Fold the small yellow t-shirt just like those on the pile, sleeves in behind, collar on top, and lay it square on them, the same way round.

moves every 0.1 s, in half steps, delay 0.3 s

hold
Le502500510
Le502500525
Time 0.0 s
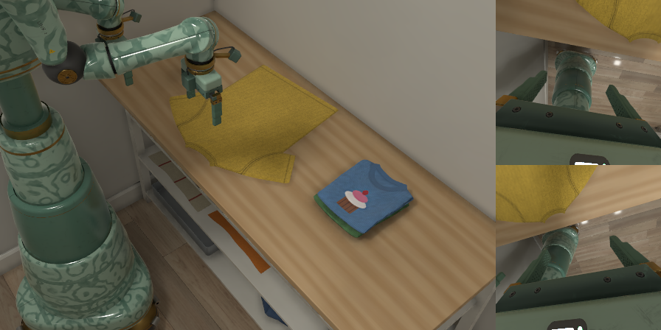C548 R471743518500600500557500418110e401690496 L406761577500600501557500418110e336690582

Le505498535
R500498500
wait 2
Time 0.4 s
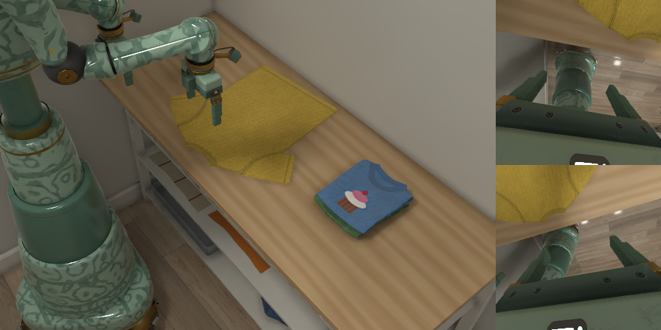C548 R471743518500600500557500418110e401690496 L407761577500600501557501418110e337690586

hold
B501498499
B505494496
B510488492
B514481488
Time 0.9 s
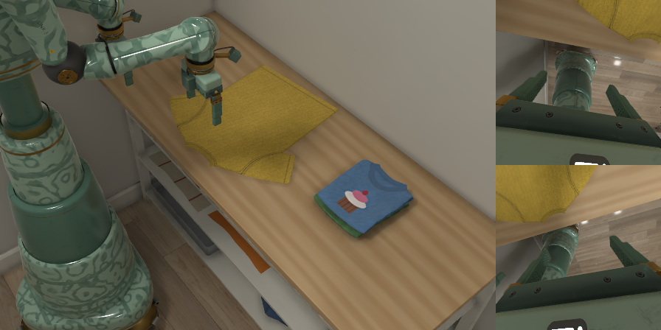C548 R471743518500600500557500418110e401690496 L407761577500600501557500418110e337690587

B518475485
B523469482
B526465479
B528462477
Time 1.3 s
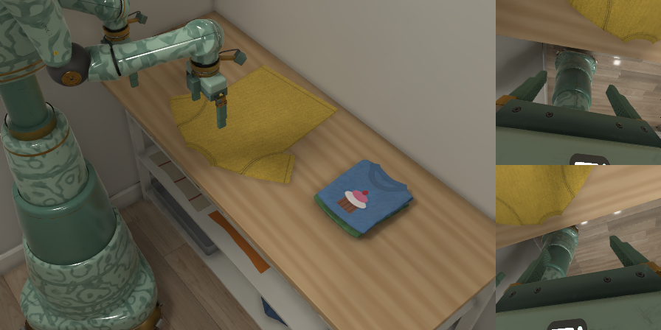C548 R476743515501600500555500416110e406690493 L412761575500600500556500417110e343690586

B530459475
B532457474
B532456474
B532457474
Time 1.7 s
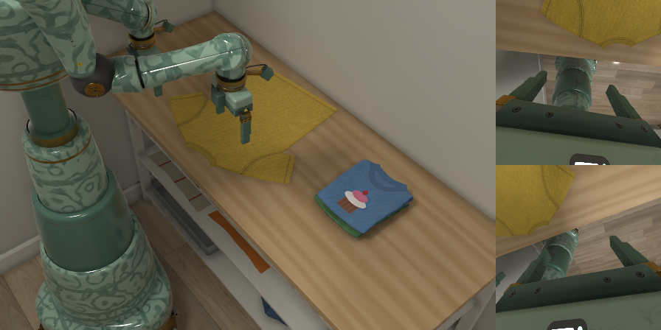C548 R493743499500600500549500413110e424690481 L434761564500600500550500413110e369690579

B531458474
B529461476
B526464478
B523468481
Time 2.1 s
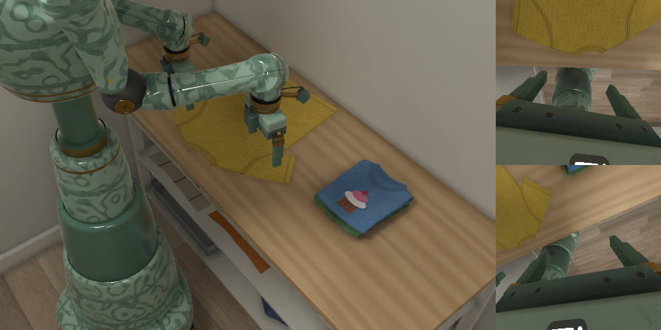C548 R512743481500600500542500409110e441690469 L458761550500600501543501410110e394690570

B520473484
B516479487
B511485491
B506491495
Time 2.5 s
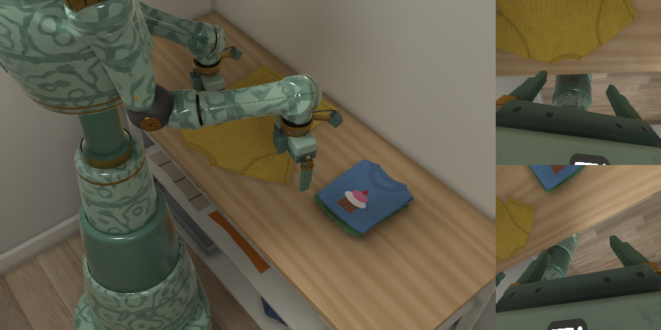C548 R526743465500600500537500407110e454690458 L476761537500600501538501407110e412690562

L495498502
hold
hold
hold
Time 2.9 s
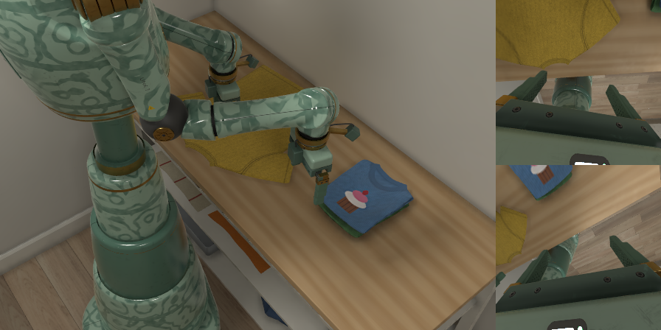C548 R531743459500600500535500406110e457690454 L483761532500600501535501407110e417690559

hold
hold
hold
hold
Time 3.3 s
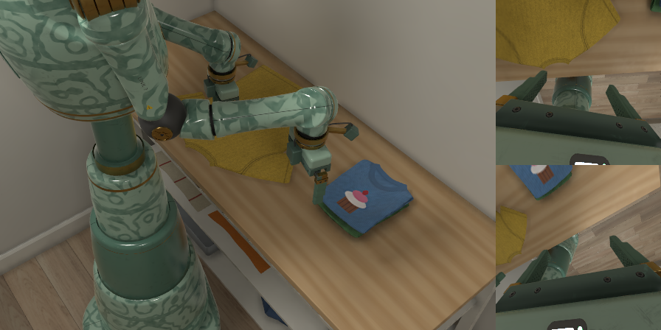C548 R530743459500600500535500406110e457690454 L482760532500600500535500407110e417690559

R496502517500496500495 L508498514501496497495
R496506535500492500487 L518496527501492497486
R495508553500490500500e497498512 L527494541503490497500
R491510565500488500490e500500504 L531492550503488497489
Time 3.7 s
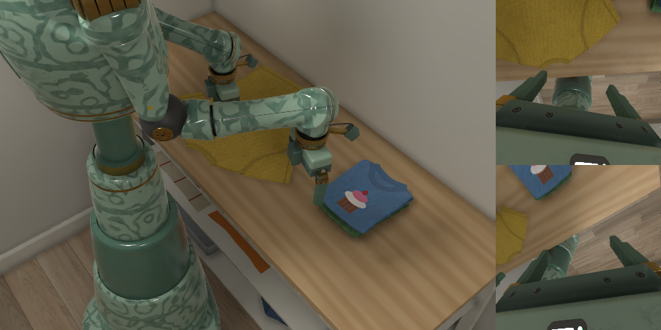C548 R530743459500600500535500406108e457690455 L482760532500600501536500407110e417690559

R488512573500484500500e501500506 L538490557504486494500
R487512580500482500488e504498509 L541490563505482491488
R488514586500482500500e509496511 L545490568505482491500
R487516591502480499488e516494512 L547488571506480493488
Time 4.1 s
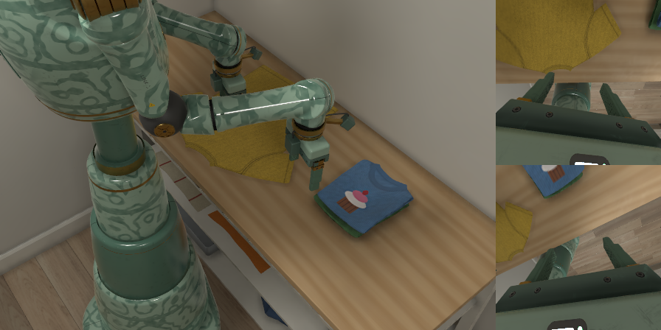C548 R529745471500600500542500409087e457690457 L488759541503600502543501410085e420689563

R487516595502480499500e520492515 L547488573506480493500
R486514593502480499490e523490523 L549488572505480491489
R487514589502480499500e526490526 L546490569505482491500
R488512586502482499492e530488524 L542488567503482492491
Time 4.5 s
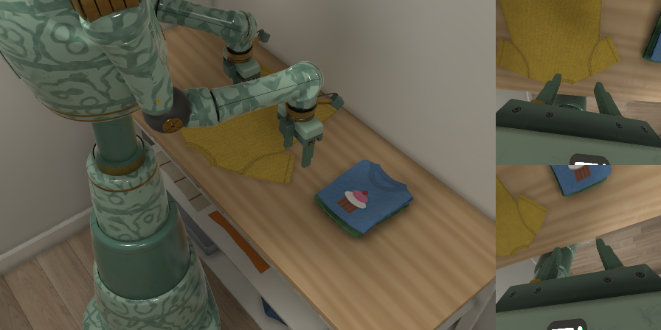C548 R526748486500600499553499415063e459689459 L496757553507600506553501415061e423688567

R490512577502484499500e529486527 L537490560504484494500
R492510567501484502495e529484527 L536490552504486494495
R492508556501488502500e524484524 L529492542504488494500
R492506543502490499500e517488519 L522494534503492497500
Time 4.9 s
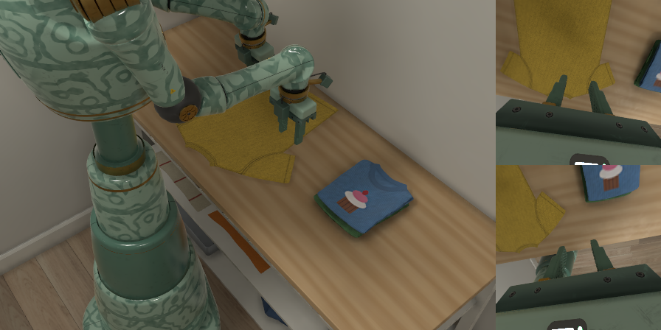C548 R524751505501600500564499423045e464687464 L505755568511599510564501424041e429685571

R495502524e508492509 L511496519502496499500
hold
hold
R499500498
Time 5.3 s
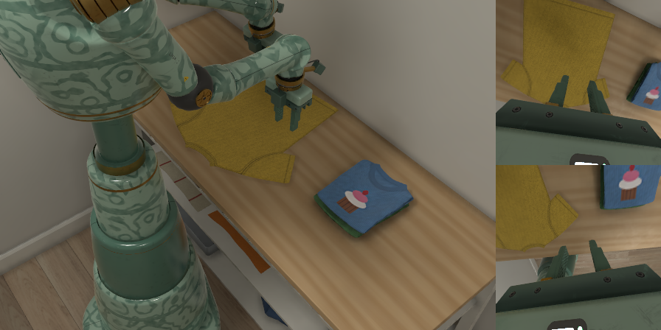C548 R522753518500600500571500430040e470683470 L512753578514598514571500430036e434682575

hold
L500500500
R500500500
R505500498498494496500
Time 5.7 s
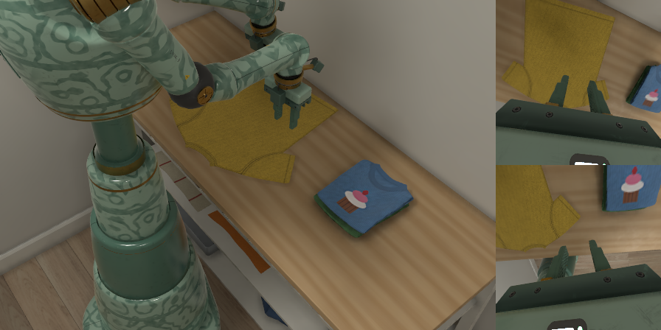C548 R522753518500600500571500430040e470683470 L512753578514598514571500430036e434682575

R515502495498488490500
R525504491494478481500
R533506490491468474500
R542506492490458467500e499506483
R549502498488448462500e499508478
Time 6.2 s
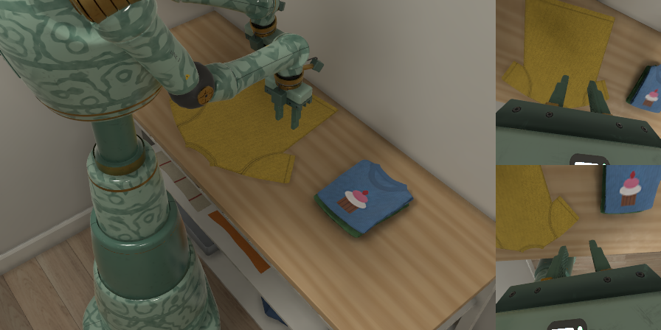C548 R524754517505600499575496434040e470683469 L512753578514598514571500430036e435682575

R552498503484438454500e498508475
R550492515482428449500e495508474
R543486529479418446500e493510470
R528482544476408445500e493510468
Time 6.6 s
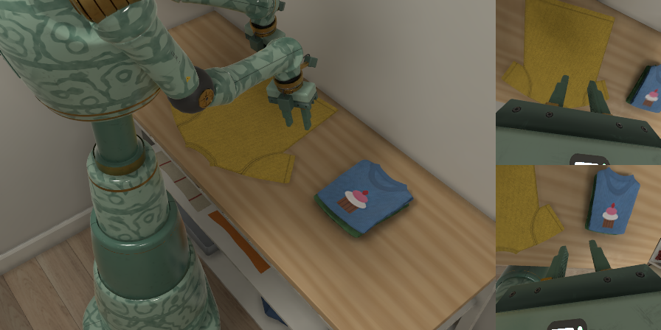C548 R532755516526596496587475458040e470684467 L512753578514598514571500430036e435682575

R509480561472400442500e493510464
R490476577470392437500e495508465
R474468590466384432500e501506467
R466458598461378425500e510500474
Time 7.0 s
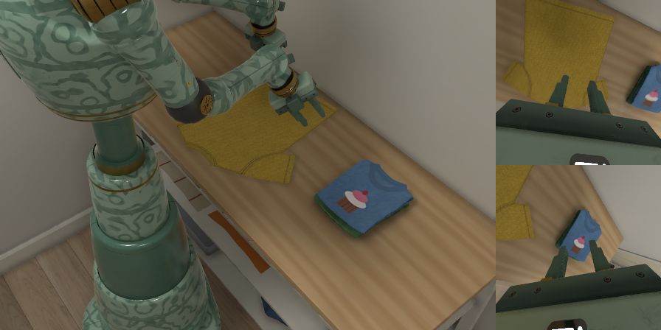C548 R541752523562578511574437523040e469686459 L512753578514598514571500430036e435682575

R464450601457374416500e522494481
R458448597452374405500e532488488
R448458586449374398500e539486494
R435474570448374396500e541482499
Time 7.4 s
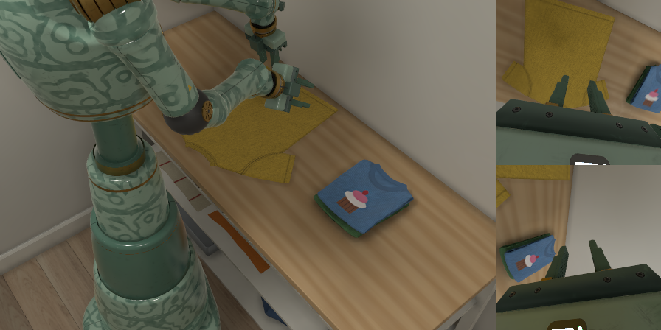C548 R537746539570555546508430571040e469687455 L512753578514598514571500430036e434682575

R428490549449376398500e545478502
R427504528451378399500e546474506
R438518503454382405500e548472510
R455526478454384411500e549468513
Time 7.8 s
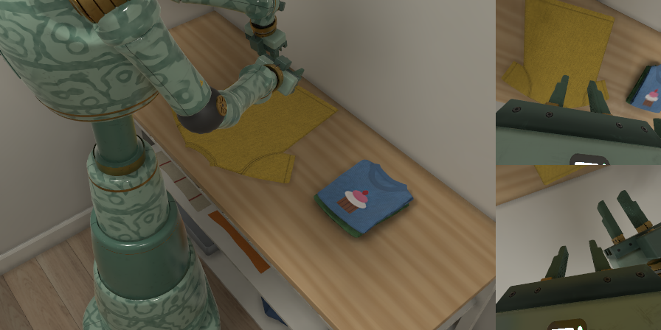C548 R525738559536539585409496540040e479683454 L512753578514598514571500430036e435682575

R476534456453390418500e548466514
R494540437452396425500e546464515
R510540423451400432500e542466516
R520536417451404438500e537466519
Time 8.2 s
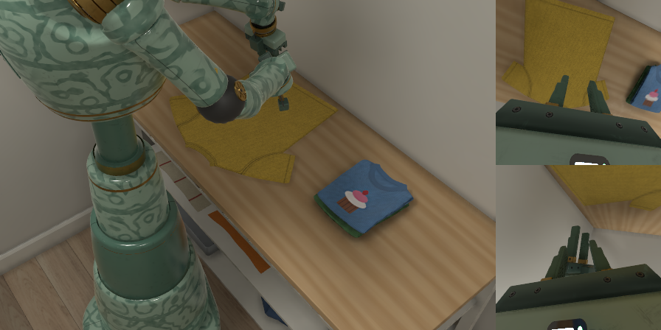C548 R513742558495558581430556455040e488677456 L512753578514598514571500430036e435682575

R526530414451410447500e529470520
R529522417454418455500
R531516425455426463500
R533508435460436469500
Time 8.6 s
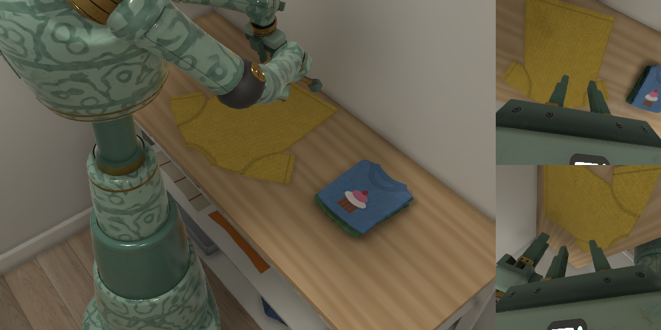C548 R515750545484584552497552415040e494672458 L512753578514598514571500430036e434683575

R529500448465448476500
R526498460472460482500
R519496474481472487500
R511496484490484493500
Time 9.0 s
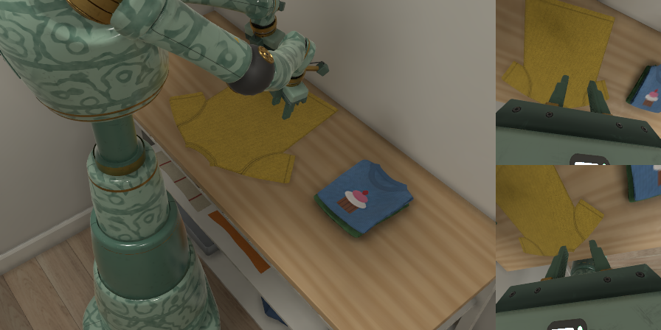C548 R521754528493599512558514420040e499666463 L512753578514598514571500430036e434682575

hold
hold
hold
hold
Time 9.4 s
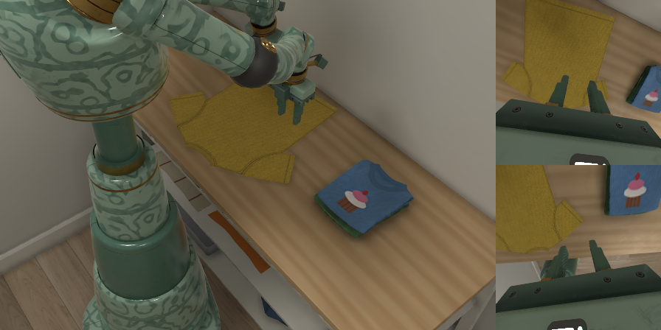C548 R525754523500600501571500430040e500665464 L512753578514598514571500430036e434682575

hold
R498500501
R498498501
R498498501
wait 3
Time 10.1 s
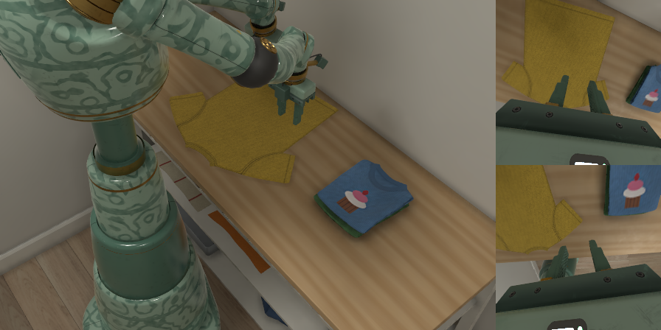C548 R525753523500600500572500430040e500665464 L512753578514598514571500430036e434682575

hold
Re501506497 Le496508502
Re504510494 L500498500e495516502
Re507514490 Le495522502
R500496500e509514490 Le494524501
Re510516489 L500498500e494528501
Re512518488 Le494532501
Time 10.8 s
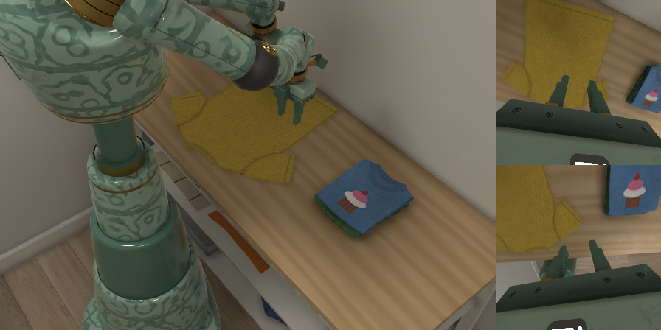C548 R525753523500600500572500430040e501667463 L512753578514598514571500430036e434685575

Re514522487 Le494536501
Re514524487 Le495540498
Re514526487 Le496542500
Re516526486 Le497544499
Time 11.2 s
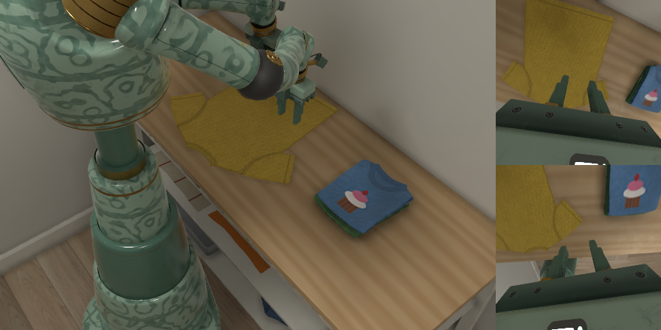C548 R525753523500600500572500430040e503671460 L512753578514598514571500430036e433691575

R502498499e517526488 Le498546496
Re515526489 Le499546494
Re516526491 Le501544493
Re516524491 Le503544492
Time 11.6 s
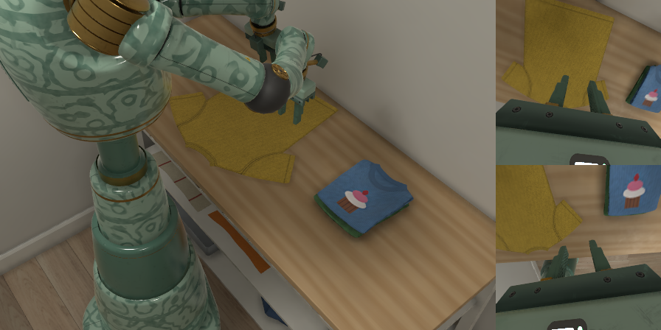C548 R525753523500600501572500430040e505675457 L512753578514598514571500430036e432698575

Re514524492 Le505544491
Re515524494 L500498500e507542490
R500500500e513524494 Le508542488
Re515522495 Le508542488
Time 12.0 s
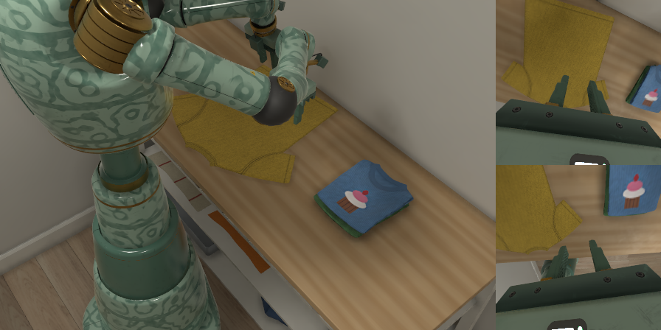C548 R525753523500600501572501430040e510681454 L512753578514598514571500430036e433710573

Re515524495 Le509542485
R500500500e514524496 L500500500e512542482
Re514522496 Le513542481
Re516520497 Le515542478
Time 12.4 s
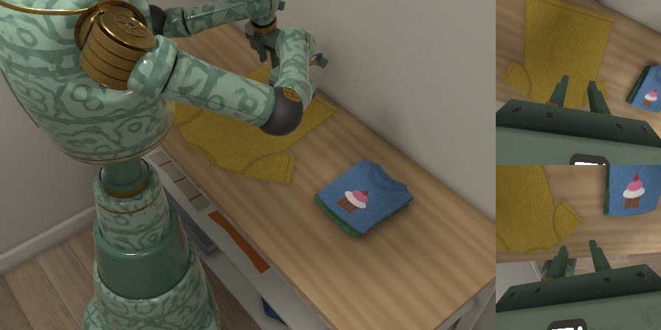C548 R525753523500600501572501430040e512685453 L512753578514598514571500430036e434716571

R499500498e514520496 L500500500e515536478
Re510516498 Le512528482
R500500500e507512501 Le509522485
R500502500499500498500e507510501 Le507518486
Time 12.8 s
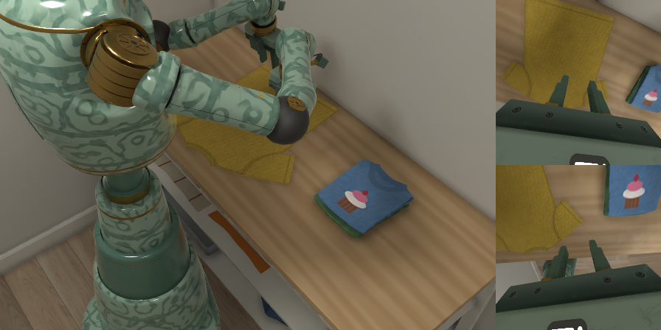C548 R525753523500600501572501430040e515690452 L512753578514598514571500430036e437725567

Re504508500 L500502500
hold
hold
L497500499
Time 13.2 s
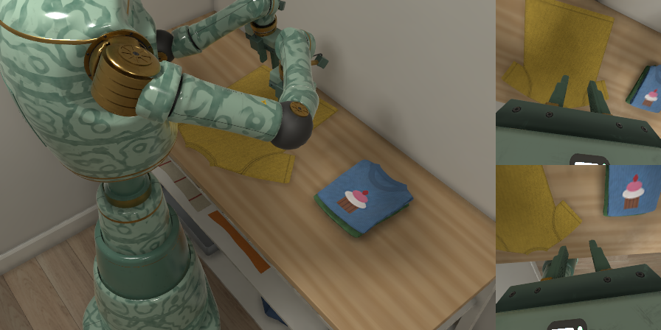C548 R525753523500600500572500430040e517693451 L512753578514598514571500430036e439730564

hold
hold
hold
Le500506511
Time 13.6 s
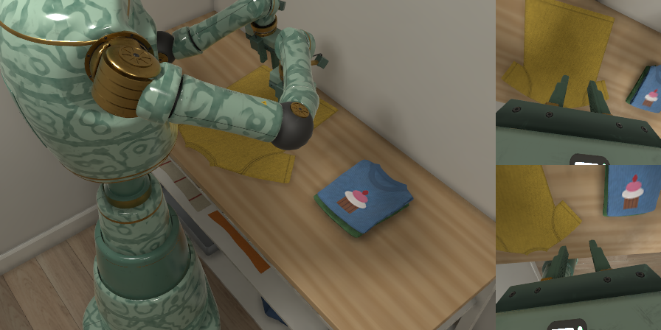C548 R525753523500600500572500430040e517693451 L512753578514598514571500430036e440730563

L500500500499500498500e497502543
Le495496574
Le497482593
Le500474600
Le505462601
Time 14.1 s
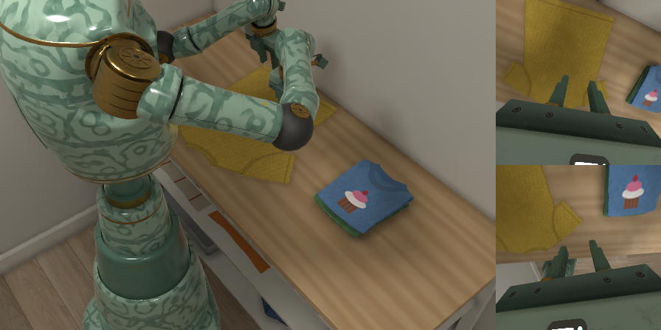C548 R525754523500600500572500430040e517693451 L512753578514598514571500430036e439731567

Le508452599
Le512442593
Le515434585
Le518430575
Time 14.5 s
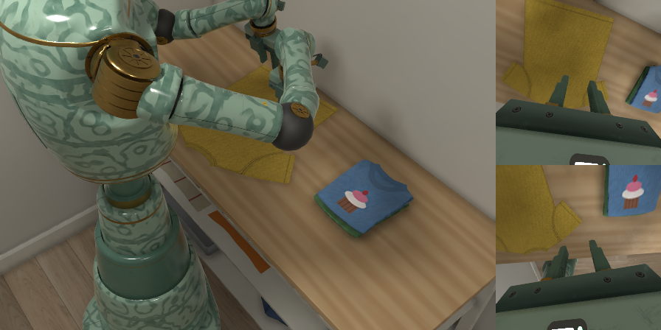C548 R525754523500600500572500430040e517693451 L512753578514598515571500430036e440723591

L498500501500500500500e520426565
Le522424556
Le525422546
L501498502498500501500e525424537
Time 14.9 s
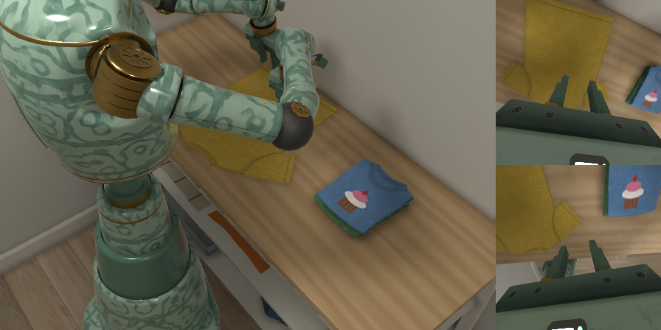C548 R525754523500600500572500430040e517693451 L512753578514598514571500430036e442713603

L499498503e517448523
hold
hold
hold
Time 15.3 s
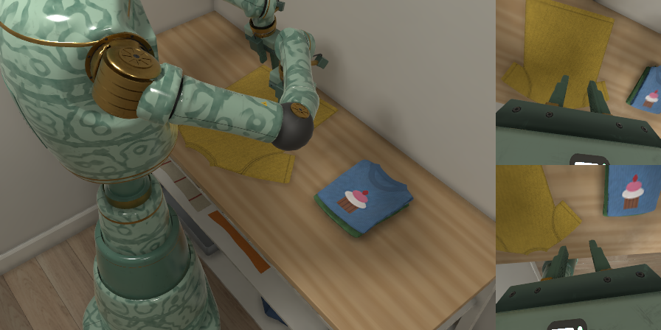C548 R525754523500600500572500430040e517693451 L512753578514598515571500430036e447698613

hold
R500498500 L500498500
Re504502500 Le503504501
Re506506499 Le504508505
Re508510499 L499498498e505512507
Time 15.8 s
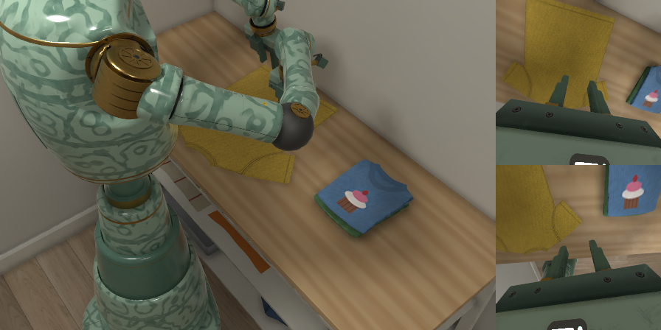C548 R525754523500600500572500430040e517693451 L512753578514598514571500430036e447695614

Re510512498 Le505512507
Re511512500 Le508514508
Re513514499 Le508516509
R500496500e515514500 Le509518511
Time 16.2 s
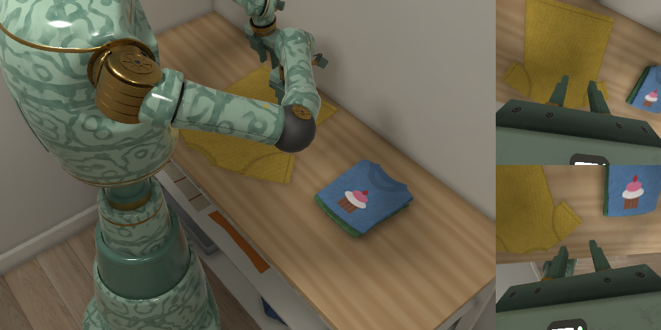C548 R525753523500600500572500430040e518695451 L512753578514598514571500430036e448697615

Re515516500 Le509518511
Re515516500 L500498500e511518510
Re515516500 Le511518510
R499500498e515516500 Le511518510
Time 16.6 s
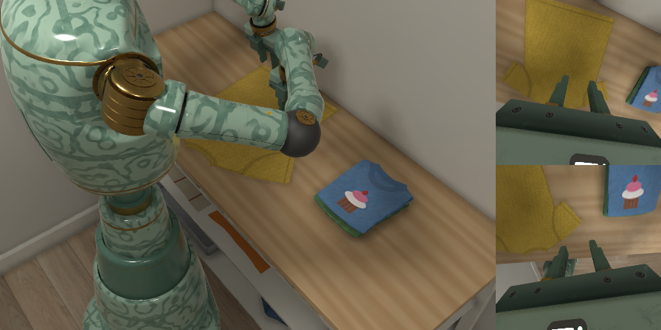C548 R525753523500600500571500430040e521697451 L512753578514598514571500430036e449700617

Re513514501 Le511516510
Re514514503 Le510514509
Re512512503 Le510514509
R500500500e512510503 Le510512507
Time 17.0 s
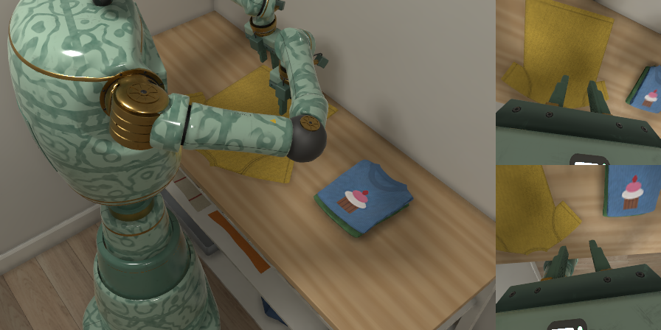C548 R525753523500600500572500430040e524701451 L512753578514598514571500430036e452704619

Re510510502 L500500500e510510507
Re510510502 Le509510505
hold
R500502500e505506502 Le505506502
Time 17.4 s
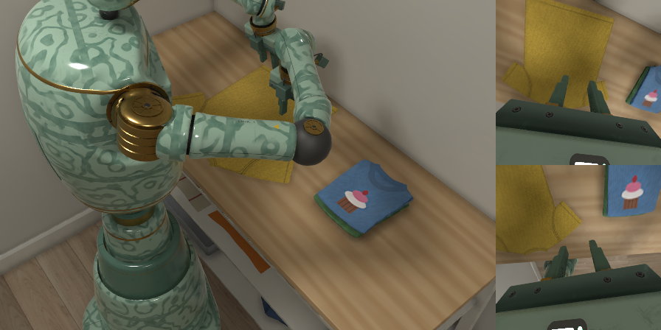C548 R525753523500600500572500430040e527704451 L512753578514598514571500430036e454707621

L498500501
hold
hold
hold
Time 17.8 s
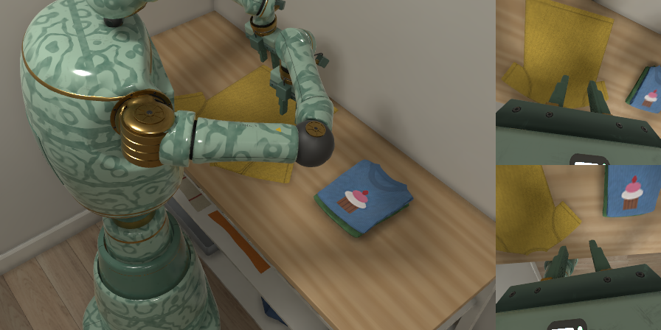C548 R525754523500600500572500430040e528705451 L512753578514598514571500430036e455709622

hold
hold
L500502500
R497508499e504492500 L499508498e503492503
R499520498e508490499 L499520498e505488507
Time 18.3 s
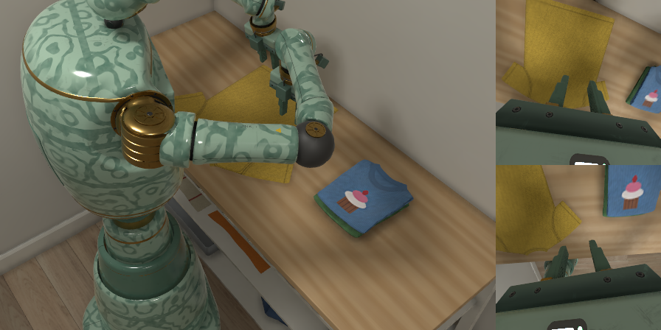C548 R525753523500600500572500430040e528705451 L512753579514598514571500430036e455709622

R502534499e511498500 L500534500e508496509
R503546501e512510501 L501546502e508510509
R500558500499500503500e512522503 L501558502e510522509
R500556500e512526503 L500556500e510526507
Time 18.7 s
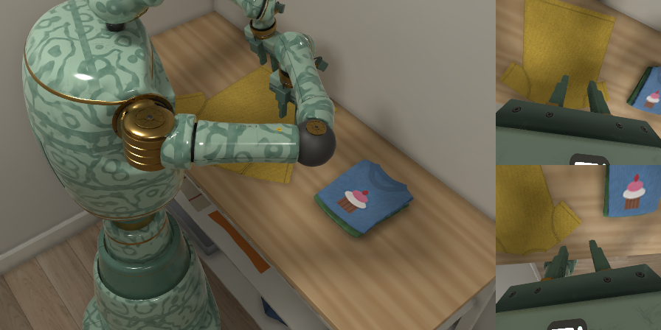C548 R525758523500600500572500430040e530704451 L512757578514598514571500430036e456707623

R499548498e512528503 L500550500e510528507
R499544498e512528501 L500546500e511530506
R497544499e512530503 L497544499e511530506
R500546500e512532503 L498544501501500502500e511530506
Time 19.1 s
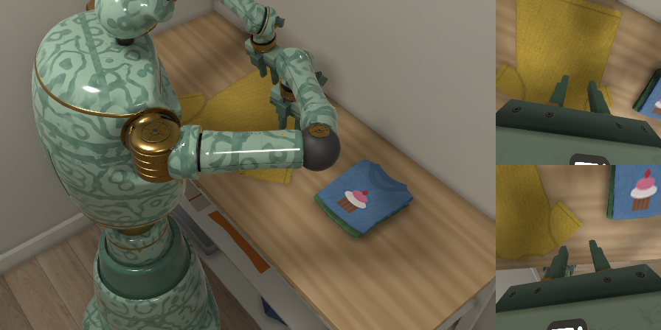C548 R525769523499600500572500430040e532709452 L513769579514598514571500430036e458713625

R500542500e512530503 L500542500e511528506
R500540500e512526503 L499542498e511528506
R497538499e512524503 L497538499e510526507
R497538499e512524503 L498536501e510522507
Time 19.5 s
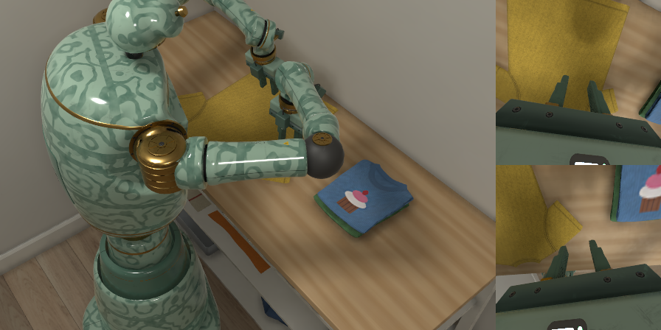C548 R525778523499600500572500430040e534714452 L512778579513598514571500430036e459717626

R499534498e512520503 L498534501e510520507
R499528498e512514503 L497528499e510516507
R497514499499500498500e506500504 L497514499499500498500e506502504
Re502492504 Le503492501
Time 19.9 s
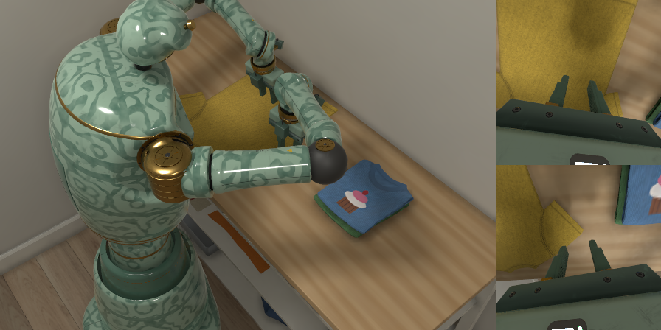C548 R525787523499600500572500430040e537721453 L512787579513598514571500430036e462724628

hold
R497500499500500500500 L499500498
hold
hold
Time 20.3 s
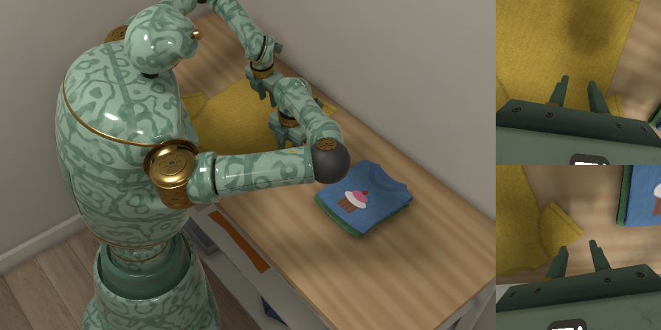C548 R524788523500600500572500430040e538720454 L512788578514598514571500430036e463723629

R498506501 L511506506
R499512503 L527510512
R497518503 L542516516
R495520504 L550520520
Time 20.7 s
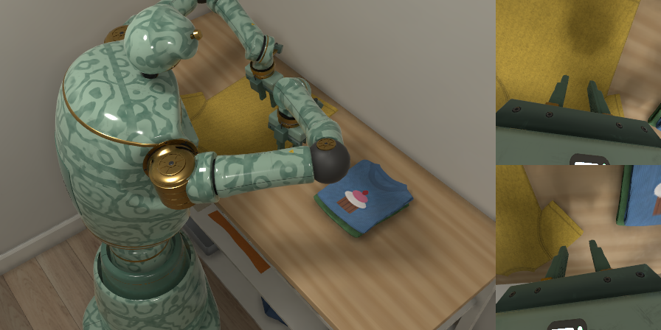C548 R524789523500600500572500430040e538720454 L513789579514598514571500430036e463724628

R493522505 L558524523500498500500
R494524507 L566524526
R495528509 L572528530498500501500
R494530507 L575528532
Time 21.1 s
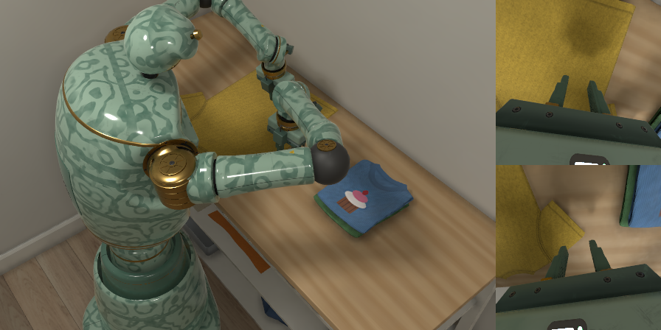C548 R524792524500600500571500430040e538722455 L522792582514598514571500430036e465727627

R494530507 L577530532500500500500
R494528507 L576530530500500500500
R494528507503500501500 L574528529
R494526507 L569524529
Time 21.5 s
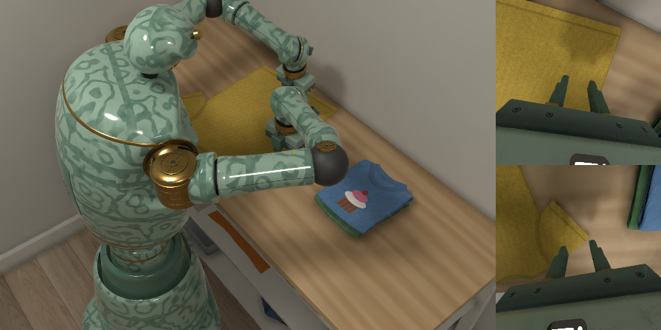C548 R523799526500600499571500430040e539727458 L539799590512598513572500430036e472733621

R494522507 L563522525
R495520504 L558520523500500500500
R495518504 L547518518
R497514503 L537514514
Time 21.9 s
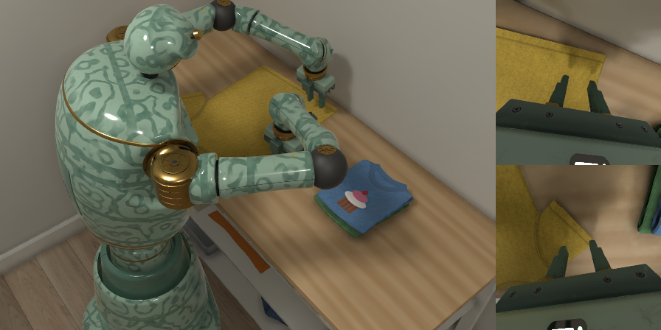C548 R522804527499600500571501430040e539730459 L552804595511599513572501430036e478738615

L521506508
hold
hold
hold
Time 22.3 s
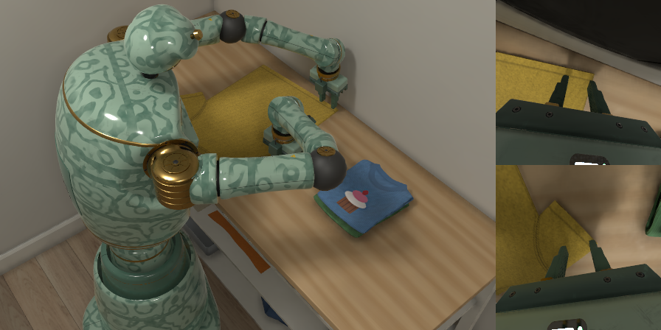C548 R522807528500600500571501430040e539733460 L561807599511599512572501430036e484742606

R499502498 L497500499
R499510498 L497508497
R499518498499500498500 L498516496499500498500
R499522498 L498522496
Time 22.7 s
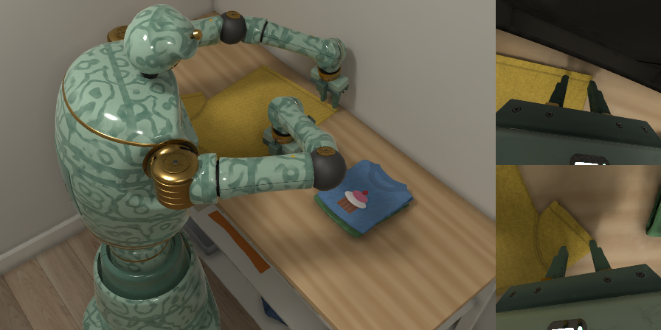C548 R522807528500600501571501430040e539733460 L561807599511599512572501430036e485742605

R499520498 L498520496
R497514499 L498514496
R499508498 L499508498
R499506498 L500506500
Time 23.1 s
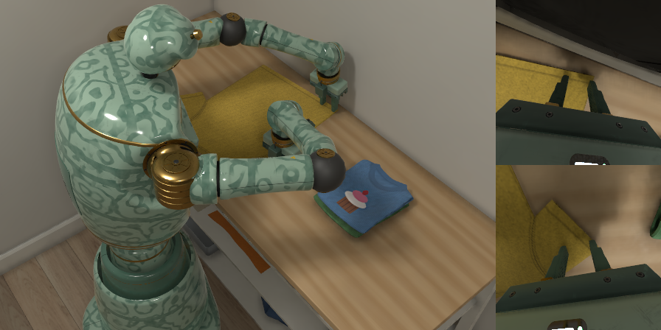C548 R522811527500600500571500430040e538735461 L561811598512599512572500430036e484744605

L500508500
hold
hold
R499504498 L500506500
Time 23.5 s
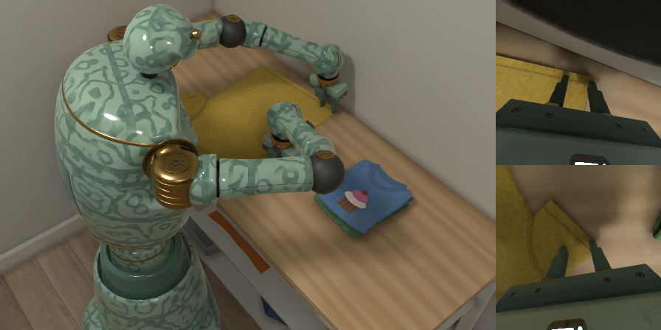C548 R522812527501600500571500430040e538736461 L561812598512599512572500430036e484745604

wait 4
R498504501498500501493 L498504501500500500494
R496504502 L497504503
R495504502498500501495 L495506504499500498495
R495504504500500500500 L495506504
R495504504500500500495 L495506504500500500496
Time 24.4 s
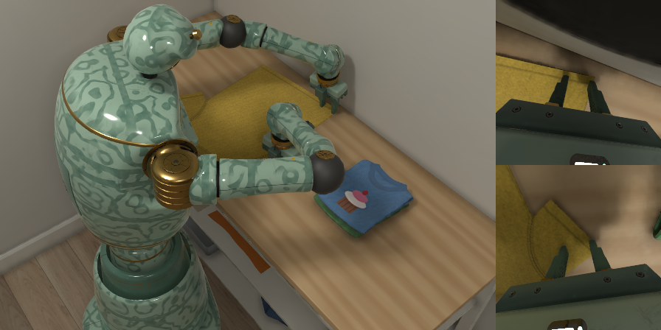C548 R521812528500600500571500430033e538736461 L561812598512599513572500430030e484745604

R495504504 L493506505
R495504504500500500495 L494506507500500500496
R493504505 L494506507
R493504505500500500495 L496506506498500501495
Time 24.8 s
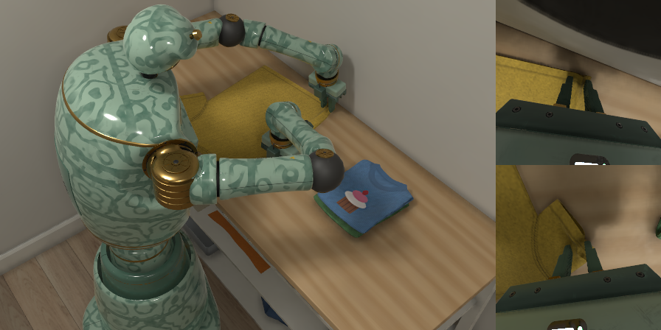C548 R521812528500600500571500430024e538736462 L560812599513598512572500430021e484745605

R495504504 L493506505
R495504504498500501495 L494506507501500502497
R495504504 L494506507
R495504504500500500497 L496506506500500500497
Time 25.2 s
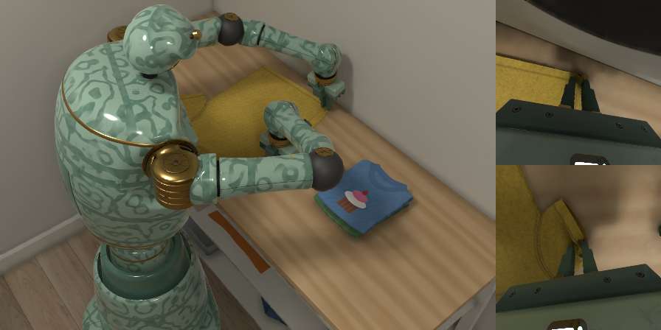C548 R520812529501600500572500430014e538736463 L559812599513599512572499430012e483745607

R495504504 L493506505500500500500
R495504504 L495506504
hold
hold
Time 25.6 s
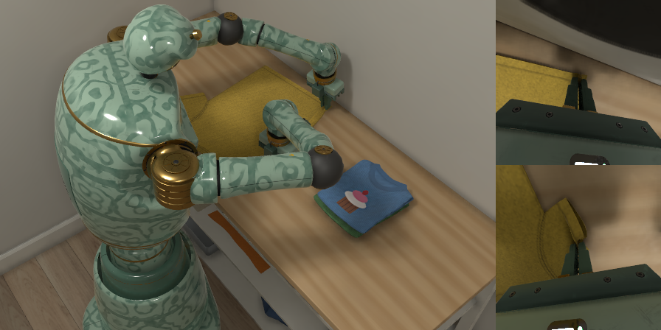C548 R519812530501600500571499430004e538736464 L559812600512599512572499430004e482745608

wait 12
R498506501
hold
R498504501
L499508503
hold
L497506503
hold
hold
hold
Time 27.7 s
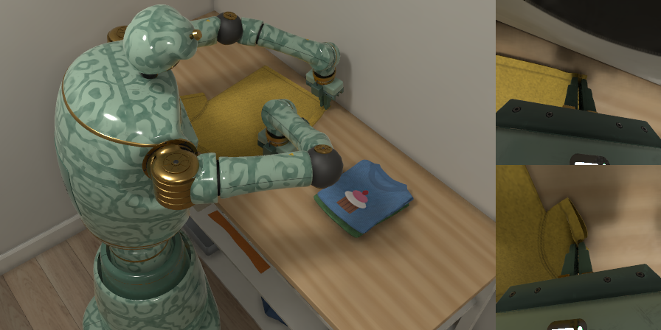C548 R518812530501600500572499430004e538736465 L558812600512599512572499430004e482745608

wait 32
R498494501 L499504503499500498500
R498482501501502502500 L499498503497500497500
R495470504 L497494503494500496500
R492462506501500502500 L496488502493500494500
R487460510 L495484502490500493500
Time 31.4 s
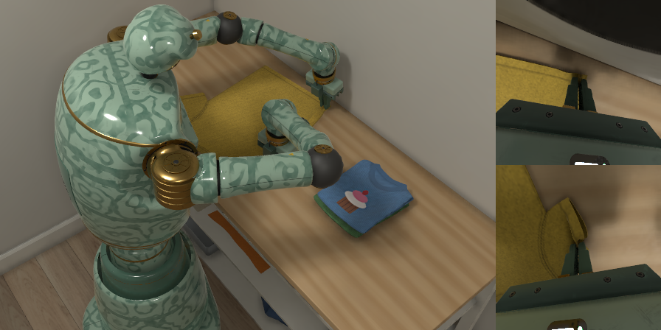C548 R518812530501600500572500430004e538736465 L558812601513599511572499430004e482745609

R484458514 L493484505490500491500
R480458520 L492486508490502491500
R474458526502500499500 L492484508489502490500
R466458532 L489484509487500490500
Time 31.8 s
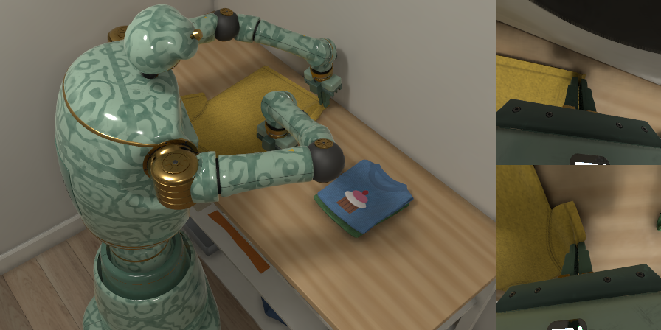C548 R516804532499600501571501430004e538729466 L557810601517598506571491431004e478744614

R461460537 L488486512487500490500
R456466543503500501500 L486486513487500490500
R451472548 L485488515486500489500
R446478552 L483490516486500489500
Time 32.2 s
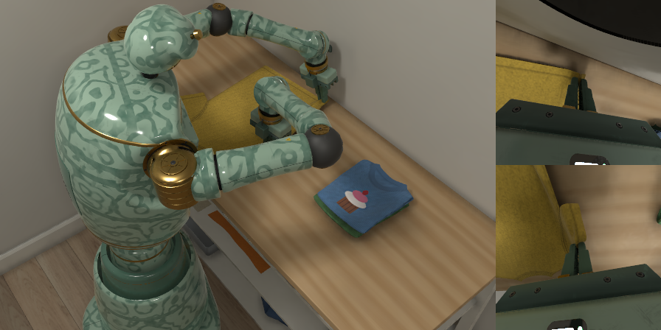C548 R511795538500600501571501430004e535723473 L556807603524597498570481431004e472744620

R445484555502502499500 L481492517486500489500
R443494555 L481496517486500489500
R443502554503500501500 L481498517486502489500
R445510553 L483502516486502489500
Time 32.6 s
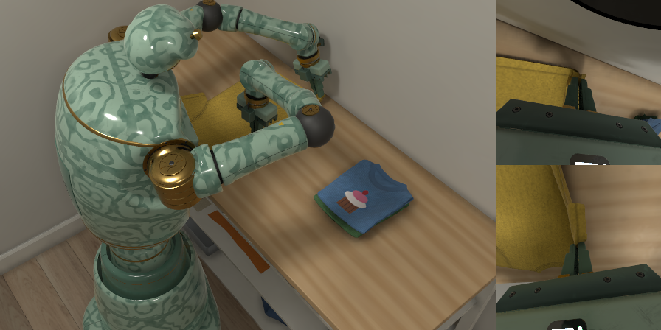C548 R501790548500600502571502430004e530719485 L552805606532594489568469433004e464746627

R447518549504500500500e469522553 L485504515486500489500
R452526545e469528549 L484506514487500490500
R459530540 L485508511487502490500
R464532533 L489508509487502490500
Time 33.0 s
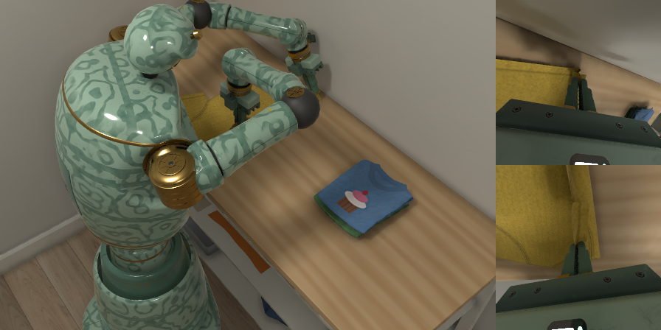C548 R489791559499600503571503430004e523721498 L549805610539590479564457436004e455748632

R470532526504500500500 L491510508489500490500
R482520514 L495504504
hold
R500500500500500500500
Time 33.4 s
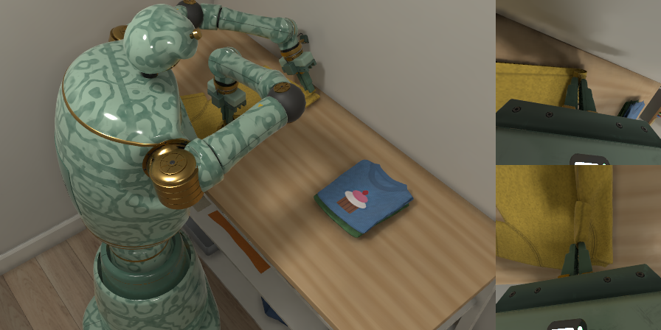C548 R482796566499600504571503430004e518725504 L546806612545585472561448440004e451751633

hold
hold
hold
hold
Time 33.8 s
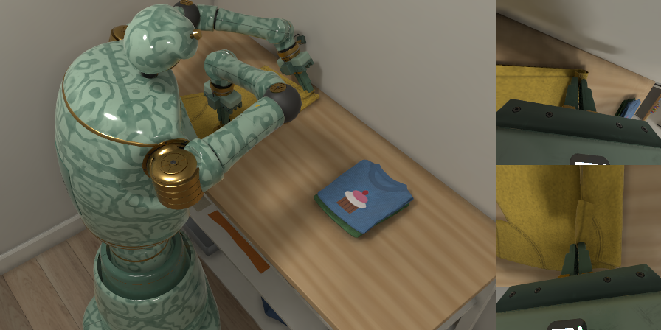C548 R480799568499600506571505430004e517727506 L546807613547583470559445441004e449752634

R498508501 L497500499494500496500
R495520502499500498500 L496504502490500493500
R493530503501498497500 L495506504487500490500
R493534505501498497500 L495504504486502489500
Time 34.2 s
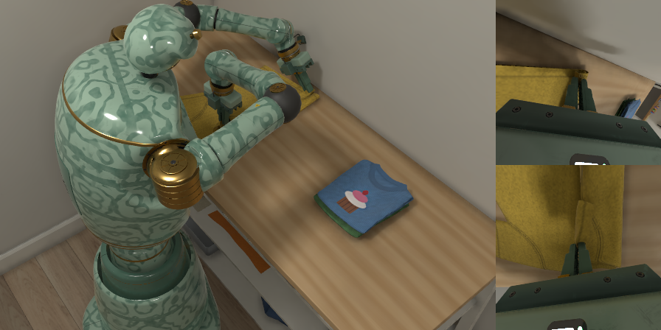C548 R480800569499600506571505430004e516727506 L546807612548582469559444442004e448752634

R495532504 L496504502486502489500
R495526502499500498500 L496504502489500490500
R496514502
hold
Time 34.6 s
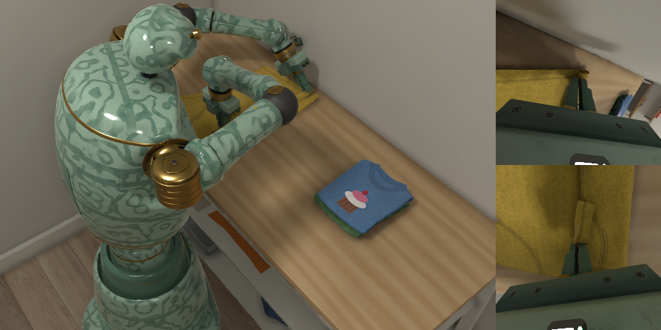C548 R478807570501600506572503430004e515732508 L545808613553575461554435447004e445755634

hold
L499500498
hold
hold
R501500497
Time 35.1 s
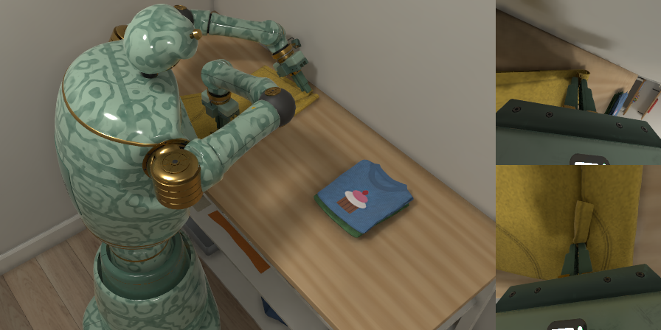C548 R478809570501600505572503430004e514733509 L545808613555573460553432449004e443756634

L499498498
hold
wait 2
R499498498500500500512 L503496497499500498512
R497498499500502500526 L507490495499500498526
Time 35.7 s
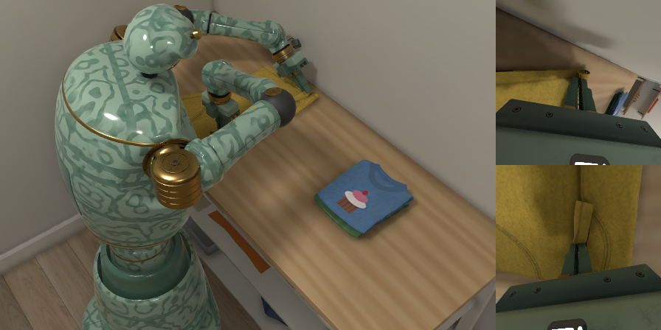C548 R478809570501600505572503430004e514733509 L545808613555573460553432449004e443756634

L508488492
R500500500500500500510 L508488492500502500510
L507490490
R500498500 L506490493500500500500
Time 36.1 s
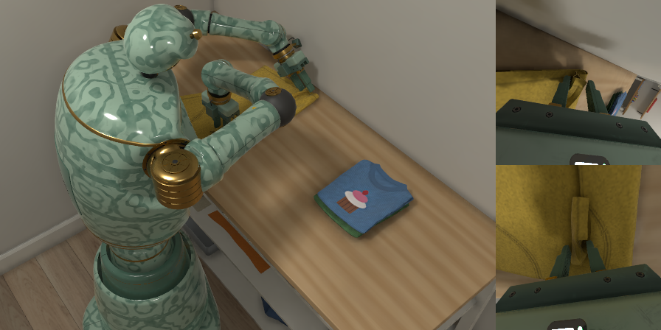C548 R478808570501600505571503430030e514732509 L546807613556572459552431449030e444756634

R496492502 L495490502
R493486505 L484490514
R493478505 L476490524
R495468504 L471486528501500502500
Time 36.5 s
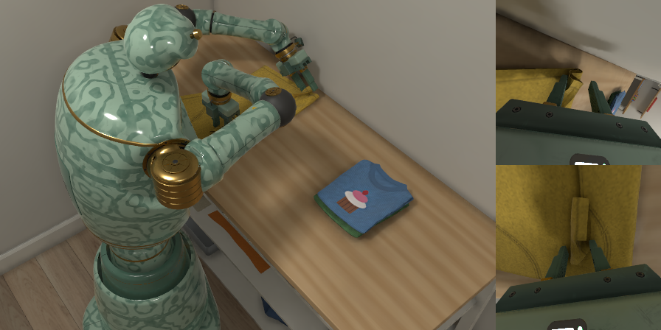C548 R478808570501600505571503430040e514732509 L547805612555572459552431449040e445756634

R501456497 L466476532507500506500
R507446490 L463464536514500511500
R516440482 L465454535516500517500
R523440477 L470448531518500521500
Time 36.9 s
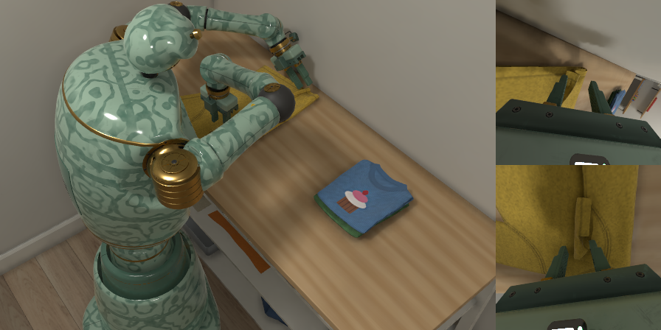C548 R477802571501600506571503430040e514728509 L541802617554574460553433448040e440753637

R526450474 L474448525520500520500
R524460476 L478454519520502520500
R515478485 L486472513512500512500
hold
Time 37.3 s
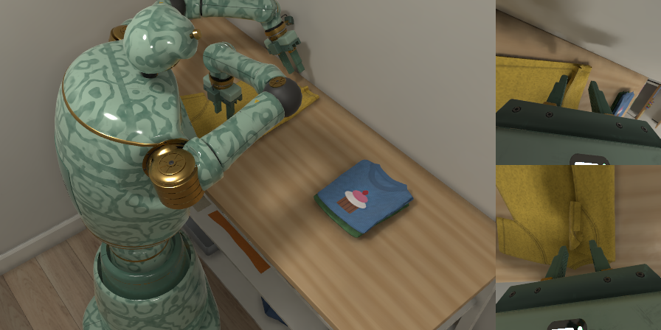C548 R481791567501600506571503430040e517722505 L535794623546583469560445441040e438747639

R499500498 L498500501501500502500
L500498500
hold
R502500499 L497498499
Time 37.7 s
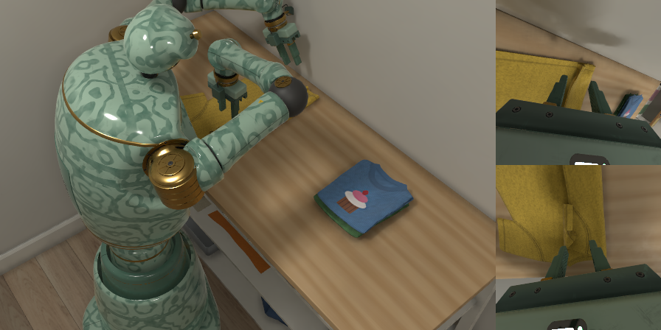C548 R484787565501600506571503430040e520718501 L533789626539589475564454438040e439742639

R517502504502500499500 L480500500503500503500
R537504504503500497500 L460502502505500507500e475486509
R555506506 L441504506507502512500
R569506509502500495497e518520481 L427506508509502516497
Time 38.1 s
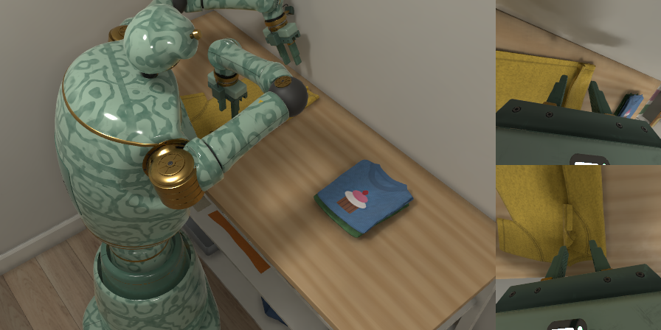C548 R484787564501600506572503430040e520718501 L532789626539589475564455438040e439742639

R581508510504500494500 L414508509512502517500
R587510510506500493500 L404506510513500519497
R594510511506502493500 L397506510514500522500
R597510512506500493500 L396506511512502523500
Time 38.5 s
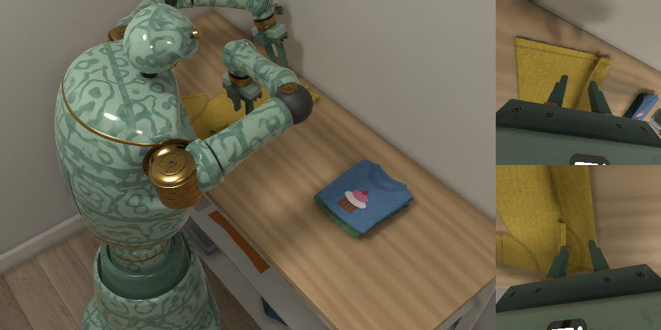C548 R499789567505600508572502430037e524722497 L517790627530594482567466434037e429739642

R597510512504500494500 L397506510512502523500
R593510512503500492497 L400508511511502521500
R583508510503500492500 L406506511513502519500
R574506509504500494496 L416504508511502519497
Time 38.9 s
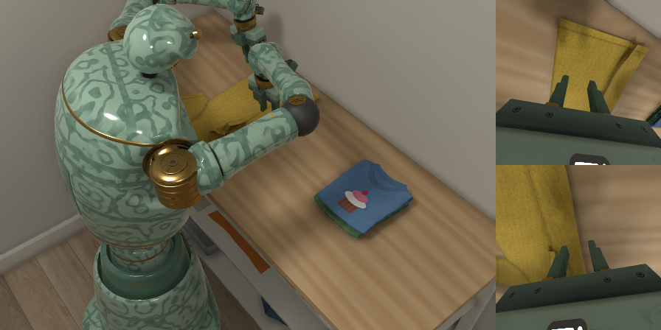C548 R519791569509599511572502430037e527727493 L496792629515598491571482432036e416736643

R562506508505500496500 L431504506509502516500
R549504507505500496500 L448504505507500512500
R526502504 L469502503
L487498501502500504500
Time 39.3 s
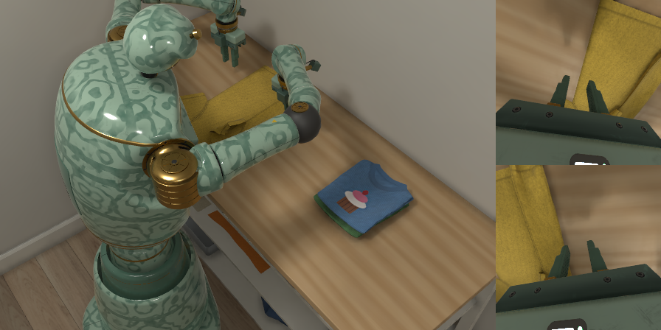C548 R533793571512598513571500430033e527730492 L481793630504600497571495430033e408734642

hold
hold
hold
hold
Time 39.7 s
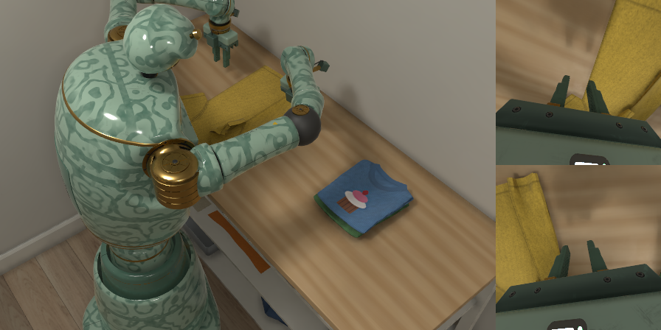C548 R538794572514598515572501430033e528732492 L475793631500600500571500430033e404734642

hold
hold
R498498501
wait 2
R499498498
R501498497 L501500497
R502498495499502498500 L503500497 B500500501
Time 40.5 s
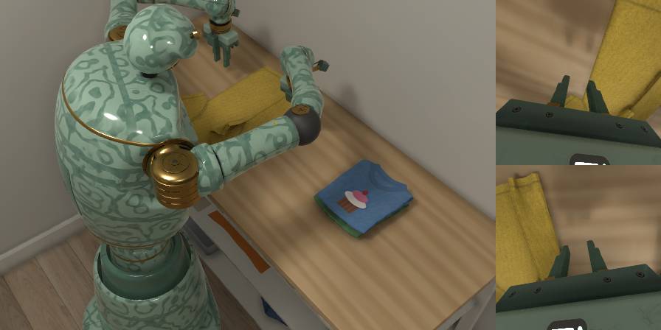C548 R538793572514598515572501430033e527731492 L475793631500600500571500430033e404734642

R501500493 L505500496500502500500 B500501503
R502500490500502500500 L507498495 B500501505
R506500489 L510498493500502500500 B500501506
R508498483500504500500 L515498489500502500500 B500501507
R511498480500504500500 L517498488500504500500 B500502508
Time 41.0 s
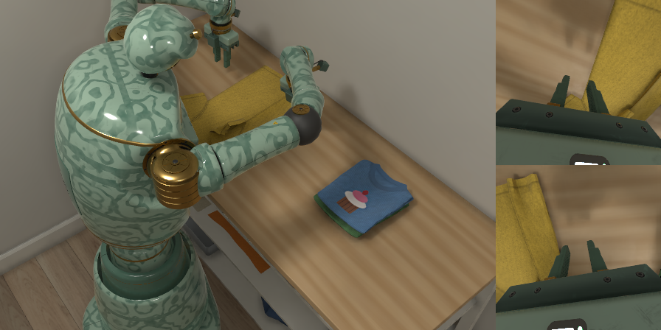C548 R538793572514598514571500430033e528731492 L475793631500600500571500430033e404734642

R510498478500504500500 L519500487500506500500 B500502510
R513500475500504500500 L520500487 B500502512
R514500472500506500500 L525500482500504500500 B500502513
R517498469500506500500 L527498482500506500500 B500503514
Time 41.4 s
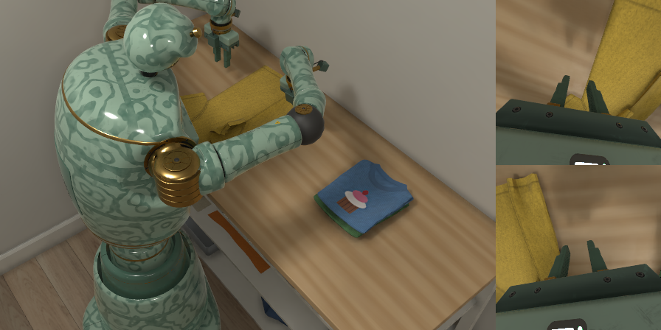C548 R538793571514598515571500430033e529731492 L476793631500600500571500430033e405734643

R517498469500506500500 L531498480500508500500 B500503515
R518498466500506500500 L532498479499508498500 B500503517
R518500461500508500500 L533498477499506498500 B500503518
R519500459500508500500 L535498476500506500500 B500504519
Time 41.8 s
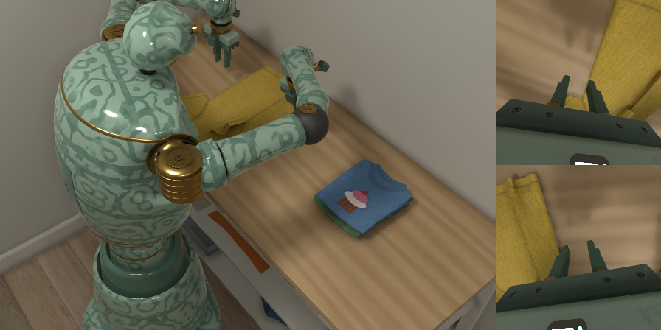C548 R538793571514598515571500430033e533730492 L476793631500600500571500430033e405736644

R519500459498508501500 L537500475500508500500 B500504519
R521498458498508501500 L539500474500510500500e548496501 B500504520
R524498455500510500500 L540500472500510500500e550494500 B500504522
R524498450500510500500 L544498470502508499500e548504499 B500504523
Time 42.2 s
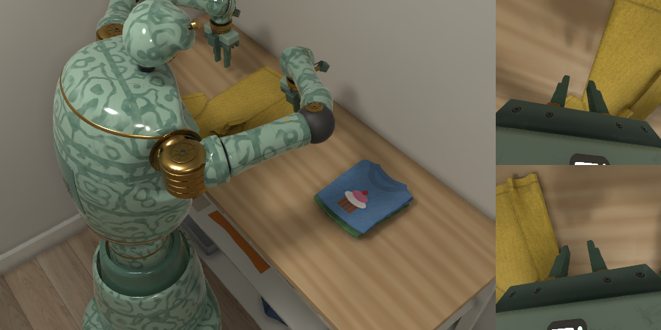C548 R538793571514598515571500430033e536729492 L476793631500600500571500430033e405737645

R524500450500510500500 L544498470500508500500e549506498 B501504523
R524500450500510500500 L544498470499510498500 B501504523
R528500449500510500500 L547498468500510500500 B500505524
R527498447498510501500 L547500468500510500500 B500505525
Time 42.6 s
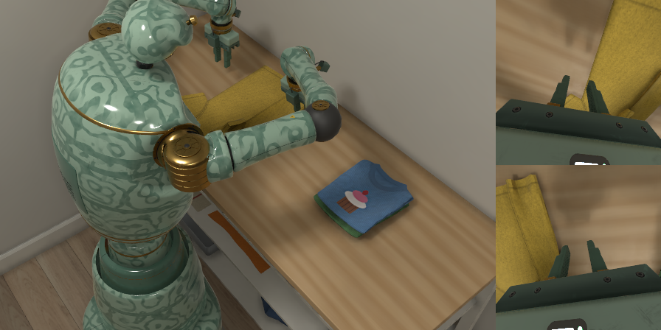C548 R538793571514598515571500429033e539728493 L476793631500600500571500430033e406737646

R524498446497510499500 L546498467500510500500 B500505526
R525498448500510500500 L547500468501510497500 B500505526
R529500446500510500500 L549498468501510497500 B500505526
R528498444500510500500 L548498466500512500500 B500505526
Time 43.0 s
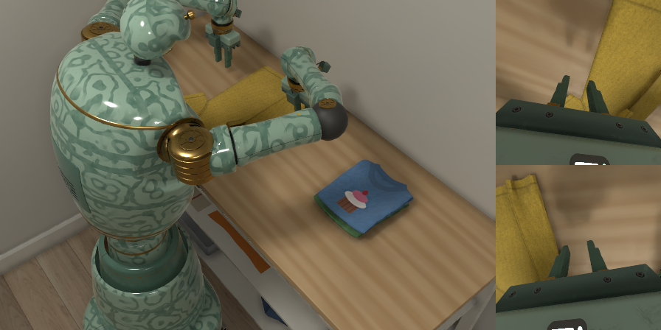C548 R538793571514598514571500429033e543727494 L476793631500600500571500430033e406738647

R526500445500510500500 L550498465500512500500 B500505526
R526500445500510500500 L551500467500510500500 B500505525
R526498445498510501500 L549500468499510498500 B500504525
R526498445498512501500 L546498467499510498500 B500504526
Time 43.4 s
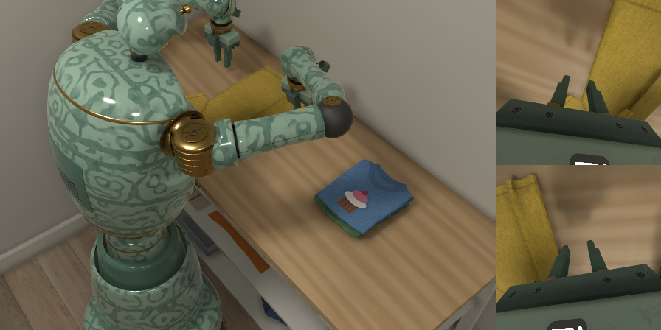C548 R539793571514598515571500430033e546727494 L476793631500600500571500430033e406738646

R526498445500512500500 L546498467500510500500 B500505526
R527500447499510498500 L547498468500510500500 B500505525
R526500449499510498500 L547500468500510500500 B500505524
R524500450500510500500 L545498469502510499500 B500504524
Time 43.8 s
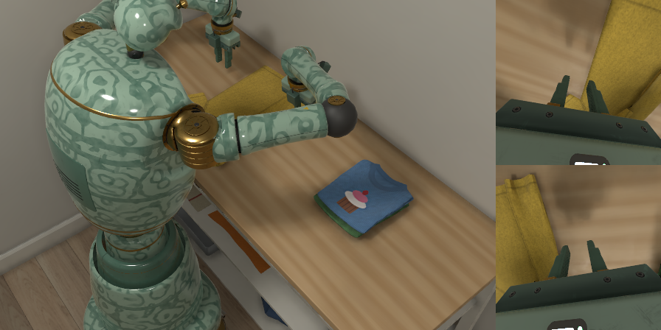C548 R539793571514598514571501429033e548726494 L476793630500600500571500429033e406738645

R524498450500510500500 L544498470502510499500 B500504523
R524498450498508501500 L542498471499510498500 B500504523
R523498453498508501500 L540500472499508498500 B500505522
R522498455500508500500 L539500474500508500500 B500504521
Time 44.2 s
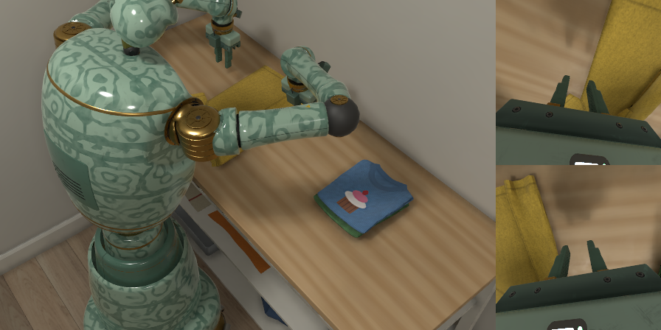C548 R539793571514598515570500429033e549726494 L477793630499600500571500429033e406738643

R519498459500508500500 L537498475500508500500 B500504520
R521500458500508500500 L537498475502508499500 B500504519
R518500461500508500500 L533498477501508497500 B501504518
R517498464499508498500 L530498478499506498500 B501503517
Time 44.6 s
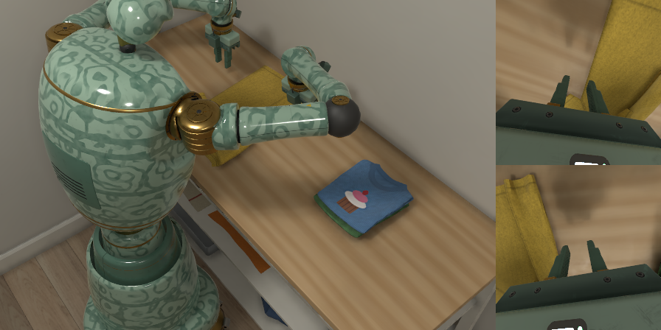C548 R538793571514598515571500429033e549727494 L476794631500600500571500429033e405739641

R516498467499506498500 L531498480500506500500 B500502516
R515500469500506500500 L529500481500506500500 B500502515
R513500470500506500500 L525498482500506500500e525508487 B500503513
R511500475 L520498487500504500500 B500503512
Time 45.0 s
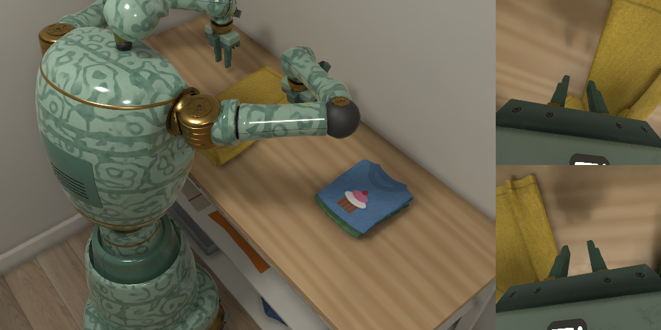C548 R539793571514598515571500429033e550727494 L476793631500600500571500429033e405739639

R510498478498504501500 L519500487500504500500 B500502510
R509498481 L516500486502504499500 B500501509
R508500483500504500500 L514500487 B500501508
R505500487 L510500493500502500500 B500501507
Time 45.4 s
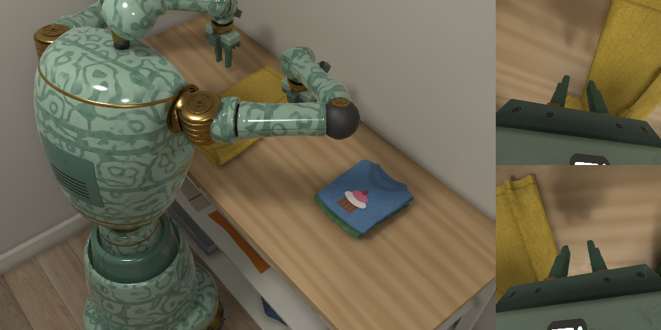C548 R539793571515598515571500429033e549728494 L476793631500600500571500429033e405739636

R504498489500502500500 L508498494 B500501505
L507498495 B500501503
R502498495
hold
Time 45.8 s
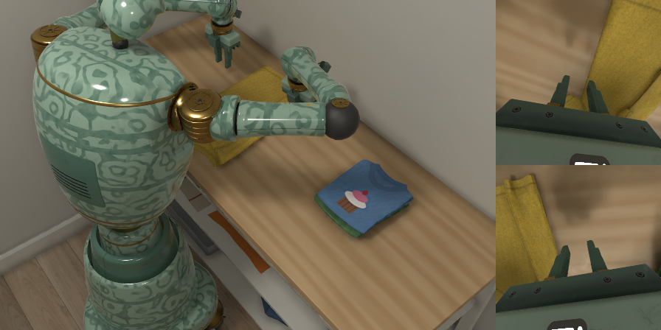C548 R538793571514598514571500429033e549728494 L476793631500600500571500429033e405740635

hold
hold
R504500533 L491498495
R507502571 L483500490
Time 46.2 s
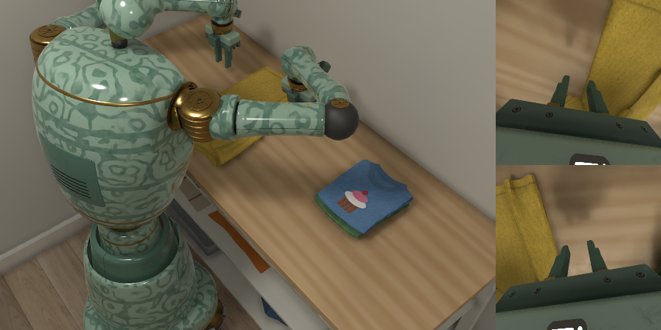C548 R539793571514598514571500429033e549728494 L476793631500600500571500430033e405739635

R510506596 L477500486
R511508604 L476500484
R512508608502498499500 L472500482
R511512611503498497500 L469500479
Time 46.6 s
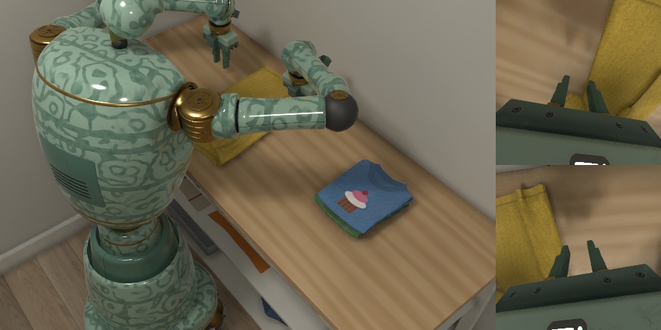C548 R540794583514598514571500429033e549728506 L474793629500600500571500430033e402739636

R511516604 L466502478
R508520593 L466502478
R503524566 L464502477
R499528542 L464502477
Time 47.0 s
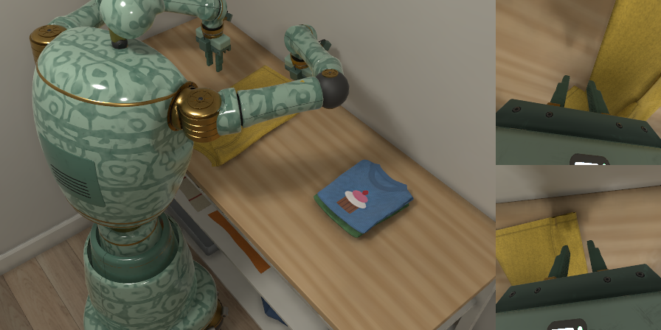C548 R542796602515598514571500430033e546729522 L469794625500600500571500430033e398739638

R496540521 L463504475
R497548512 L465506476
R493544510 L465506476
R489528514502500499500 L466508478
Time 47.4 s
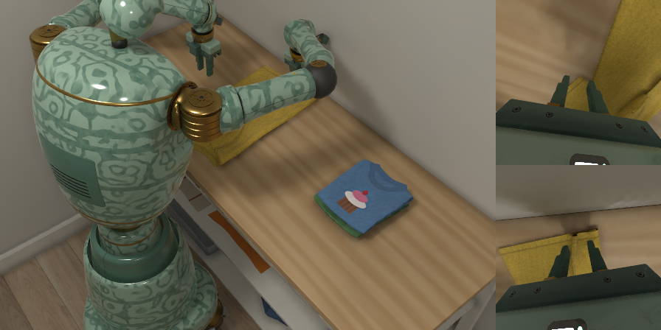C548 R543802615515598515571500430033e541733536 L461794621500600500571500430033e393739640

R477514521e487502521 L466508478
R469506529 L469508479
R467502530 L471508480
R469502529 L472510482e484512503
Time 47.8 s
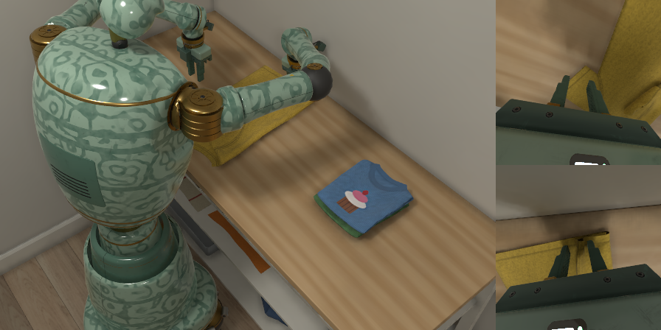C548 R541810618515598515571500430033e539738539 L454796616500600500571500430033e388739641

R471500528 L475510483
R467496530 L478510484
R462488534 L481510487
R460480537 L484512488
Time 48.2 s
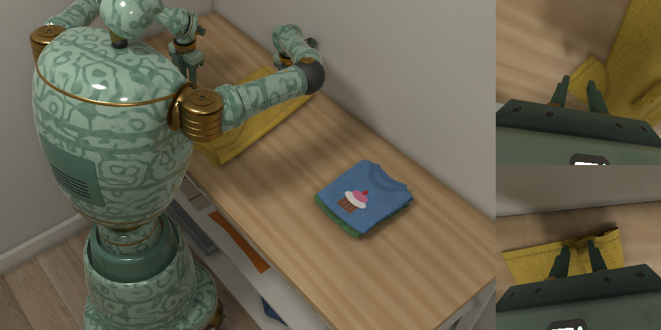C548 R535811624515598515571500430033e535738546 L449798612500600500571500430033e384740642

R459476540 L484512489
R459480540 L487512490
R460488537 L490514491
R462496534 L492514491
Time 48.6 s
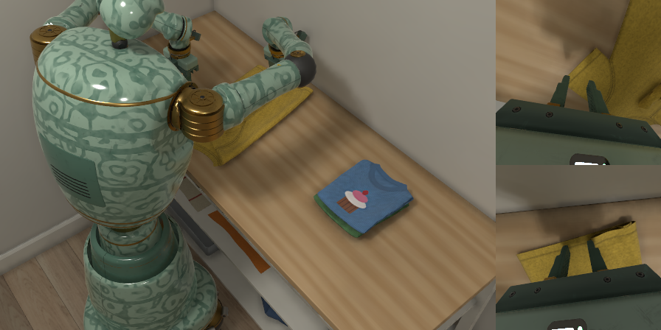C548 R527808631515598515571500430033e530738553 L445801609500600500571500430033e381742642

R465500531 L492514492
R469500529 L493514494
R472502525 L493512494
R475504522 L495510493
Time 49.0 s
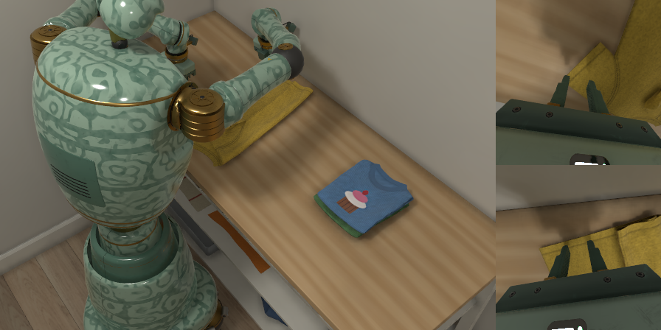C548 R519806639515598515571500430033e522738560 L443804608500600500571500430033e380744642

R478504520 L498508495
R481504517 L498508496
R487502510
hold
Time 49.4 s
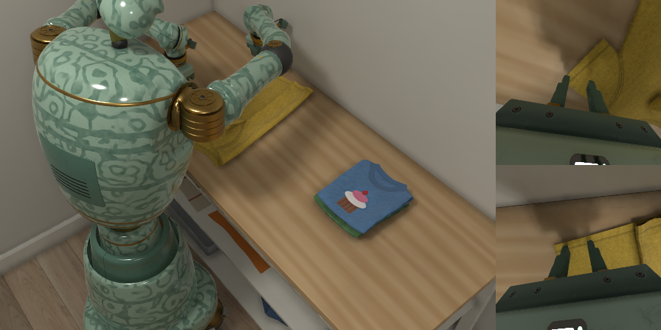C548 R513807645515598515571500430033e514740566 L442807606500600500571500430033e380746642

hold
hold
hold
R499500498 L500502500500498500500
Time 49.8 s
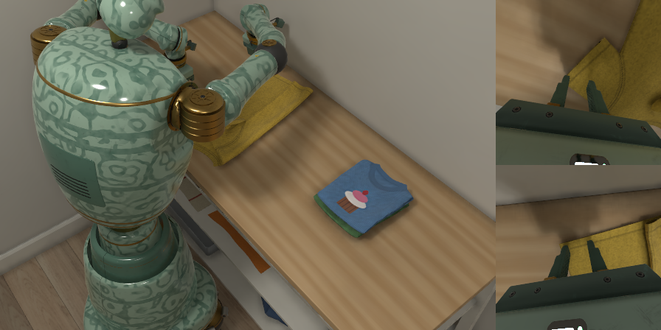C548 R511808646515598515571500430033e512740567 L442807606500600500571500430033e380746642

R494506501502496499500 L499510498500496500500
R486514504502494499500 L496518495500494500500
R484520507500492500500 L494522496500492500500
R484520507500492500500 L494520496500492500500
R489514505 L497514497
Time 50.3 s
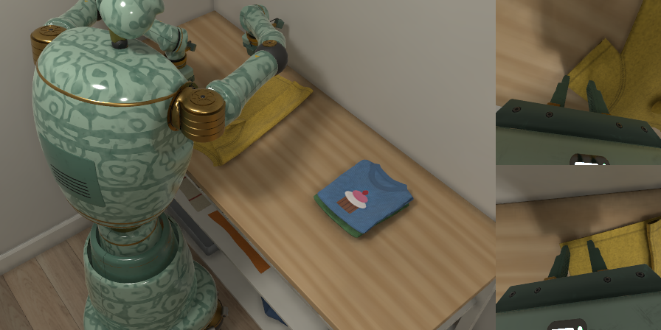C548 R510808646515598516572500431033e512741567 L442809606500600500572500431033e380747642

R496506502 L498508496502498499500
R499506498 L500506500
L500506500
L500506500
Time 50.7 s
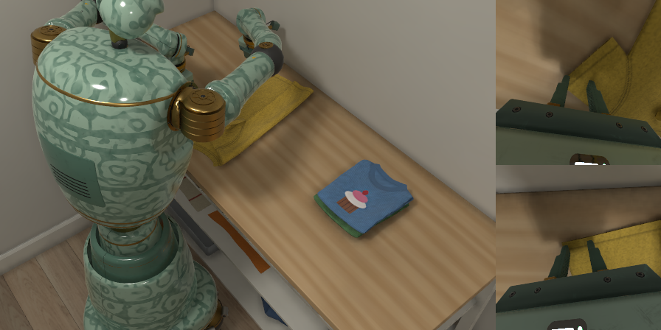C548 R508811648515597517575500434033e510743568 L441812606500600500575500434033e379750641

hold
L500504500
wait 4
R500506500500500500494 L500504500498500501494
R501506497
R503506497498500501495 L504504498500500500493
R505506496 L505504496
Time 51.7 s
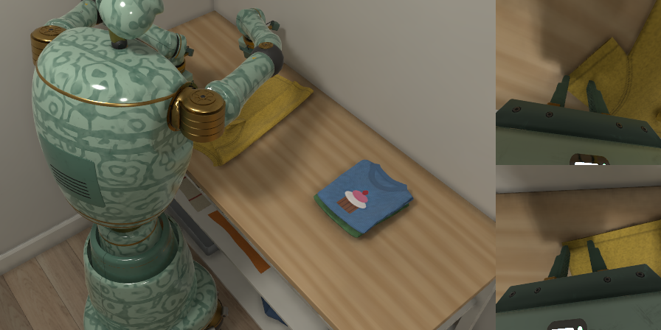C548 R508812648515597517575500434033e510743568 L441813606500600501575500434033e379750641

R505506496500500500495 L505504496500500500496
R506506493 L505504496
R506506493500500500496 L505504496500500500495
R508506492 L505504496
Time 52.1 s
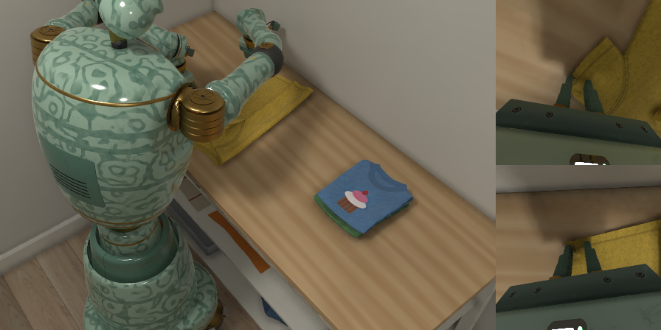C548 R508812647514597517575500434017e510743568 L441813605500600501575500434018e380750641

R508506494498500501496 L505504496500500500496
R507504495 L505504496
R505504496499500498497 L505504496498500501497
R507506495 L505504496
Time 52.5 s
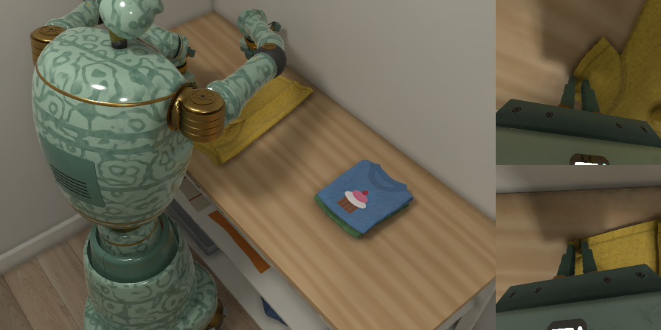C548 R509812646514597517575501434009e512743567 L442813604500600501576500434008e381750641

R507506495500500500500 L505504496
R507506495
hold
R503506497
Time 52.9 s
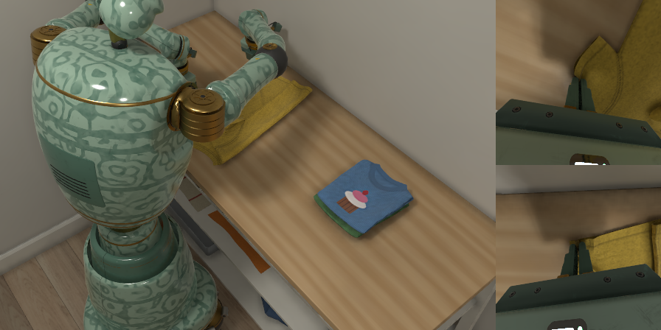C548 R510811646515597517575500434005e512743567 L443813604500600500575500434002e382750641

hold
hold
hold
hold
hold
hold
hold
hold
hold
L500506500
hold
L500504500
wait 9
L500506500
hold
L500504500
hold
hold
hold
hold
hold
L500506500
hold
L500504500
hold
hold
hold
hold
hold
L500506500
hold
hold
L500504500
hold
hold
hold
hold
L500506500
hold
L500504500
hold
hold
R504504498499502503500 L502494499
R504498498501502506500 L501482497500502500500
R503492497504500509500 L505470496
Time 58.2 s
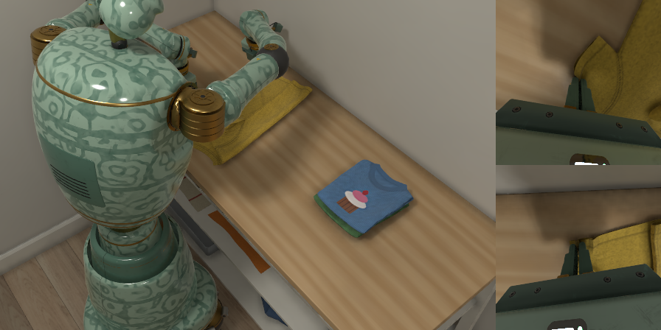C548 R510811645514597517575501434005e513743566 L443813603500600500575500434002e383750641

R505488496507500510500 L508464494502500499500
R504484494507500510500 L510462489
R504484494507500512500 L513460485
R506484493508500514500 L520458480
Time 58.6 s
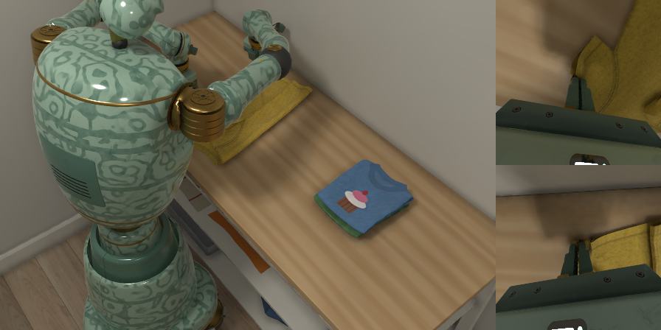C548 R511810645509598520575506434005e516743564 L444808603500600500575500434002e384746641

R509484492508500514500 L526458475503500501500
R512484488509500516500 L532460468
R512484488511500515500 L537462464
R513486485512498517500 L544466461e558478477
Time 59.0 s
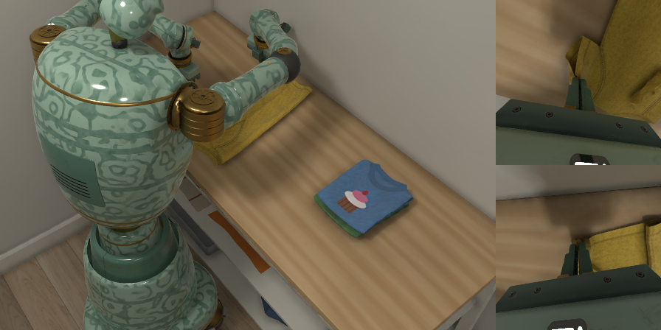C548 R512807644501597524574515434005e521742561 L448800600500600501575500434002e388741641

R515488485512498517500 L549472457502500499500e563482470
R519492483510500518500 L553478451e566482467
R521494482510500518500 L555484447502500499500e568484461
R518496481512498517500 L556492449502500499500e567492458
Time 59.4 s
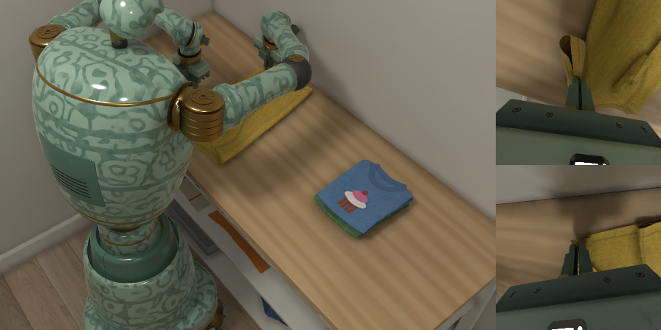C548 R515804642490594532572528437005e528743554 L456793593500600502575502434002e399734638

R518498481512498517500 L556500449e561500456
R516502482512498517500 L552508449502500499500e558506453
R517504484512500517500 L549514452
R515506485510498518500 L545522458502500499500
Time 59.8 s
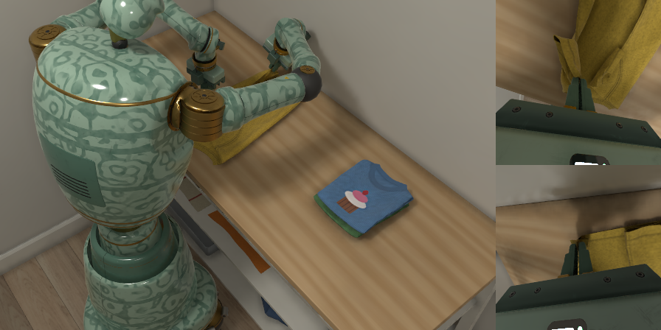C548 R519803638479590539568542440005e534745546 L468790582500600504575503434002e413730630

R512508488509498516500 L539524463
R506506493507500510500 L523516477
hold
L500500500
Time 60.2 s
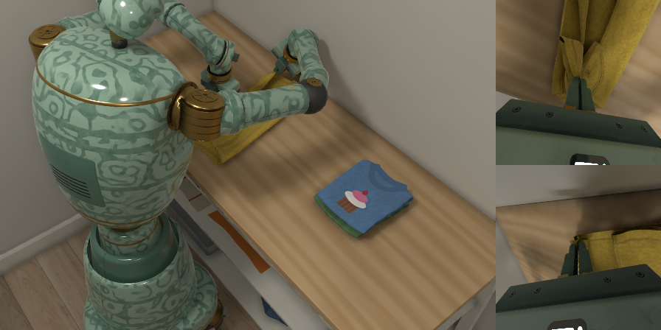C548 R522804635468584545563554444005e537750539 L478794573499600505575504434002e425732620

hold
hold
hold
R503500497503498503500 L504502494
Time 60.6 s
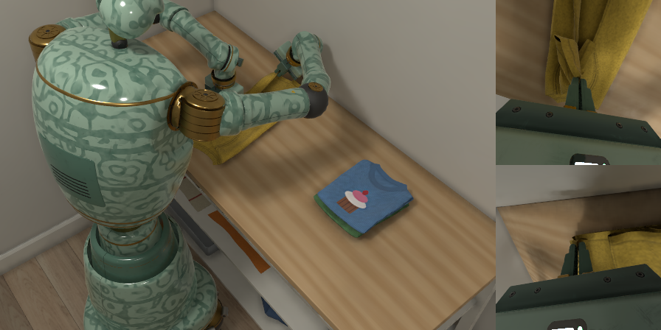C548 R523805634466582547561557445005e538752537 L480795571500600505575504434002e428733617

R506500493508498508500 L511504484499500498500
R509502490510498513500 L516508478500500496500
R509502490512498517500 L521510473
R510500489512500517500 L520510471498500496500
R510500489514500516500 L522510471
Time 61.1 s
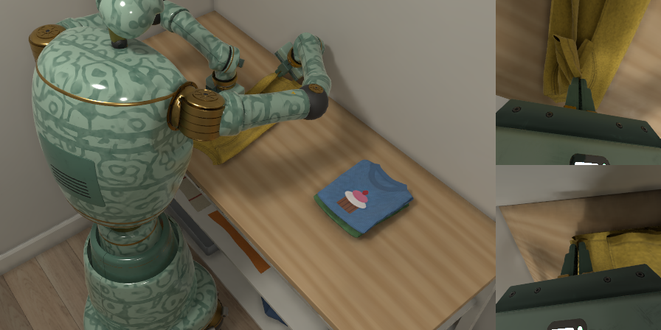C548 R524805634464580548560560447005e538753536 L481796570500600505575503434002e429734616

R509500490511498515500 L518508477498500496500e515518478
R507500490509498511500 L513508481
L507504490
L502502495
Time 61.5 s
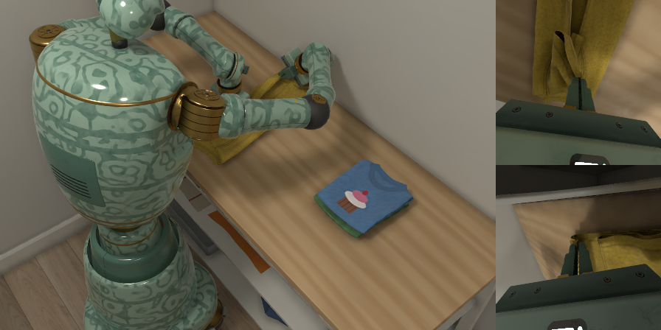C548 R526805632455571554553570453005e539757531 L486798565502600504575501434002e432736611

R498498501501500502500
hold
R500500500500500500500
hold
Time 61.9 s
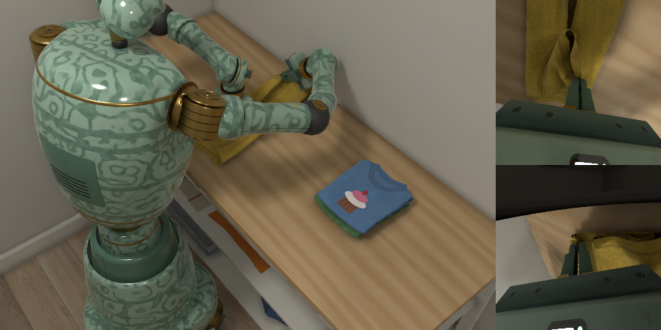C548 R527805631451566557550575457005e538760530 L488799562503600504575500434002e434738609

hold
L498498501
hold
hold
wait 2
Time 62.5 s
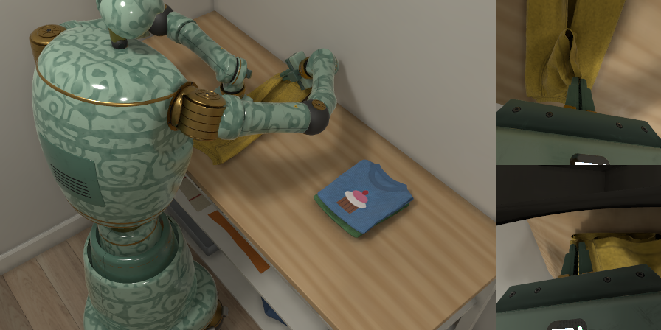C548 R527805631451566557550575457005e538760530 L488799562503600504575500434002e434738609

hold
R496500502499500498500 L499506498
R493502503497500497500 L501514497
R489506505496500495500 L501522497
R490506507495500493500 L501526497
R492506506495500493500 L502524495
R493504503496500495500 L502520495
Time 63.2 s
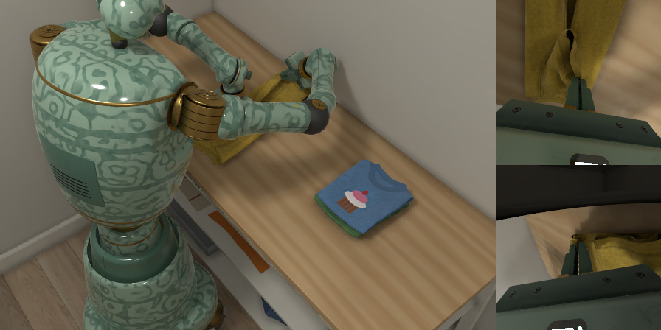C548 R526806631451567556551574456005e538759530 L488800562503600504575500434002e434739609

L501510497
hold
R498498501
hold
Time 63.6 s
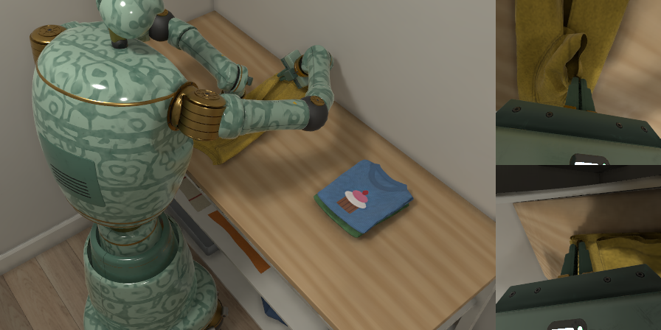C548 R525807632454571554554570453005e538759532 L488805561503600504575500434002e434742607

hold
hold
hold
R500498500500500500511 L499500498500500500514
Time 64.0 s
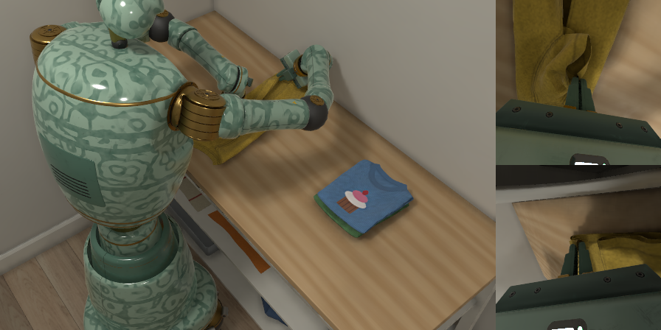C548 R524807633454571554554570453005e538758533 L488806561503600504575500434002e434742607

R498496501498500501500
R495492504498500501520 L499500498500500500514
R492488508
R491486508500500500510 L500500500499500498510
R492488506
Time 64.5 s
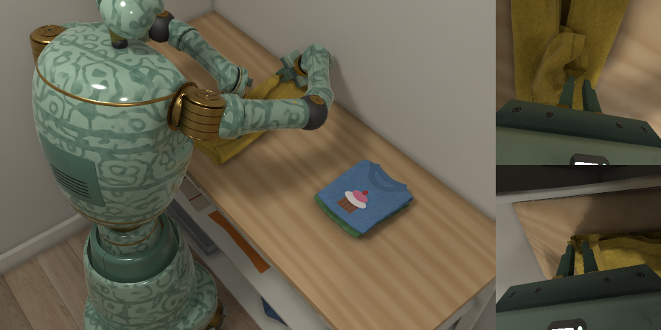C548 R524807633454571553553570453029e537758533 L488806561503600504575500434029e434743607

R495490502 L499498498500500500500
R503490497 L501492497
R512488488 L503486497
R520484480499500498500 L503478497
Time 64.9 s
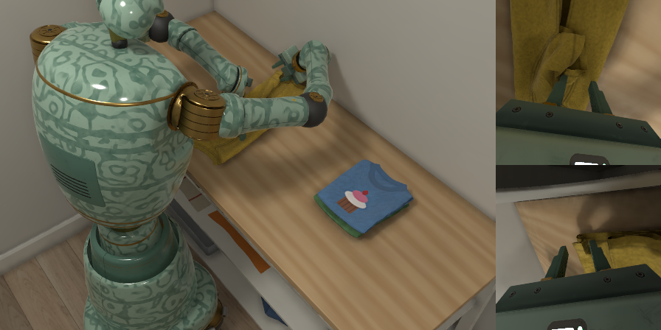C548 R523805634454571553553570453040e537757534 L488806561504600504575499434040e434743608

R526478475496500495500 L501468497
R533468470491500489500 L498454501
R538462466486500482500e520452487 L491444504
R536456467481500478500 L483440512
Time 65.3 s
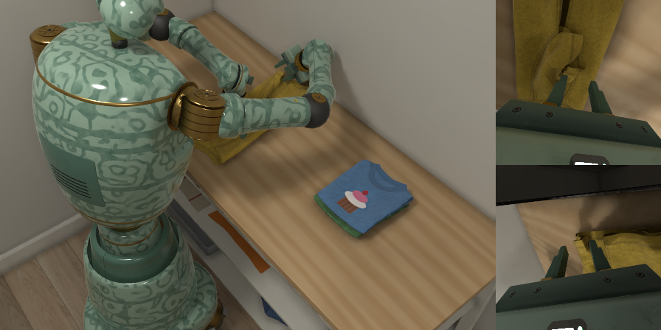C548 R526802632454572553554569452040e539756532 L489803561504600504575500434040e434741607

R533452470476500476500 L477442521
R530456474475500472500 L469450529e474468535
R523464479477500473500 L466460528e473478534
R514480487484500483500 L478478519e483486521
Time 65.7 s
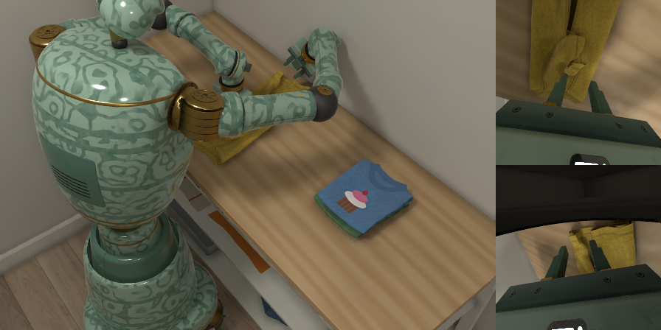C548 R533794625464582545562557445040e542747529 L487791562504600504575500434040e434733609

L492492506
hold
hold
R488502507498500496509
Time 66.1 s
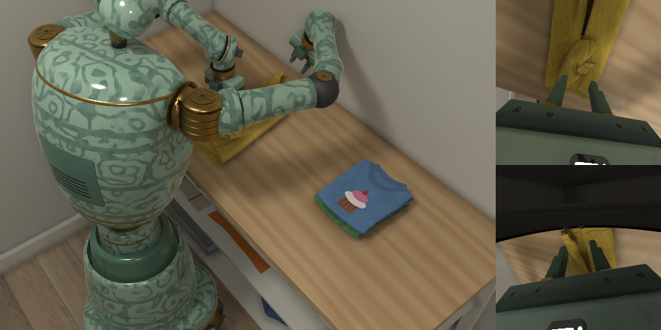C548 R537788622477592533569539439040e543738532 L482785567504600504575499434040e429728616

R476508515497500493525
R464516522494500487500
R459518527494500485515
R456518530493500484500
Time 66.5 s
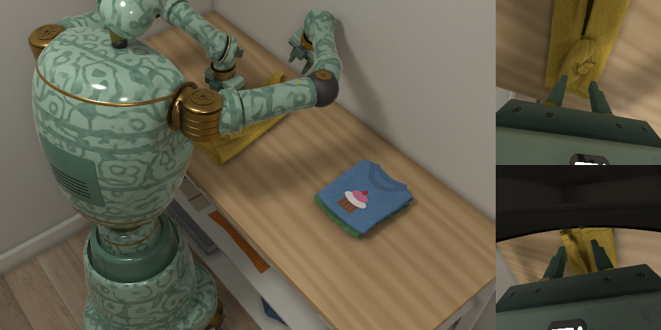C548 R536789623479592532569537438061e542738533 L482785567504600504575500434040e429728616

R456518530493502484510
R463516525495502485500
R471512519497500488500
R484506509
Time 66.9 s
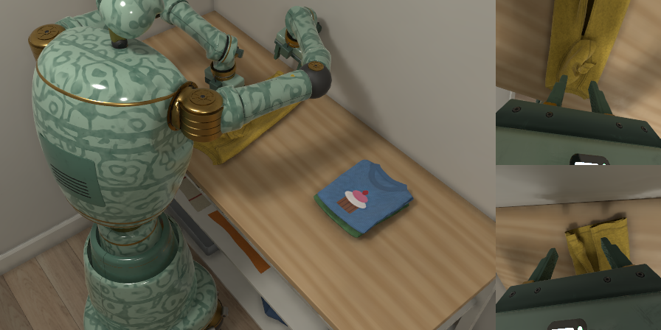C548 R528793628489596527573527437090e538737540 L482785567504600504575500434040e429728616

hold
hold
R508502488495500498500 L502512504497500503503
R518504477490500493504 L502524510493500505506
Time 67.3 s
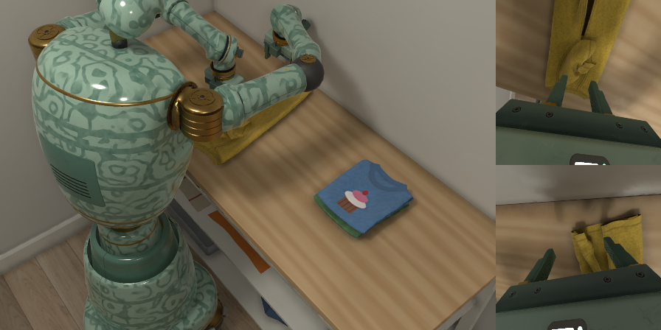C548 R523795632495597525574520436090e534737547 L482785567504600504575500434040e429728616

R528510468486500489500 L502538514491500508500
R530514465485500487506 L502546514489500509504
R526520469484500488500 L502552510488500512500
R519526479484500488500 L501554506490500511500
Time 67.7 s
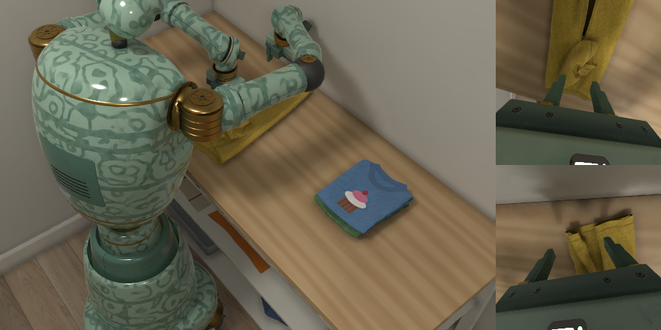C548 R526797628499598519575513435094e535736546 L482789569500600500575500434046e428732616

R509532490490500491500 L501552502e497544497
R502534495496500495500 L498544501498500501500e497540497
R499524498 L499526498
hold
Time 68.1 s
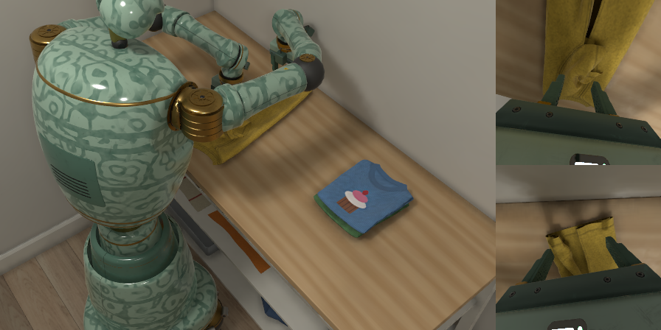C548 R530801623507599510575501434096e534737547 L482799570493599493575501434050e428739616

hold
hold
R499506498 L499506498
R497518499 L497518499
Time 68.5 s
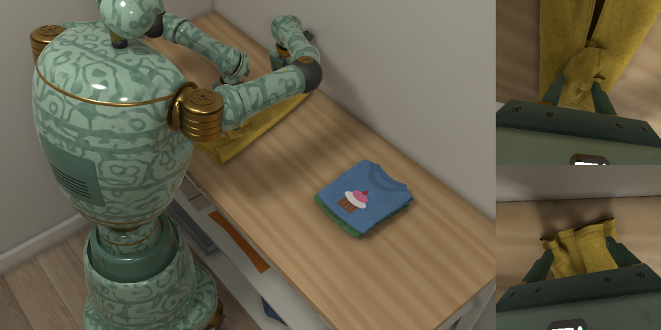C548 R530805623508599509575500434096e534739548 L482804570493599492575500434050e427744616

R497524499 L497522499
R500516500 L498514501
R500506500 L500506500
R500502500 L499502498
R499502498 L499502498
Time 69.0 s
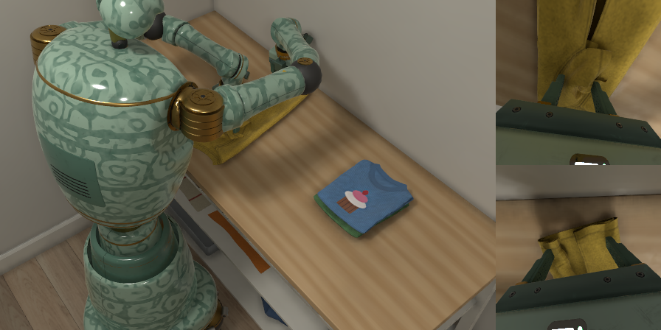C548 R530809623508599509575500434096e533741548 L482807570493599492575500434050e427747615

R499504498 L497504499
R500504500
L499504498
R500502500
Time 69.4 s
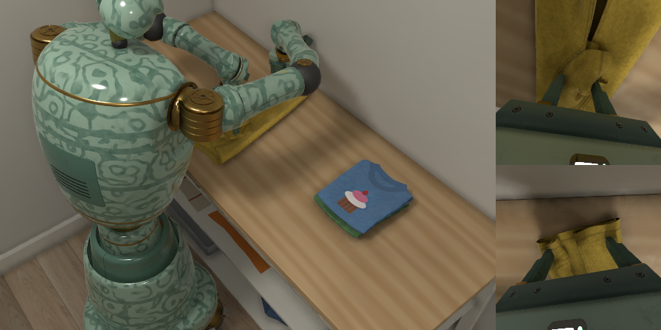C548 R530810623508599509575500434096e533742548 L482808570493599492575500434050e427747615

L499504498
R499502498
hold
hold
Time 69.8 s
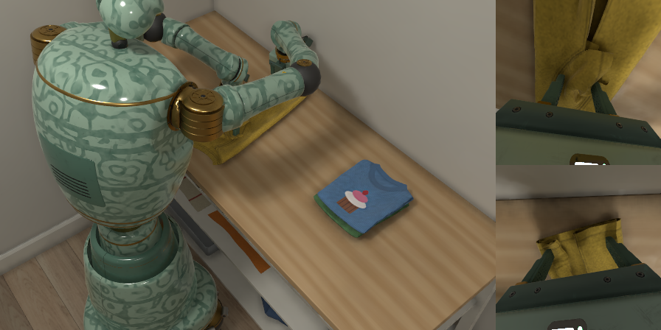C548 R530810623508599509575500434096e533742548 L482809570493599492575500434050e427748615

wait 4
R500500500500500500504 L500502500
R500502500 L500504500
R500502500499500498504 L500506500
L499506498
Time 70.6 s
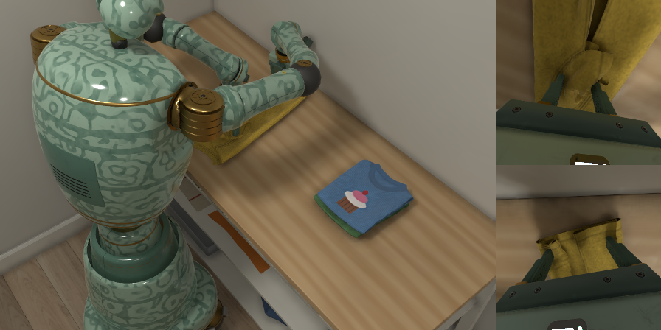C548 R530811623508599509575500434096e533742548 L482809570493599492575500434050e427748615

R500502500500500500504
L498502501
L500502500
L500504500
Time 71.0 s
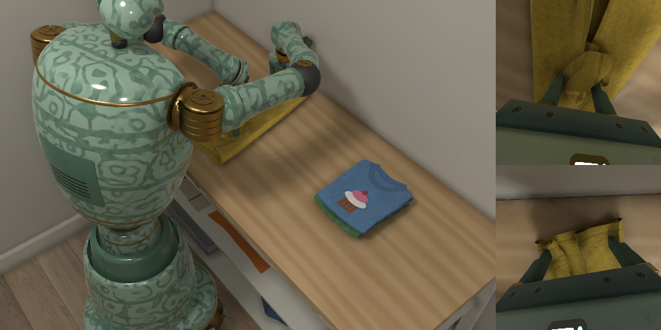C548 R530811623508599509575500434104e533742548 L482811570493599492575500434050e427749615

R499500498 L499504498
R499502494499502498500 L496502495500502500500
R499502487499504498500 L493500494
R501502482497506499500 L490500493500504500500
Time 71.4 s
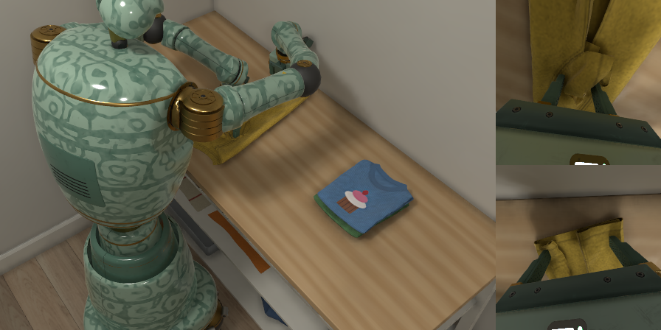C548 R530811623507599509575501434108e533742548 L482811570493599492575500434050e427749615

R502502479497506499500 L490502491500506500500
R501502478500506500500 L486502489500508500500
R501504473500508500500 L486500489500508500500
R502504471499508498500 L486500489500508500500
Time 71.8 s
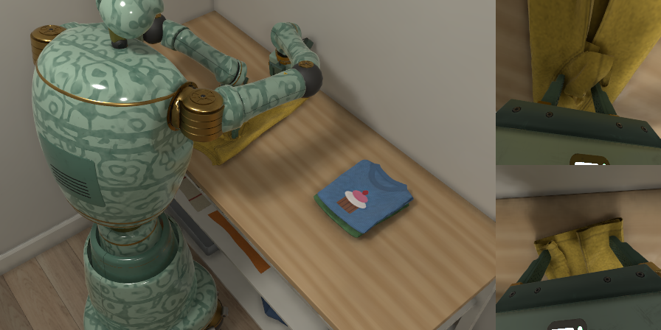C548 R530811621508599509573500432108e535742546 L481811569493600493574500432050e427749615

R502502471497508499500 L485500487500508500500
R501504471497508499500 L485500487500508500500
R500504470497508499500 L485500487500508500500
R500504470499508498500 L486500489501508502500
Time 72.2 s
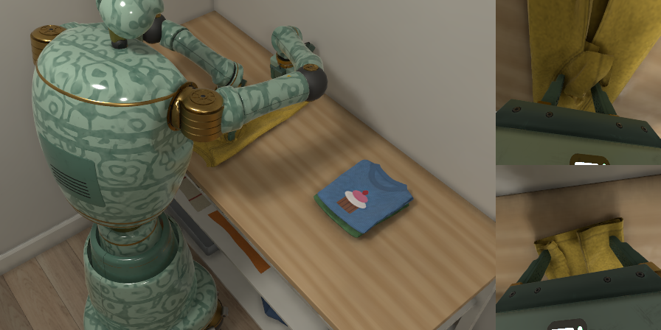C548 R531811616508599509569501428108e538741541 L478811567493600493570500428050e426749616

R499504472499508498500 L488500488501508502500
R500504474497506499500 L489500490500508500500
R499504478497504499500 L490500491
R500504480497504499500 L490500493498504501500
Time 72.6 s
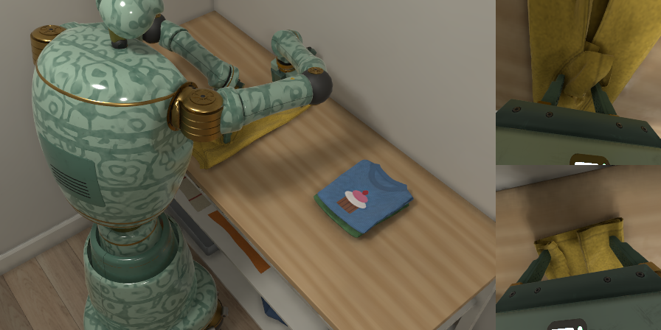C548 R531811610509599509565501424108e540740536 L475811564493600494565500424050e427749615

R500504485 L495500493
R499504492497502499500 L498502496500502500500
hold
hold
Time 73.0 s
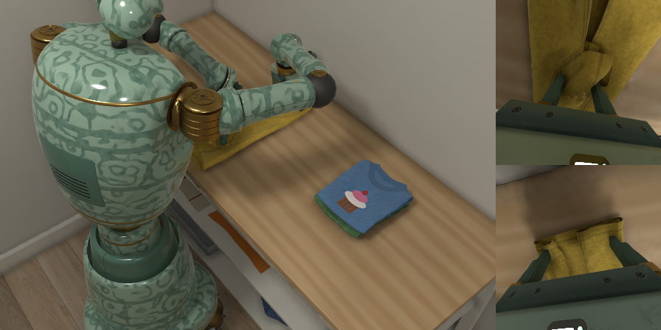C548 R531811606509599508562501421108e542740534 L474811563492599494562500422050e426749616

hold
R501484497 L499480498
R501464497 L497460499
R500452500 L500452500
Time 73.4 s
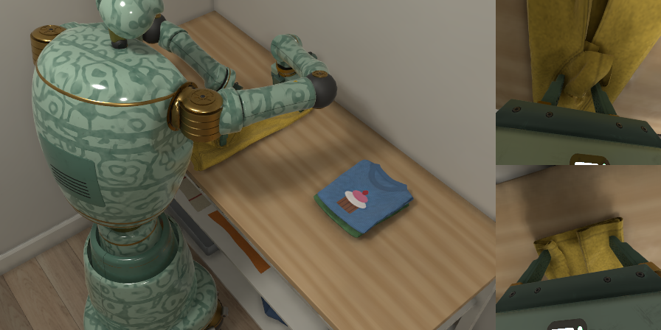C548 R531811606509599508561501421108e542740534 L473811562492600494562500421050e426749616

R497454499 L498456501
R500466500500496500500 L500466500500504500500
R500478500500490500494 L500474500499510498500
R500486500502478499500 L503482501498522496500
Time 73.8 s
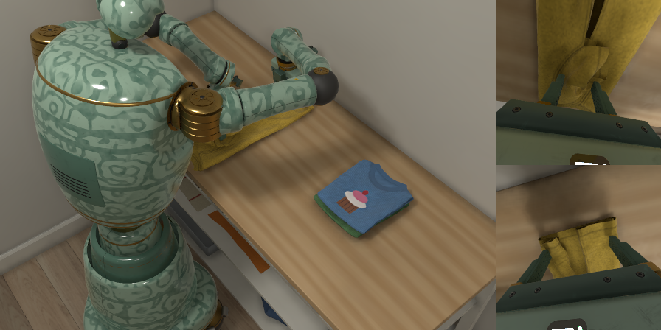C548 R531803606509599507561500421108e542735533 L473803562493600494562500421050e427743617

R499488498502470499491 L502486505499530494500
R500490496503466501500 L506490508499534492500e493514505
R502492495503464501496 L507490512499534492500e492518506
R504494494502464499500 L509490516499536492500e490516507
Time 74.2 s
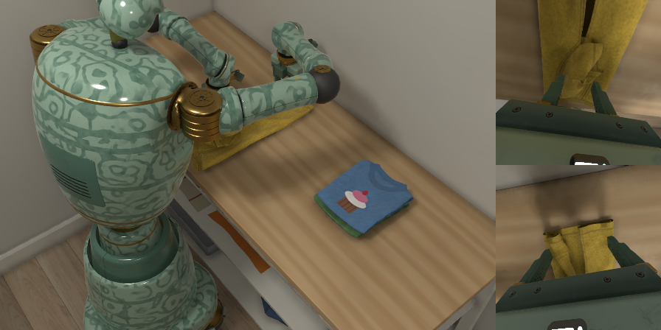C548 R531800606509599509572500430097e543735532 L474799563494600494551498414050e427741617

R503494492502464499495 L508490518500536491500e491512508
R503494488502464499500 L510490522500534491500e489512509
R503494488503466501495 L512490523499534494500e489514509
R505492487503466501500 L515490528499534494500
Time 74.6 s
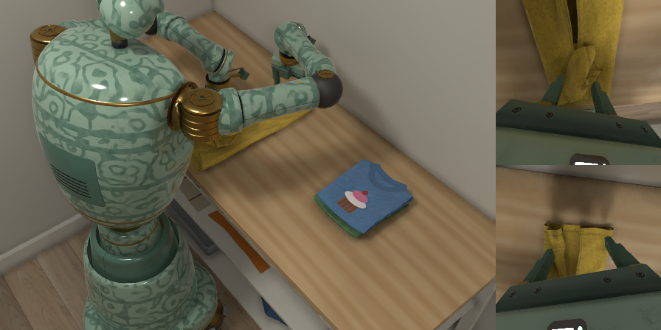C548 R532798605506599513587501451088e544735528 L476797566499600494527495404050e424744619

R506494484502466499495 L515492530499534492500
R508494483502464499500 L517492534499534492500
R507496482502464499496 L518494536499536492500
R509496481503466501500 L521494539500536491500
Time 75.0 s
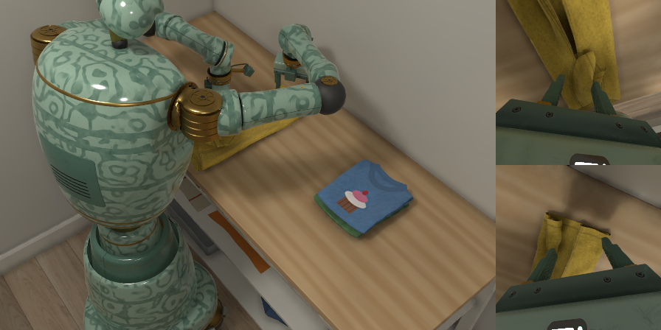C548 R533797602503599516596502472078e546736524 L478795571502600494505494400050e423746621

R509496481503466501495 L522494541500534491500
R510496478502464499500 L522494545499534492500e488522503
R511496475502464499495 L523494547499534492500e489524500
R512496473503466501500 L524496550500534491500
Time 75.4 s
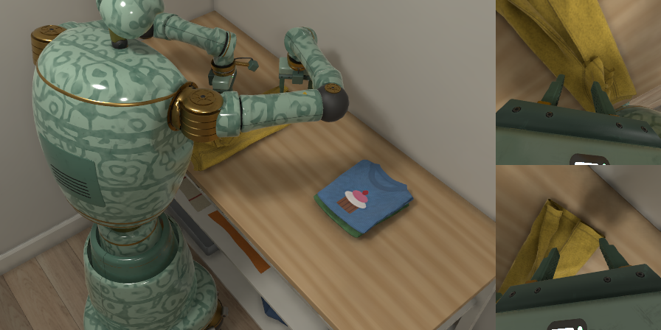C548 R535796598498598518600502500069e547738517 L483794580507599492476494403050e419750623

R512496473503466501496 L527496552500536491500
R512498473502464499500 L529496555500536491500
R513498470502464499495 L527496556499534492500
R515498469502466499500 L528498560499534492500
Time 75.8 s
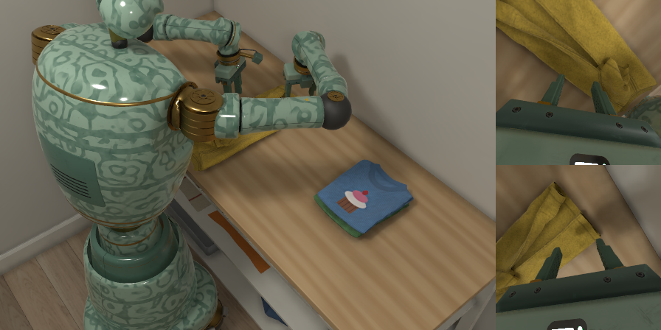C548 R537795594495598519598501522060e548738513 L487793589510599489456495411050e417754623

R514498468502466499495 L531498561500536491500
R514498468503464501500 L532498562500536491500
R514498468503466501500 L530498559500532491500
R510500478500478500500 L520498539501520493500
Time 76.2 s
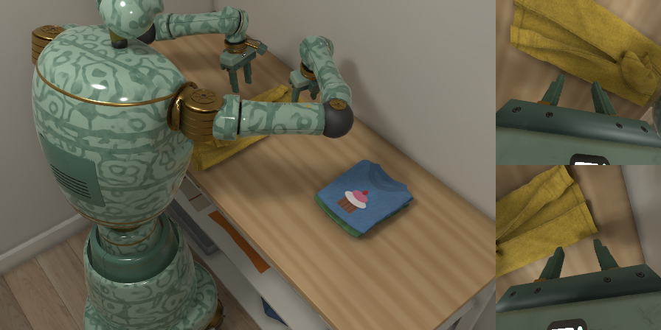C548 R540795588491598519589500546050e549739506 L493792602512598485434497425050e417756622

L508498514501508497500
hold
hold
hold
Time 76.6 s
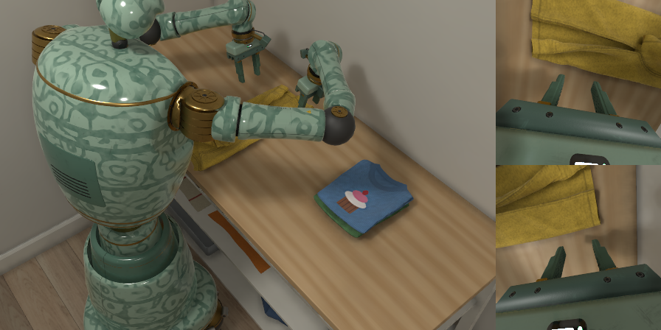C548 R543795582487598517578499562050e549740501 L498792612513598483421500439050e420755620

hold
R498498501 L496498502
R495498504 L495498502 B500500498
R493498510500498500500 L492498506500498500500 B500500495
R491500515 L489500509500496500500 B500500492
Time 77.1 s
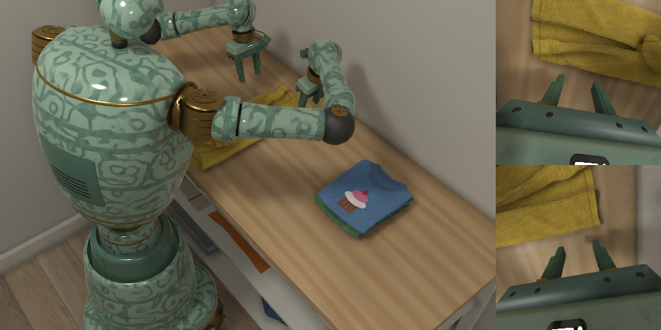C548 R543795582487598517578499562050e549740501 L498792612513598483421500438050e420755620

R489500520500496500500 L484500514500496500500 B500499490
R486500523500494500500 L480500515500494500500e483512512 B500499488
R486498528500494500500 L479498518500494500500 B500499486
R481498532500494500500 L477500521500494500500 B499500484
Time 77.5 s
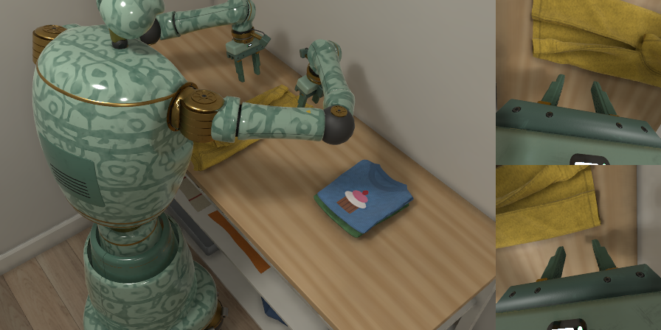C548 R542795583487598517578499562050e549740501 L498792612513598483421500438050e420755621

R479498536500492500500 L472498525500492500500 B499500482
R477500538502492499500 L470498526500492500500 B500499480
R476498541502492499500 L468498527500492500500 B500499478
R475500544500490500500 L467500530500490500500 B500499477
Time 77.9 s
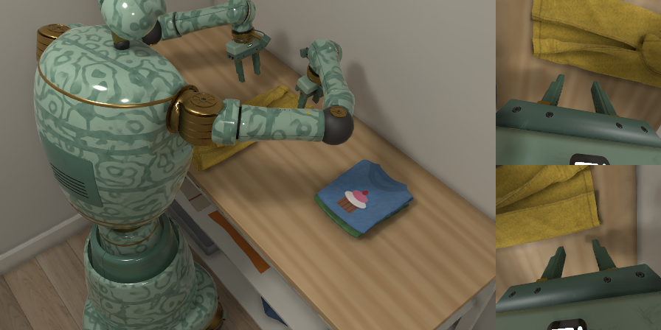C548 R543795583487598517578500562050e548741502 L498792612513598483421500438050e421757623

R474498544500490500500 L464500531500490500500 B500499476
R473498547500490500500e493496549 L464500531500490500500 B500499476
R475498548500490500500 L466500532498490501500 B499499476
R473498549502490499500 L464498531500490500500 B499499476
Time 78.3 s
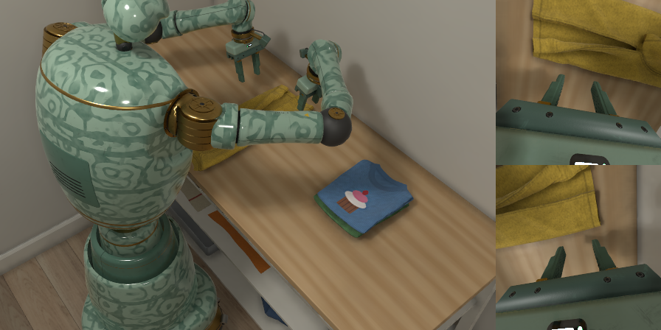C548 R542795583487598517578500563050e546742502 L498792612514598483422501438050e421758628

R473500547502490499500 L462498532500490500500 B499499475
R474500544500490500500 L464500531501492502500 B500499476
R474498544500490500500 L465500531501492502500 B500499476
R475498544500492500500 L467500530500492500500 B500499478
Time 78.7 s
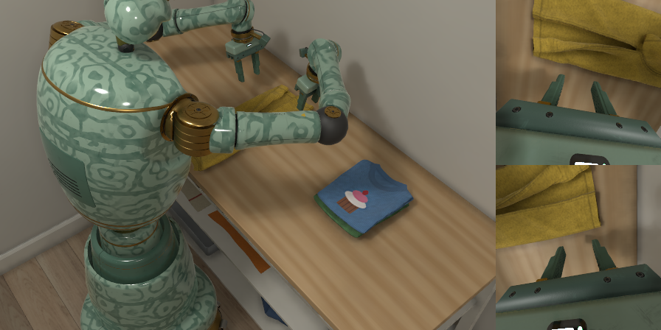C548 R542795583487598517578499563050e544741502 L497792612514598483422501438050e421759632

R476498541502492499500 L468498527500490500500 B500499479
R477498538502492499500 L472498525500492500500e472506515 B500499480
R480500535500494500500 L475500522500494500500e474508511 B499500482
R483500531500494500500 L476500519498494501500 B499500484
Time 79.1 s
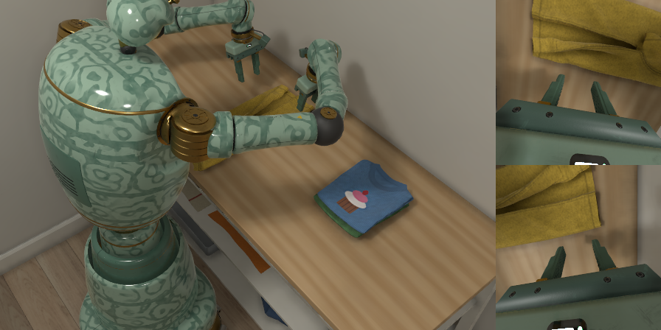C548 R542795583487598517578500563050e542742502 L497792612514598483421501438050e422759635

R483498527500494500500 L478498519500494500500 B500499486
R487498521502496499500 L483498516500494500500 B500499488
R492498517502496499500 L488500512 B500500491
R492498512 L488500507500498500500 B500500493
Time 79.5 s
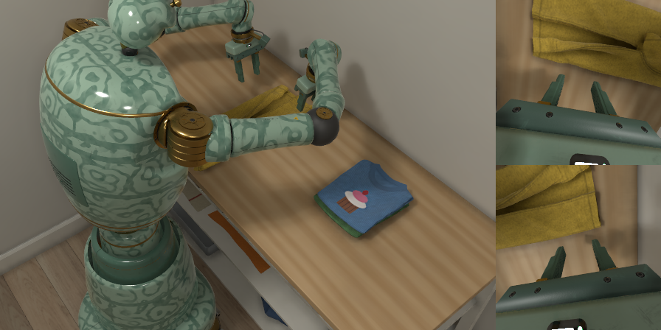C548 R542795583487598517578500562050e539742503 L497792612514598483422500438050e423760637

R492498508500498500500 B500500496
R497500503 L496500502
L500498500
hold
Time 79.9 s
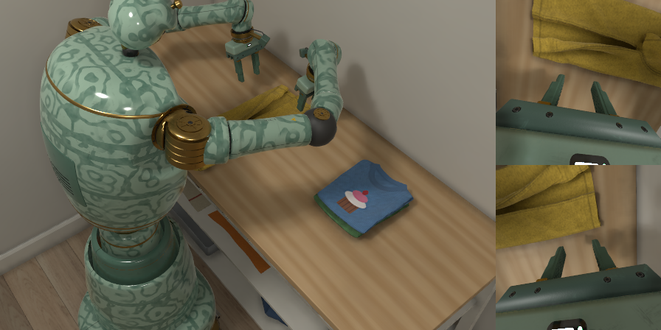C548 R542795583487598518578499562050e538742502 L497792612514598483422501438050e423760638

R499498498
hold
hold
hold
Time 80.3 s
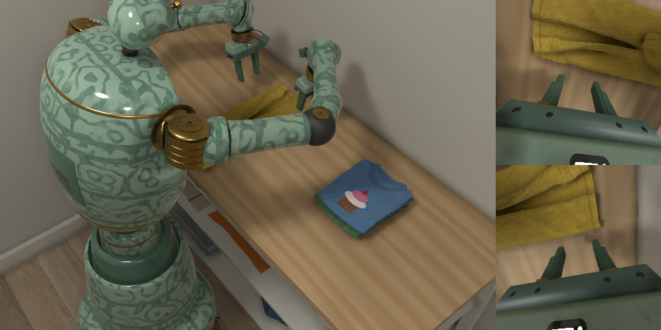C548 R542795584487598518578499563050e538742503 L497792612514598483421500438050e423760638

R496502506 L512504501
R495506513 L526510504
R494512520497500499500 L539516505501500502500
R492514526 L548520505503500501500
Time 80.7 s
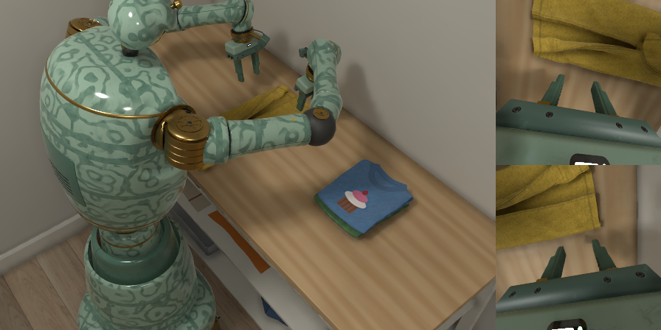C548 R542795583487598518578499563050e538742503 L498792612514598483421501438050e423760638

R491516528497502499500 L555522506503500501500
R490516531 L560522507503500501500
R490516531498500496500 L560522507503500501500
R491514528498500496500 L554520509504500500500
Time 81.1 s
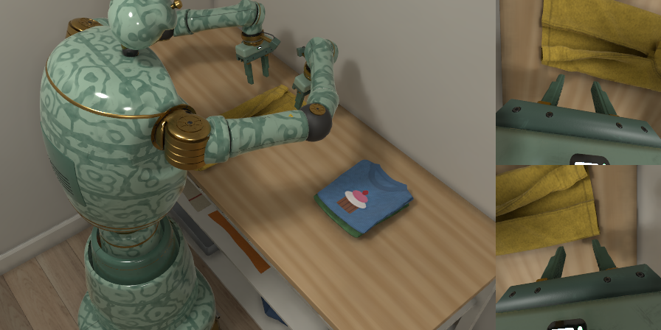C548 R541798588487598516578500563050e536743507 L506796614513598484421500438050e429761634

R493510523 L544516507
R495508518 L535512504502500499500
R497504508500500500500 L519506503502500499500
R499500503
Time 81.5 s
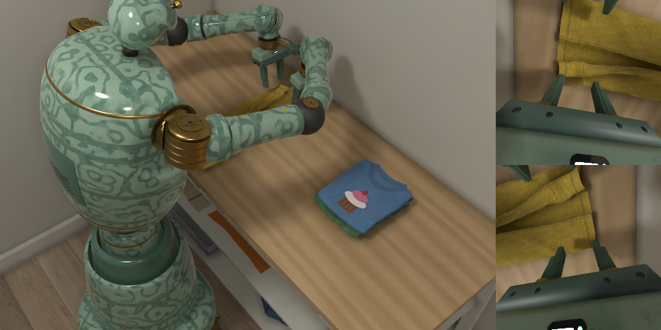C548 R539802595489598515579500562050e532745516 L519801616511598485421499438050e442759624

hold
hold
R499506498 L499508498
R498516496 L497516497
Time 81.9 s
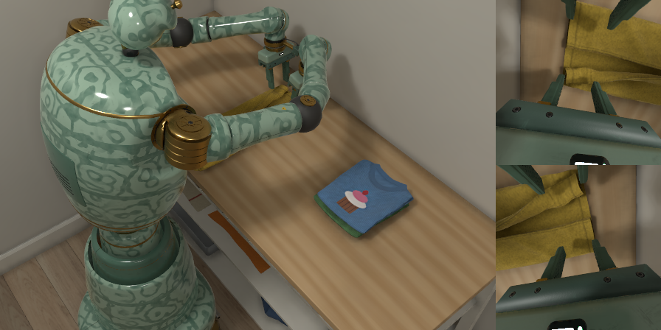C548 R539802596489598514579500562050e531745517 L521802616511598486421500438050e444759622

R496524495 L496524495
R496524495499500498500 L494526496
R497516497 L494518496
hold
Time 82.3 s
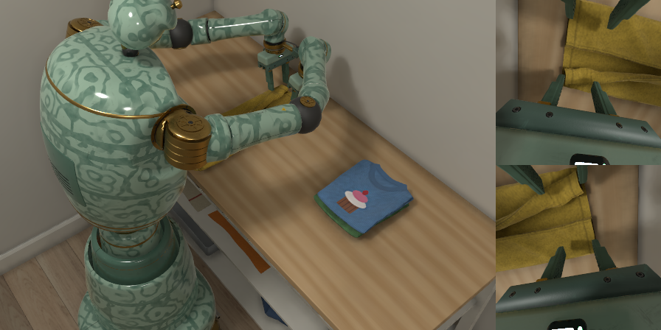C548 R538805596489598515579500562050e531747517 L521805616511598486421500438050e443760622

hold
hold
R497506499 L499504498
R497516499499502503500 L499516498
R497520499 L498520496
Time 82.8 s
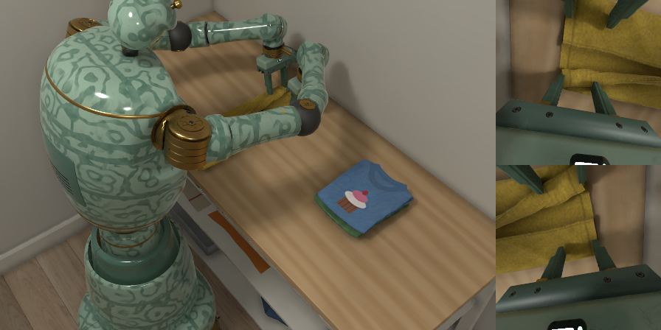C548 R538807595490598514579499562050e531748517 L520808616511598486421500438050e443762622

R498514501 L498514496
R498508501 L499506498
R497506499 L499506498
R497506499
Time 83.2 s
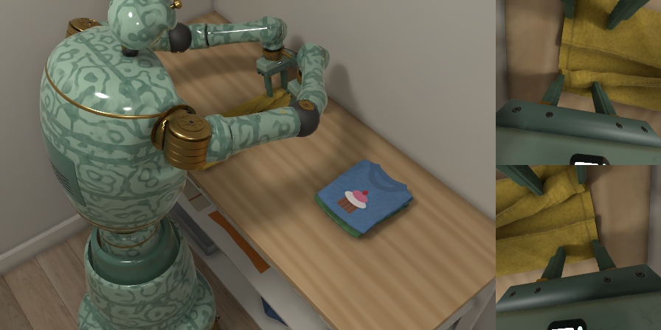C548 R538810595488598514579501561050e530749517 L520810615511598486421500438050e442763621

hold
R500506500 L500504500
hold
L500506500
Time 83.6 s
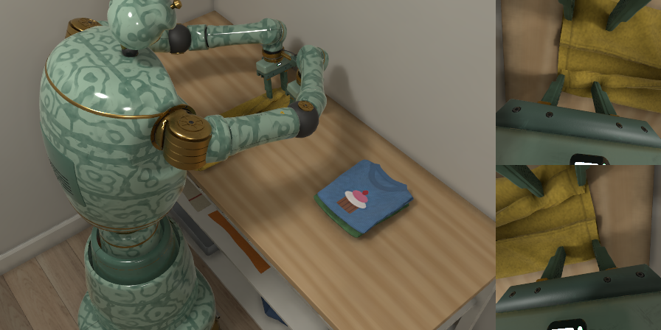C548 R538811595489598514579500561050e530750517 L520811615511598486421500438050e442763621

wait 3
R497506499500500500493 L499506498498500501493
R497506497 L497506497
R496506495499500503493 L494506496501500502492
R493506494 L493506494501500502500
R493506494498500501496 L494506496498500501496
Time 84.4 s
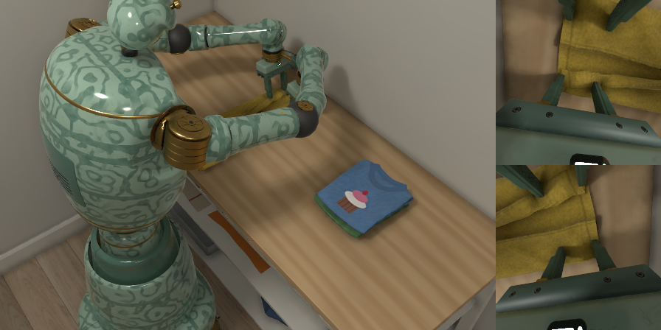C548 R538811596489598514579500561045e530750517 L520811615512598486421501438045e442764621

R493506494 L494506496498500501500
R493506494500500500494 L492506497501500502495
R493506494 L491508495501500502500
R495506493499500503495 L493508494498500501494
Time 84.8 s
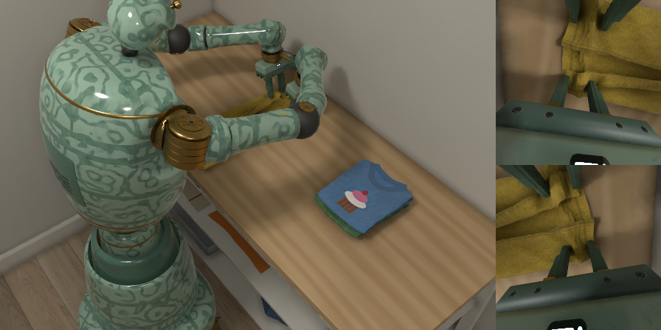C548 R537811595489598514579500561034e530750517 L520811614512598486421501438034e441764622

R495508493 L494506496
R495508493498500501495 L494506496499500503495
R493506494 L491508495
R493508494498500501494 L493506494501500502493
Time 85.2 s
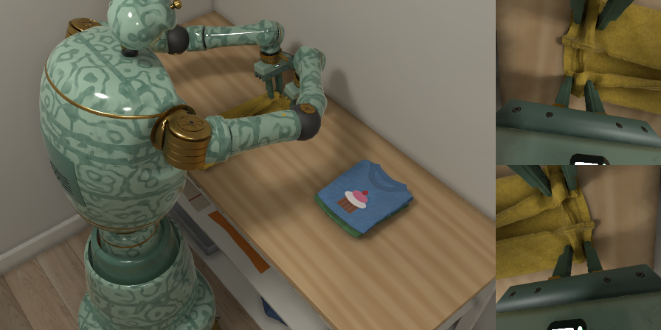C548 R536811594489598515579500561024e531750515 L518811613512598486421501438024e440765622

R493508494 L492506497
R495506493498498501495 L494508496498500501495
R493506494 L494508496
R494508496500500500497 L494506496501500502495
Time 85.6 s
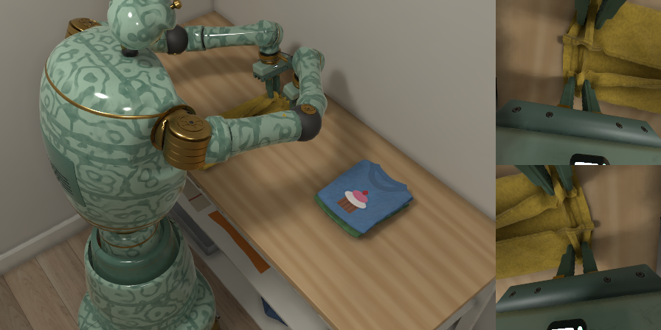C548 R535811593489598514579500561014e532750514 L517811612512598486421501438014e440765623

R496508495 L494506496501500502500
L495508498
R498506496
hold
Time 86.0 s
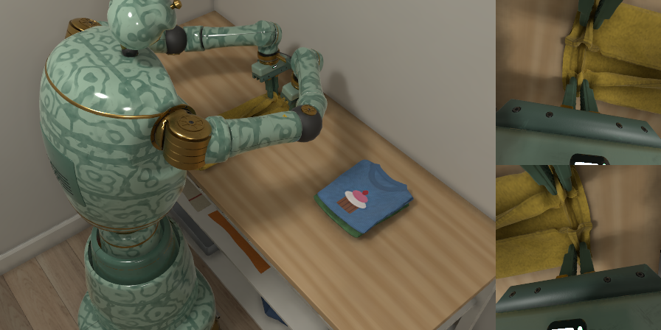C548 R534811593489598514579500561008e532750514 L517811612512598486421501438009e439766623

R499508498
hold
L498506501
R499506498
L498508501
hold
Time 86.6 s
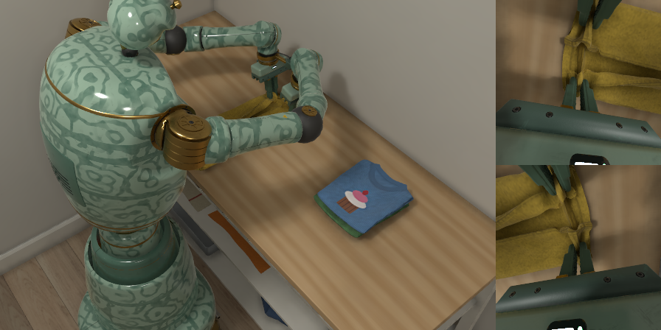C548 R534811592489598515579500561008e532750513 L516811612512598486421501438009e439766623

R499508498
hold
hold
hold
hold
R499506498
hold
R499508498
L496506502
hold
R499506498 L498508501
hold
hold
R499508498
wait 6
R499506498
hold
R499508498
L498506501
hold
hold
R499506498 L498508501
hold
hold
R499508498
hold
hold
L498506501
hold
L498508501
hold
hold
R499506498
hold
R499508498
hold
L498506501
hold
hold
hold
R499494498501500497500 L498496501502500499500
R498482496502498495500 L496482500505500496500
R496468495505498491500 L495468498508500492500
R493456494507500490500 L493458494509500490500
R490450491510500489500 L490454491508500488500
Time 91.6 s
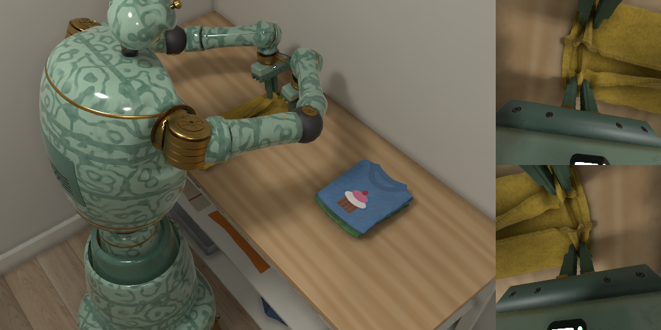C548 R533811592490598515579499561008e532750513 L516811612512598486421501438009e439766624

R486448489510500487500 L484452489510500487500
R480448485510500487500 L481450487510500487500
R477446482511500486500 L478448484510500487500
R473450479511500486500 L473452479510500487500
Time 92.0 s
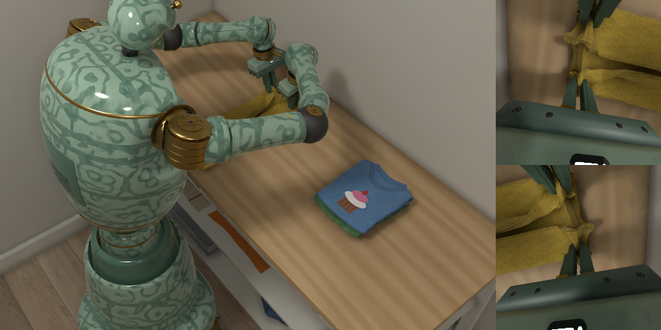C548 R532801591497598521578489561007e536745507 L515802610520598493422511439008e434764629

R471454478510500487500 L471458478510500489500
R470462476508500488500 L471464478510500489500
R470468476509500490500 L471468478509500490500
R473474479508500492500 L474474481507500490500
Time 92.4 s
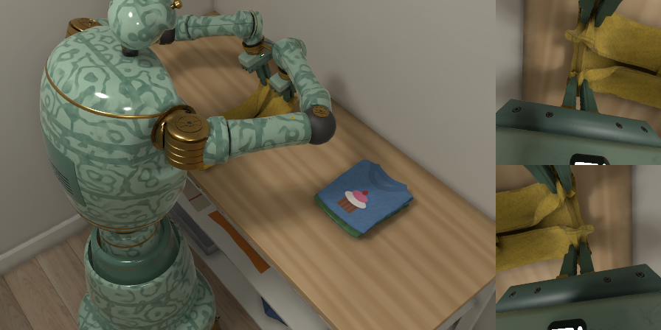C548 R528792588506596528577478560007e538741502 L511793607528596499424522439008e431762632

R478478484506500493500 L478480484506502493500
R486488489 L487490490
hold
L499500498
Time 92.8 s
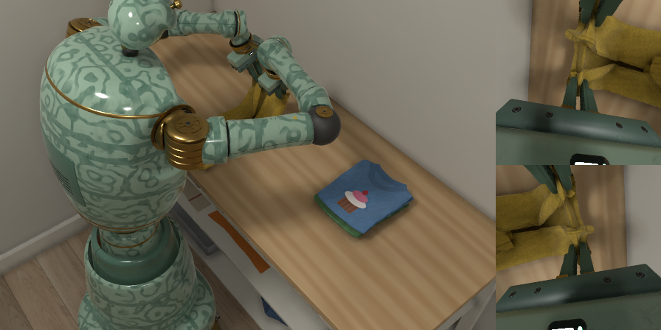C548 R522785583513593533575468558007e540736498 L505786603536593506426532441008e428759636

hold
hold
hold
B498500500
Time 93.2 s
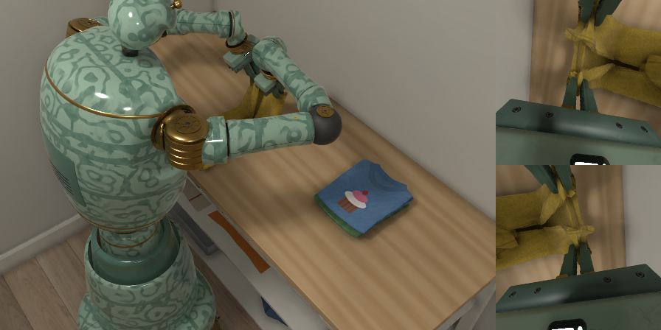C548 R520784582515593534574467558007e540735497 L503785602537593507426534442008e427759636

B490500500
B476500500
B461500499
B449501499
B441501499
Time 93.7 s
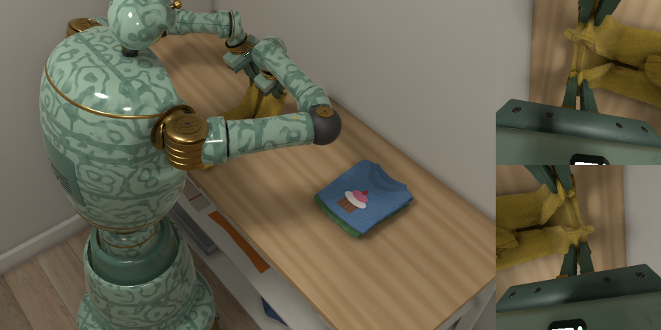C548 R519784581515593534574467558007e539735496 L503785601537593506426533442008e426759635

B439500500
B442500500
B449500499
B460501499
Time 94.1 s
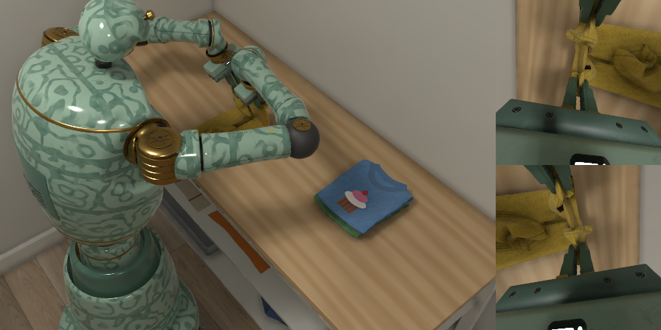C548 R501784567515593534575467558007e519735480 L485785587537593506426534442008e406759619

B474500500
hold
R503502503
hold
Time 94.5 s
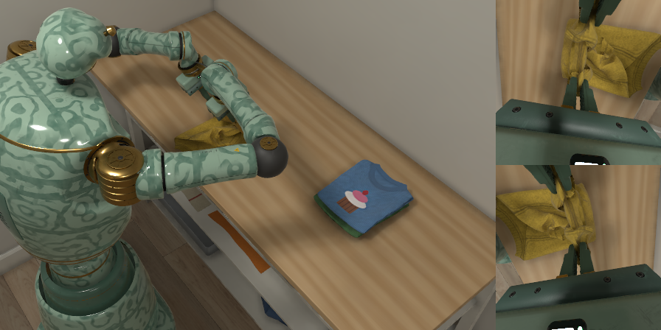C548 R487783555515593534575466558007e507735470 L470785575537593507426534443008e395759610

hold
hold
hold
hold
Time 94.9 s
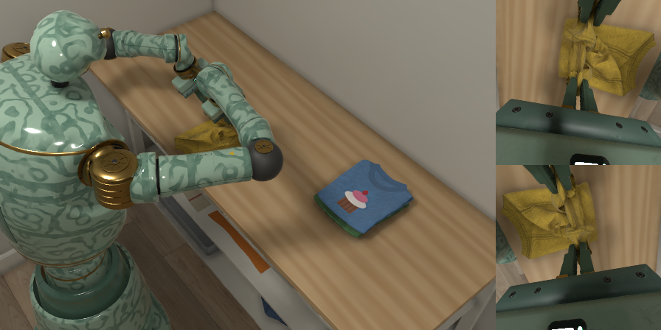C548 R485784554515593534575467558007e505736469 L469785574537593506425534442008e393759609

hold
hold
hold
R494502496503500497500 L492502497503500497500
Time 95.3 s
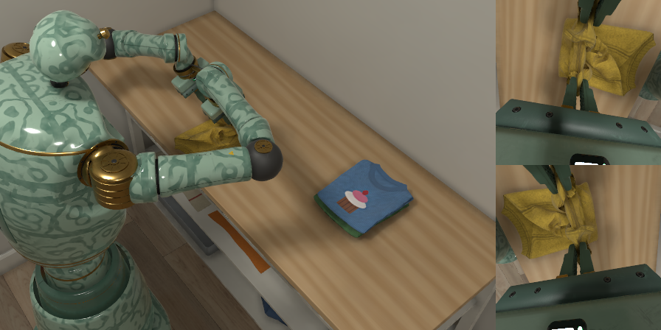C548 R485784554515593534575467558007e505735469 L468785574537593506426534442008e393759609

R487506490506500493500 L486506493506500493500
R481510487509500490500 L479510487508500488500
R478514485511500486500 L477514486511500486500
R475520483512500484500 L472520486512500484500
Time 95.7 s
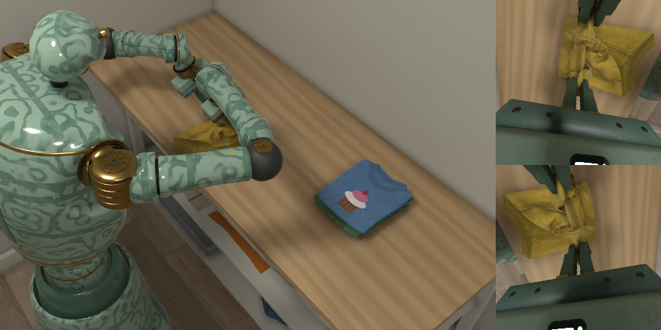C548 R485784553515592535574466558007e505736469 L468785573538592507426535443008e392759609

R474524481513500481500 L471524484512500484500
R472528482513498481500 L470528482514500483500
R472532482513498481500 L473530483513500481500
R472536482513500481500 L476534484513500481500
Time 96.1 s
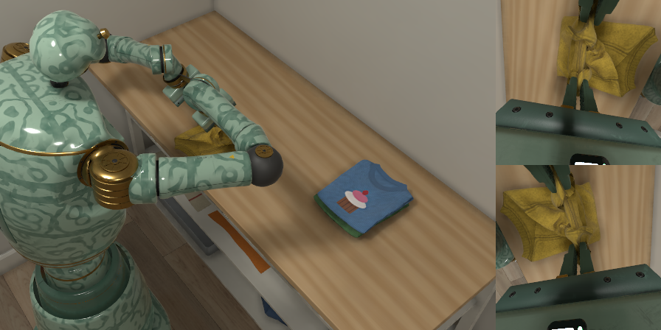C548 R480787550524588541571455555007e505738467 L463788571546588514430546446008e388763609

R475538483514500483500 L478538484514500483500
R478538484514500483500 L480538485514500483500
R482536484513500485500 L484536488511500486500
R484532488510500487500 L487530490510498487500
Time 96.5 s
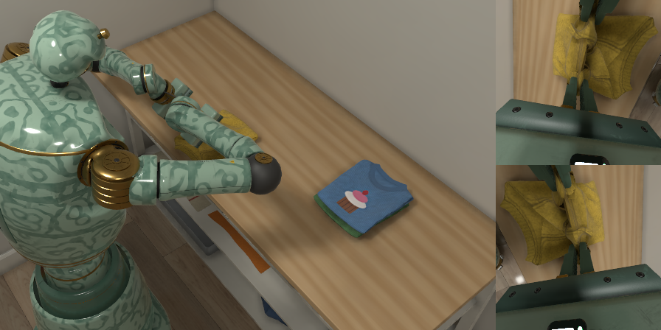C548 R475794547535579550563441550007e504745467 L458795567557579521436559450008e381771608

R487526490507500490500 L490524491507500490500
R493514494 L493514494504500494500
L497504499
hold
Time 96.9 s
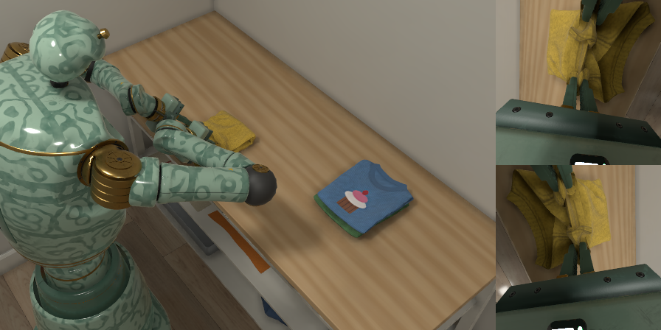C548 R471802544543570557557430544007e502755466 L455802565565571528443570456008e376778605

hold
hold
hold
R502500499
hold
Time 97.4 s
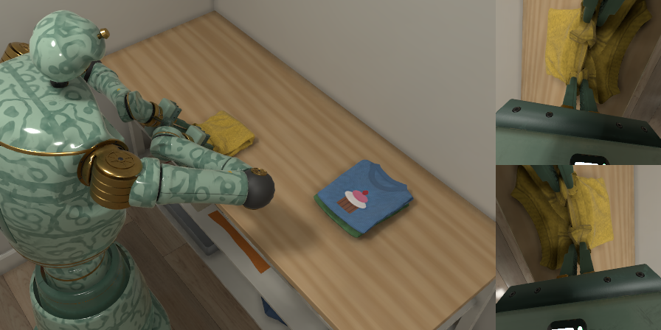C548 R470803543544569558555429543007e501757466 L454804564567569529445572457008e375780604

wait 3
R503496501502500499511 L503496501500500500510
R506492504500500500523 L504492505500500500522
R507490506500500500500 L507490506
R507488506500500500512 L507490506500500500512
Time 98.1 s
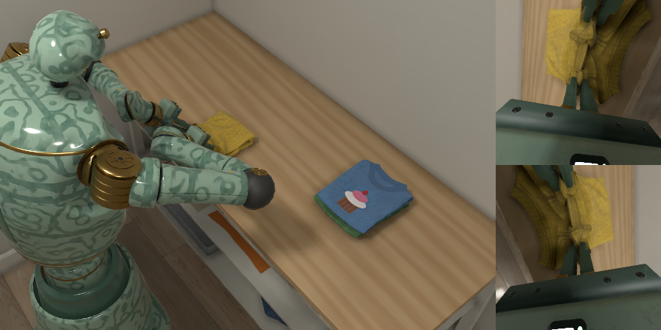C548 R471804543544569558555429543007e501757466 L454804564567569529445572457008e375780604

R507488506 L507488506
R507488506500500500508 L507488506502500499508
R507490506 L506490504
R506492504 L505492502500500500500
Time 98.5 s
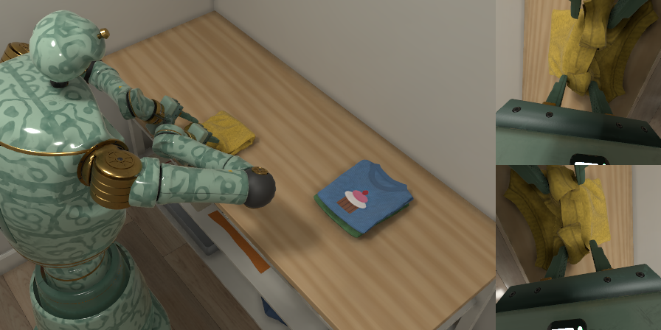C548 R472802544544569558555428543042e502755466 L456802565567569529445572457042e376778605

hold
L501498502
hold
hold
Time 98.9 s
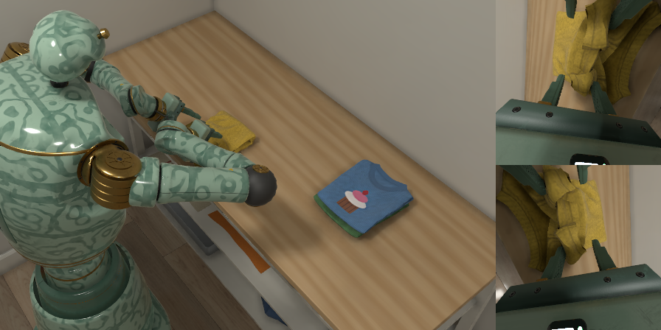C548 R474800545544569558555428543050e502754466 L457800566567568529445572457050e377778605

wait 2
R491488489 L487488495
R484478479 L475478489
R484472479 L475472487
R489472485498500501497 L483472490499500503497
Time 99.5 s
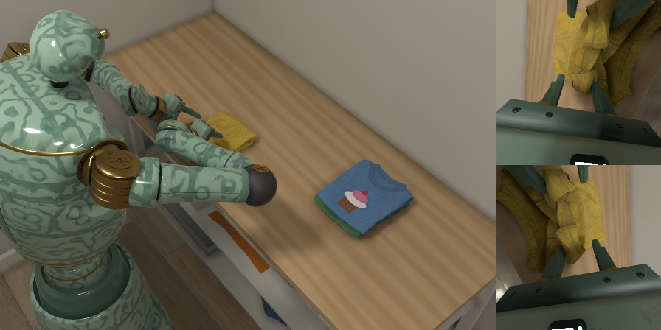C548 R474800545544569558555428543050e502754466 L457800566567568529445572457050e377777605

R494472496494500507500 L493472494495500509500
R497470503489500514496 L501468497489500514494
R499470507484500518500 L509466496487500519500
R499472512485500520495 L513468499485500522496
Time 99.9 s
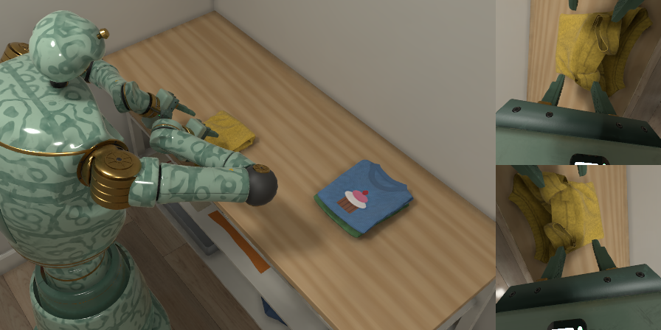C548 R471795542544569558555429543047e503752465 L453795564566569529445571457048e377778605

R501480513483500521500 L515476500484500522500
R505488511481500521493 L512488503482500523493
R507496510482500523500 L511496504482500523500
R508502509481500526494 L511500506480500524493
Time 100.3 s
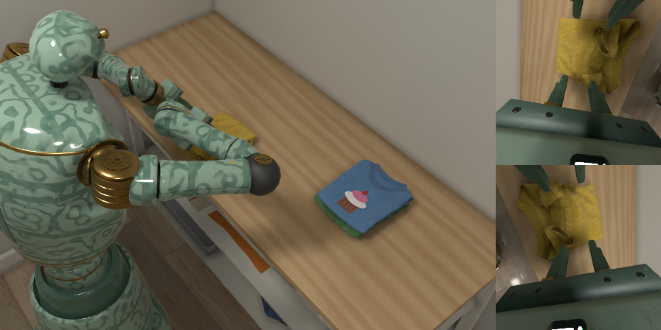C548 R470789543534580550564442550038e504743467 L454788564556580521436558450038e385771606

R511504510479500527500 L514502507481500526500
R514504511479500527493 L516504511479500527493
R516504512480500524500 L516504512479500527500
R516504512480500524493 L516506512479500527494
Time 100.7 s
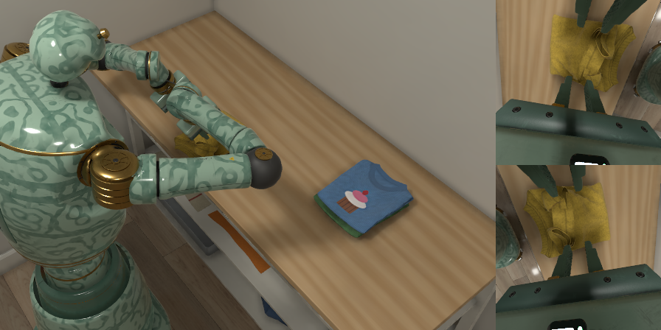C548 R472788545521590539571459556025e505741468 L457788565543590511428542444024e388767607

R519506513481500526500 L517504514481500526500
R522508516481502526496 L520506515480500524496
R525510517479502527500 L521508519480500524500e525490487
R522510516480500524500 L521510519482500523500e526492484
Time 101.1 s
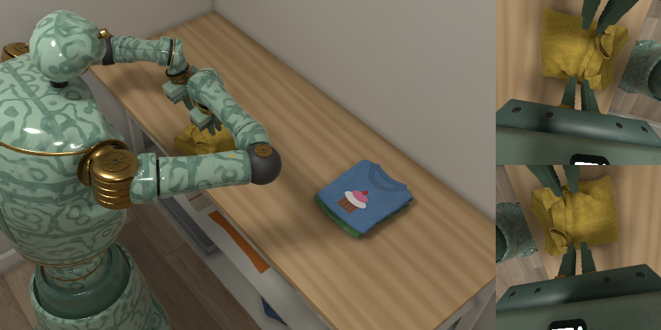C548 R475789548501597523577484561011e504739471 L461789568522597495422515439011e393762607

R515506509489500516500 L512506512489500516500
R505502502
R499498498500500500500 L499498498
hold
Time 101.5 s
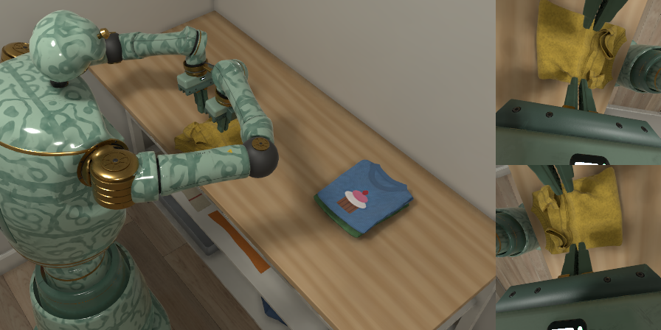C548 R480791552485598511579505562004e503740476 L465791571507598482421495439005e397760605

hold
hold
hold
hold
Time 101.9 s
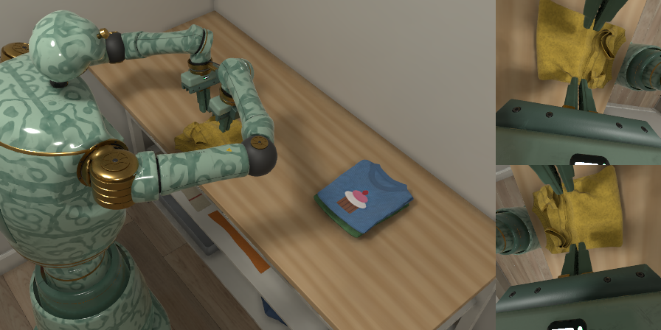C548 R481791552483598509578508562004e502740476 L465791572505598481421492439005e398759604

R497498499
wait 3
R501510502 L500512500
R500524504503500501500 L502524499497498499500
R498538505503500503500 L505538498497498497500
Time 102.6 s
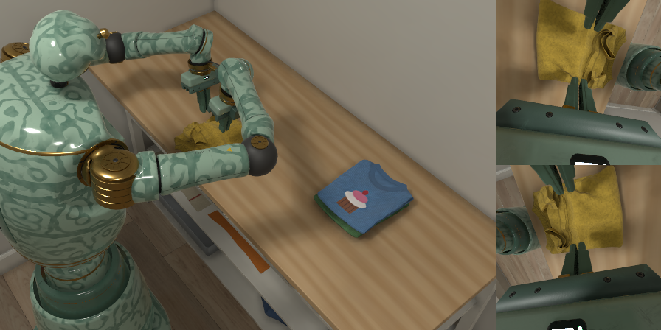C548 R480791552483598509578508562004e502740476 L465791572505598481421492439005e398759604

R500544504503500503500 L505544498497500497500
R501548506505500502500 L505548496497500497500
R499546507505500502500 L505544498496500495500
R500530504 L504528498
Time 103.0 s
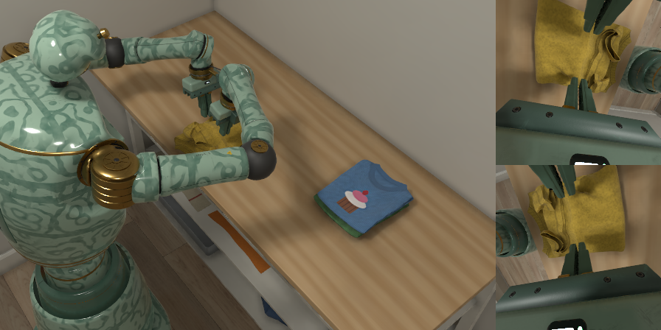C548 R481798553481598511578508562004e502745476 L466798571506598479422492438005e397765602

hold
L497500499500500500497
L497500499
L500500500500500500507
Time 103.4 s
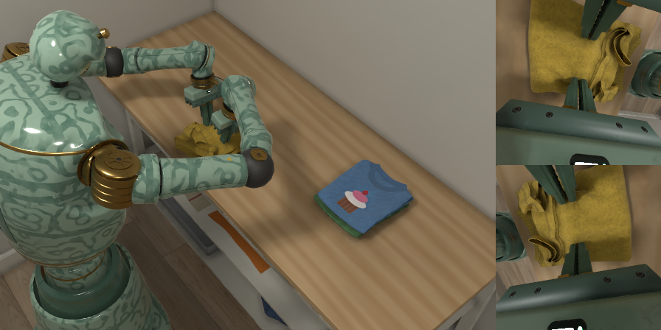C548 R481805554480597513578508562004e501750476 L467804571508597477421492439005e395770600

hold
hold
hold
hold
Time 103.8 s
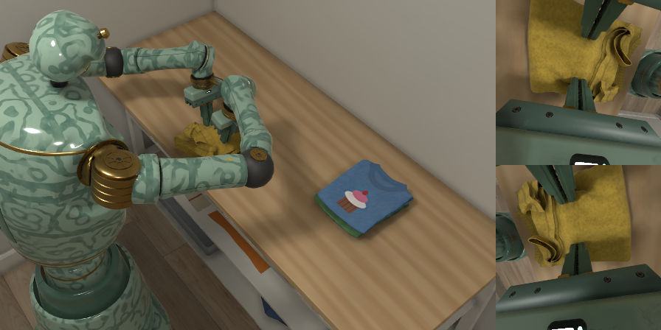C548 R481805554480597513578508562004e501750476 L467805571508597477421492439004e395770600

R498506501501500502500 L499506498
R499518503502502504500 L501518497499498498500
R497522503 L500522496
L501514497
R498504501502500499500 L499506498
hold
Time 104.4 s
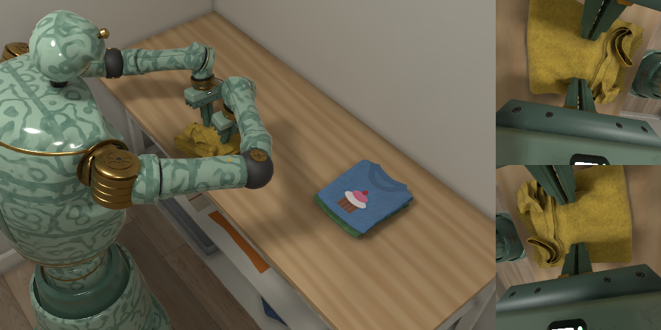C548 R481807555479597513579509561004e500752476 L467807571509597477422492438004e394772599

R499504498 L499502498
R498504501
R498504501 L499502498
L499502498
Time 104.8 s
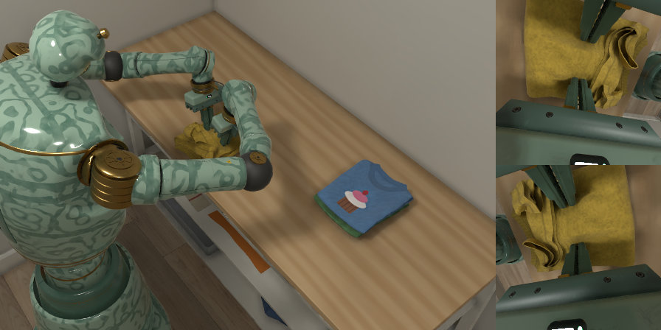C548 R480808555479597514579508561004e500753476 L467808571509597477422492438004e394772599

R497502499 L499502498
hold
hold
R500500500
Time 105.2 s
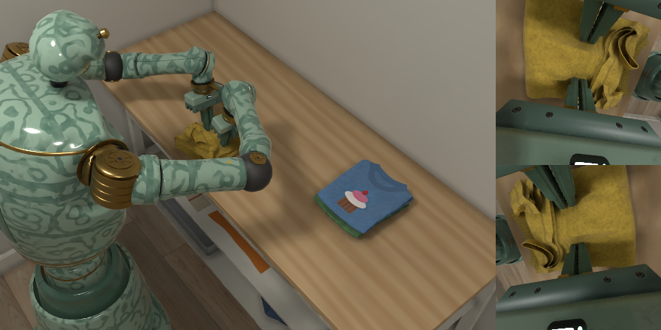C548 R480809555479597514579508561004e500753476 L467809571509597477422492438004e394773599

hold
L500500500
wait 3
R500502500 L499502498
R497506499500500500510 L499506498500500500510
R494504496 L496504495
R492502492500500500517 L490502493500500500522
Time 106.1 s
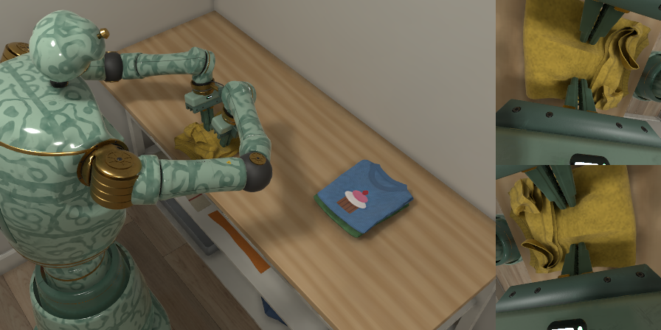C548 R480809555479597514579508561004e500753476 L467809570509597477422492438004e394773599

R490502491 L488500492
R490502491500500500512 L488500492500500500512
R487502490 L487500490
R487502490498500501512 L489500490498500501512
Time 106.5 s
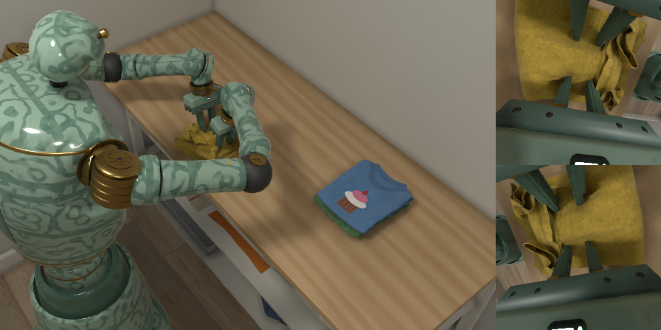C548 R479809554479597515579508561026e500753475 L466810569509597477422492438026e393773599

R486502489 L489500490
R489502490500500500512 L488500492500500500512
R487502490 L488500492
R487502490498500501512 L488498492501500502512
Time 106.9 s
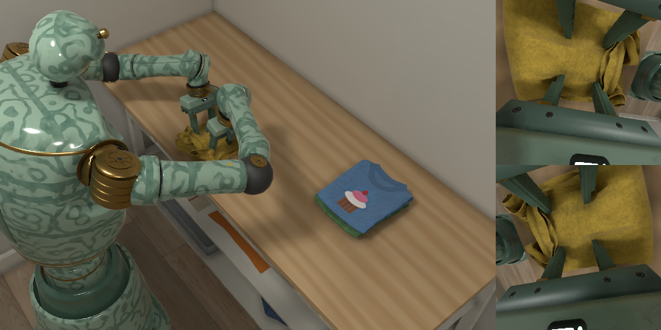C548 R477809552479597514579508561050e501753474 L464809567509597476422492438050e392774600

R486500489 L489498490
R489500490 L490498491
R492502492 L493500494
hold
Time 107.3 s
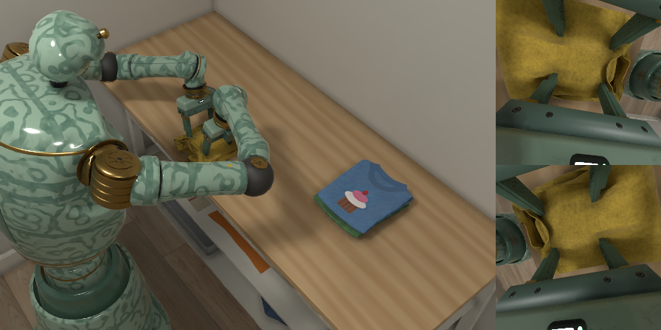C548 R474809551480597515579507561074e501753472 L461809566509597477422492438074e391774601

hold
L499500498
R497502497499500503509 L497500499500500500509
R494500496 L496502495498500501500
R493500494499500503510 L493502494498500501511
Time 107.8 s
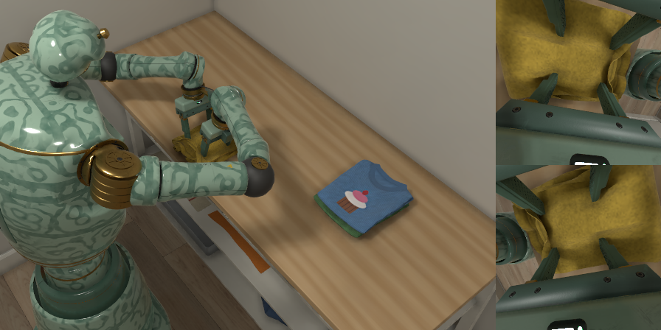C548 R474809550479597514579508561074e501753472 L461809565508597477422492438074e390774601

R490500493497500503500 L490500493497500503500
R490500491497500503509 L490500493497500503509
R490500491495500504500 L490498493497500503500
R490500491495500504508 L490500493497500503508
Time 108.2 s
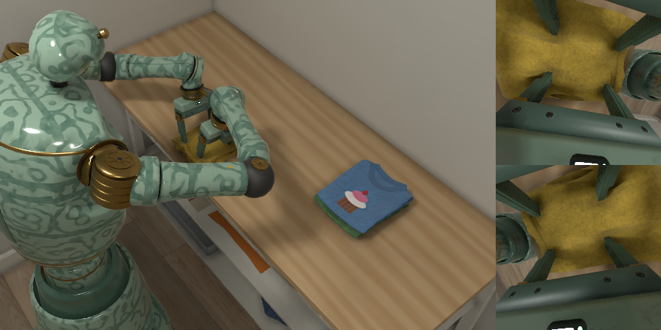C548 R473809549478597514579508561093e501753471 L460809564508597476422491438092e390774601

R490500493 L490498493497500503500
R492500492497500503500 L493498494497500503500
L494500496
L497502497499500503500
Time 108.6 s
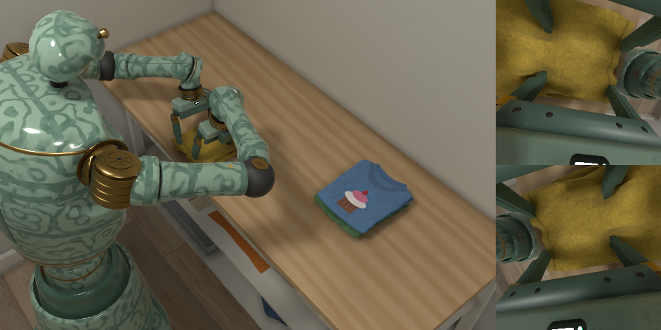C548 R471808548477596513578511561110e501753471 L458809563506597475422489438109e389774602

hold
hold
hold
R494502496 L497500497
R490502493 L493502494
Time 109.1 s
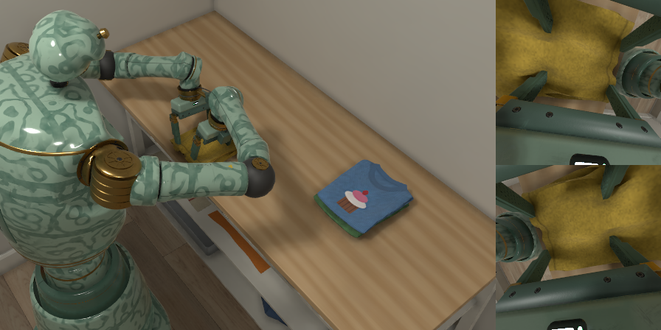C548 R470808547476596512578512561110e502753471 L457809562505596474422488438109e389773602

R486502489 L487502490
R483502486 L484502488
R482500484 L480500485
R479500483 L478500485
R478500484 L478500484
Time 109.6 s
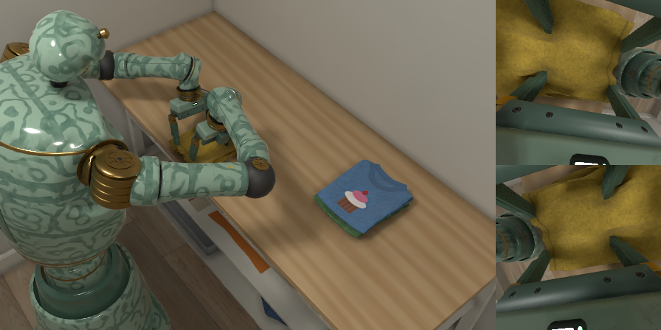C548 R468808546476596512578512561110e502753470 L456809561505596474422488438109e388774602

R477500482 L477500482
R477500482 L477500482
R479500481 L478500484
R479500483 L480500485
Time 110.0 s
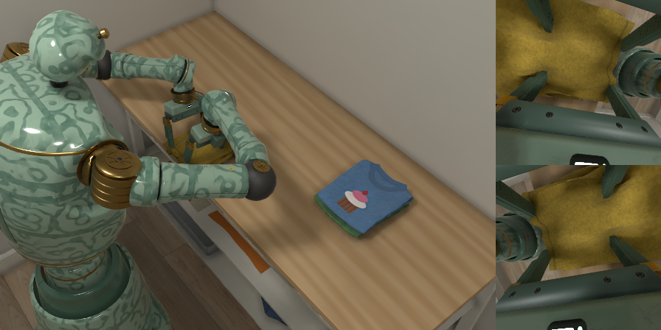C548 R464808543476596512578512561110e502753468 L452808558505596474422488438109e386774603

R480500485 L481500487
R484500488 L484500488
R487500490 L487500490
R491500495 L490500493
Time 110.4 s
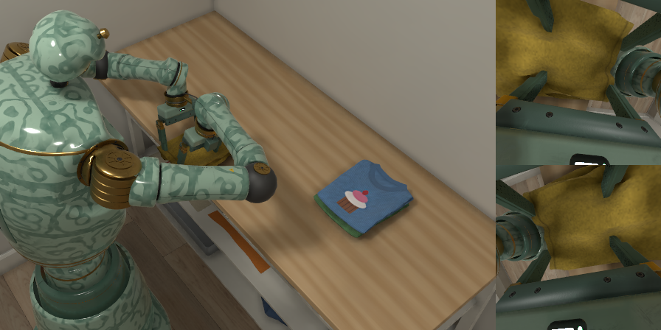C548 R461808539476596512578512561110e502753467 L448808555505596474422488438109e385774604

hold
hold
R499500498
hold
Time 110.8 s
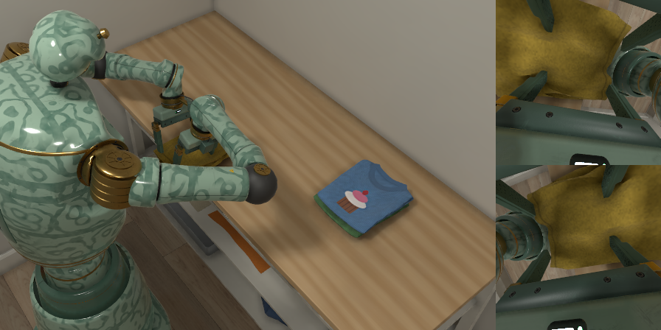C548 R458808538476596512578513561110e503753466 L445808553505596474422488438109e384774604

hold
R500488500 L500488500
R500470500 L500470500
R500460500500500500500 L500460500
R500462500501500497496 L500462500504500498496
R502468499504500489500 L501466502508500492500
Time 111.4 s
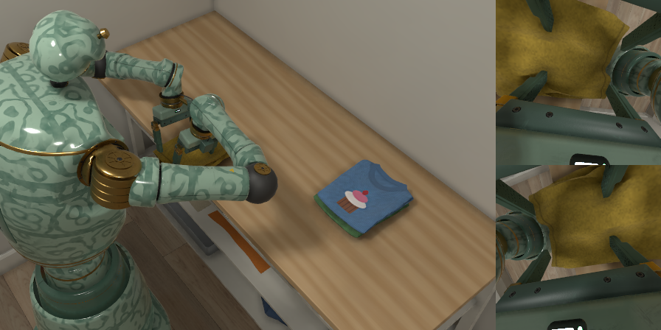C548 R458805538475596511578513561110e503751467 L445806553505596474422487438109e384772605

R504470500508500483496 L502468504514500487496
R505472498510500478500 L499472507518500486500
R507474497511500475497 L500474509520500485497e505484507
R509476496511500475500 L499476512519500483500
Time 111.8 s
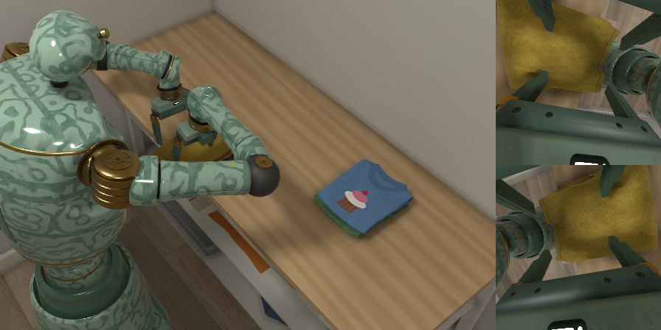C548 R459798538482597514579506561102e504745467 L445798554510597479422494438101e387767608

R508478494510500478497 L497476512519500483497
R509482492510500478500 L495480513519500483500
R509484492512500477500 L495482513520500485500
R506490493508500483500 L495490509515500489500
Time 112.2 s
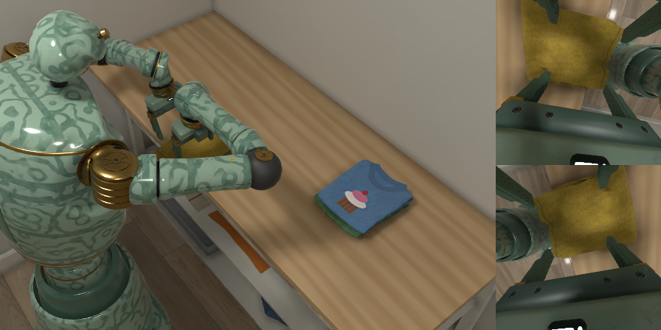C548 R460794537496598521579490561096e505741467 L445794555519598491422510438095e387764609

R501496497503500492500
R500498500 L500500500
hold
hold
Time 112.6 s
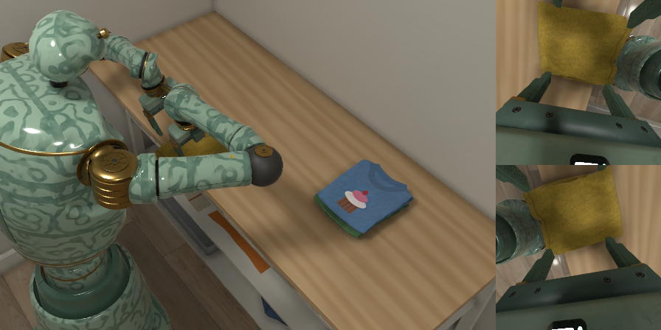C548 R462791535509596527577476560096e505738467 L444791558529596502424524440095e387761611

R499500498
hold
R499502498
hold
hold
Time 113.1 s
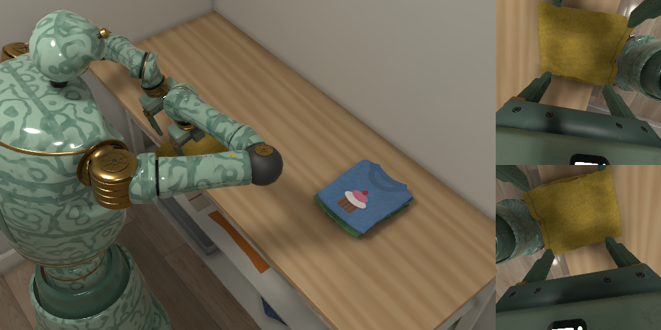C548 R462791535509596527576476560096e505738467 L444791558528596502424524440095e387761611

hold
B498500500
B491500500
L497498499 B478500500
B463500500
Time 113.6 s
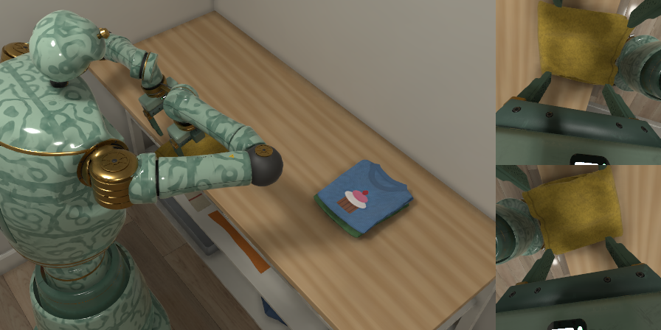C548 R462791535509596527576476560096e505738467 L444791558528596502424524440095e387761611

B451500499
B443500499
B438500499
B436500500
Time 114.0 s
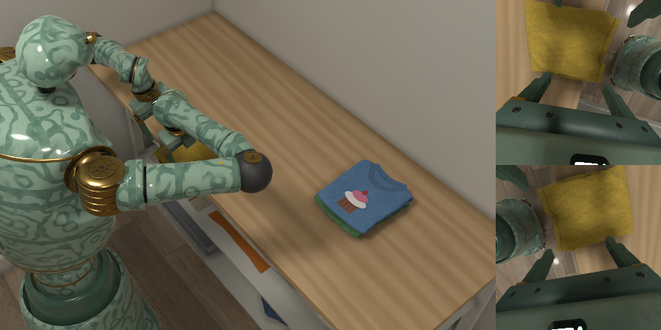C548 R454791529509596527577476560096e499738462 L436791551528596502424524440095e381761606

B439500500
B445501500
B454501499
B466500499
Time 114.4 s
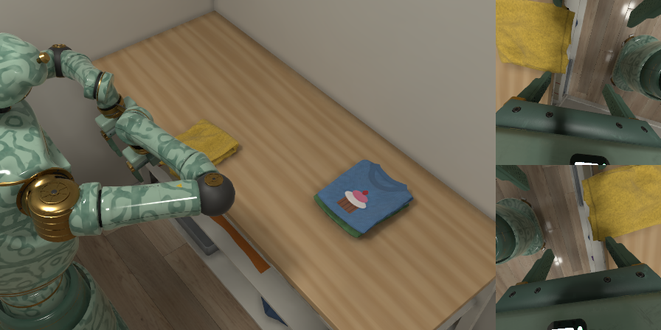C548 R431791510509596527577476560096e474738442 L413791533529596502424524440095e356761586

B481500500
hold
hold
hold
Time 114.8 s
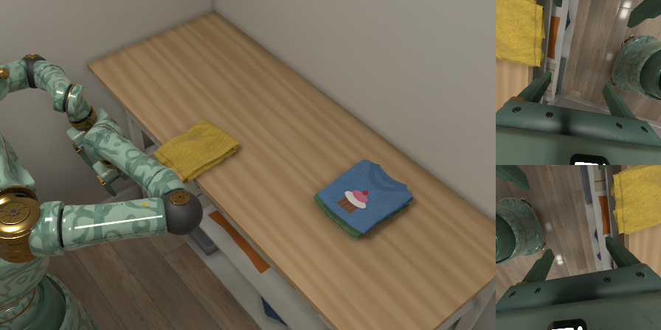C548 R419791501509596527577475559096e464738434 L402791524529596502424524440095e346761578

hold
hold
hold
hold
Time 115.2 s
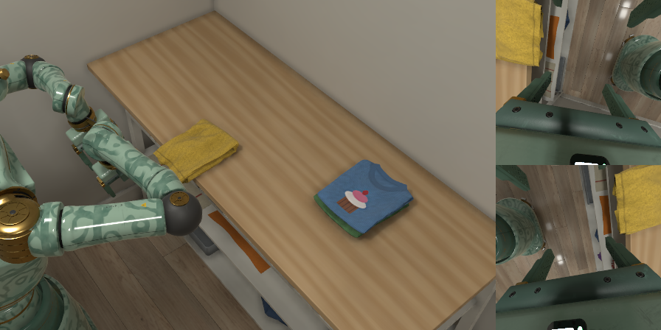C548 R419791502509596527577476559096e462738433 L402791524528596502424524440095e345761577

R503502503504500494500 L503504503505500496500
R507506506509500490500 L507506506509500490500
R510510509511500486500 L513510510511500484500
R514512511512500484500 L514512511512500482500
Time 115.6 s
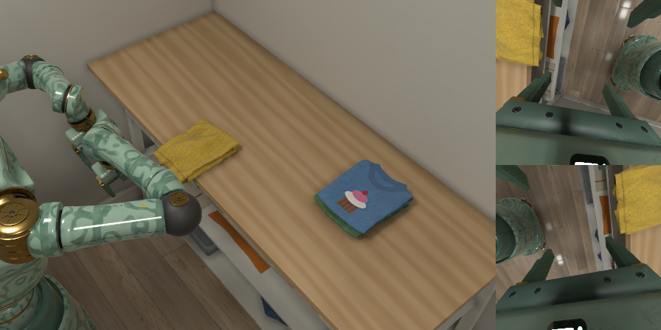C548 R420791502511595528576474559096e462738433 L402791524529596503424525440095e345761577

R517516514513500481500 L516514512515500480500
R518516516517500479500 L517516514517500479500
R520516515520500476500 L521518517518500477500
R521518517521500473500 L522520516519500474500
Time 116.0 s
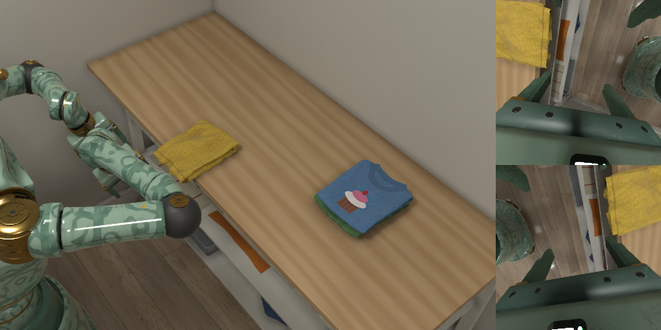C548 R423794504521591536573461556096e462741434 L405794527540591511428539443095e342766576

R523518518521500473500 L523520518520500471500
R523518518522500471500 L523520518522500471500
R523520518524500470500 L523520518524500470500
R522520521524500470500 L523520518523500468500
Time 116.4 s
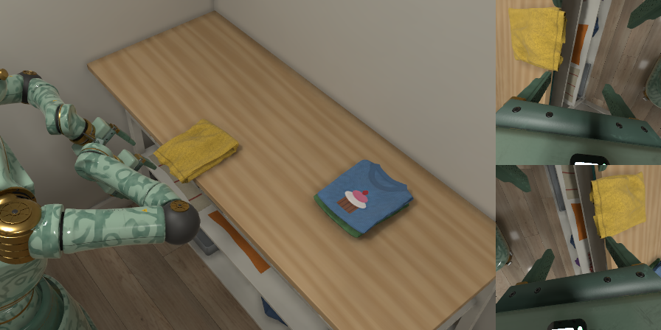C548 R426798508535581547565443550096e461746434 L409798530553582522435556449095e339772574

R524518520524500470500 L524518520523500468500
R523518518524500470500 L524518520525500467500
R522518516524500470500 L523518518524500470500
R521516517524498470500 L522518516522500471500
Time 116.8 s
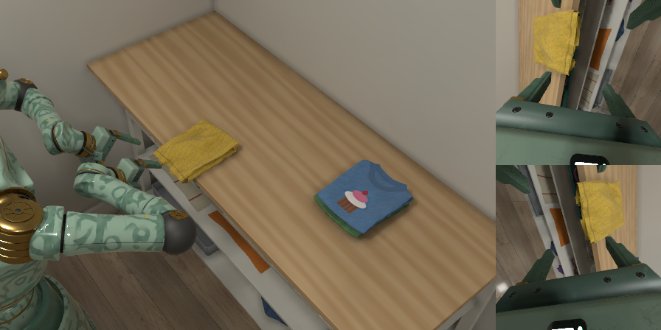C548 R432802512552561560549421538096e458757434 L415802535571561535451578462095e333778572

R521514517522498471500 L521516517522500471500
R520514515521500473500e488522512 L518514516520500471500
R516514512520500476500e487520515 L516512512519500474500
R514512511518500477500 L516512511518502477500
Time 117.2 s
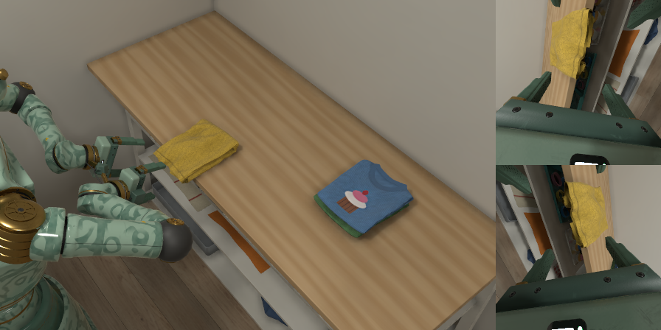C548 R437806516562538569530408524096e455764434 L420806539581539544469592476095e331780571

R511510510515500480500 L513510510517502479500
R511510510513500481500 L511510510513500481500
R510508509511500484500 L510508509511500484500
R507506506510500487500 L509506505510500487500
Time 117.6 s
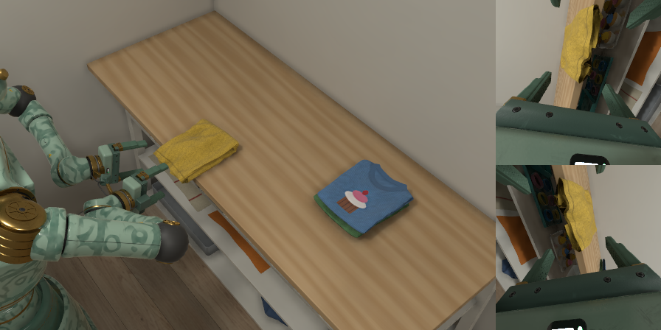C548 R440809518566520572516402512096e453767436 L423809541586520547484598488095e331781570

R503504503 L503502503
hold
hold
hold
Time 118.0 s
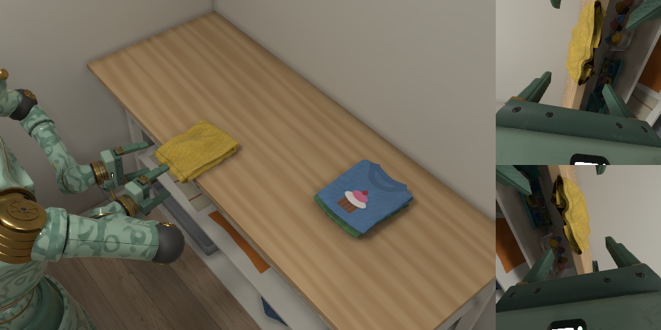C548 R442811520568507573506400505096e451771438 L425811542587507548494600495095e332783567

hold
hold
R500496500
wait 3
R503504501501500497500 L506504499503500497500
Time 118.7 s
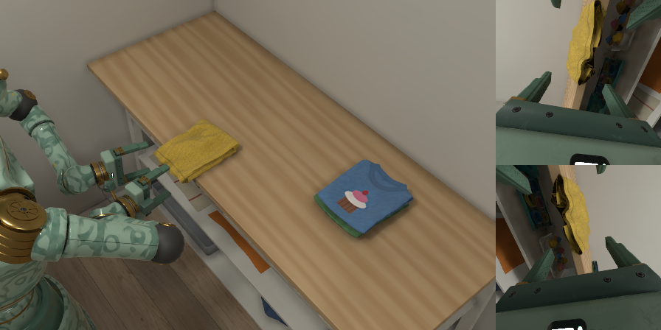C548 R442811520568507573506400505096e451771438 L425811543587507548494600495095e332783568

R506508504505500496500 L511508500
R510512507507498495500 L515512500505500496500
R511510510506498493500 L519508503506500493500e520500491
R515506513 L521506508
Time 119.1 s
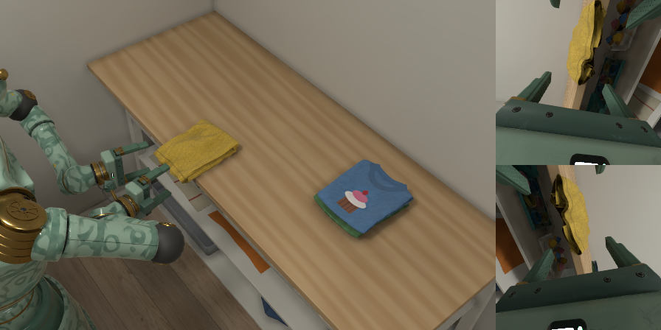C548 R443811521568506573505400504096e450771438 L425811543587506548496600496095e333784567

R520504515501500497500 L523502514
R523500518e502488514 L523502518502500499500
R523500518e501486517 L523500518
R523500518502500499500e502488514 L523498518
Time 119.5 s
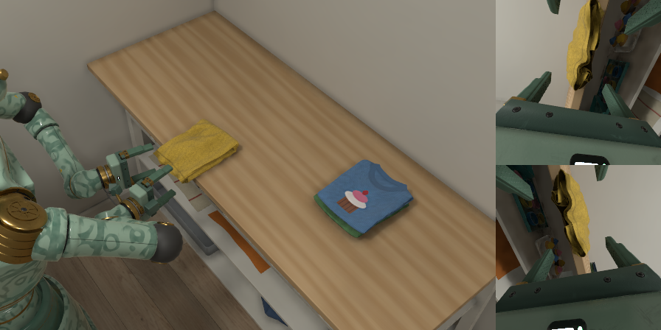C548 R446813523567501574501400501096e450771440 L430813544587501549499600499095e337784565

R522500516e501492513 L522498516
R520498515 L520500515499500498500
R516498512 L515498513501500497500
R510500507499500498500
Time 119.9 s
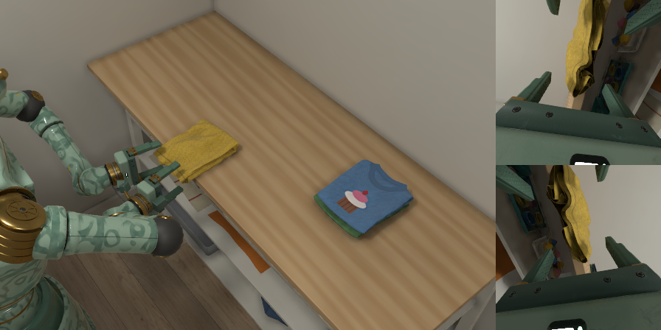C548 R450813526568500574501400500096e450769442 L434813547587500549499600500095e339782566

L501498502
hold
R497498499
R499498498500500500485 L500500500500500500485
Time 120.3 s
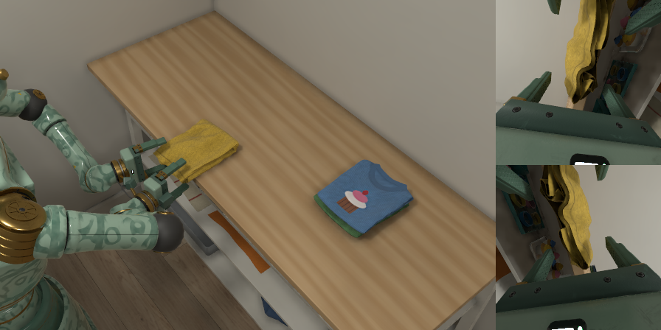C548 R454813529568500574500400500096e450768444 L437813550587499549500600500095e341781566

R500498500 L501498502
R503496503500500500472 L503496501500500500472
R504496505 L503496503
R503496503500500500483 L503496503500500500483
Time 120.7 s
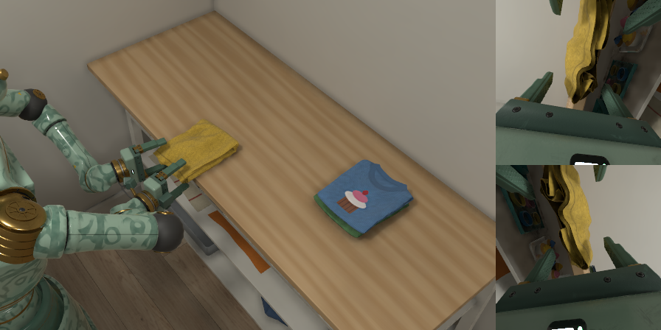C548 R454813529568500574500400500081e450768444 L437813550587499548500600500080e341781566

R503496501
R500496500500500500485 L500496500500500500490
R500496500 L500496500500500500485
R500496500500500500490 L500496500500500500490
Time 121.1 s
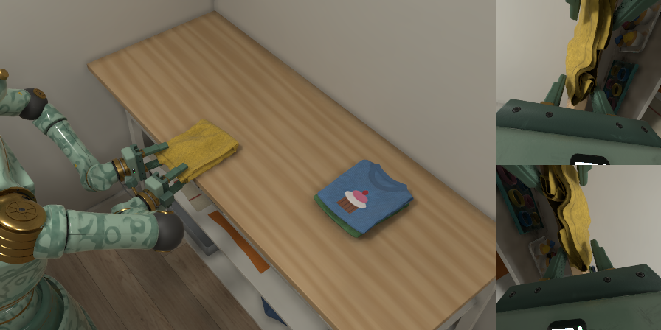C548 R455812530568500574500400500045e450768444 L438812551587500549500600500045e341781566

R500496500500500500490 L500496500500500500490
R499496498500500500497 L499496498500500500490
hold
L499498498500500500503
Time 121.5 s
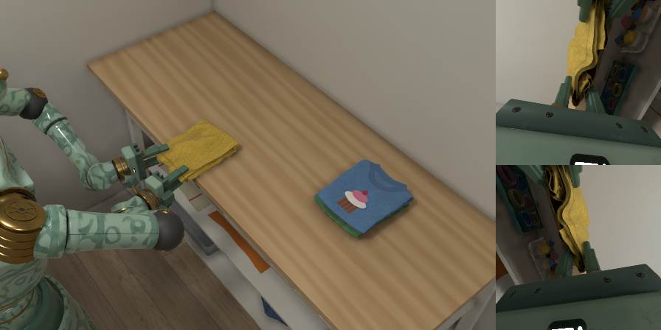C548 R455812530568500574500400500020e450767444 L438812551587500549500600500020e341781566

R500498500500500500492 L500500500500500500493
R498498501500500500492 L500500500500500500492
R498498501500500500495
hold
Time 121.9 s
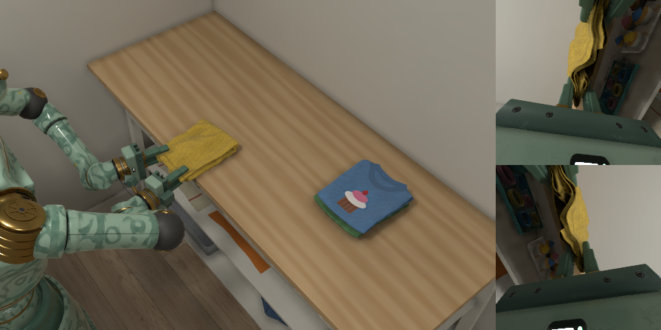C548 R455812530568500574500400500009e451767444 L438812551587500549500600500009e341781566

R499500498
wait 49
R501490502497500503500 L500488500497500503500
R503480501495500509500 L500480500493500510500
R503470501492500512500 L501472502490502513500
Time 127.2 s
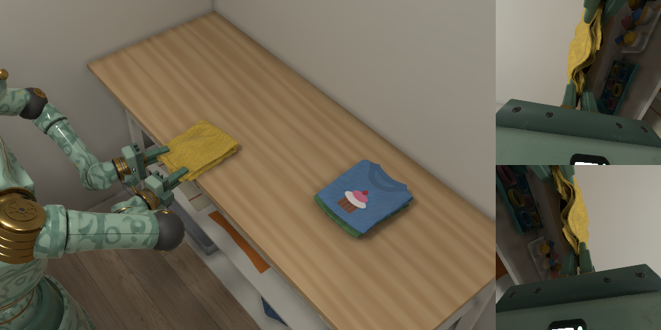C548 R455812530568500574500400500006e451767444 L438812551587500549500600500009e341781566

R501468502489500514500e520458496 L503468501489502514500e501470522
R503464503487502515500e521452497 L503464503489500516500e503468523
R505462502486502517500e520448496 L503460503486498517500e503468521
R505460502485502520500 L503458503485500520500e503466523
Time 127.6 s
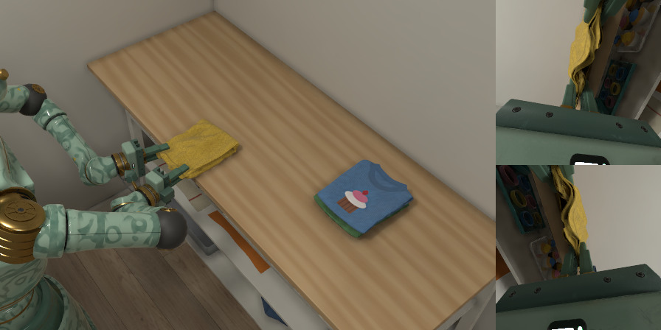C548 R455807530567508574506400505006e454761443 L438808551587508548493600495009e340776570

R505456502484500522500 L503454503483500521500e505462522
R506454504482500523500 L503452503482500523500
R506450504480500524500 L504450505483500525500
R506450504478500525500 L505450507481500526500
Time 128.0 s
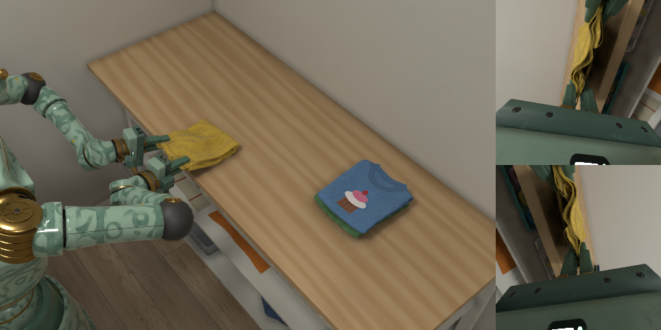C548 R456800531566524571519403515006e458750441 L439800552585524546481597485009e341769574

R506450504479500527500e508422494 L507450506479500527500
R509448505479500527500 L506448504479500527500
R506448504477500528500 L506446504480500529500
R506448504477502528500 L506448504480500529500
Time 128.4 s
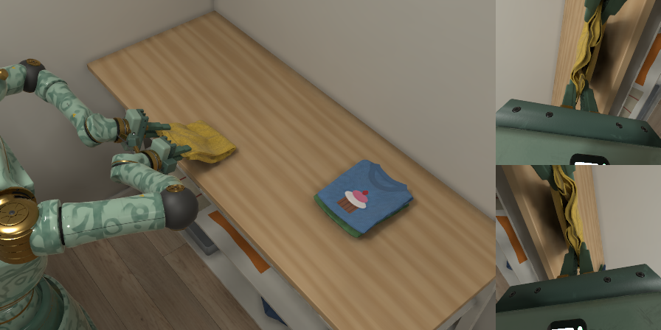C548 R457791531561542568533409526006e461739440 L440791553580542542466590474009e343763577

R505448502478502529500 L503448503478500529500
R505450502478500529500 L503450503477498528500
R505450502477500528500 L503448503479498527500
R503452503479500527500 L503450501479500527500
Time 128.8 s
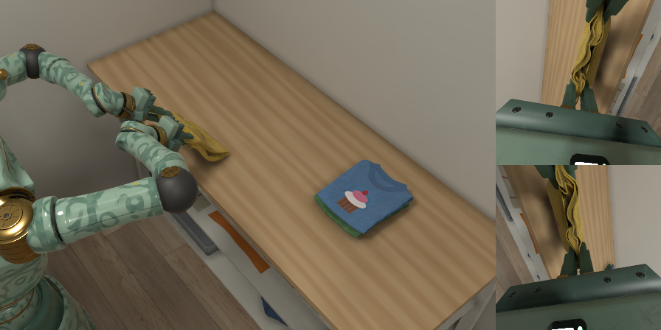C548 R458779533549565558552424540006e460721439 L442779554569565533448575460009e348749579

R501452502481502526500 L501450502481500526500
R500452500480502524500 L500450500483500525500
R499452498482500523500 L500452500482500523500
R499452498483500521500 L500452500483500521500
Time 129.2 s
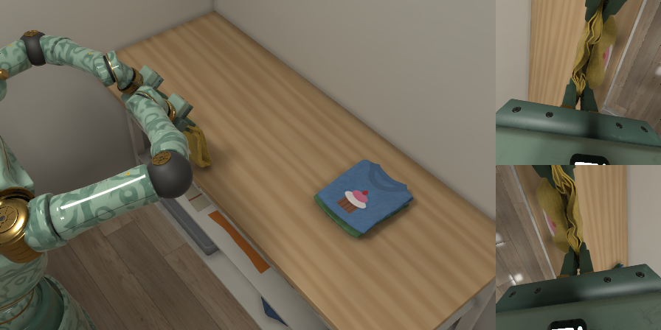C548 R459768534535581548565442550006e458711439 L443768554555581522436557449009e353738578

R499456498485500520500 L500454500485500520500
R500458500486500517500 L499458498488500516500
R499462498488500516500 L497462499489500516500
R497466499489500514500 L497466499490500513500
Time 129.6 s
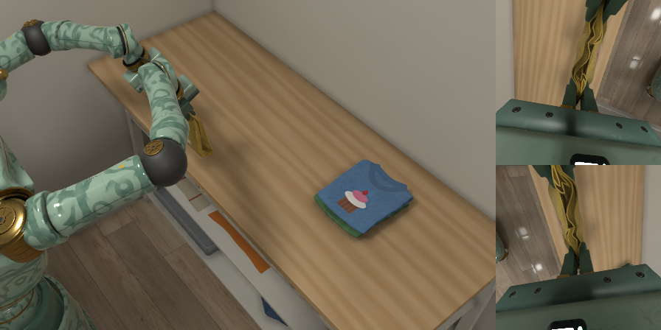C548 R460760534523589538572458556006e456707442 L443760555542590512429542444009e357730576

R497472499491500510500 L497472499491500510500
R499484498494500507500 L497482499496500506500
R499494498
L500498500
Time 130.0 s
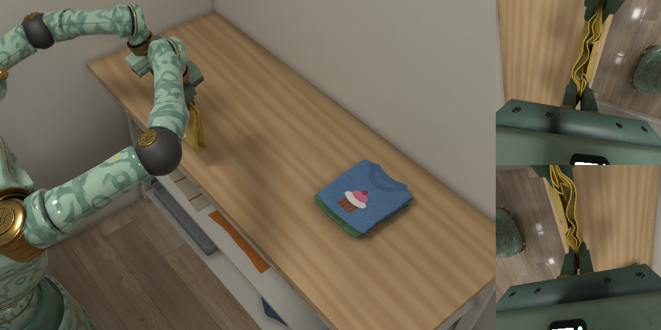C548 R459751534511595529576473559006e453704446 L443751554531595504424527441009e361722572

hold
hold
hold
hold
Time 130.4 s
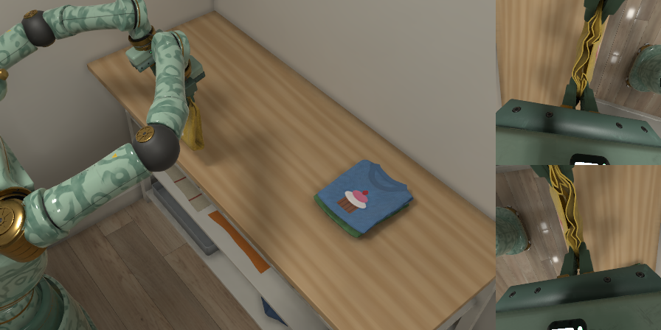C548 R459750534509596528576475560006e453704447 L443750555529596503424525440009e361721572

hold
hold
hold
hold
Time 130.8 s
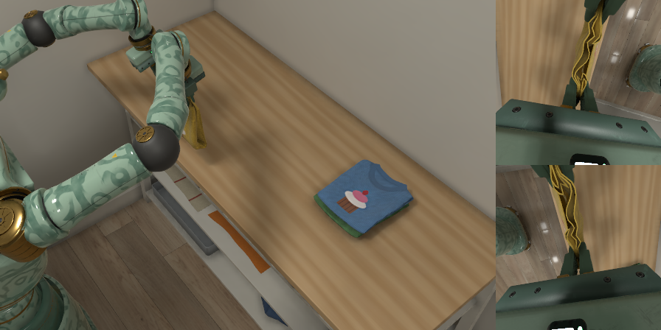C548 R459750534510596528576475560006e453704447 L443750555530595503424525440009e361721572

hold
hold
hold
B501497500
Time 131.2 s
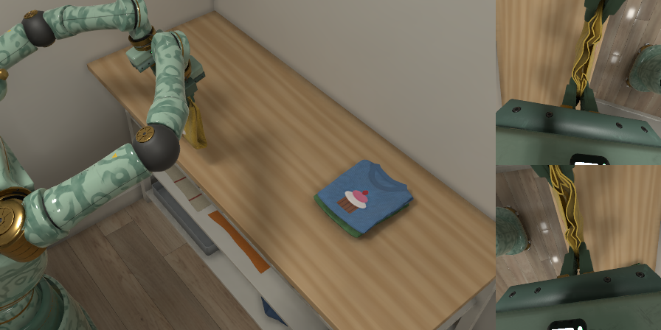C548 R459750534510596528576475560006e453704447 L443750555530595503424525440009e361721572

B503490500
B506482500
B509474501
B511466501
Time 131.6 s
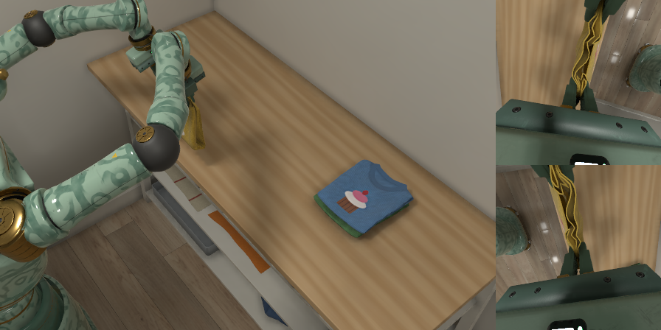C548 R460750534510596528576475560006e453704446 L443750554530595503424525440009e362721572

B513459501
B515453501
B517448501
B518443501
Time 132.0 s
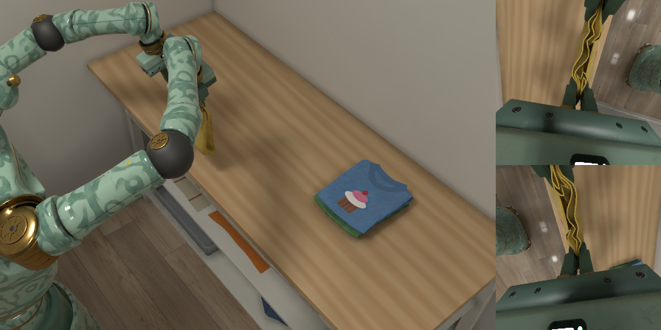C548 R468750528510596528576475560006e462704441 L452750549530595503424525440009e370721566

B520439501
R499498498 B521436501
B521434501
B521433501
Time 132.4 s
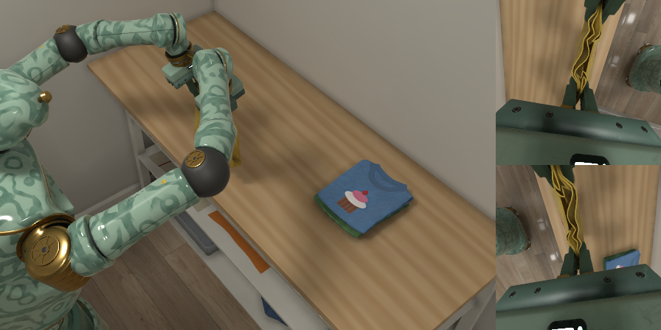C548 R486750516509596528576475560006e480704429 L470750537530595503424525440009e388721554

B521433501
B521435501
B521437501
B520440501
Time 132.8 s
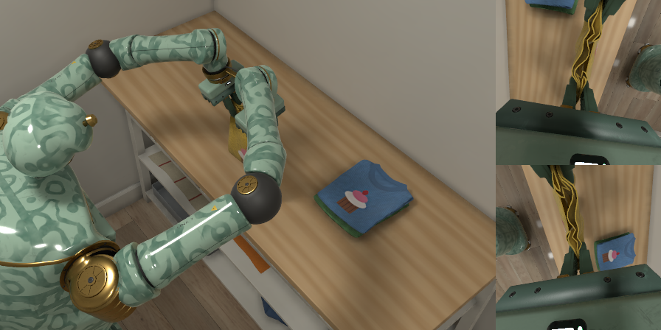C548 R513750498509596528576475560006e510704410 L496750519530595503424525440009e418721534

L497498499498500501500 B518443501
L497498499 B516448501
B515454501
B513461500
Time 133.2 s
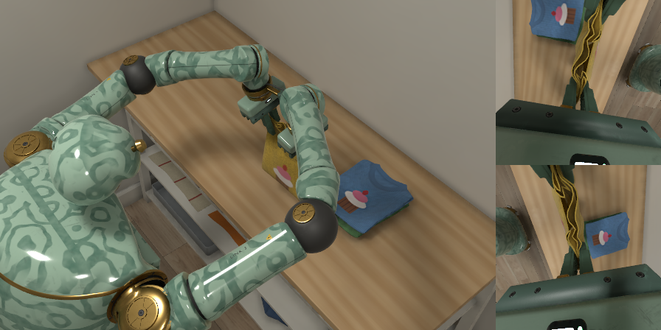C548 R536750484509596528576475560006e532704395 L519750505529596503424525440009e439721519

B511468500
B508475500
B505483501
B503491500
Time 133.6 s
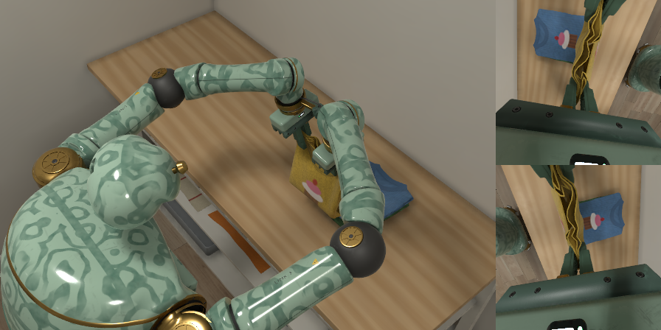C548 R550750474509596528576475561006e544704388 L533750495529596503424525439009e451721511

hold
hold
hold
hold
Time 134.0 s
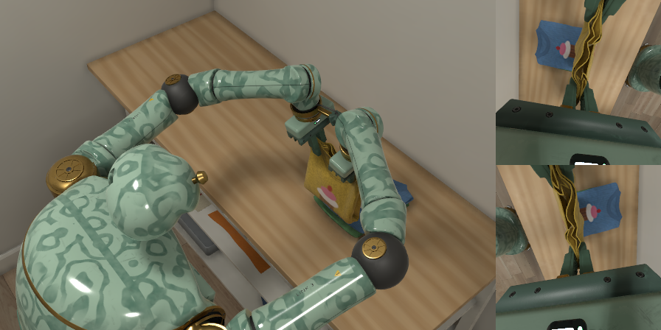C548 R557750470509596528576475561006e551704383 L540750490529596503424525439009e458721507

hold
hold
hold
hold
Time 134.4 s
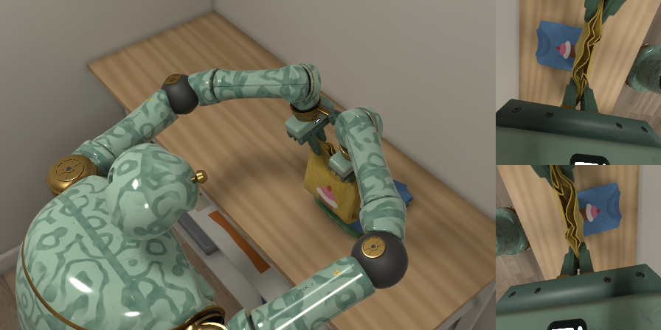C548 R557750470509596528576475561006e551704383 L540750491529596502424525439009e458721507

hold
hold
R497498497 L497498497 B501500500
B502500500
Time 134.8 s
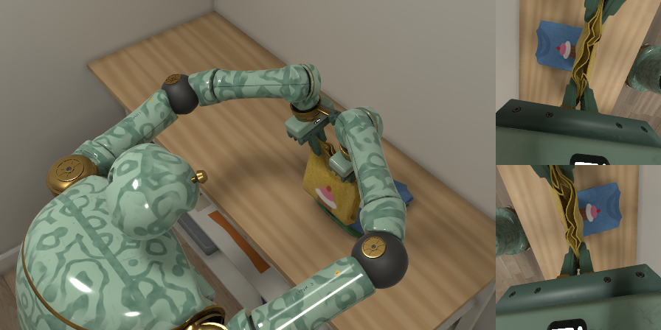C548 R557750470509596528576475561006e551704383 L540750491529596502424525439009e458721507

R494498496 L494498496 B503500500
R493500494 L493500494 B504500500
R490500491 L490498493 B505500500
R490498491 L488498492 B506500500
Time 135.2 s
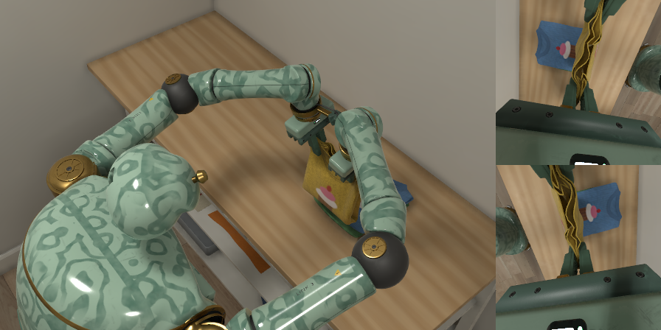C548 R557750470509596528576475561006e552703383 L540750491529596502424525439009e458721507

R487498490 L487498490 B508500500
R486498489 L486500489 B509500500
R485500487 L486500489 B510500500
R484500488 L484498488 B510500500
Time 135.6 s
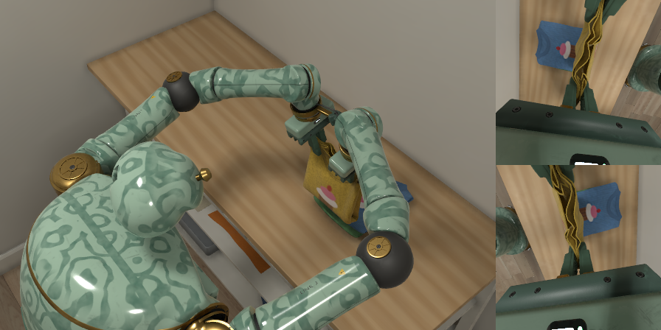C548 R557750470509596528576475561006e554703383 L540750491529596502424525439009e459721509

R481498487 L481496487 B511500500
R480498485 L478498485 B512500500
R479498483 L478498484 B513500500
R479500481 L479500483 B514500500
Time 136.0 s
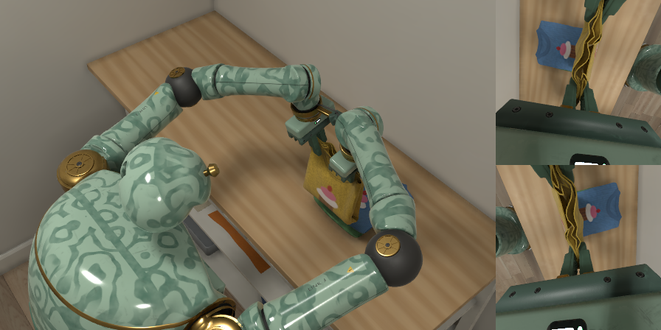C548 R557750470509596528576475560006e558702384 L540750491529596503424525439009e460720514

R477498482 L477498482 B515500500
R477498482 L477498482 B515500500
R476498480 L474498481 B516500499
R475500478 L473500479 B516500499
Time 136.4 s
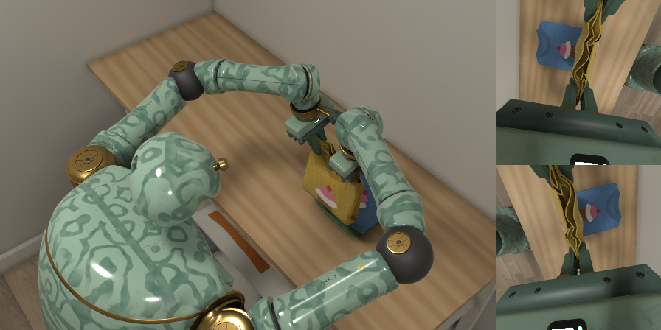C548 R557750470509596528576475560006e563700384 L540750491529596503425525439009e462719519

R473500479 L473498479 B517500500
R473500479 L473498479 B517500500
R473498479 L473498479 B518500500
R472498477 L473500479 B518500500
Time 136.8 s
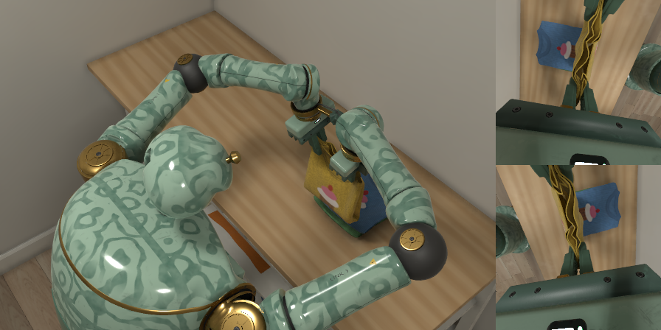C548 R557750470509596528576475560006e568699385 L540750491529596503424525440009e465718525

R472498477 L473500479 B518500500
R472498477 L471498478 B518500500
R472498477 L471498478 B518500500
R472500477 L471498478 B518499500
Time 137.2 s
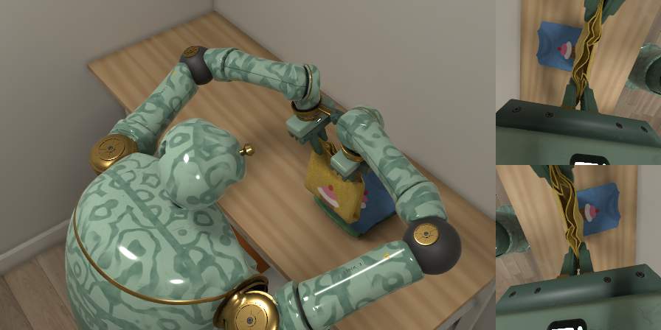C548 R557750471509596528576475560006e574697387 L541750491530596503425525439009e469716531

R471500480 L471498478 B518499500
R473498479 L472498477 B517500500
R473498479e493482488 L473500479 B517500500
R471498478e493482488 L471498480 B517500500
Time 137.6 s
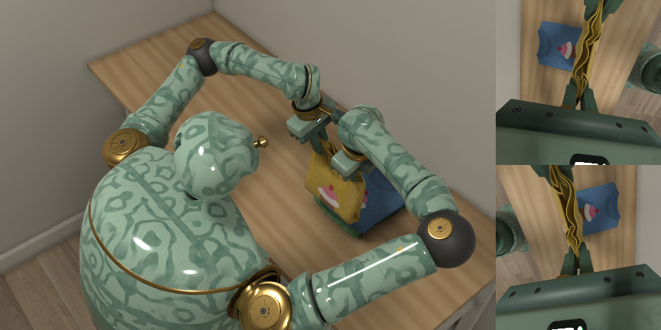C548 R558750471509596528576475560006e580695389 L541750491530595503424525439009e473714536

R473498479e495488489 L474498481 B517500500
R476500480 L476500480 B516500500
R476500480 L475500483 B516500500
R476498480 L475496483 B515500500
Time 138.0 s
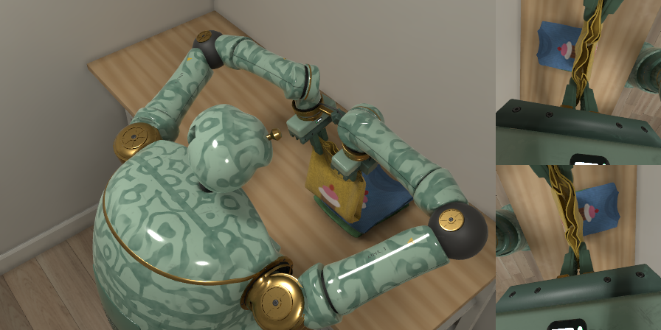C548 R558750471509596528576475561006e583693390 L541750491530596502424525439009e475713540

R477498482 L477498482 B514500500
R479498483 L479500483 B513500500
R480498485 L480500485 B513500500
R483500486 L480498485e498498501 B512500499
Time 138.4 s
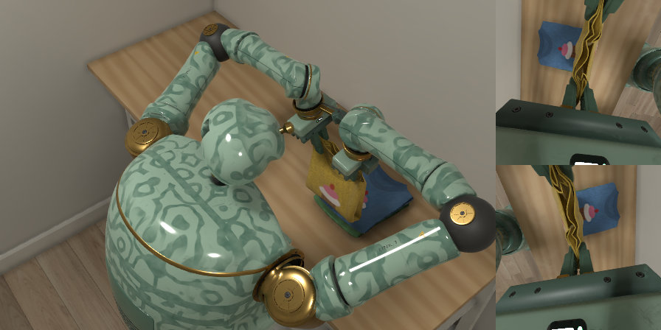C548 R558750471509596528576475560006e588691393 L541750492529596502424525439009e480710545

R483500486 L481498487 B511500500
R483500486 L483498486 B510500500
R484498488 L484500489 B509500500
R487498490 L487500490 B508500500
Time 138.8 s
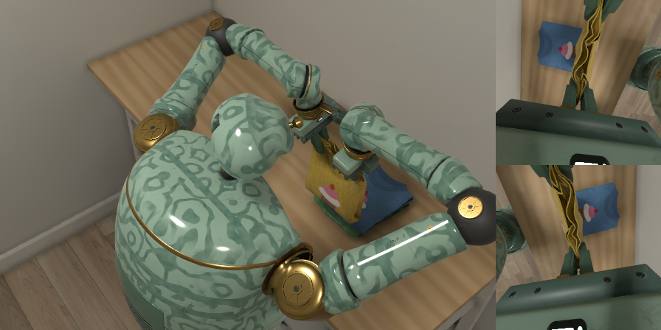C548 R559750471509596528576475561006e591689395 L542750492529596502424525439009e483710547

R489498490 L490498491 B508500500
R490500491 L490498491 B507500500
R493500494 L490498493 B505500500
R493500494 L493500494 B503500500
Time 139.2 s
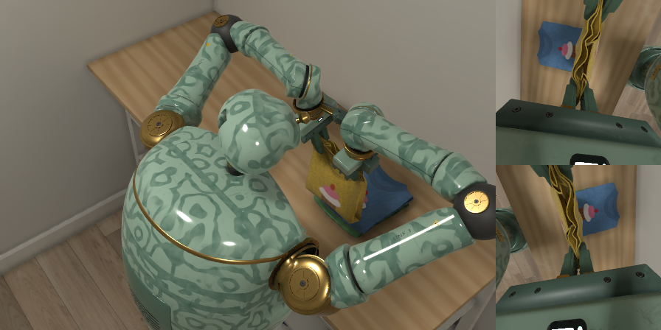C548 R559750471509596528576475561006e593688397 L542750492529596502424525440009e486708550

L494498496 B502500500
R497498497 B502500500
L497498499
hold
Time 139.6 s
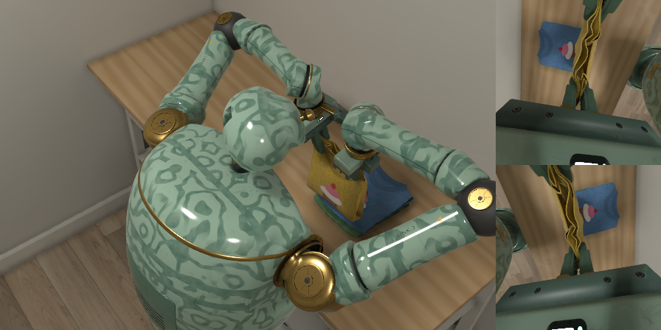C548 R559750471509596528576475561006e594687398 L542750492529596502424525440009e487708550

hold
hold
hold
R499500498
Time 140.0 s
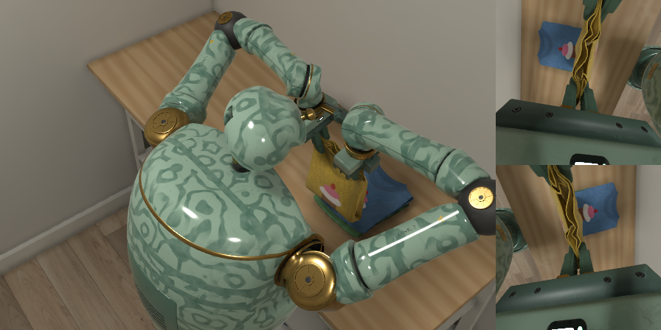C548 R559750472509596528576476561006e595687398 L542750492529596502424525440009e488707551

hold
hold
hold
hold
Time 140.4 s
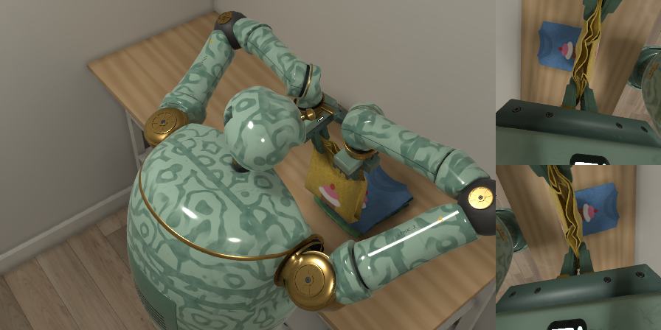C548 R559750471509596528576475561006e595687398 L542750492529596502424525440009e488707551

hold
hold
hold
hold
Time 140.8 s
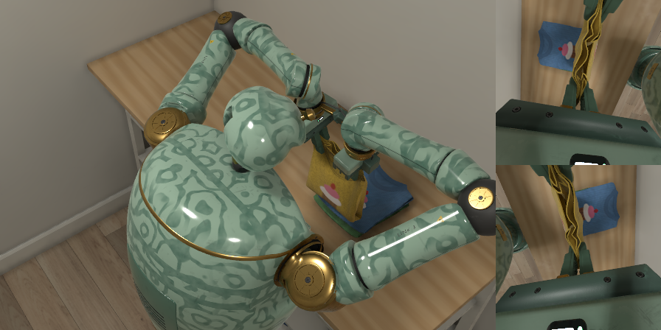C548 R559750471509596528576475561006e595687398 L542750492529596502424525440009e488707551

hold
hold
R501502502497500503500 L503500501499500503500
R503504503496500506500 L506504504496500506500
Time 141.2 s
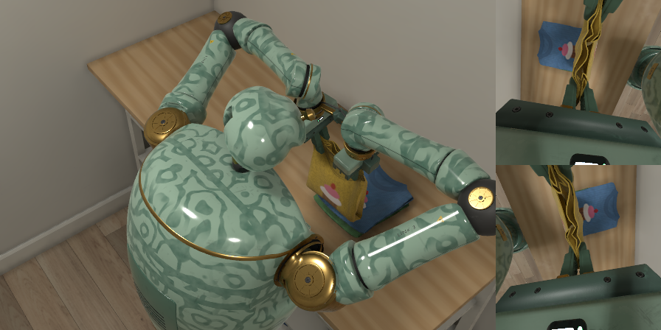C548 R559750471509596528576475561006e595687398 L542750492529596502424525440009e488707551

R509506505492500508500 L508508508493500510500
R512508508491500510500 L510508507491500510500
R513512510491500510500 L512510508491500510500
R513514510490500511500 L514512511492500512500
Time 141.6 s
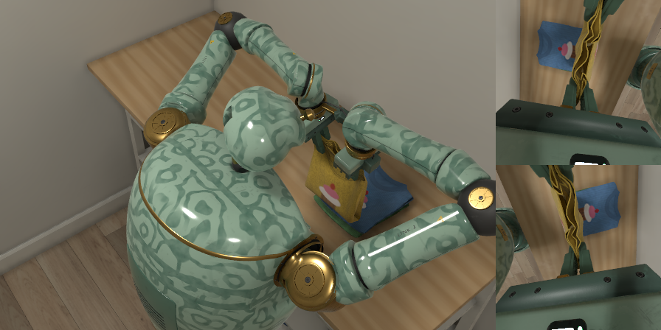C548 R559750472506596526576479561006e596689399 L543750493527596501424522439009e488709551

R516516512489500514500 L516518512490498513500
R519518513489500514500 L518520516489498514500
R520522515489500516500 L521522517488500516500
R521524517488500516500 L522522516488500516500
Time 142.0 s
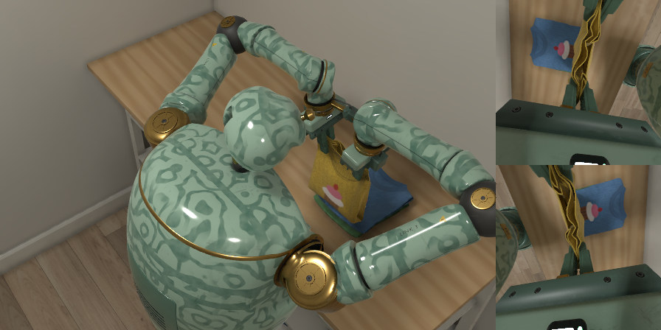C548 R562752474500598520577487562006e597692400 L545752494520598495422513438009e489711551

R523530518488500516500 L523528518489500516500
R526532519489500514500 L524532520489500514500
R527530521490500511500 L527530521490500513500
R529524522491500510500 L529524522491500510500
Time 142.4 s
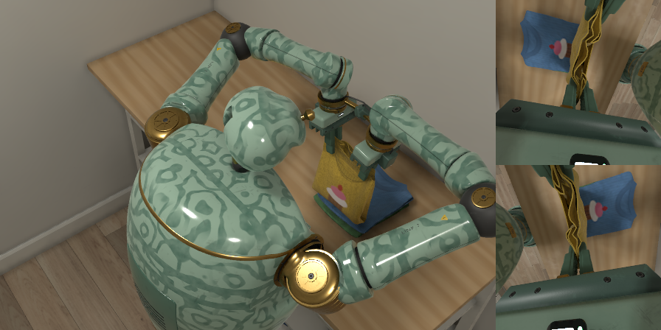C548 R567758478487599510578503563006e600699406 L550758498508599486422497437009e492718551

R530518524494500507500 L530518524494500507500
R530514524496500506500 L531514526496500506500
R528512523495500504500 L530510524497498503500
R527508521495500504500 L527510521497498503500
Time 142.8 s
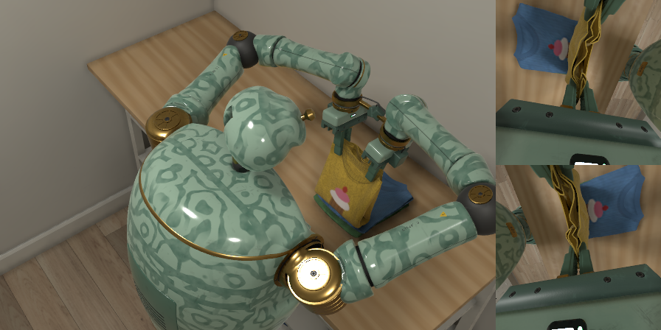C548 R572763482480598504577513562006e601704410 L555763502499598479423486438009e495722550

R523506518497500503500 L523508518497500503500
R520504515 L520504515
R512502508498500501500 L510500509
L503498503500500500500
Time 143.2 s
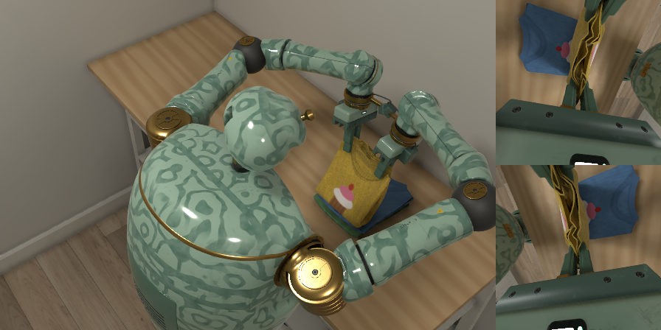C548 R578766487476597501576518562006e600708415 L562766507496597476424482438009e499724548

hold
hold
hold
hold
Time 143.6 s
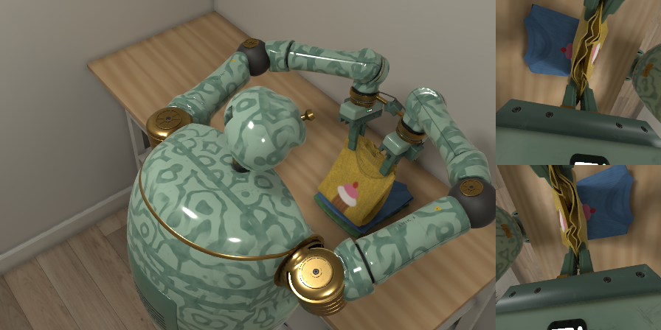C548 R581767489475597500576520561006e600709418 L564767510495597475424480439009e501725547

R505504502 L504504505
R512510508499500503500 L510510509
R518516512 L518516512499500503500
R520520515499500503500 L522520515
R522524516499500503500 L522524516499500503500
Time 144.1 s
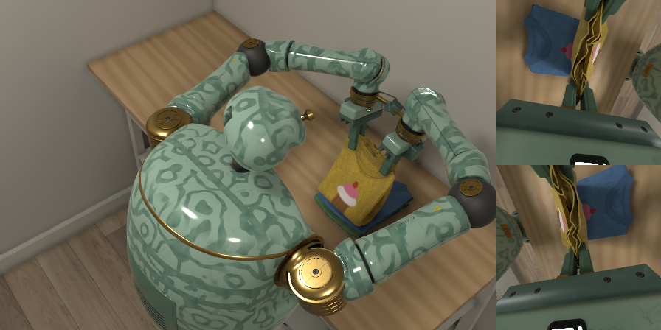C548 R581767489475597500576520561006e600709418 L565767510495597475424480439009e501725547

R522528516 L525528517498500501500
R525534517499500503500 L525532517498500501500
R525536517497502503500 L525536517499500503500
R522538516 L523538518499500503500
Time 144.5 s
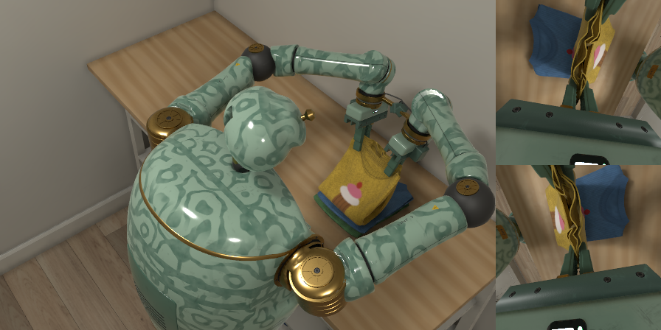C548 R586772493473596499576522561006e599715422 L570772514493596474424478439009e505729544

R521540517498500501500 L521540517497500503500
R518540516499500503500 L518540516
R517538514497500503500e489542525 L516540512498500501500
R515536509e493546518 L514536511498500501500
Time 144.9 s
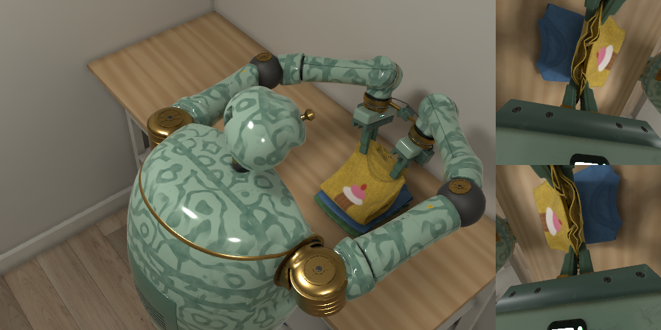C548 R592780497471596498576525560006e598721428 L575780518491596473424476439009e509734540

R510532509498500501500e492540517 L512530508499500503500
R507526506498500501500 L510524507
R506520504 L506520504
R503512501 L501512502
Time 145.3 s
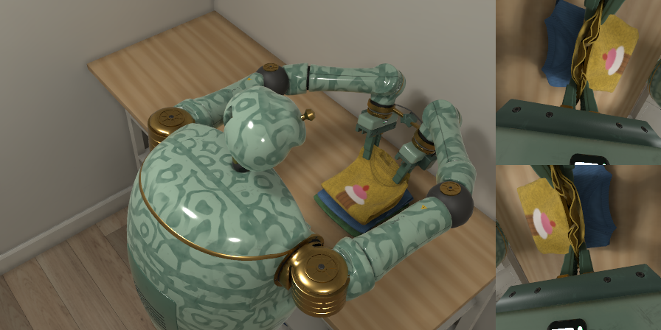C548 R595788500469595496575527560006e596730432 L578788521489595471425473440009e513738536

hold
hold
L500498500
hold
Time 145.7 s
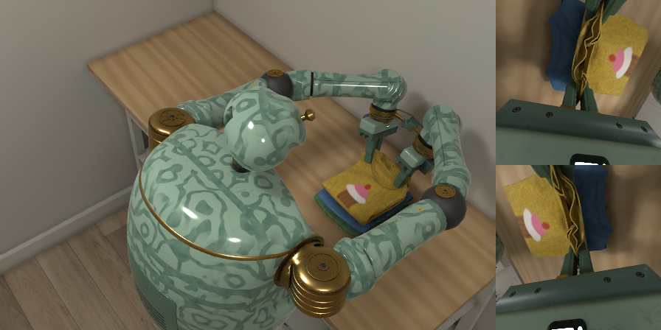C548 R596792501469595496575528560006e595732434 L580792521489595471425473440009e514740535

hold
R504500505503500497512 L503498503501500497509
R510500509506500493526 L510500507504498494523
R514502511507498490500 L513500510507498490500
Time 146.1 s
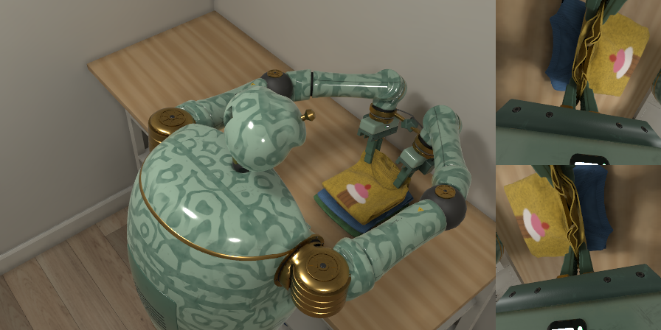C548 R596792500469595496575528560006e595732433 L580792521489595471425473440009e514740534

R514500511507500490516 L513502510509500490516
R515500513509500490500 L514500511509500490500
R516500512509500490516 L515500513507500490516
R516500512509500490500 L516500512507500490500
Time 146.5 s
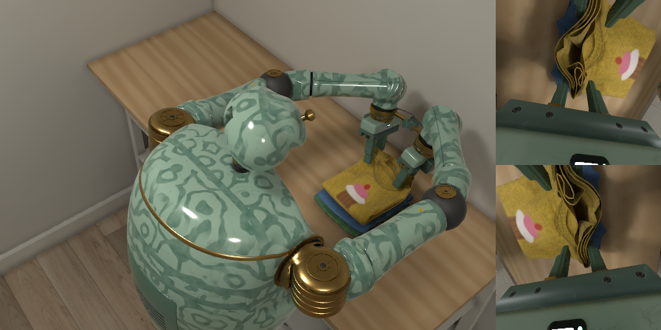C548 R599792502473596499576522561046e595732433 L582792523494596474424478438045e513740535

R515498513507500490516 L516500512507500490516
R516498512507500490500 L516498512509500490500
R515498513508500492500 L515496513509500490500
R510498507507500495500 L510496509
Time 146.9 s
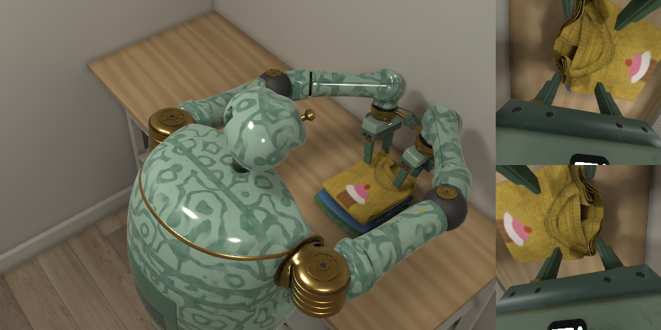C548 R602792505480598505577513562078e596732433 L585792526500598479423487438077e513740535

hold
R500498500
hold
hold
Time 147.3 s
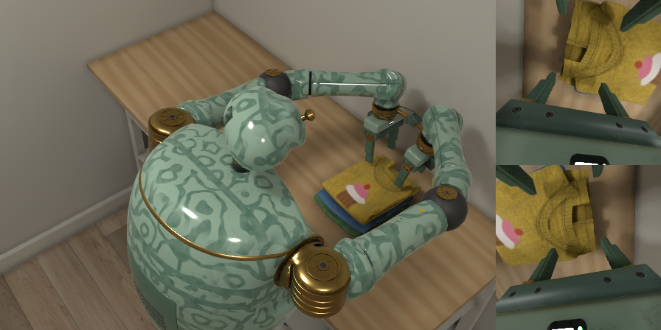C548 R605792507485598509578506563080e596732433 L588792528505599484422494437080e513740535

hold
hold
R497498499
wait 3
R497486499499500498505 L499486498500500500505
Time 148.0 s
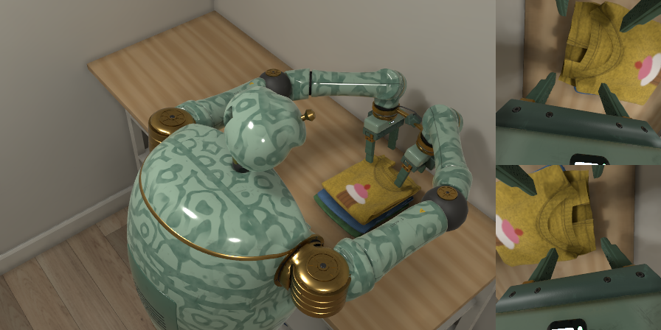C548 R605792507485598509578506563080e596732433 L588792528505599484422494437080e513740535

R497474499499500498513 L497474497500500500513
R497462497500500500500 L497462497
R495458493500500500504 L494456496500500500505
R492452492 L491452495
R489450490501500497504 L486450493502500499503
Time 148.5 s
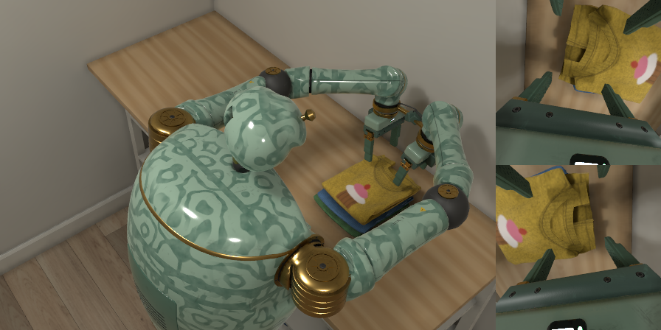C548 R604789507485599509578506563093e596731433 L588788528505599484422494437093e513739536

R485448487 L480450489503500497500
R480450480501500497503 L473450488503500497503
R475450474501500497500e512462462 L465450485
R470452467503500497500e514460461 L460452483501502497503
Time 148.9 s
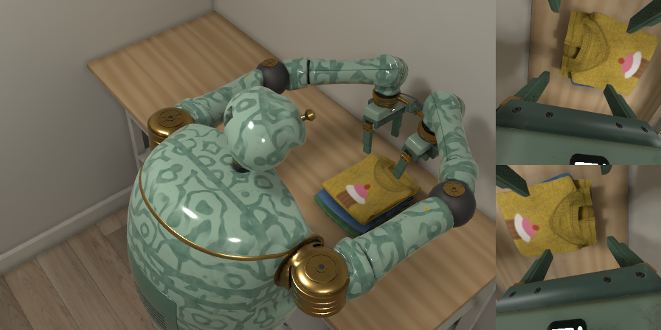C548 R603779506486599509578505563101e597725430 L586779527506599484423495437101e512734538

R467456464e512464458 L454456481
R466460462502500499505e511468460 L450462480502500499500
R466466462501500497500 L450468480502500499500
R467472464 L454472481502500499503
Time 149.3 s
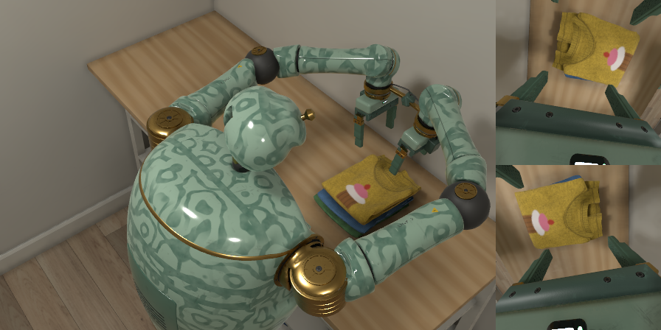C548 R597768499489599511578502563104e600716421 L577768523509599486422498437107e503727545

R471478469 L460478483
R475484474500500500500 L466484487500500500500
R486490484 L479492492
L492496497
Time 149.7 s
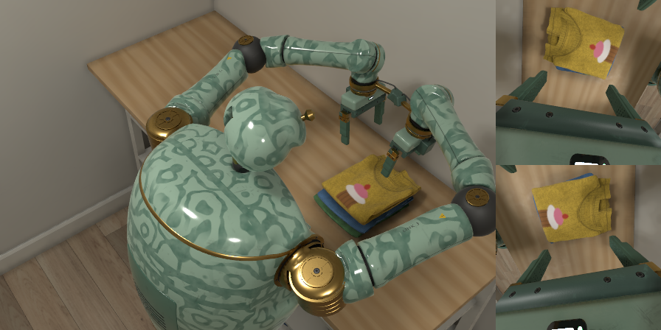C548 R591762493490599512578500563109e602712415 L569762519510599488422500437110e498724549

hold
hold
hold
hold
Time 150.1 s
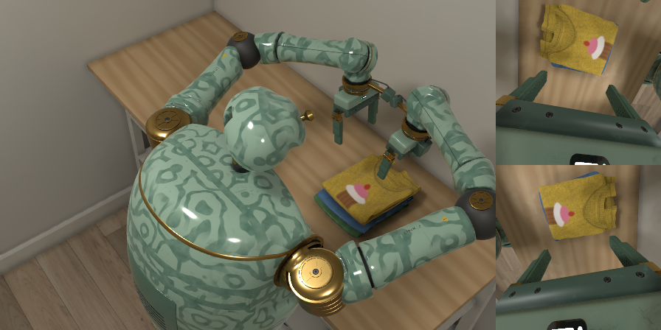C548 R588761490491599512578500563109e602710412 L565761518510599488422500437110e495722551

R509506505502500499494 L511506506501500497493
R519516513503500497483 L521514513503500497482
R529524520503500497500 L530522518505500496500
R533526525504500494485 L536526521504500494485
R536530528506500493500 L541532524504500494500
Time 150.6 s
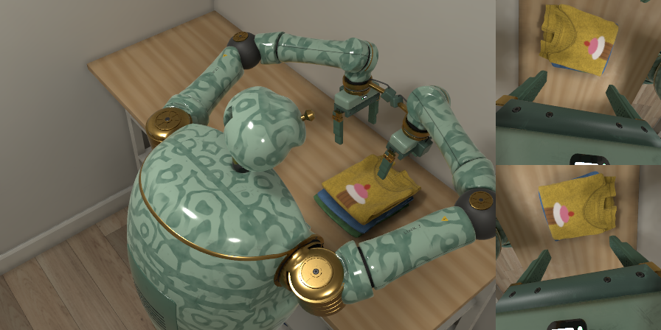C548 R590762491491599513578499563092e602711413 L567762519511599488422501437093e496723550

R540536531506500493484 L544536526506500493484
R544542531508500492500 L546542530507500490500
R545546533508500492482 L547546532507500490482
R545550533507500490500 L547550532507500490500
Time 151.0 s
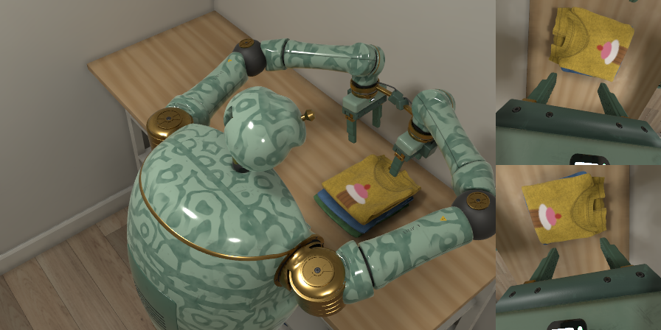C548 R596767495494599515578495563077e602715415 L574767523513599490422504437077e499727548

R546554535507500490482 L549552531509500490482
R543556534509500490500 L548556529509500490500
R542558532509500492487 L544558531509500490487
R540556531506500493500 L541558530505500491500
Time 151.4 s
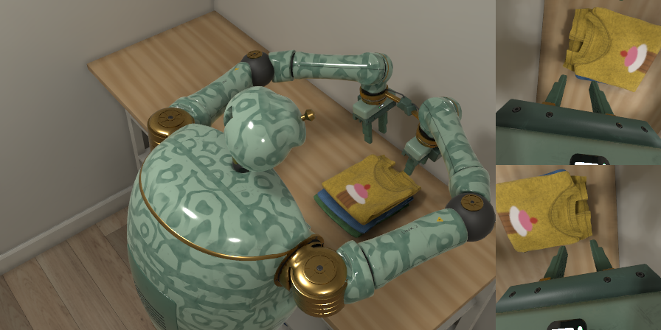C548 R605777502499598519577489562043e602723420 L583777530519598495422511438043e503734545

R537556530505500496495 L539556529504500494495
R528556525 L532556523
R520556515e484530524 L522556515
R510552509e486524517 L510552509
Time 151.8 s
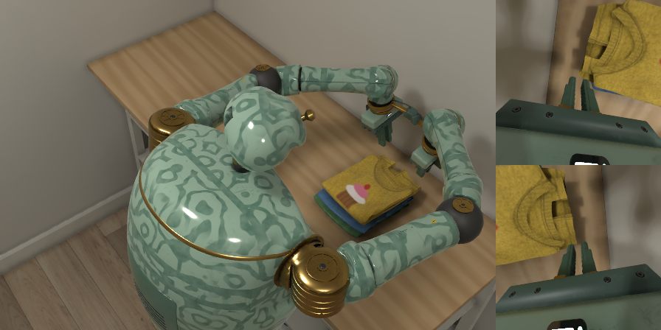C548 R614789509504597524577482562012e600732425 L593789536524597499423519439012e508742541

R504548505e490524511 L503548503
R499542503 L500542500
R500534500 L500534500
R499518498 L500518500
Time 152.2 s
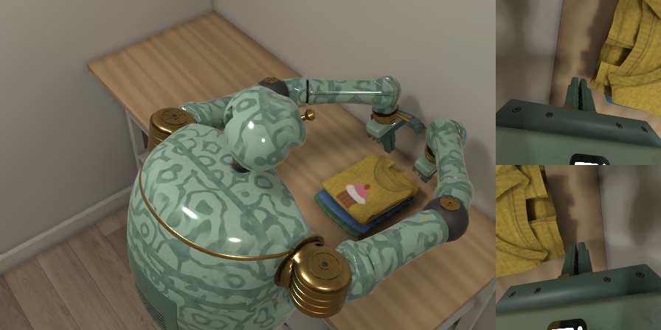C548 R619800513505597525576481562004e597738431 L598800540525597500423520439003e512747535

hold
hold
hold
hold
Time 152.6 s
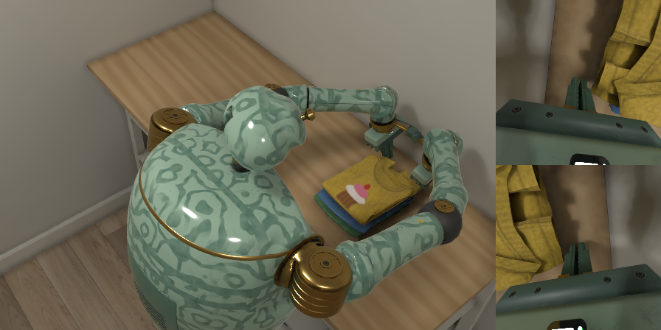C548 R619808513505597525576480561004e595742432 L598808540525597500423520439003e512750533

R497498497 L497498497
R493498494 L493498494
R490498491 L488498492
R487498490 L487498490
R487498490 L484498489
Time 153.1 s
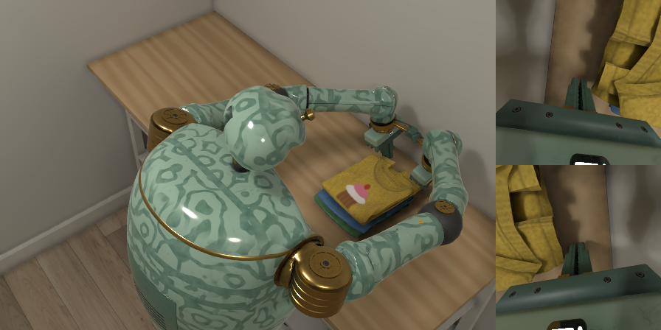C548 R619808513505597525576480561004e596742431 L597808540525597500424520439003e511751534

R487498490 L486498489
R489498490 L487498490498500501500
R490496493 L490498493
R494498496 L494498496
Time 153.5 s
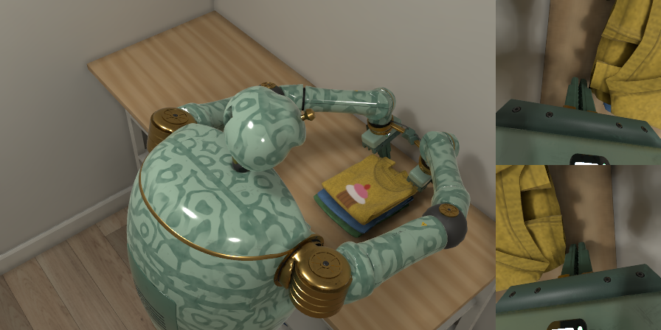C548 R617808511505597525576480561004e598742428 L595807538526597500424520439003e508751537

hold
hold
hold
L499498498
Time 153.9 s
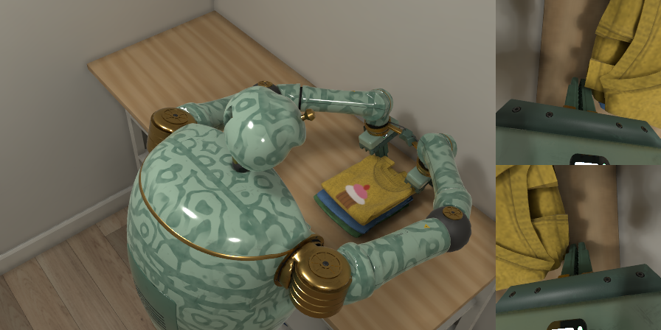C548 R615807510505597525576480561004e598741427 L593807537525597500424520439003e507752538

hold
R497496499
R497496497 L497496497
R495496493499500498500 L492496497
R492494492 L489494496
R492494492 L491496495
R493496494 L493496494
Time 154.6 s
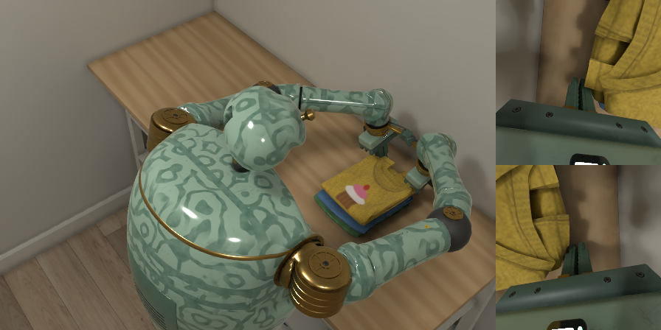C548 R615807510505597525576480561004e599741426 L593807537525597500423520439003e507751538

hold
R497498499 L497498499
hold
hold
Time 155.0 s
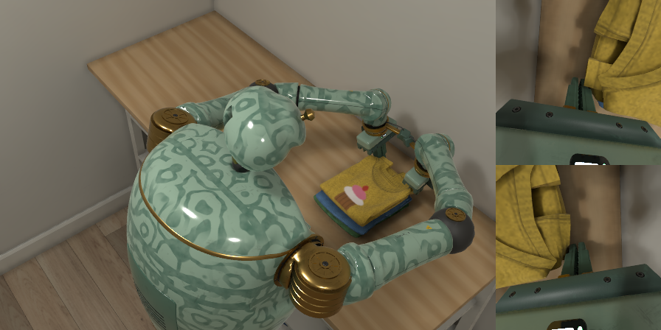C548 R613806508506597525576480561004e600740425 L592806536525597500423520439003e506752539

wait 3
R510496507 L510496507
R519494513 L519494513
R521492517501500502500 L522490515502500499500
R515488513 L517488510
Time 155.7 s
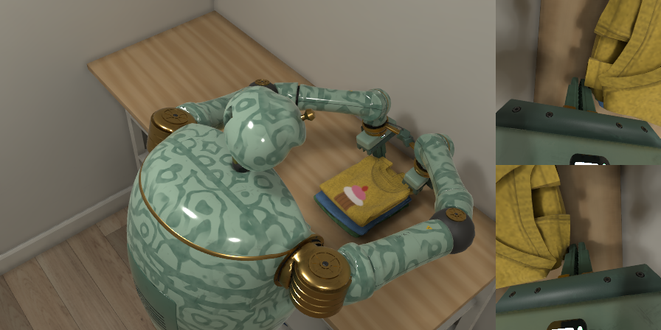C548 R613806509506597524576480562004e600740425 L592806536525597500423520439003e506752539

R508480508 L509480505
R502470504 L503472501
R499454498 L497454499
R496440495500500500504 L494440496500500500505
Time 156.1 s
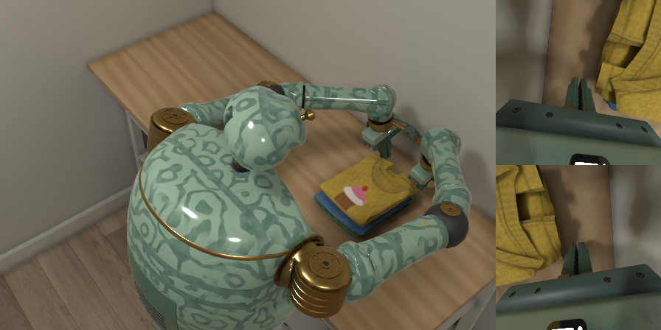C548 R617804512505597525576480562004e597740429 L596804539525597500424520439003e510749536

R493430494 L493430494
R490432493498500501518e506456493 L490432493499500503516
R489440490497500503500 L487438490497500503500
R483446486494500507517 L482446488496500506518
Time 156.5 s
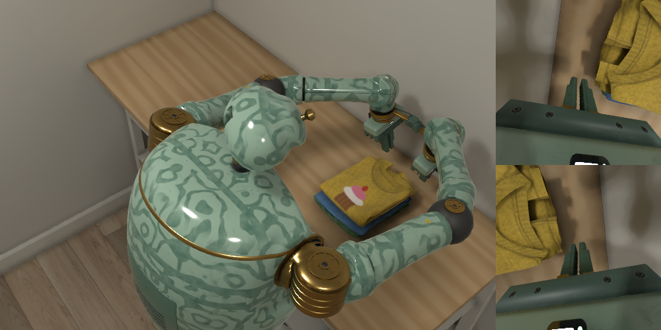C548 R617795511505597525576480562006e598736428 L595795538525597500424520439007e509746538

R475450483494500507500 L475450483494500507500
R470448481494500507518 L469450479494500507517
R465452474494500507500 L463452475494500507500e484466518
R460452469494500507517 L457454473493500510517
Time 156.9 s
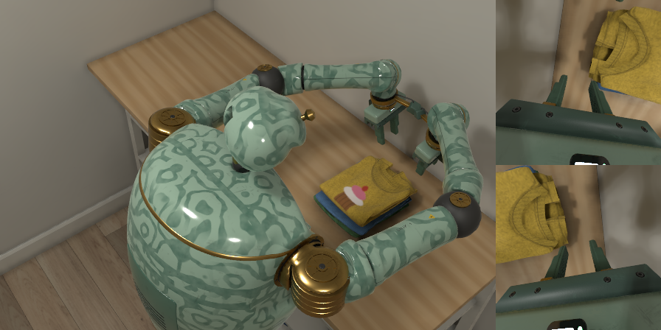C548 R613781509502598522577485562041e600727426 L592781536522597498423516438041e508738540

R454454465492500508500 L451454469493500510500
R451456463492500508517 L445456465494500507518
R445458459495500509500 L442458462494500507500
R441460456495500509518 L438460459493500510517
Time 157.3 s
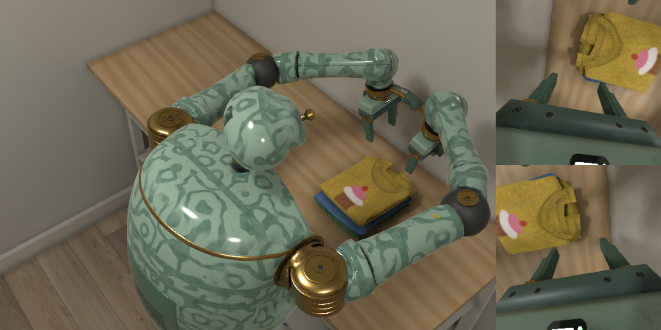C548 R606771503497598518578491562076e601720421 L583771530517598494422510438075e504732544

R435462452492500508500 L434464455493500510500
R436468454492500508500 L433468457492500508500
R458480468 L455480472
R484492488 L482492488497500503500
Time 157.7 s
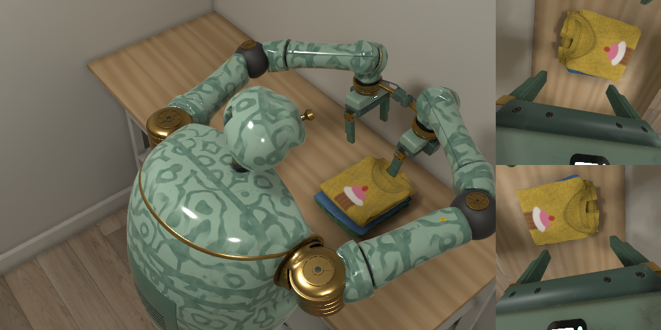C548 R595764495492599515578496563110e602716416 L573764523513599490422504437110e499727548

hold
hold
hold
hold
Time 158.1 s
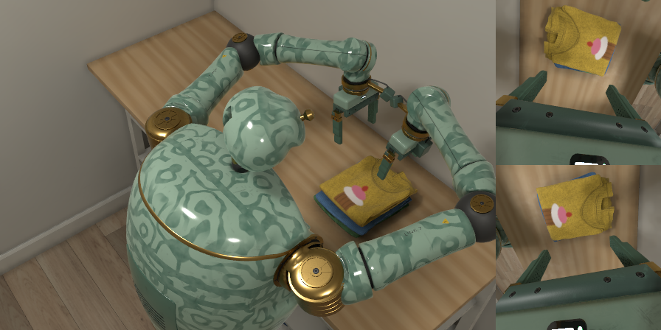C548 R589761490490599512578500563110e603711412 L566761518510599488422500437110e495723550

L498498496
hold
hold
R497498499 L499498498
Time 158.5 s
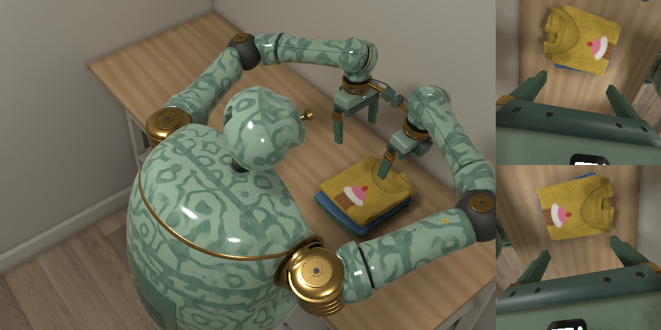C548 R588761490490599512578500563110e603711412 L566761518510599488422500437110e495723550

hold
hold
hold
hold
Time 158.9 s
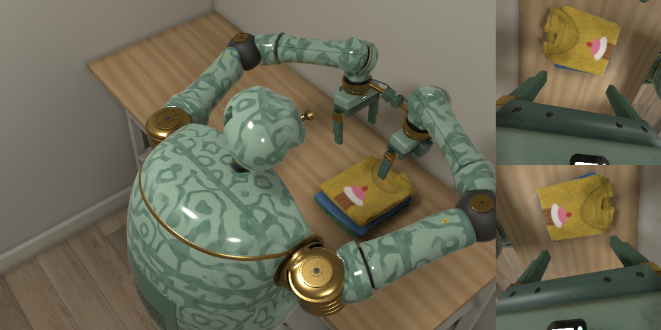C548 R588761490490599512578500563110e603711412 L566761518510599488422500437110e495723550

hold
hold
hold
hold
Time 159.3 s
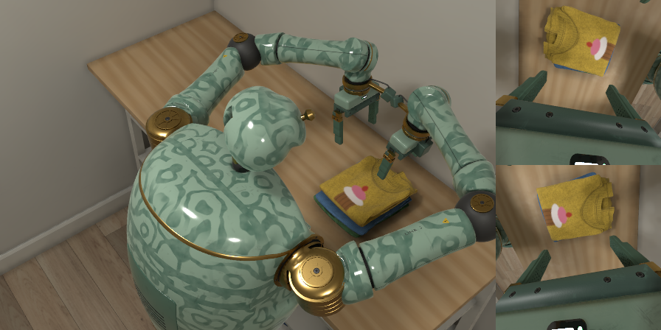C548 R588761490490599512578500563110e603711412 L566761518510599488422500437110e495723550

done
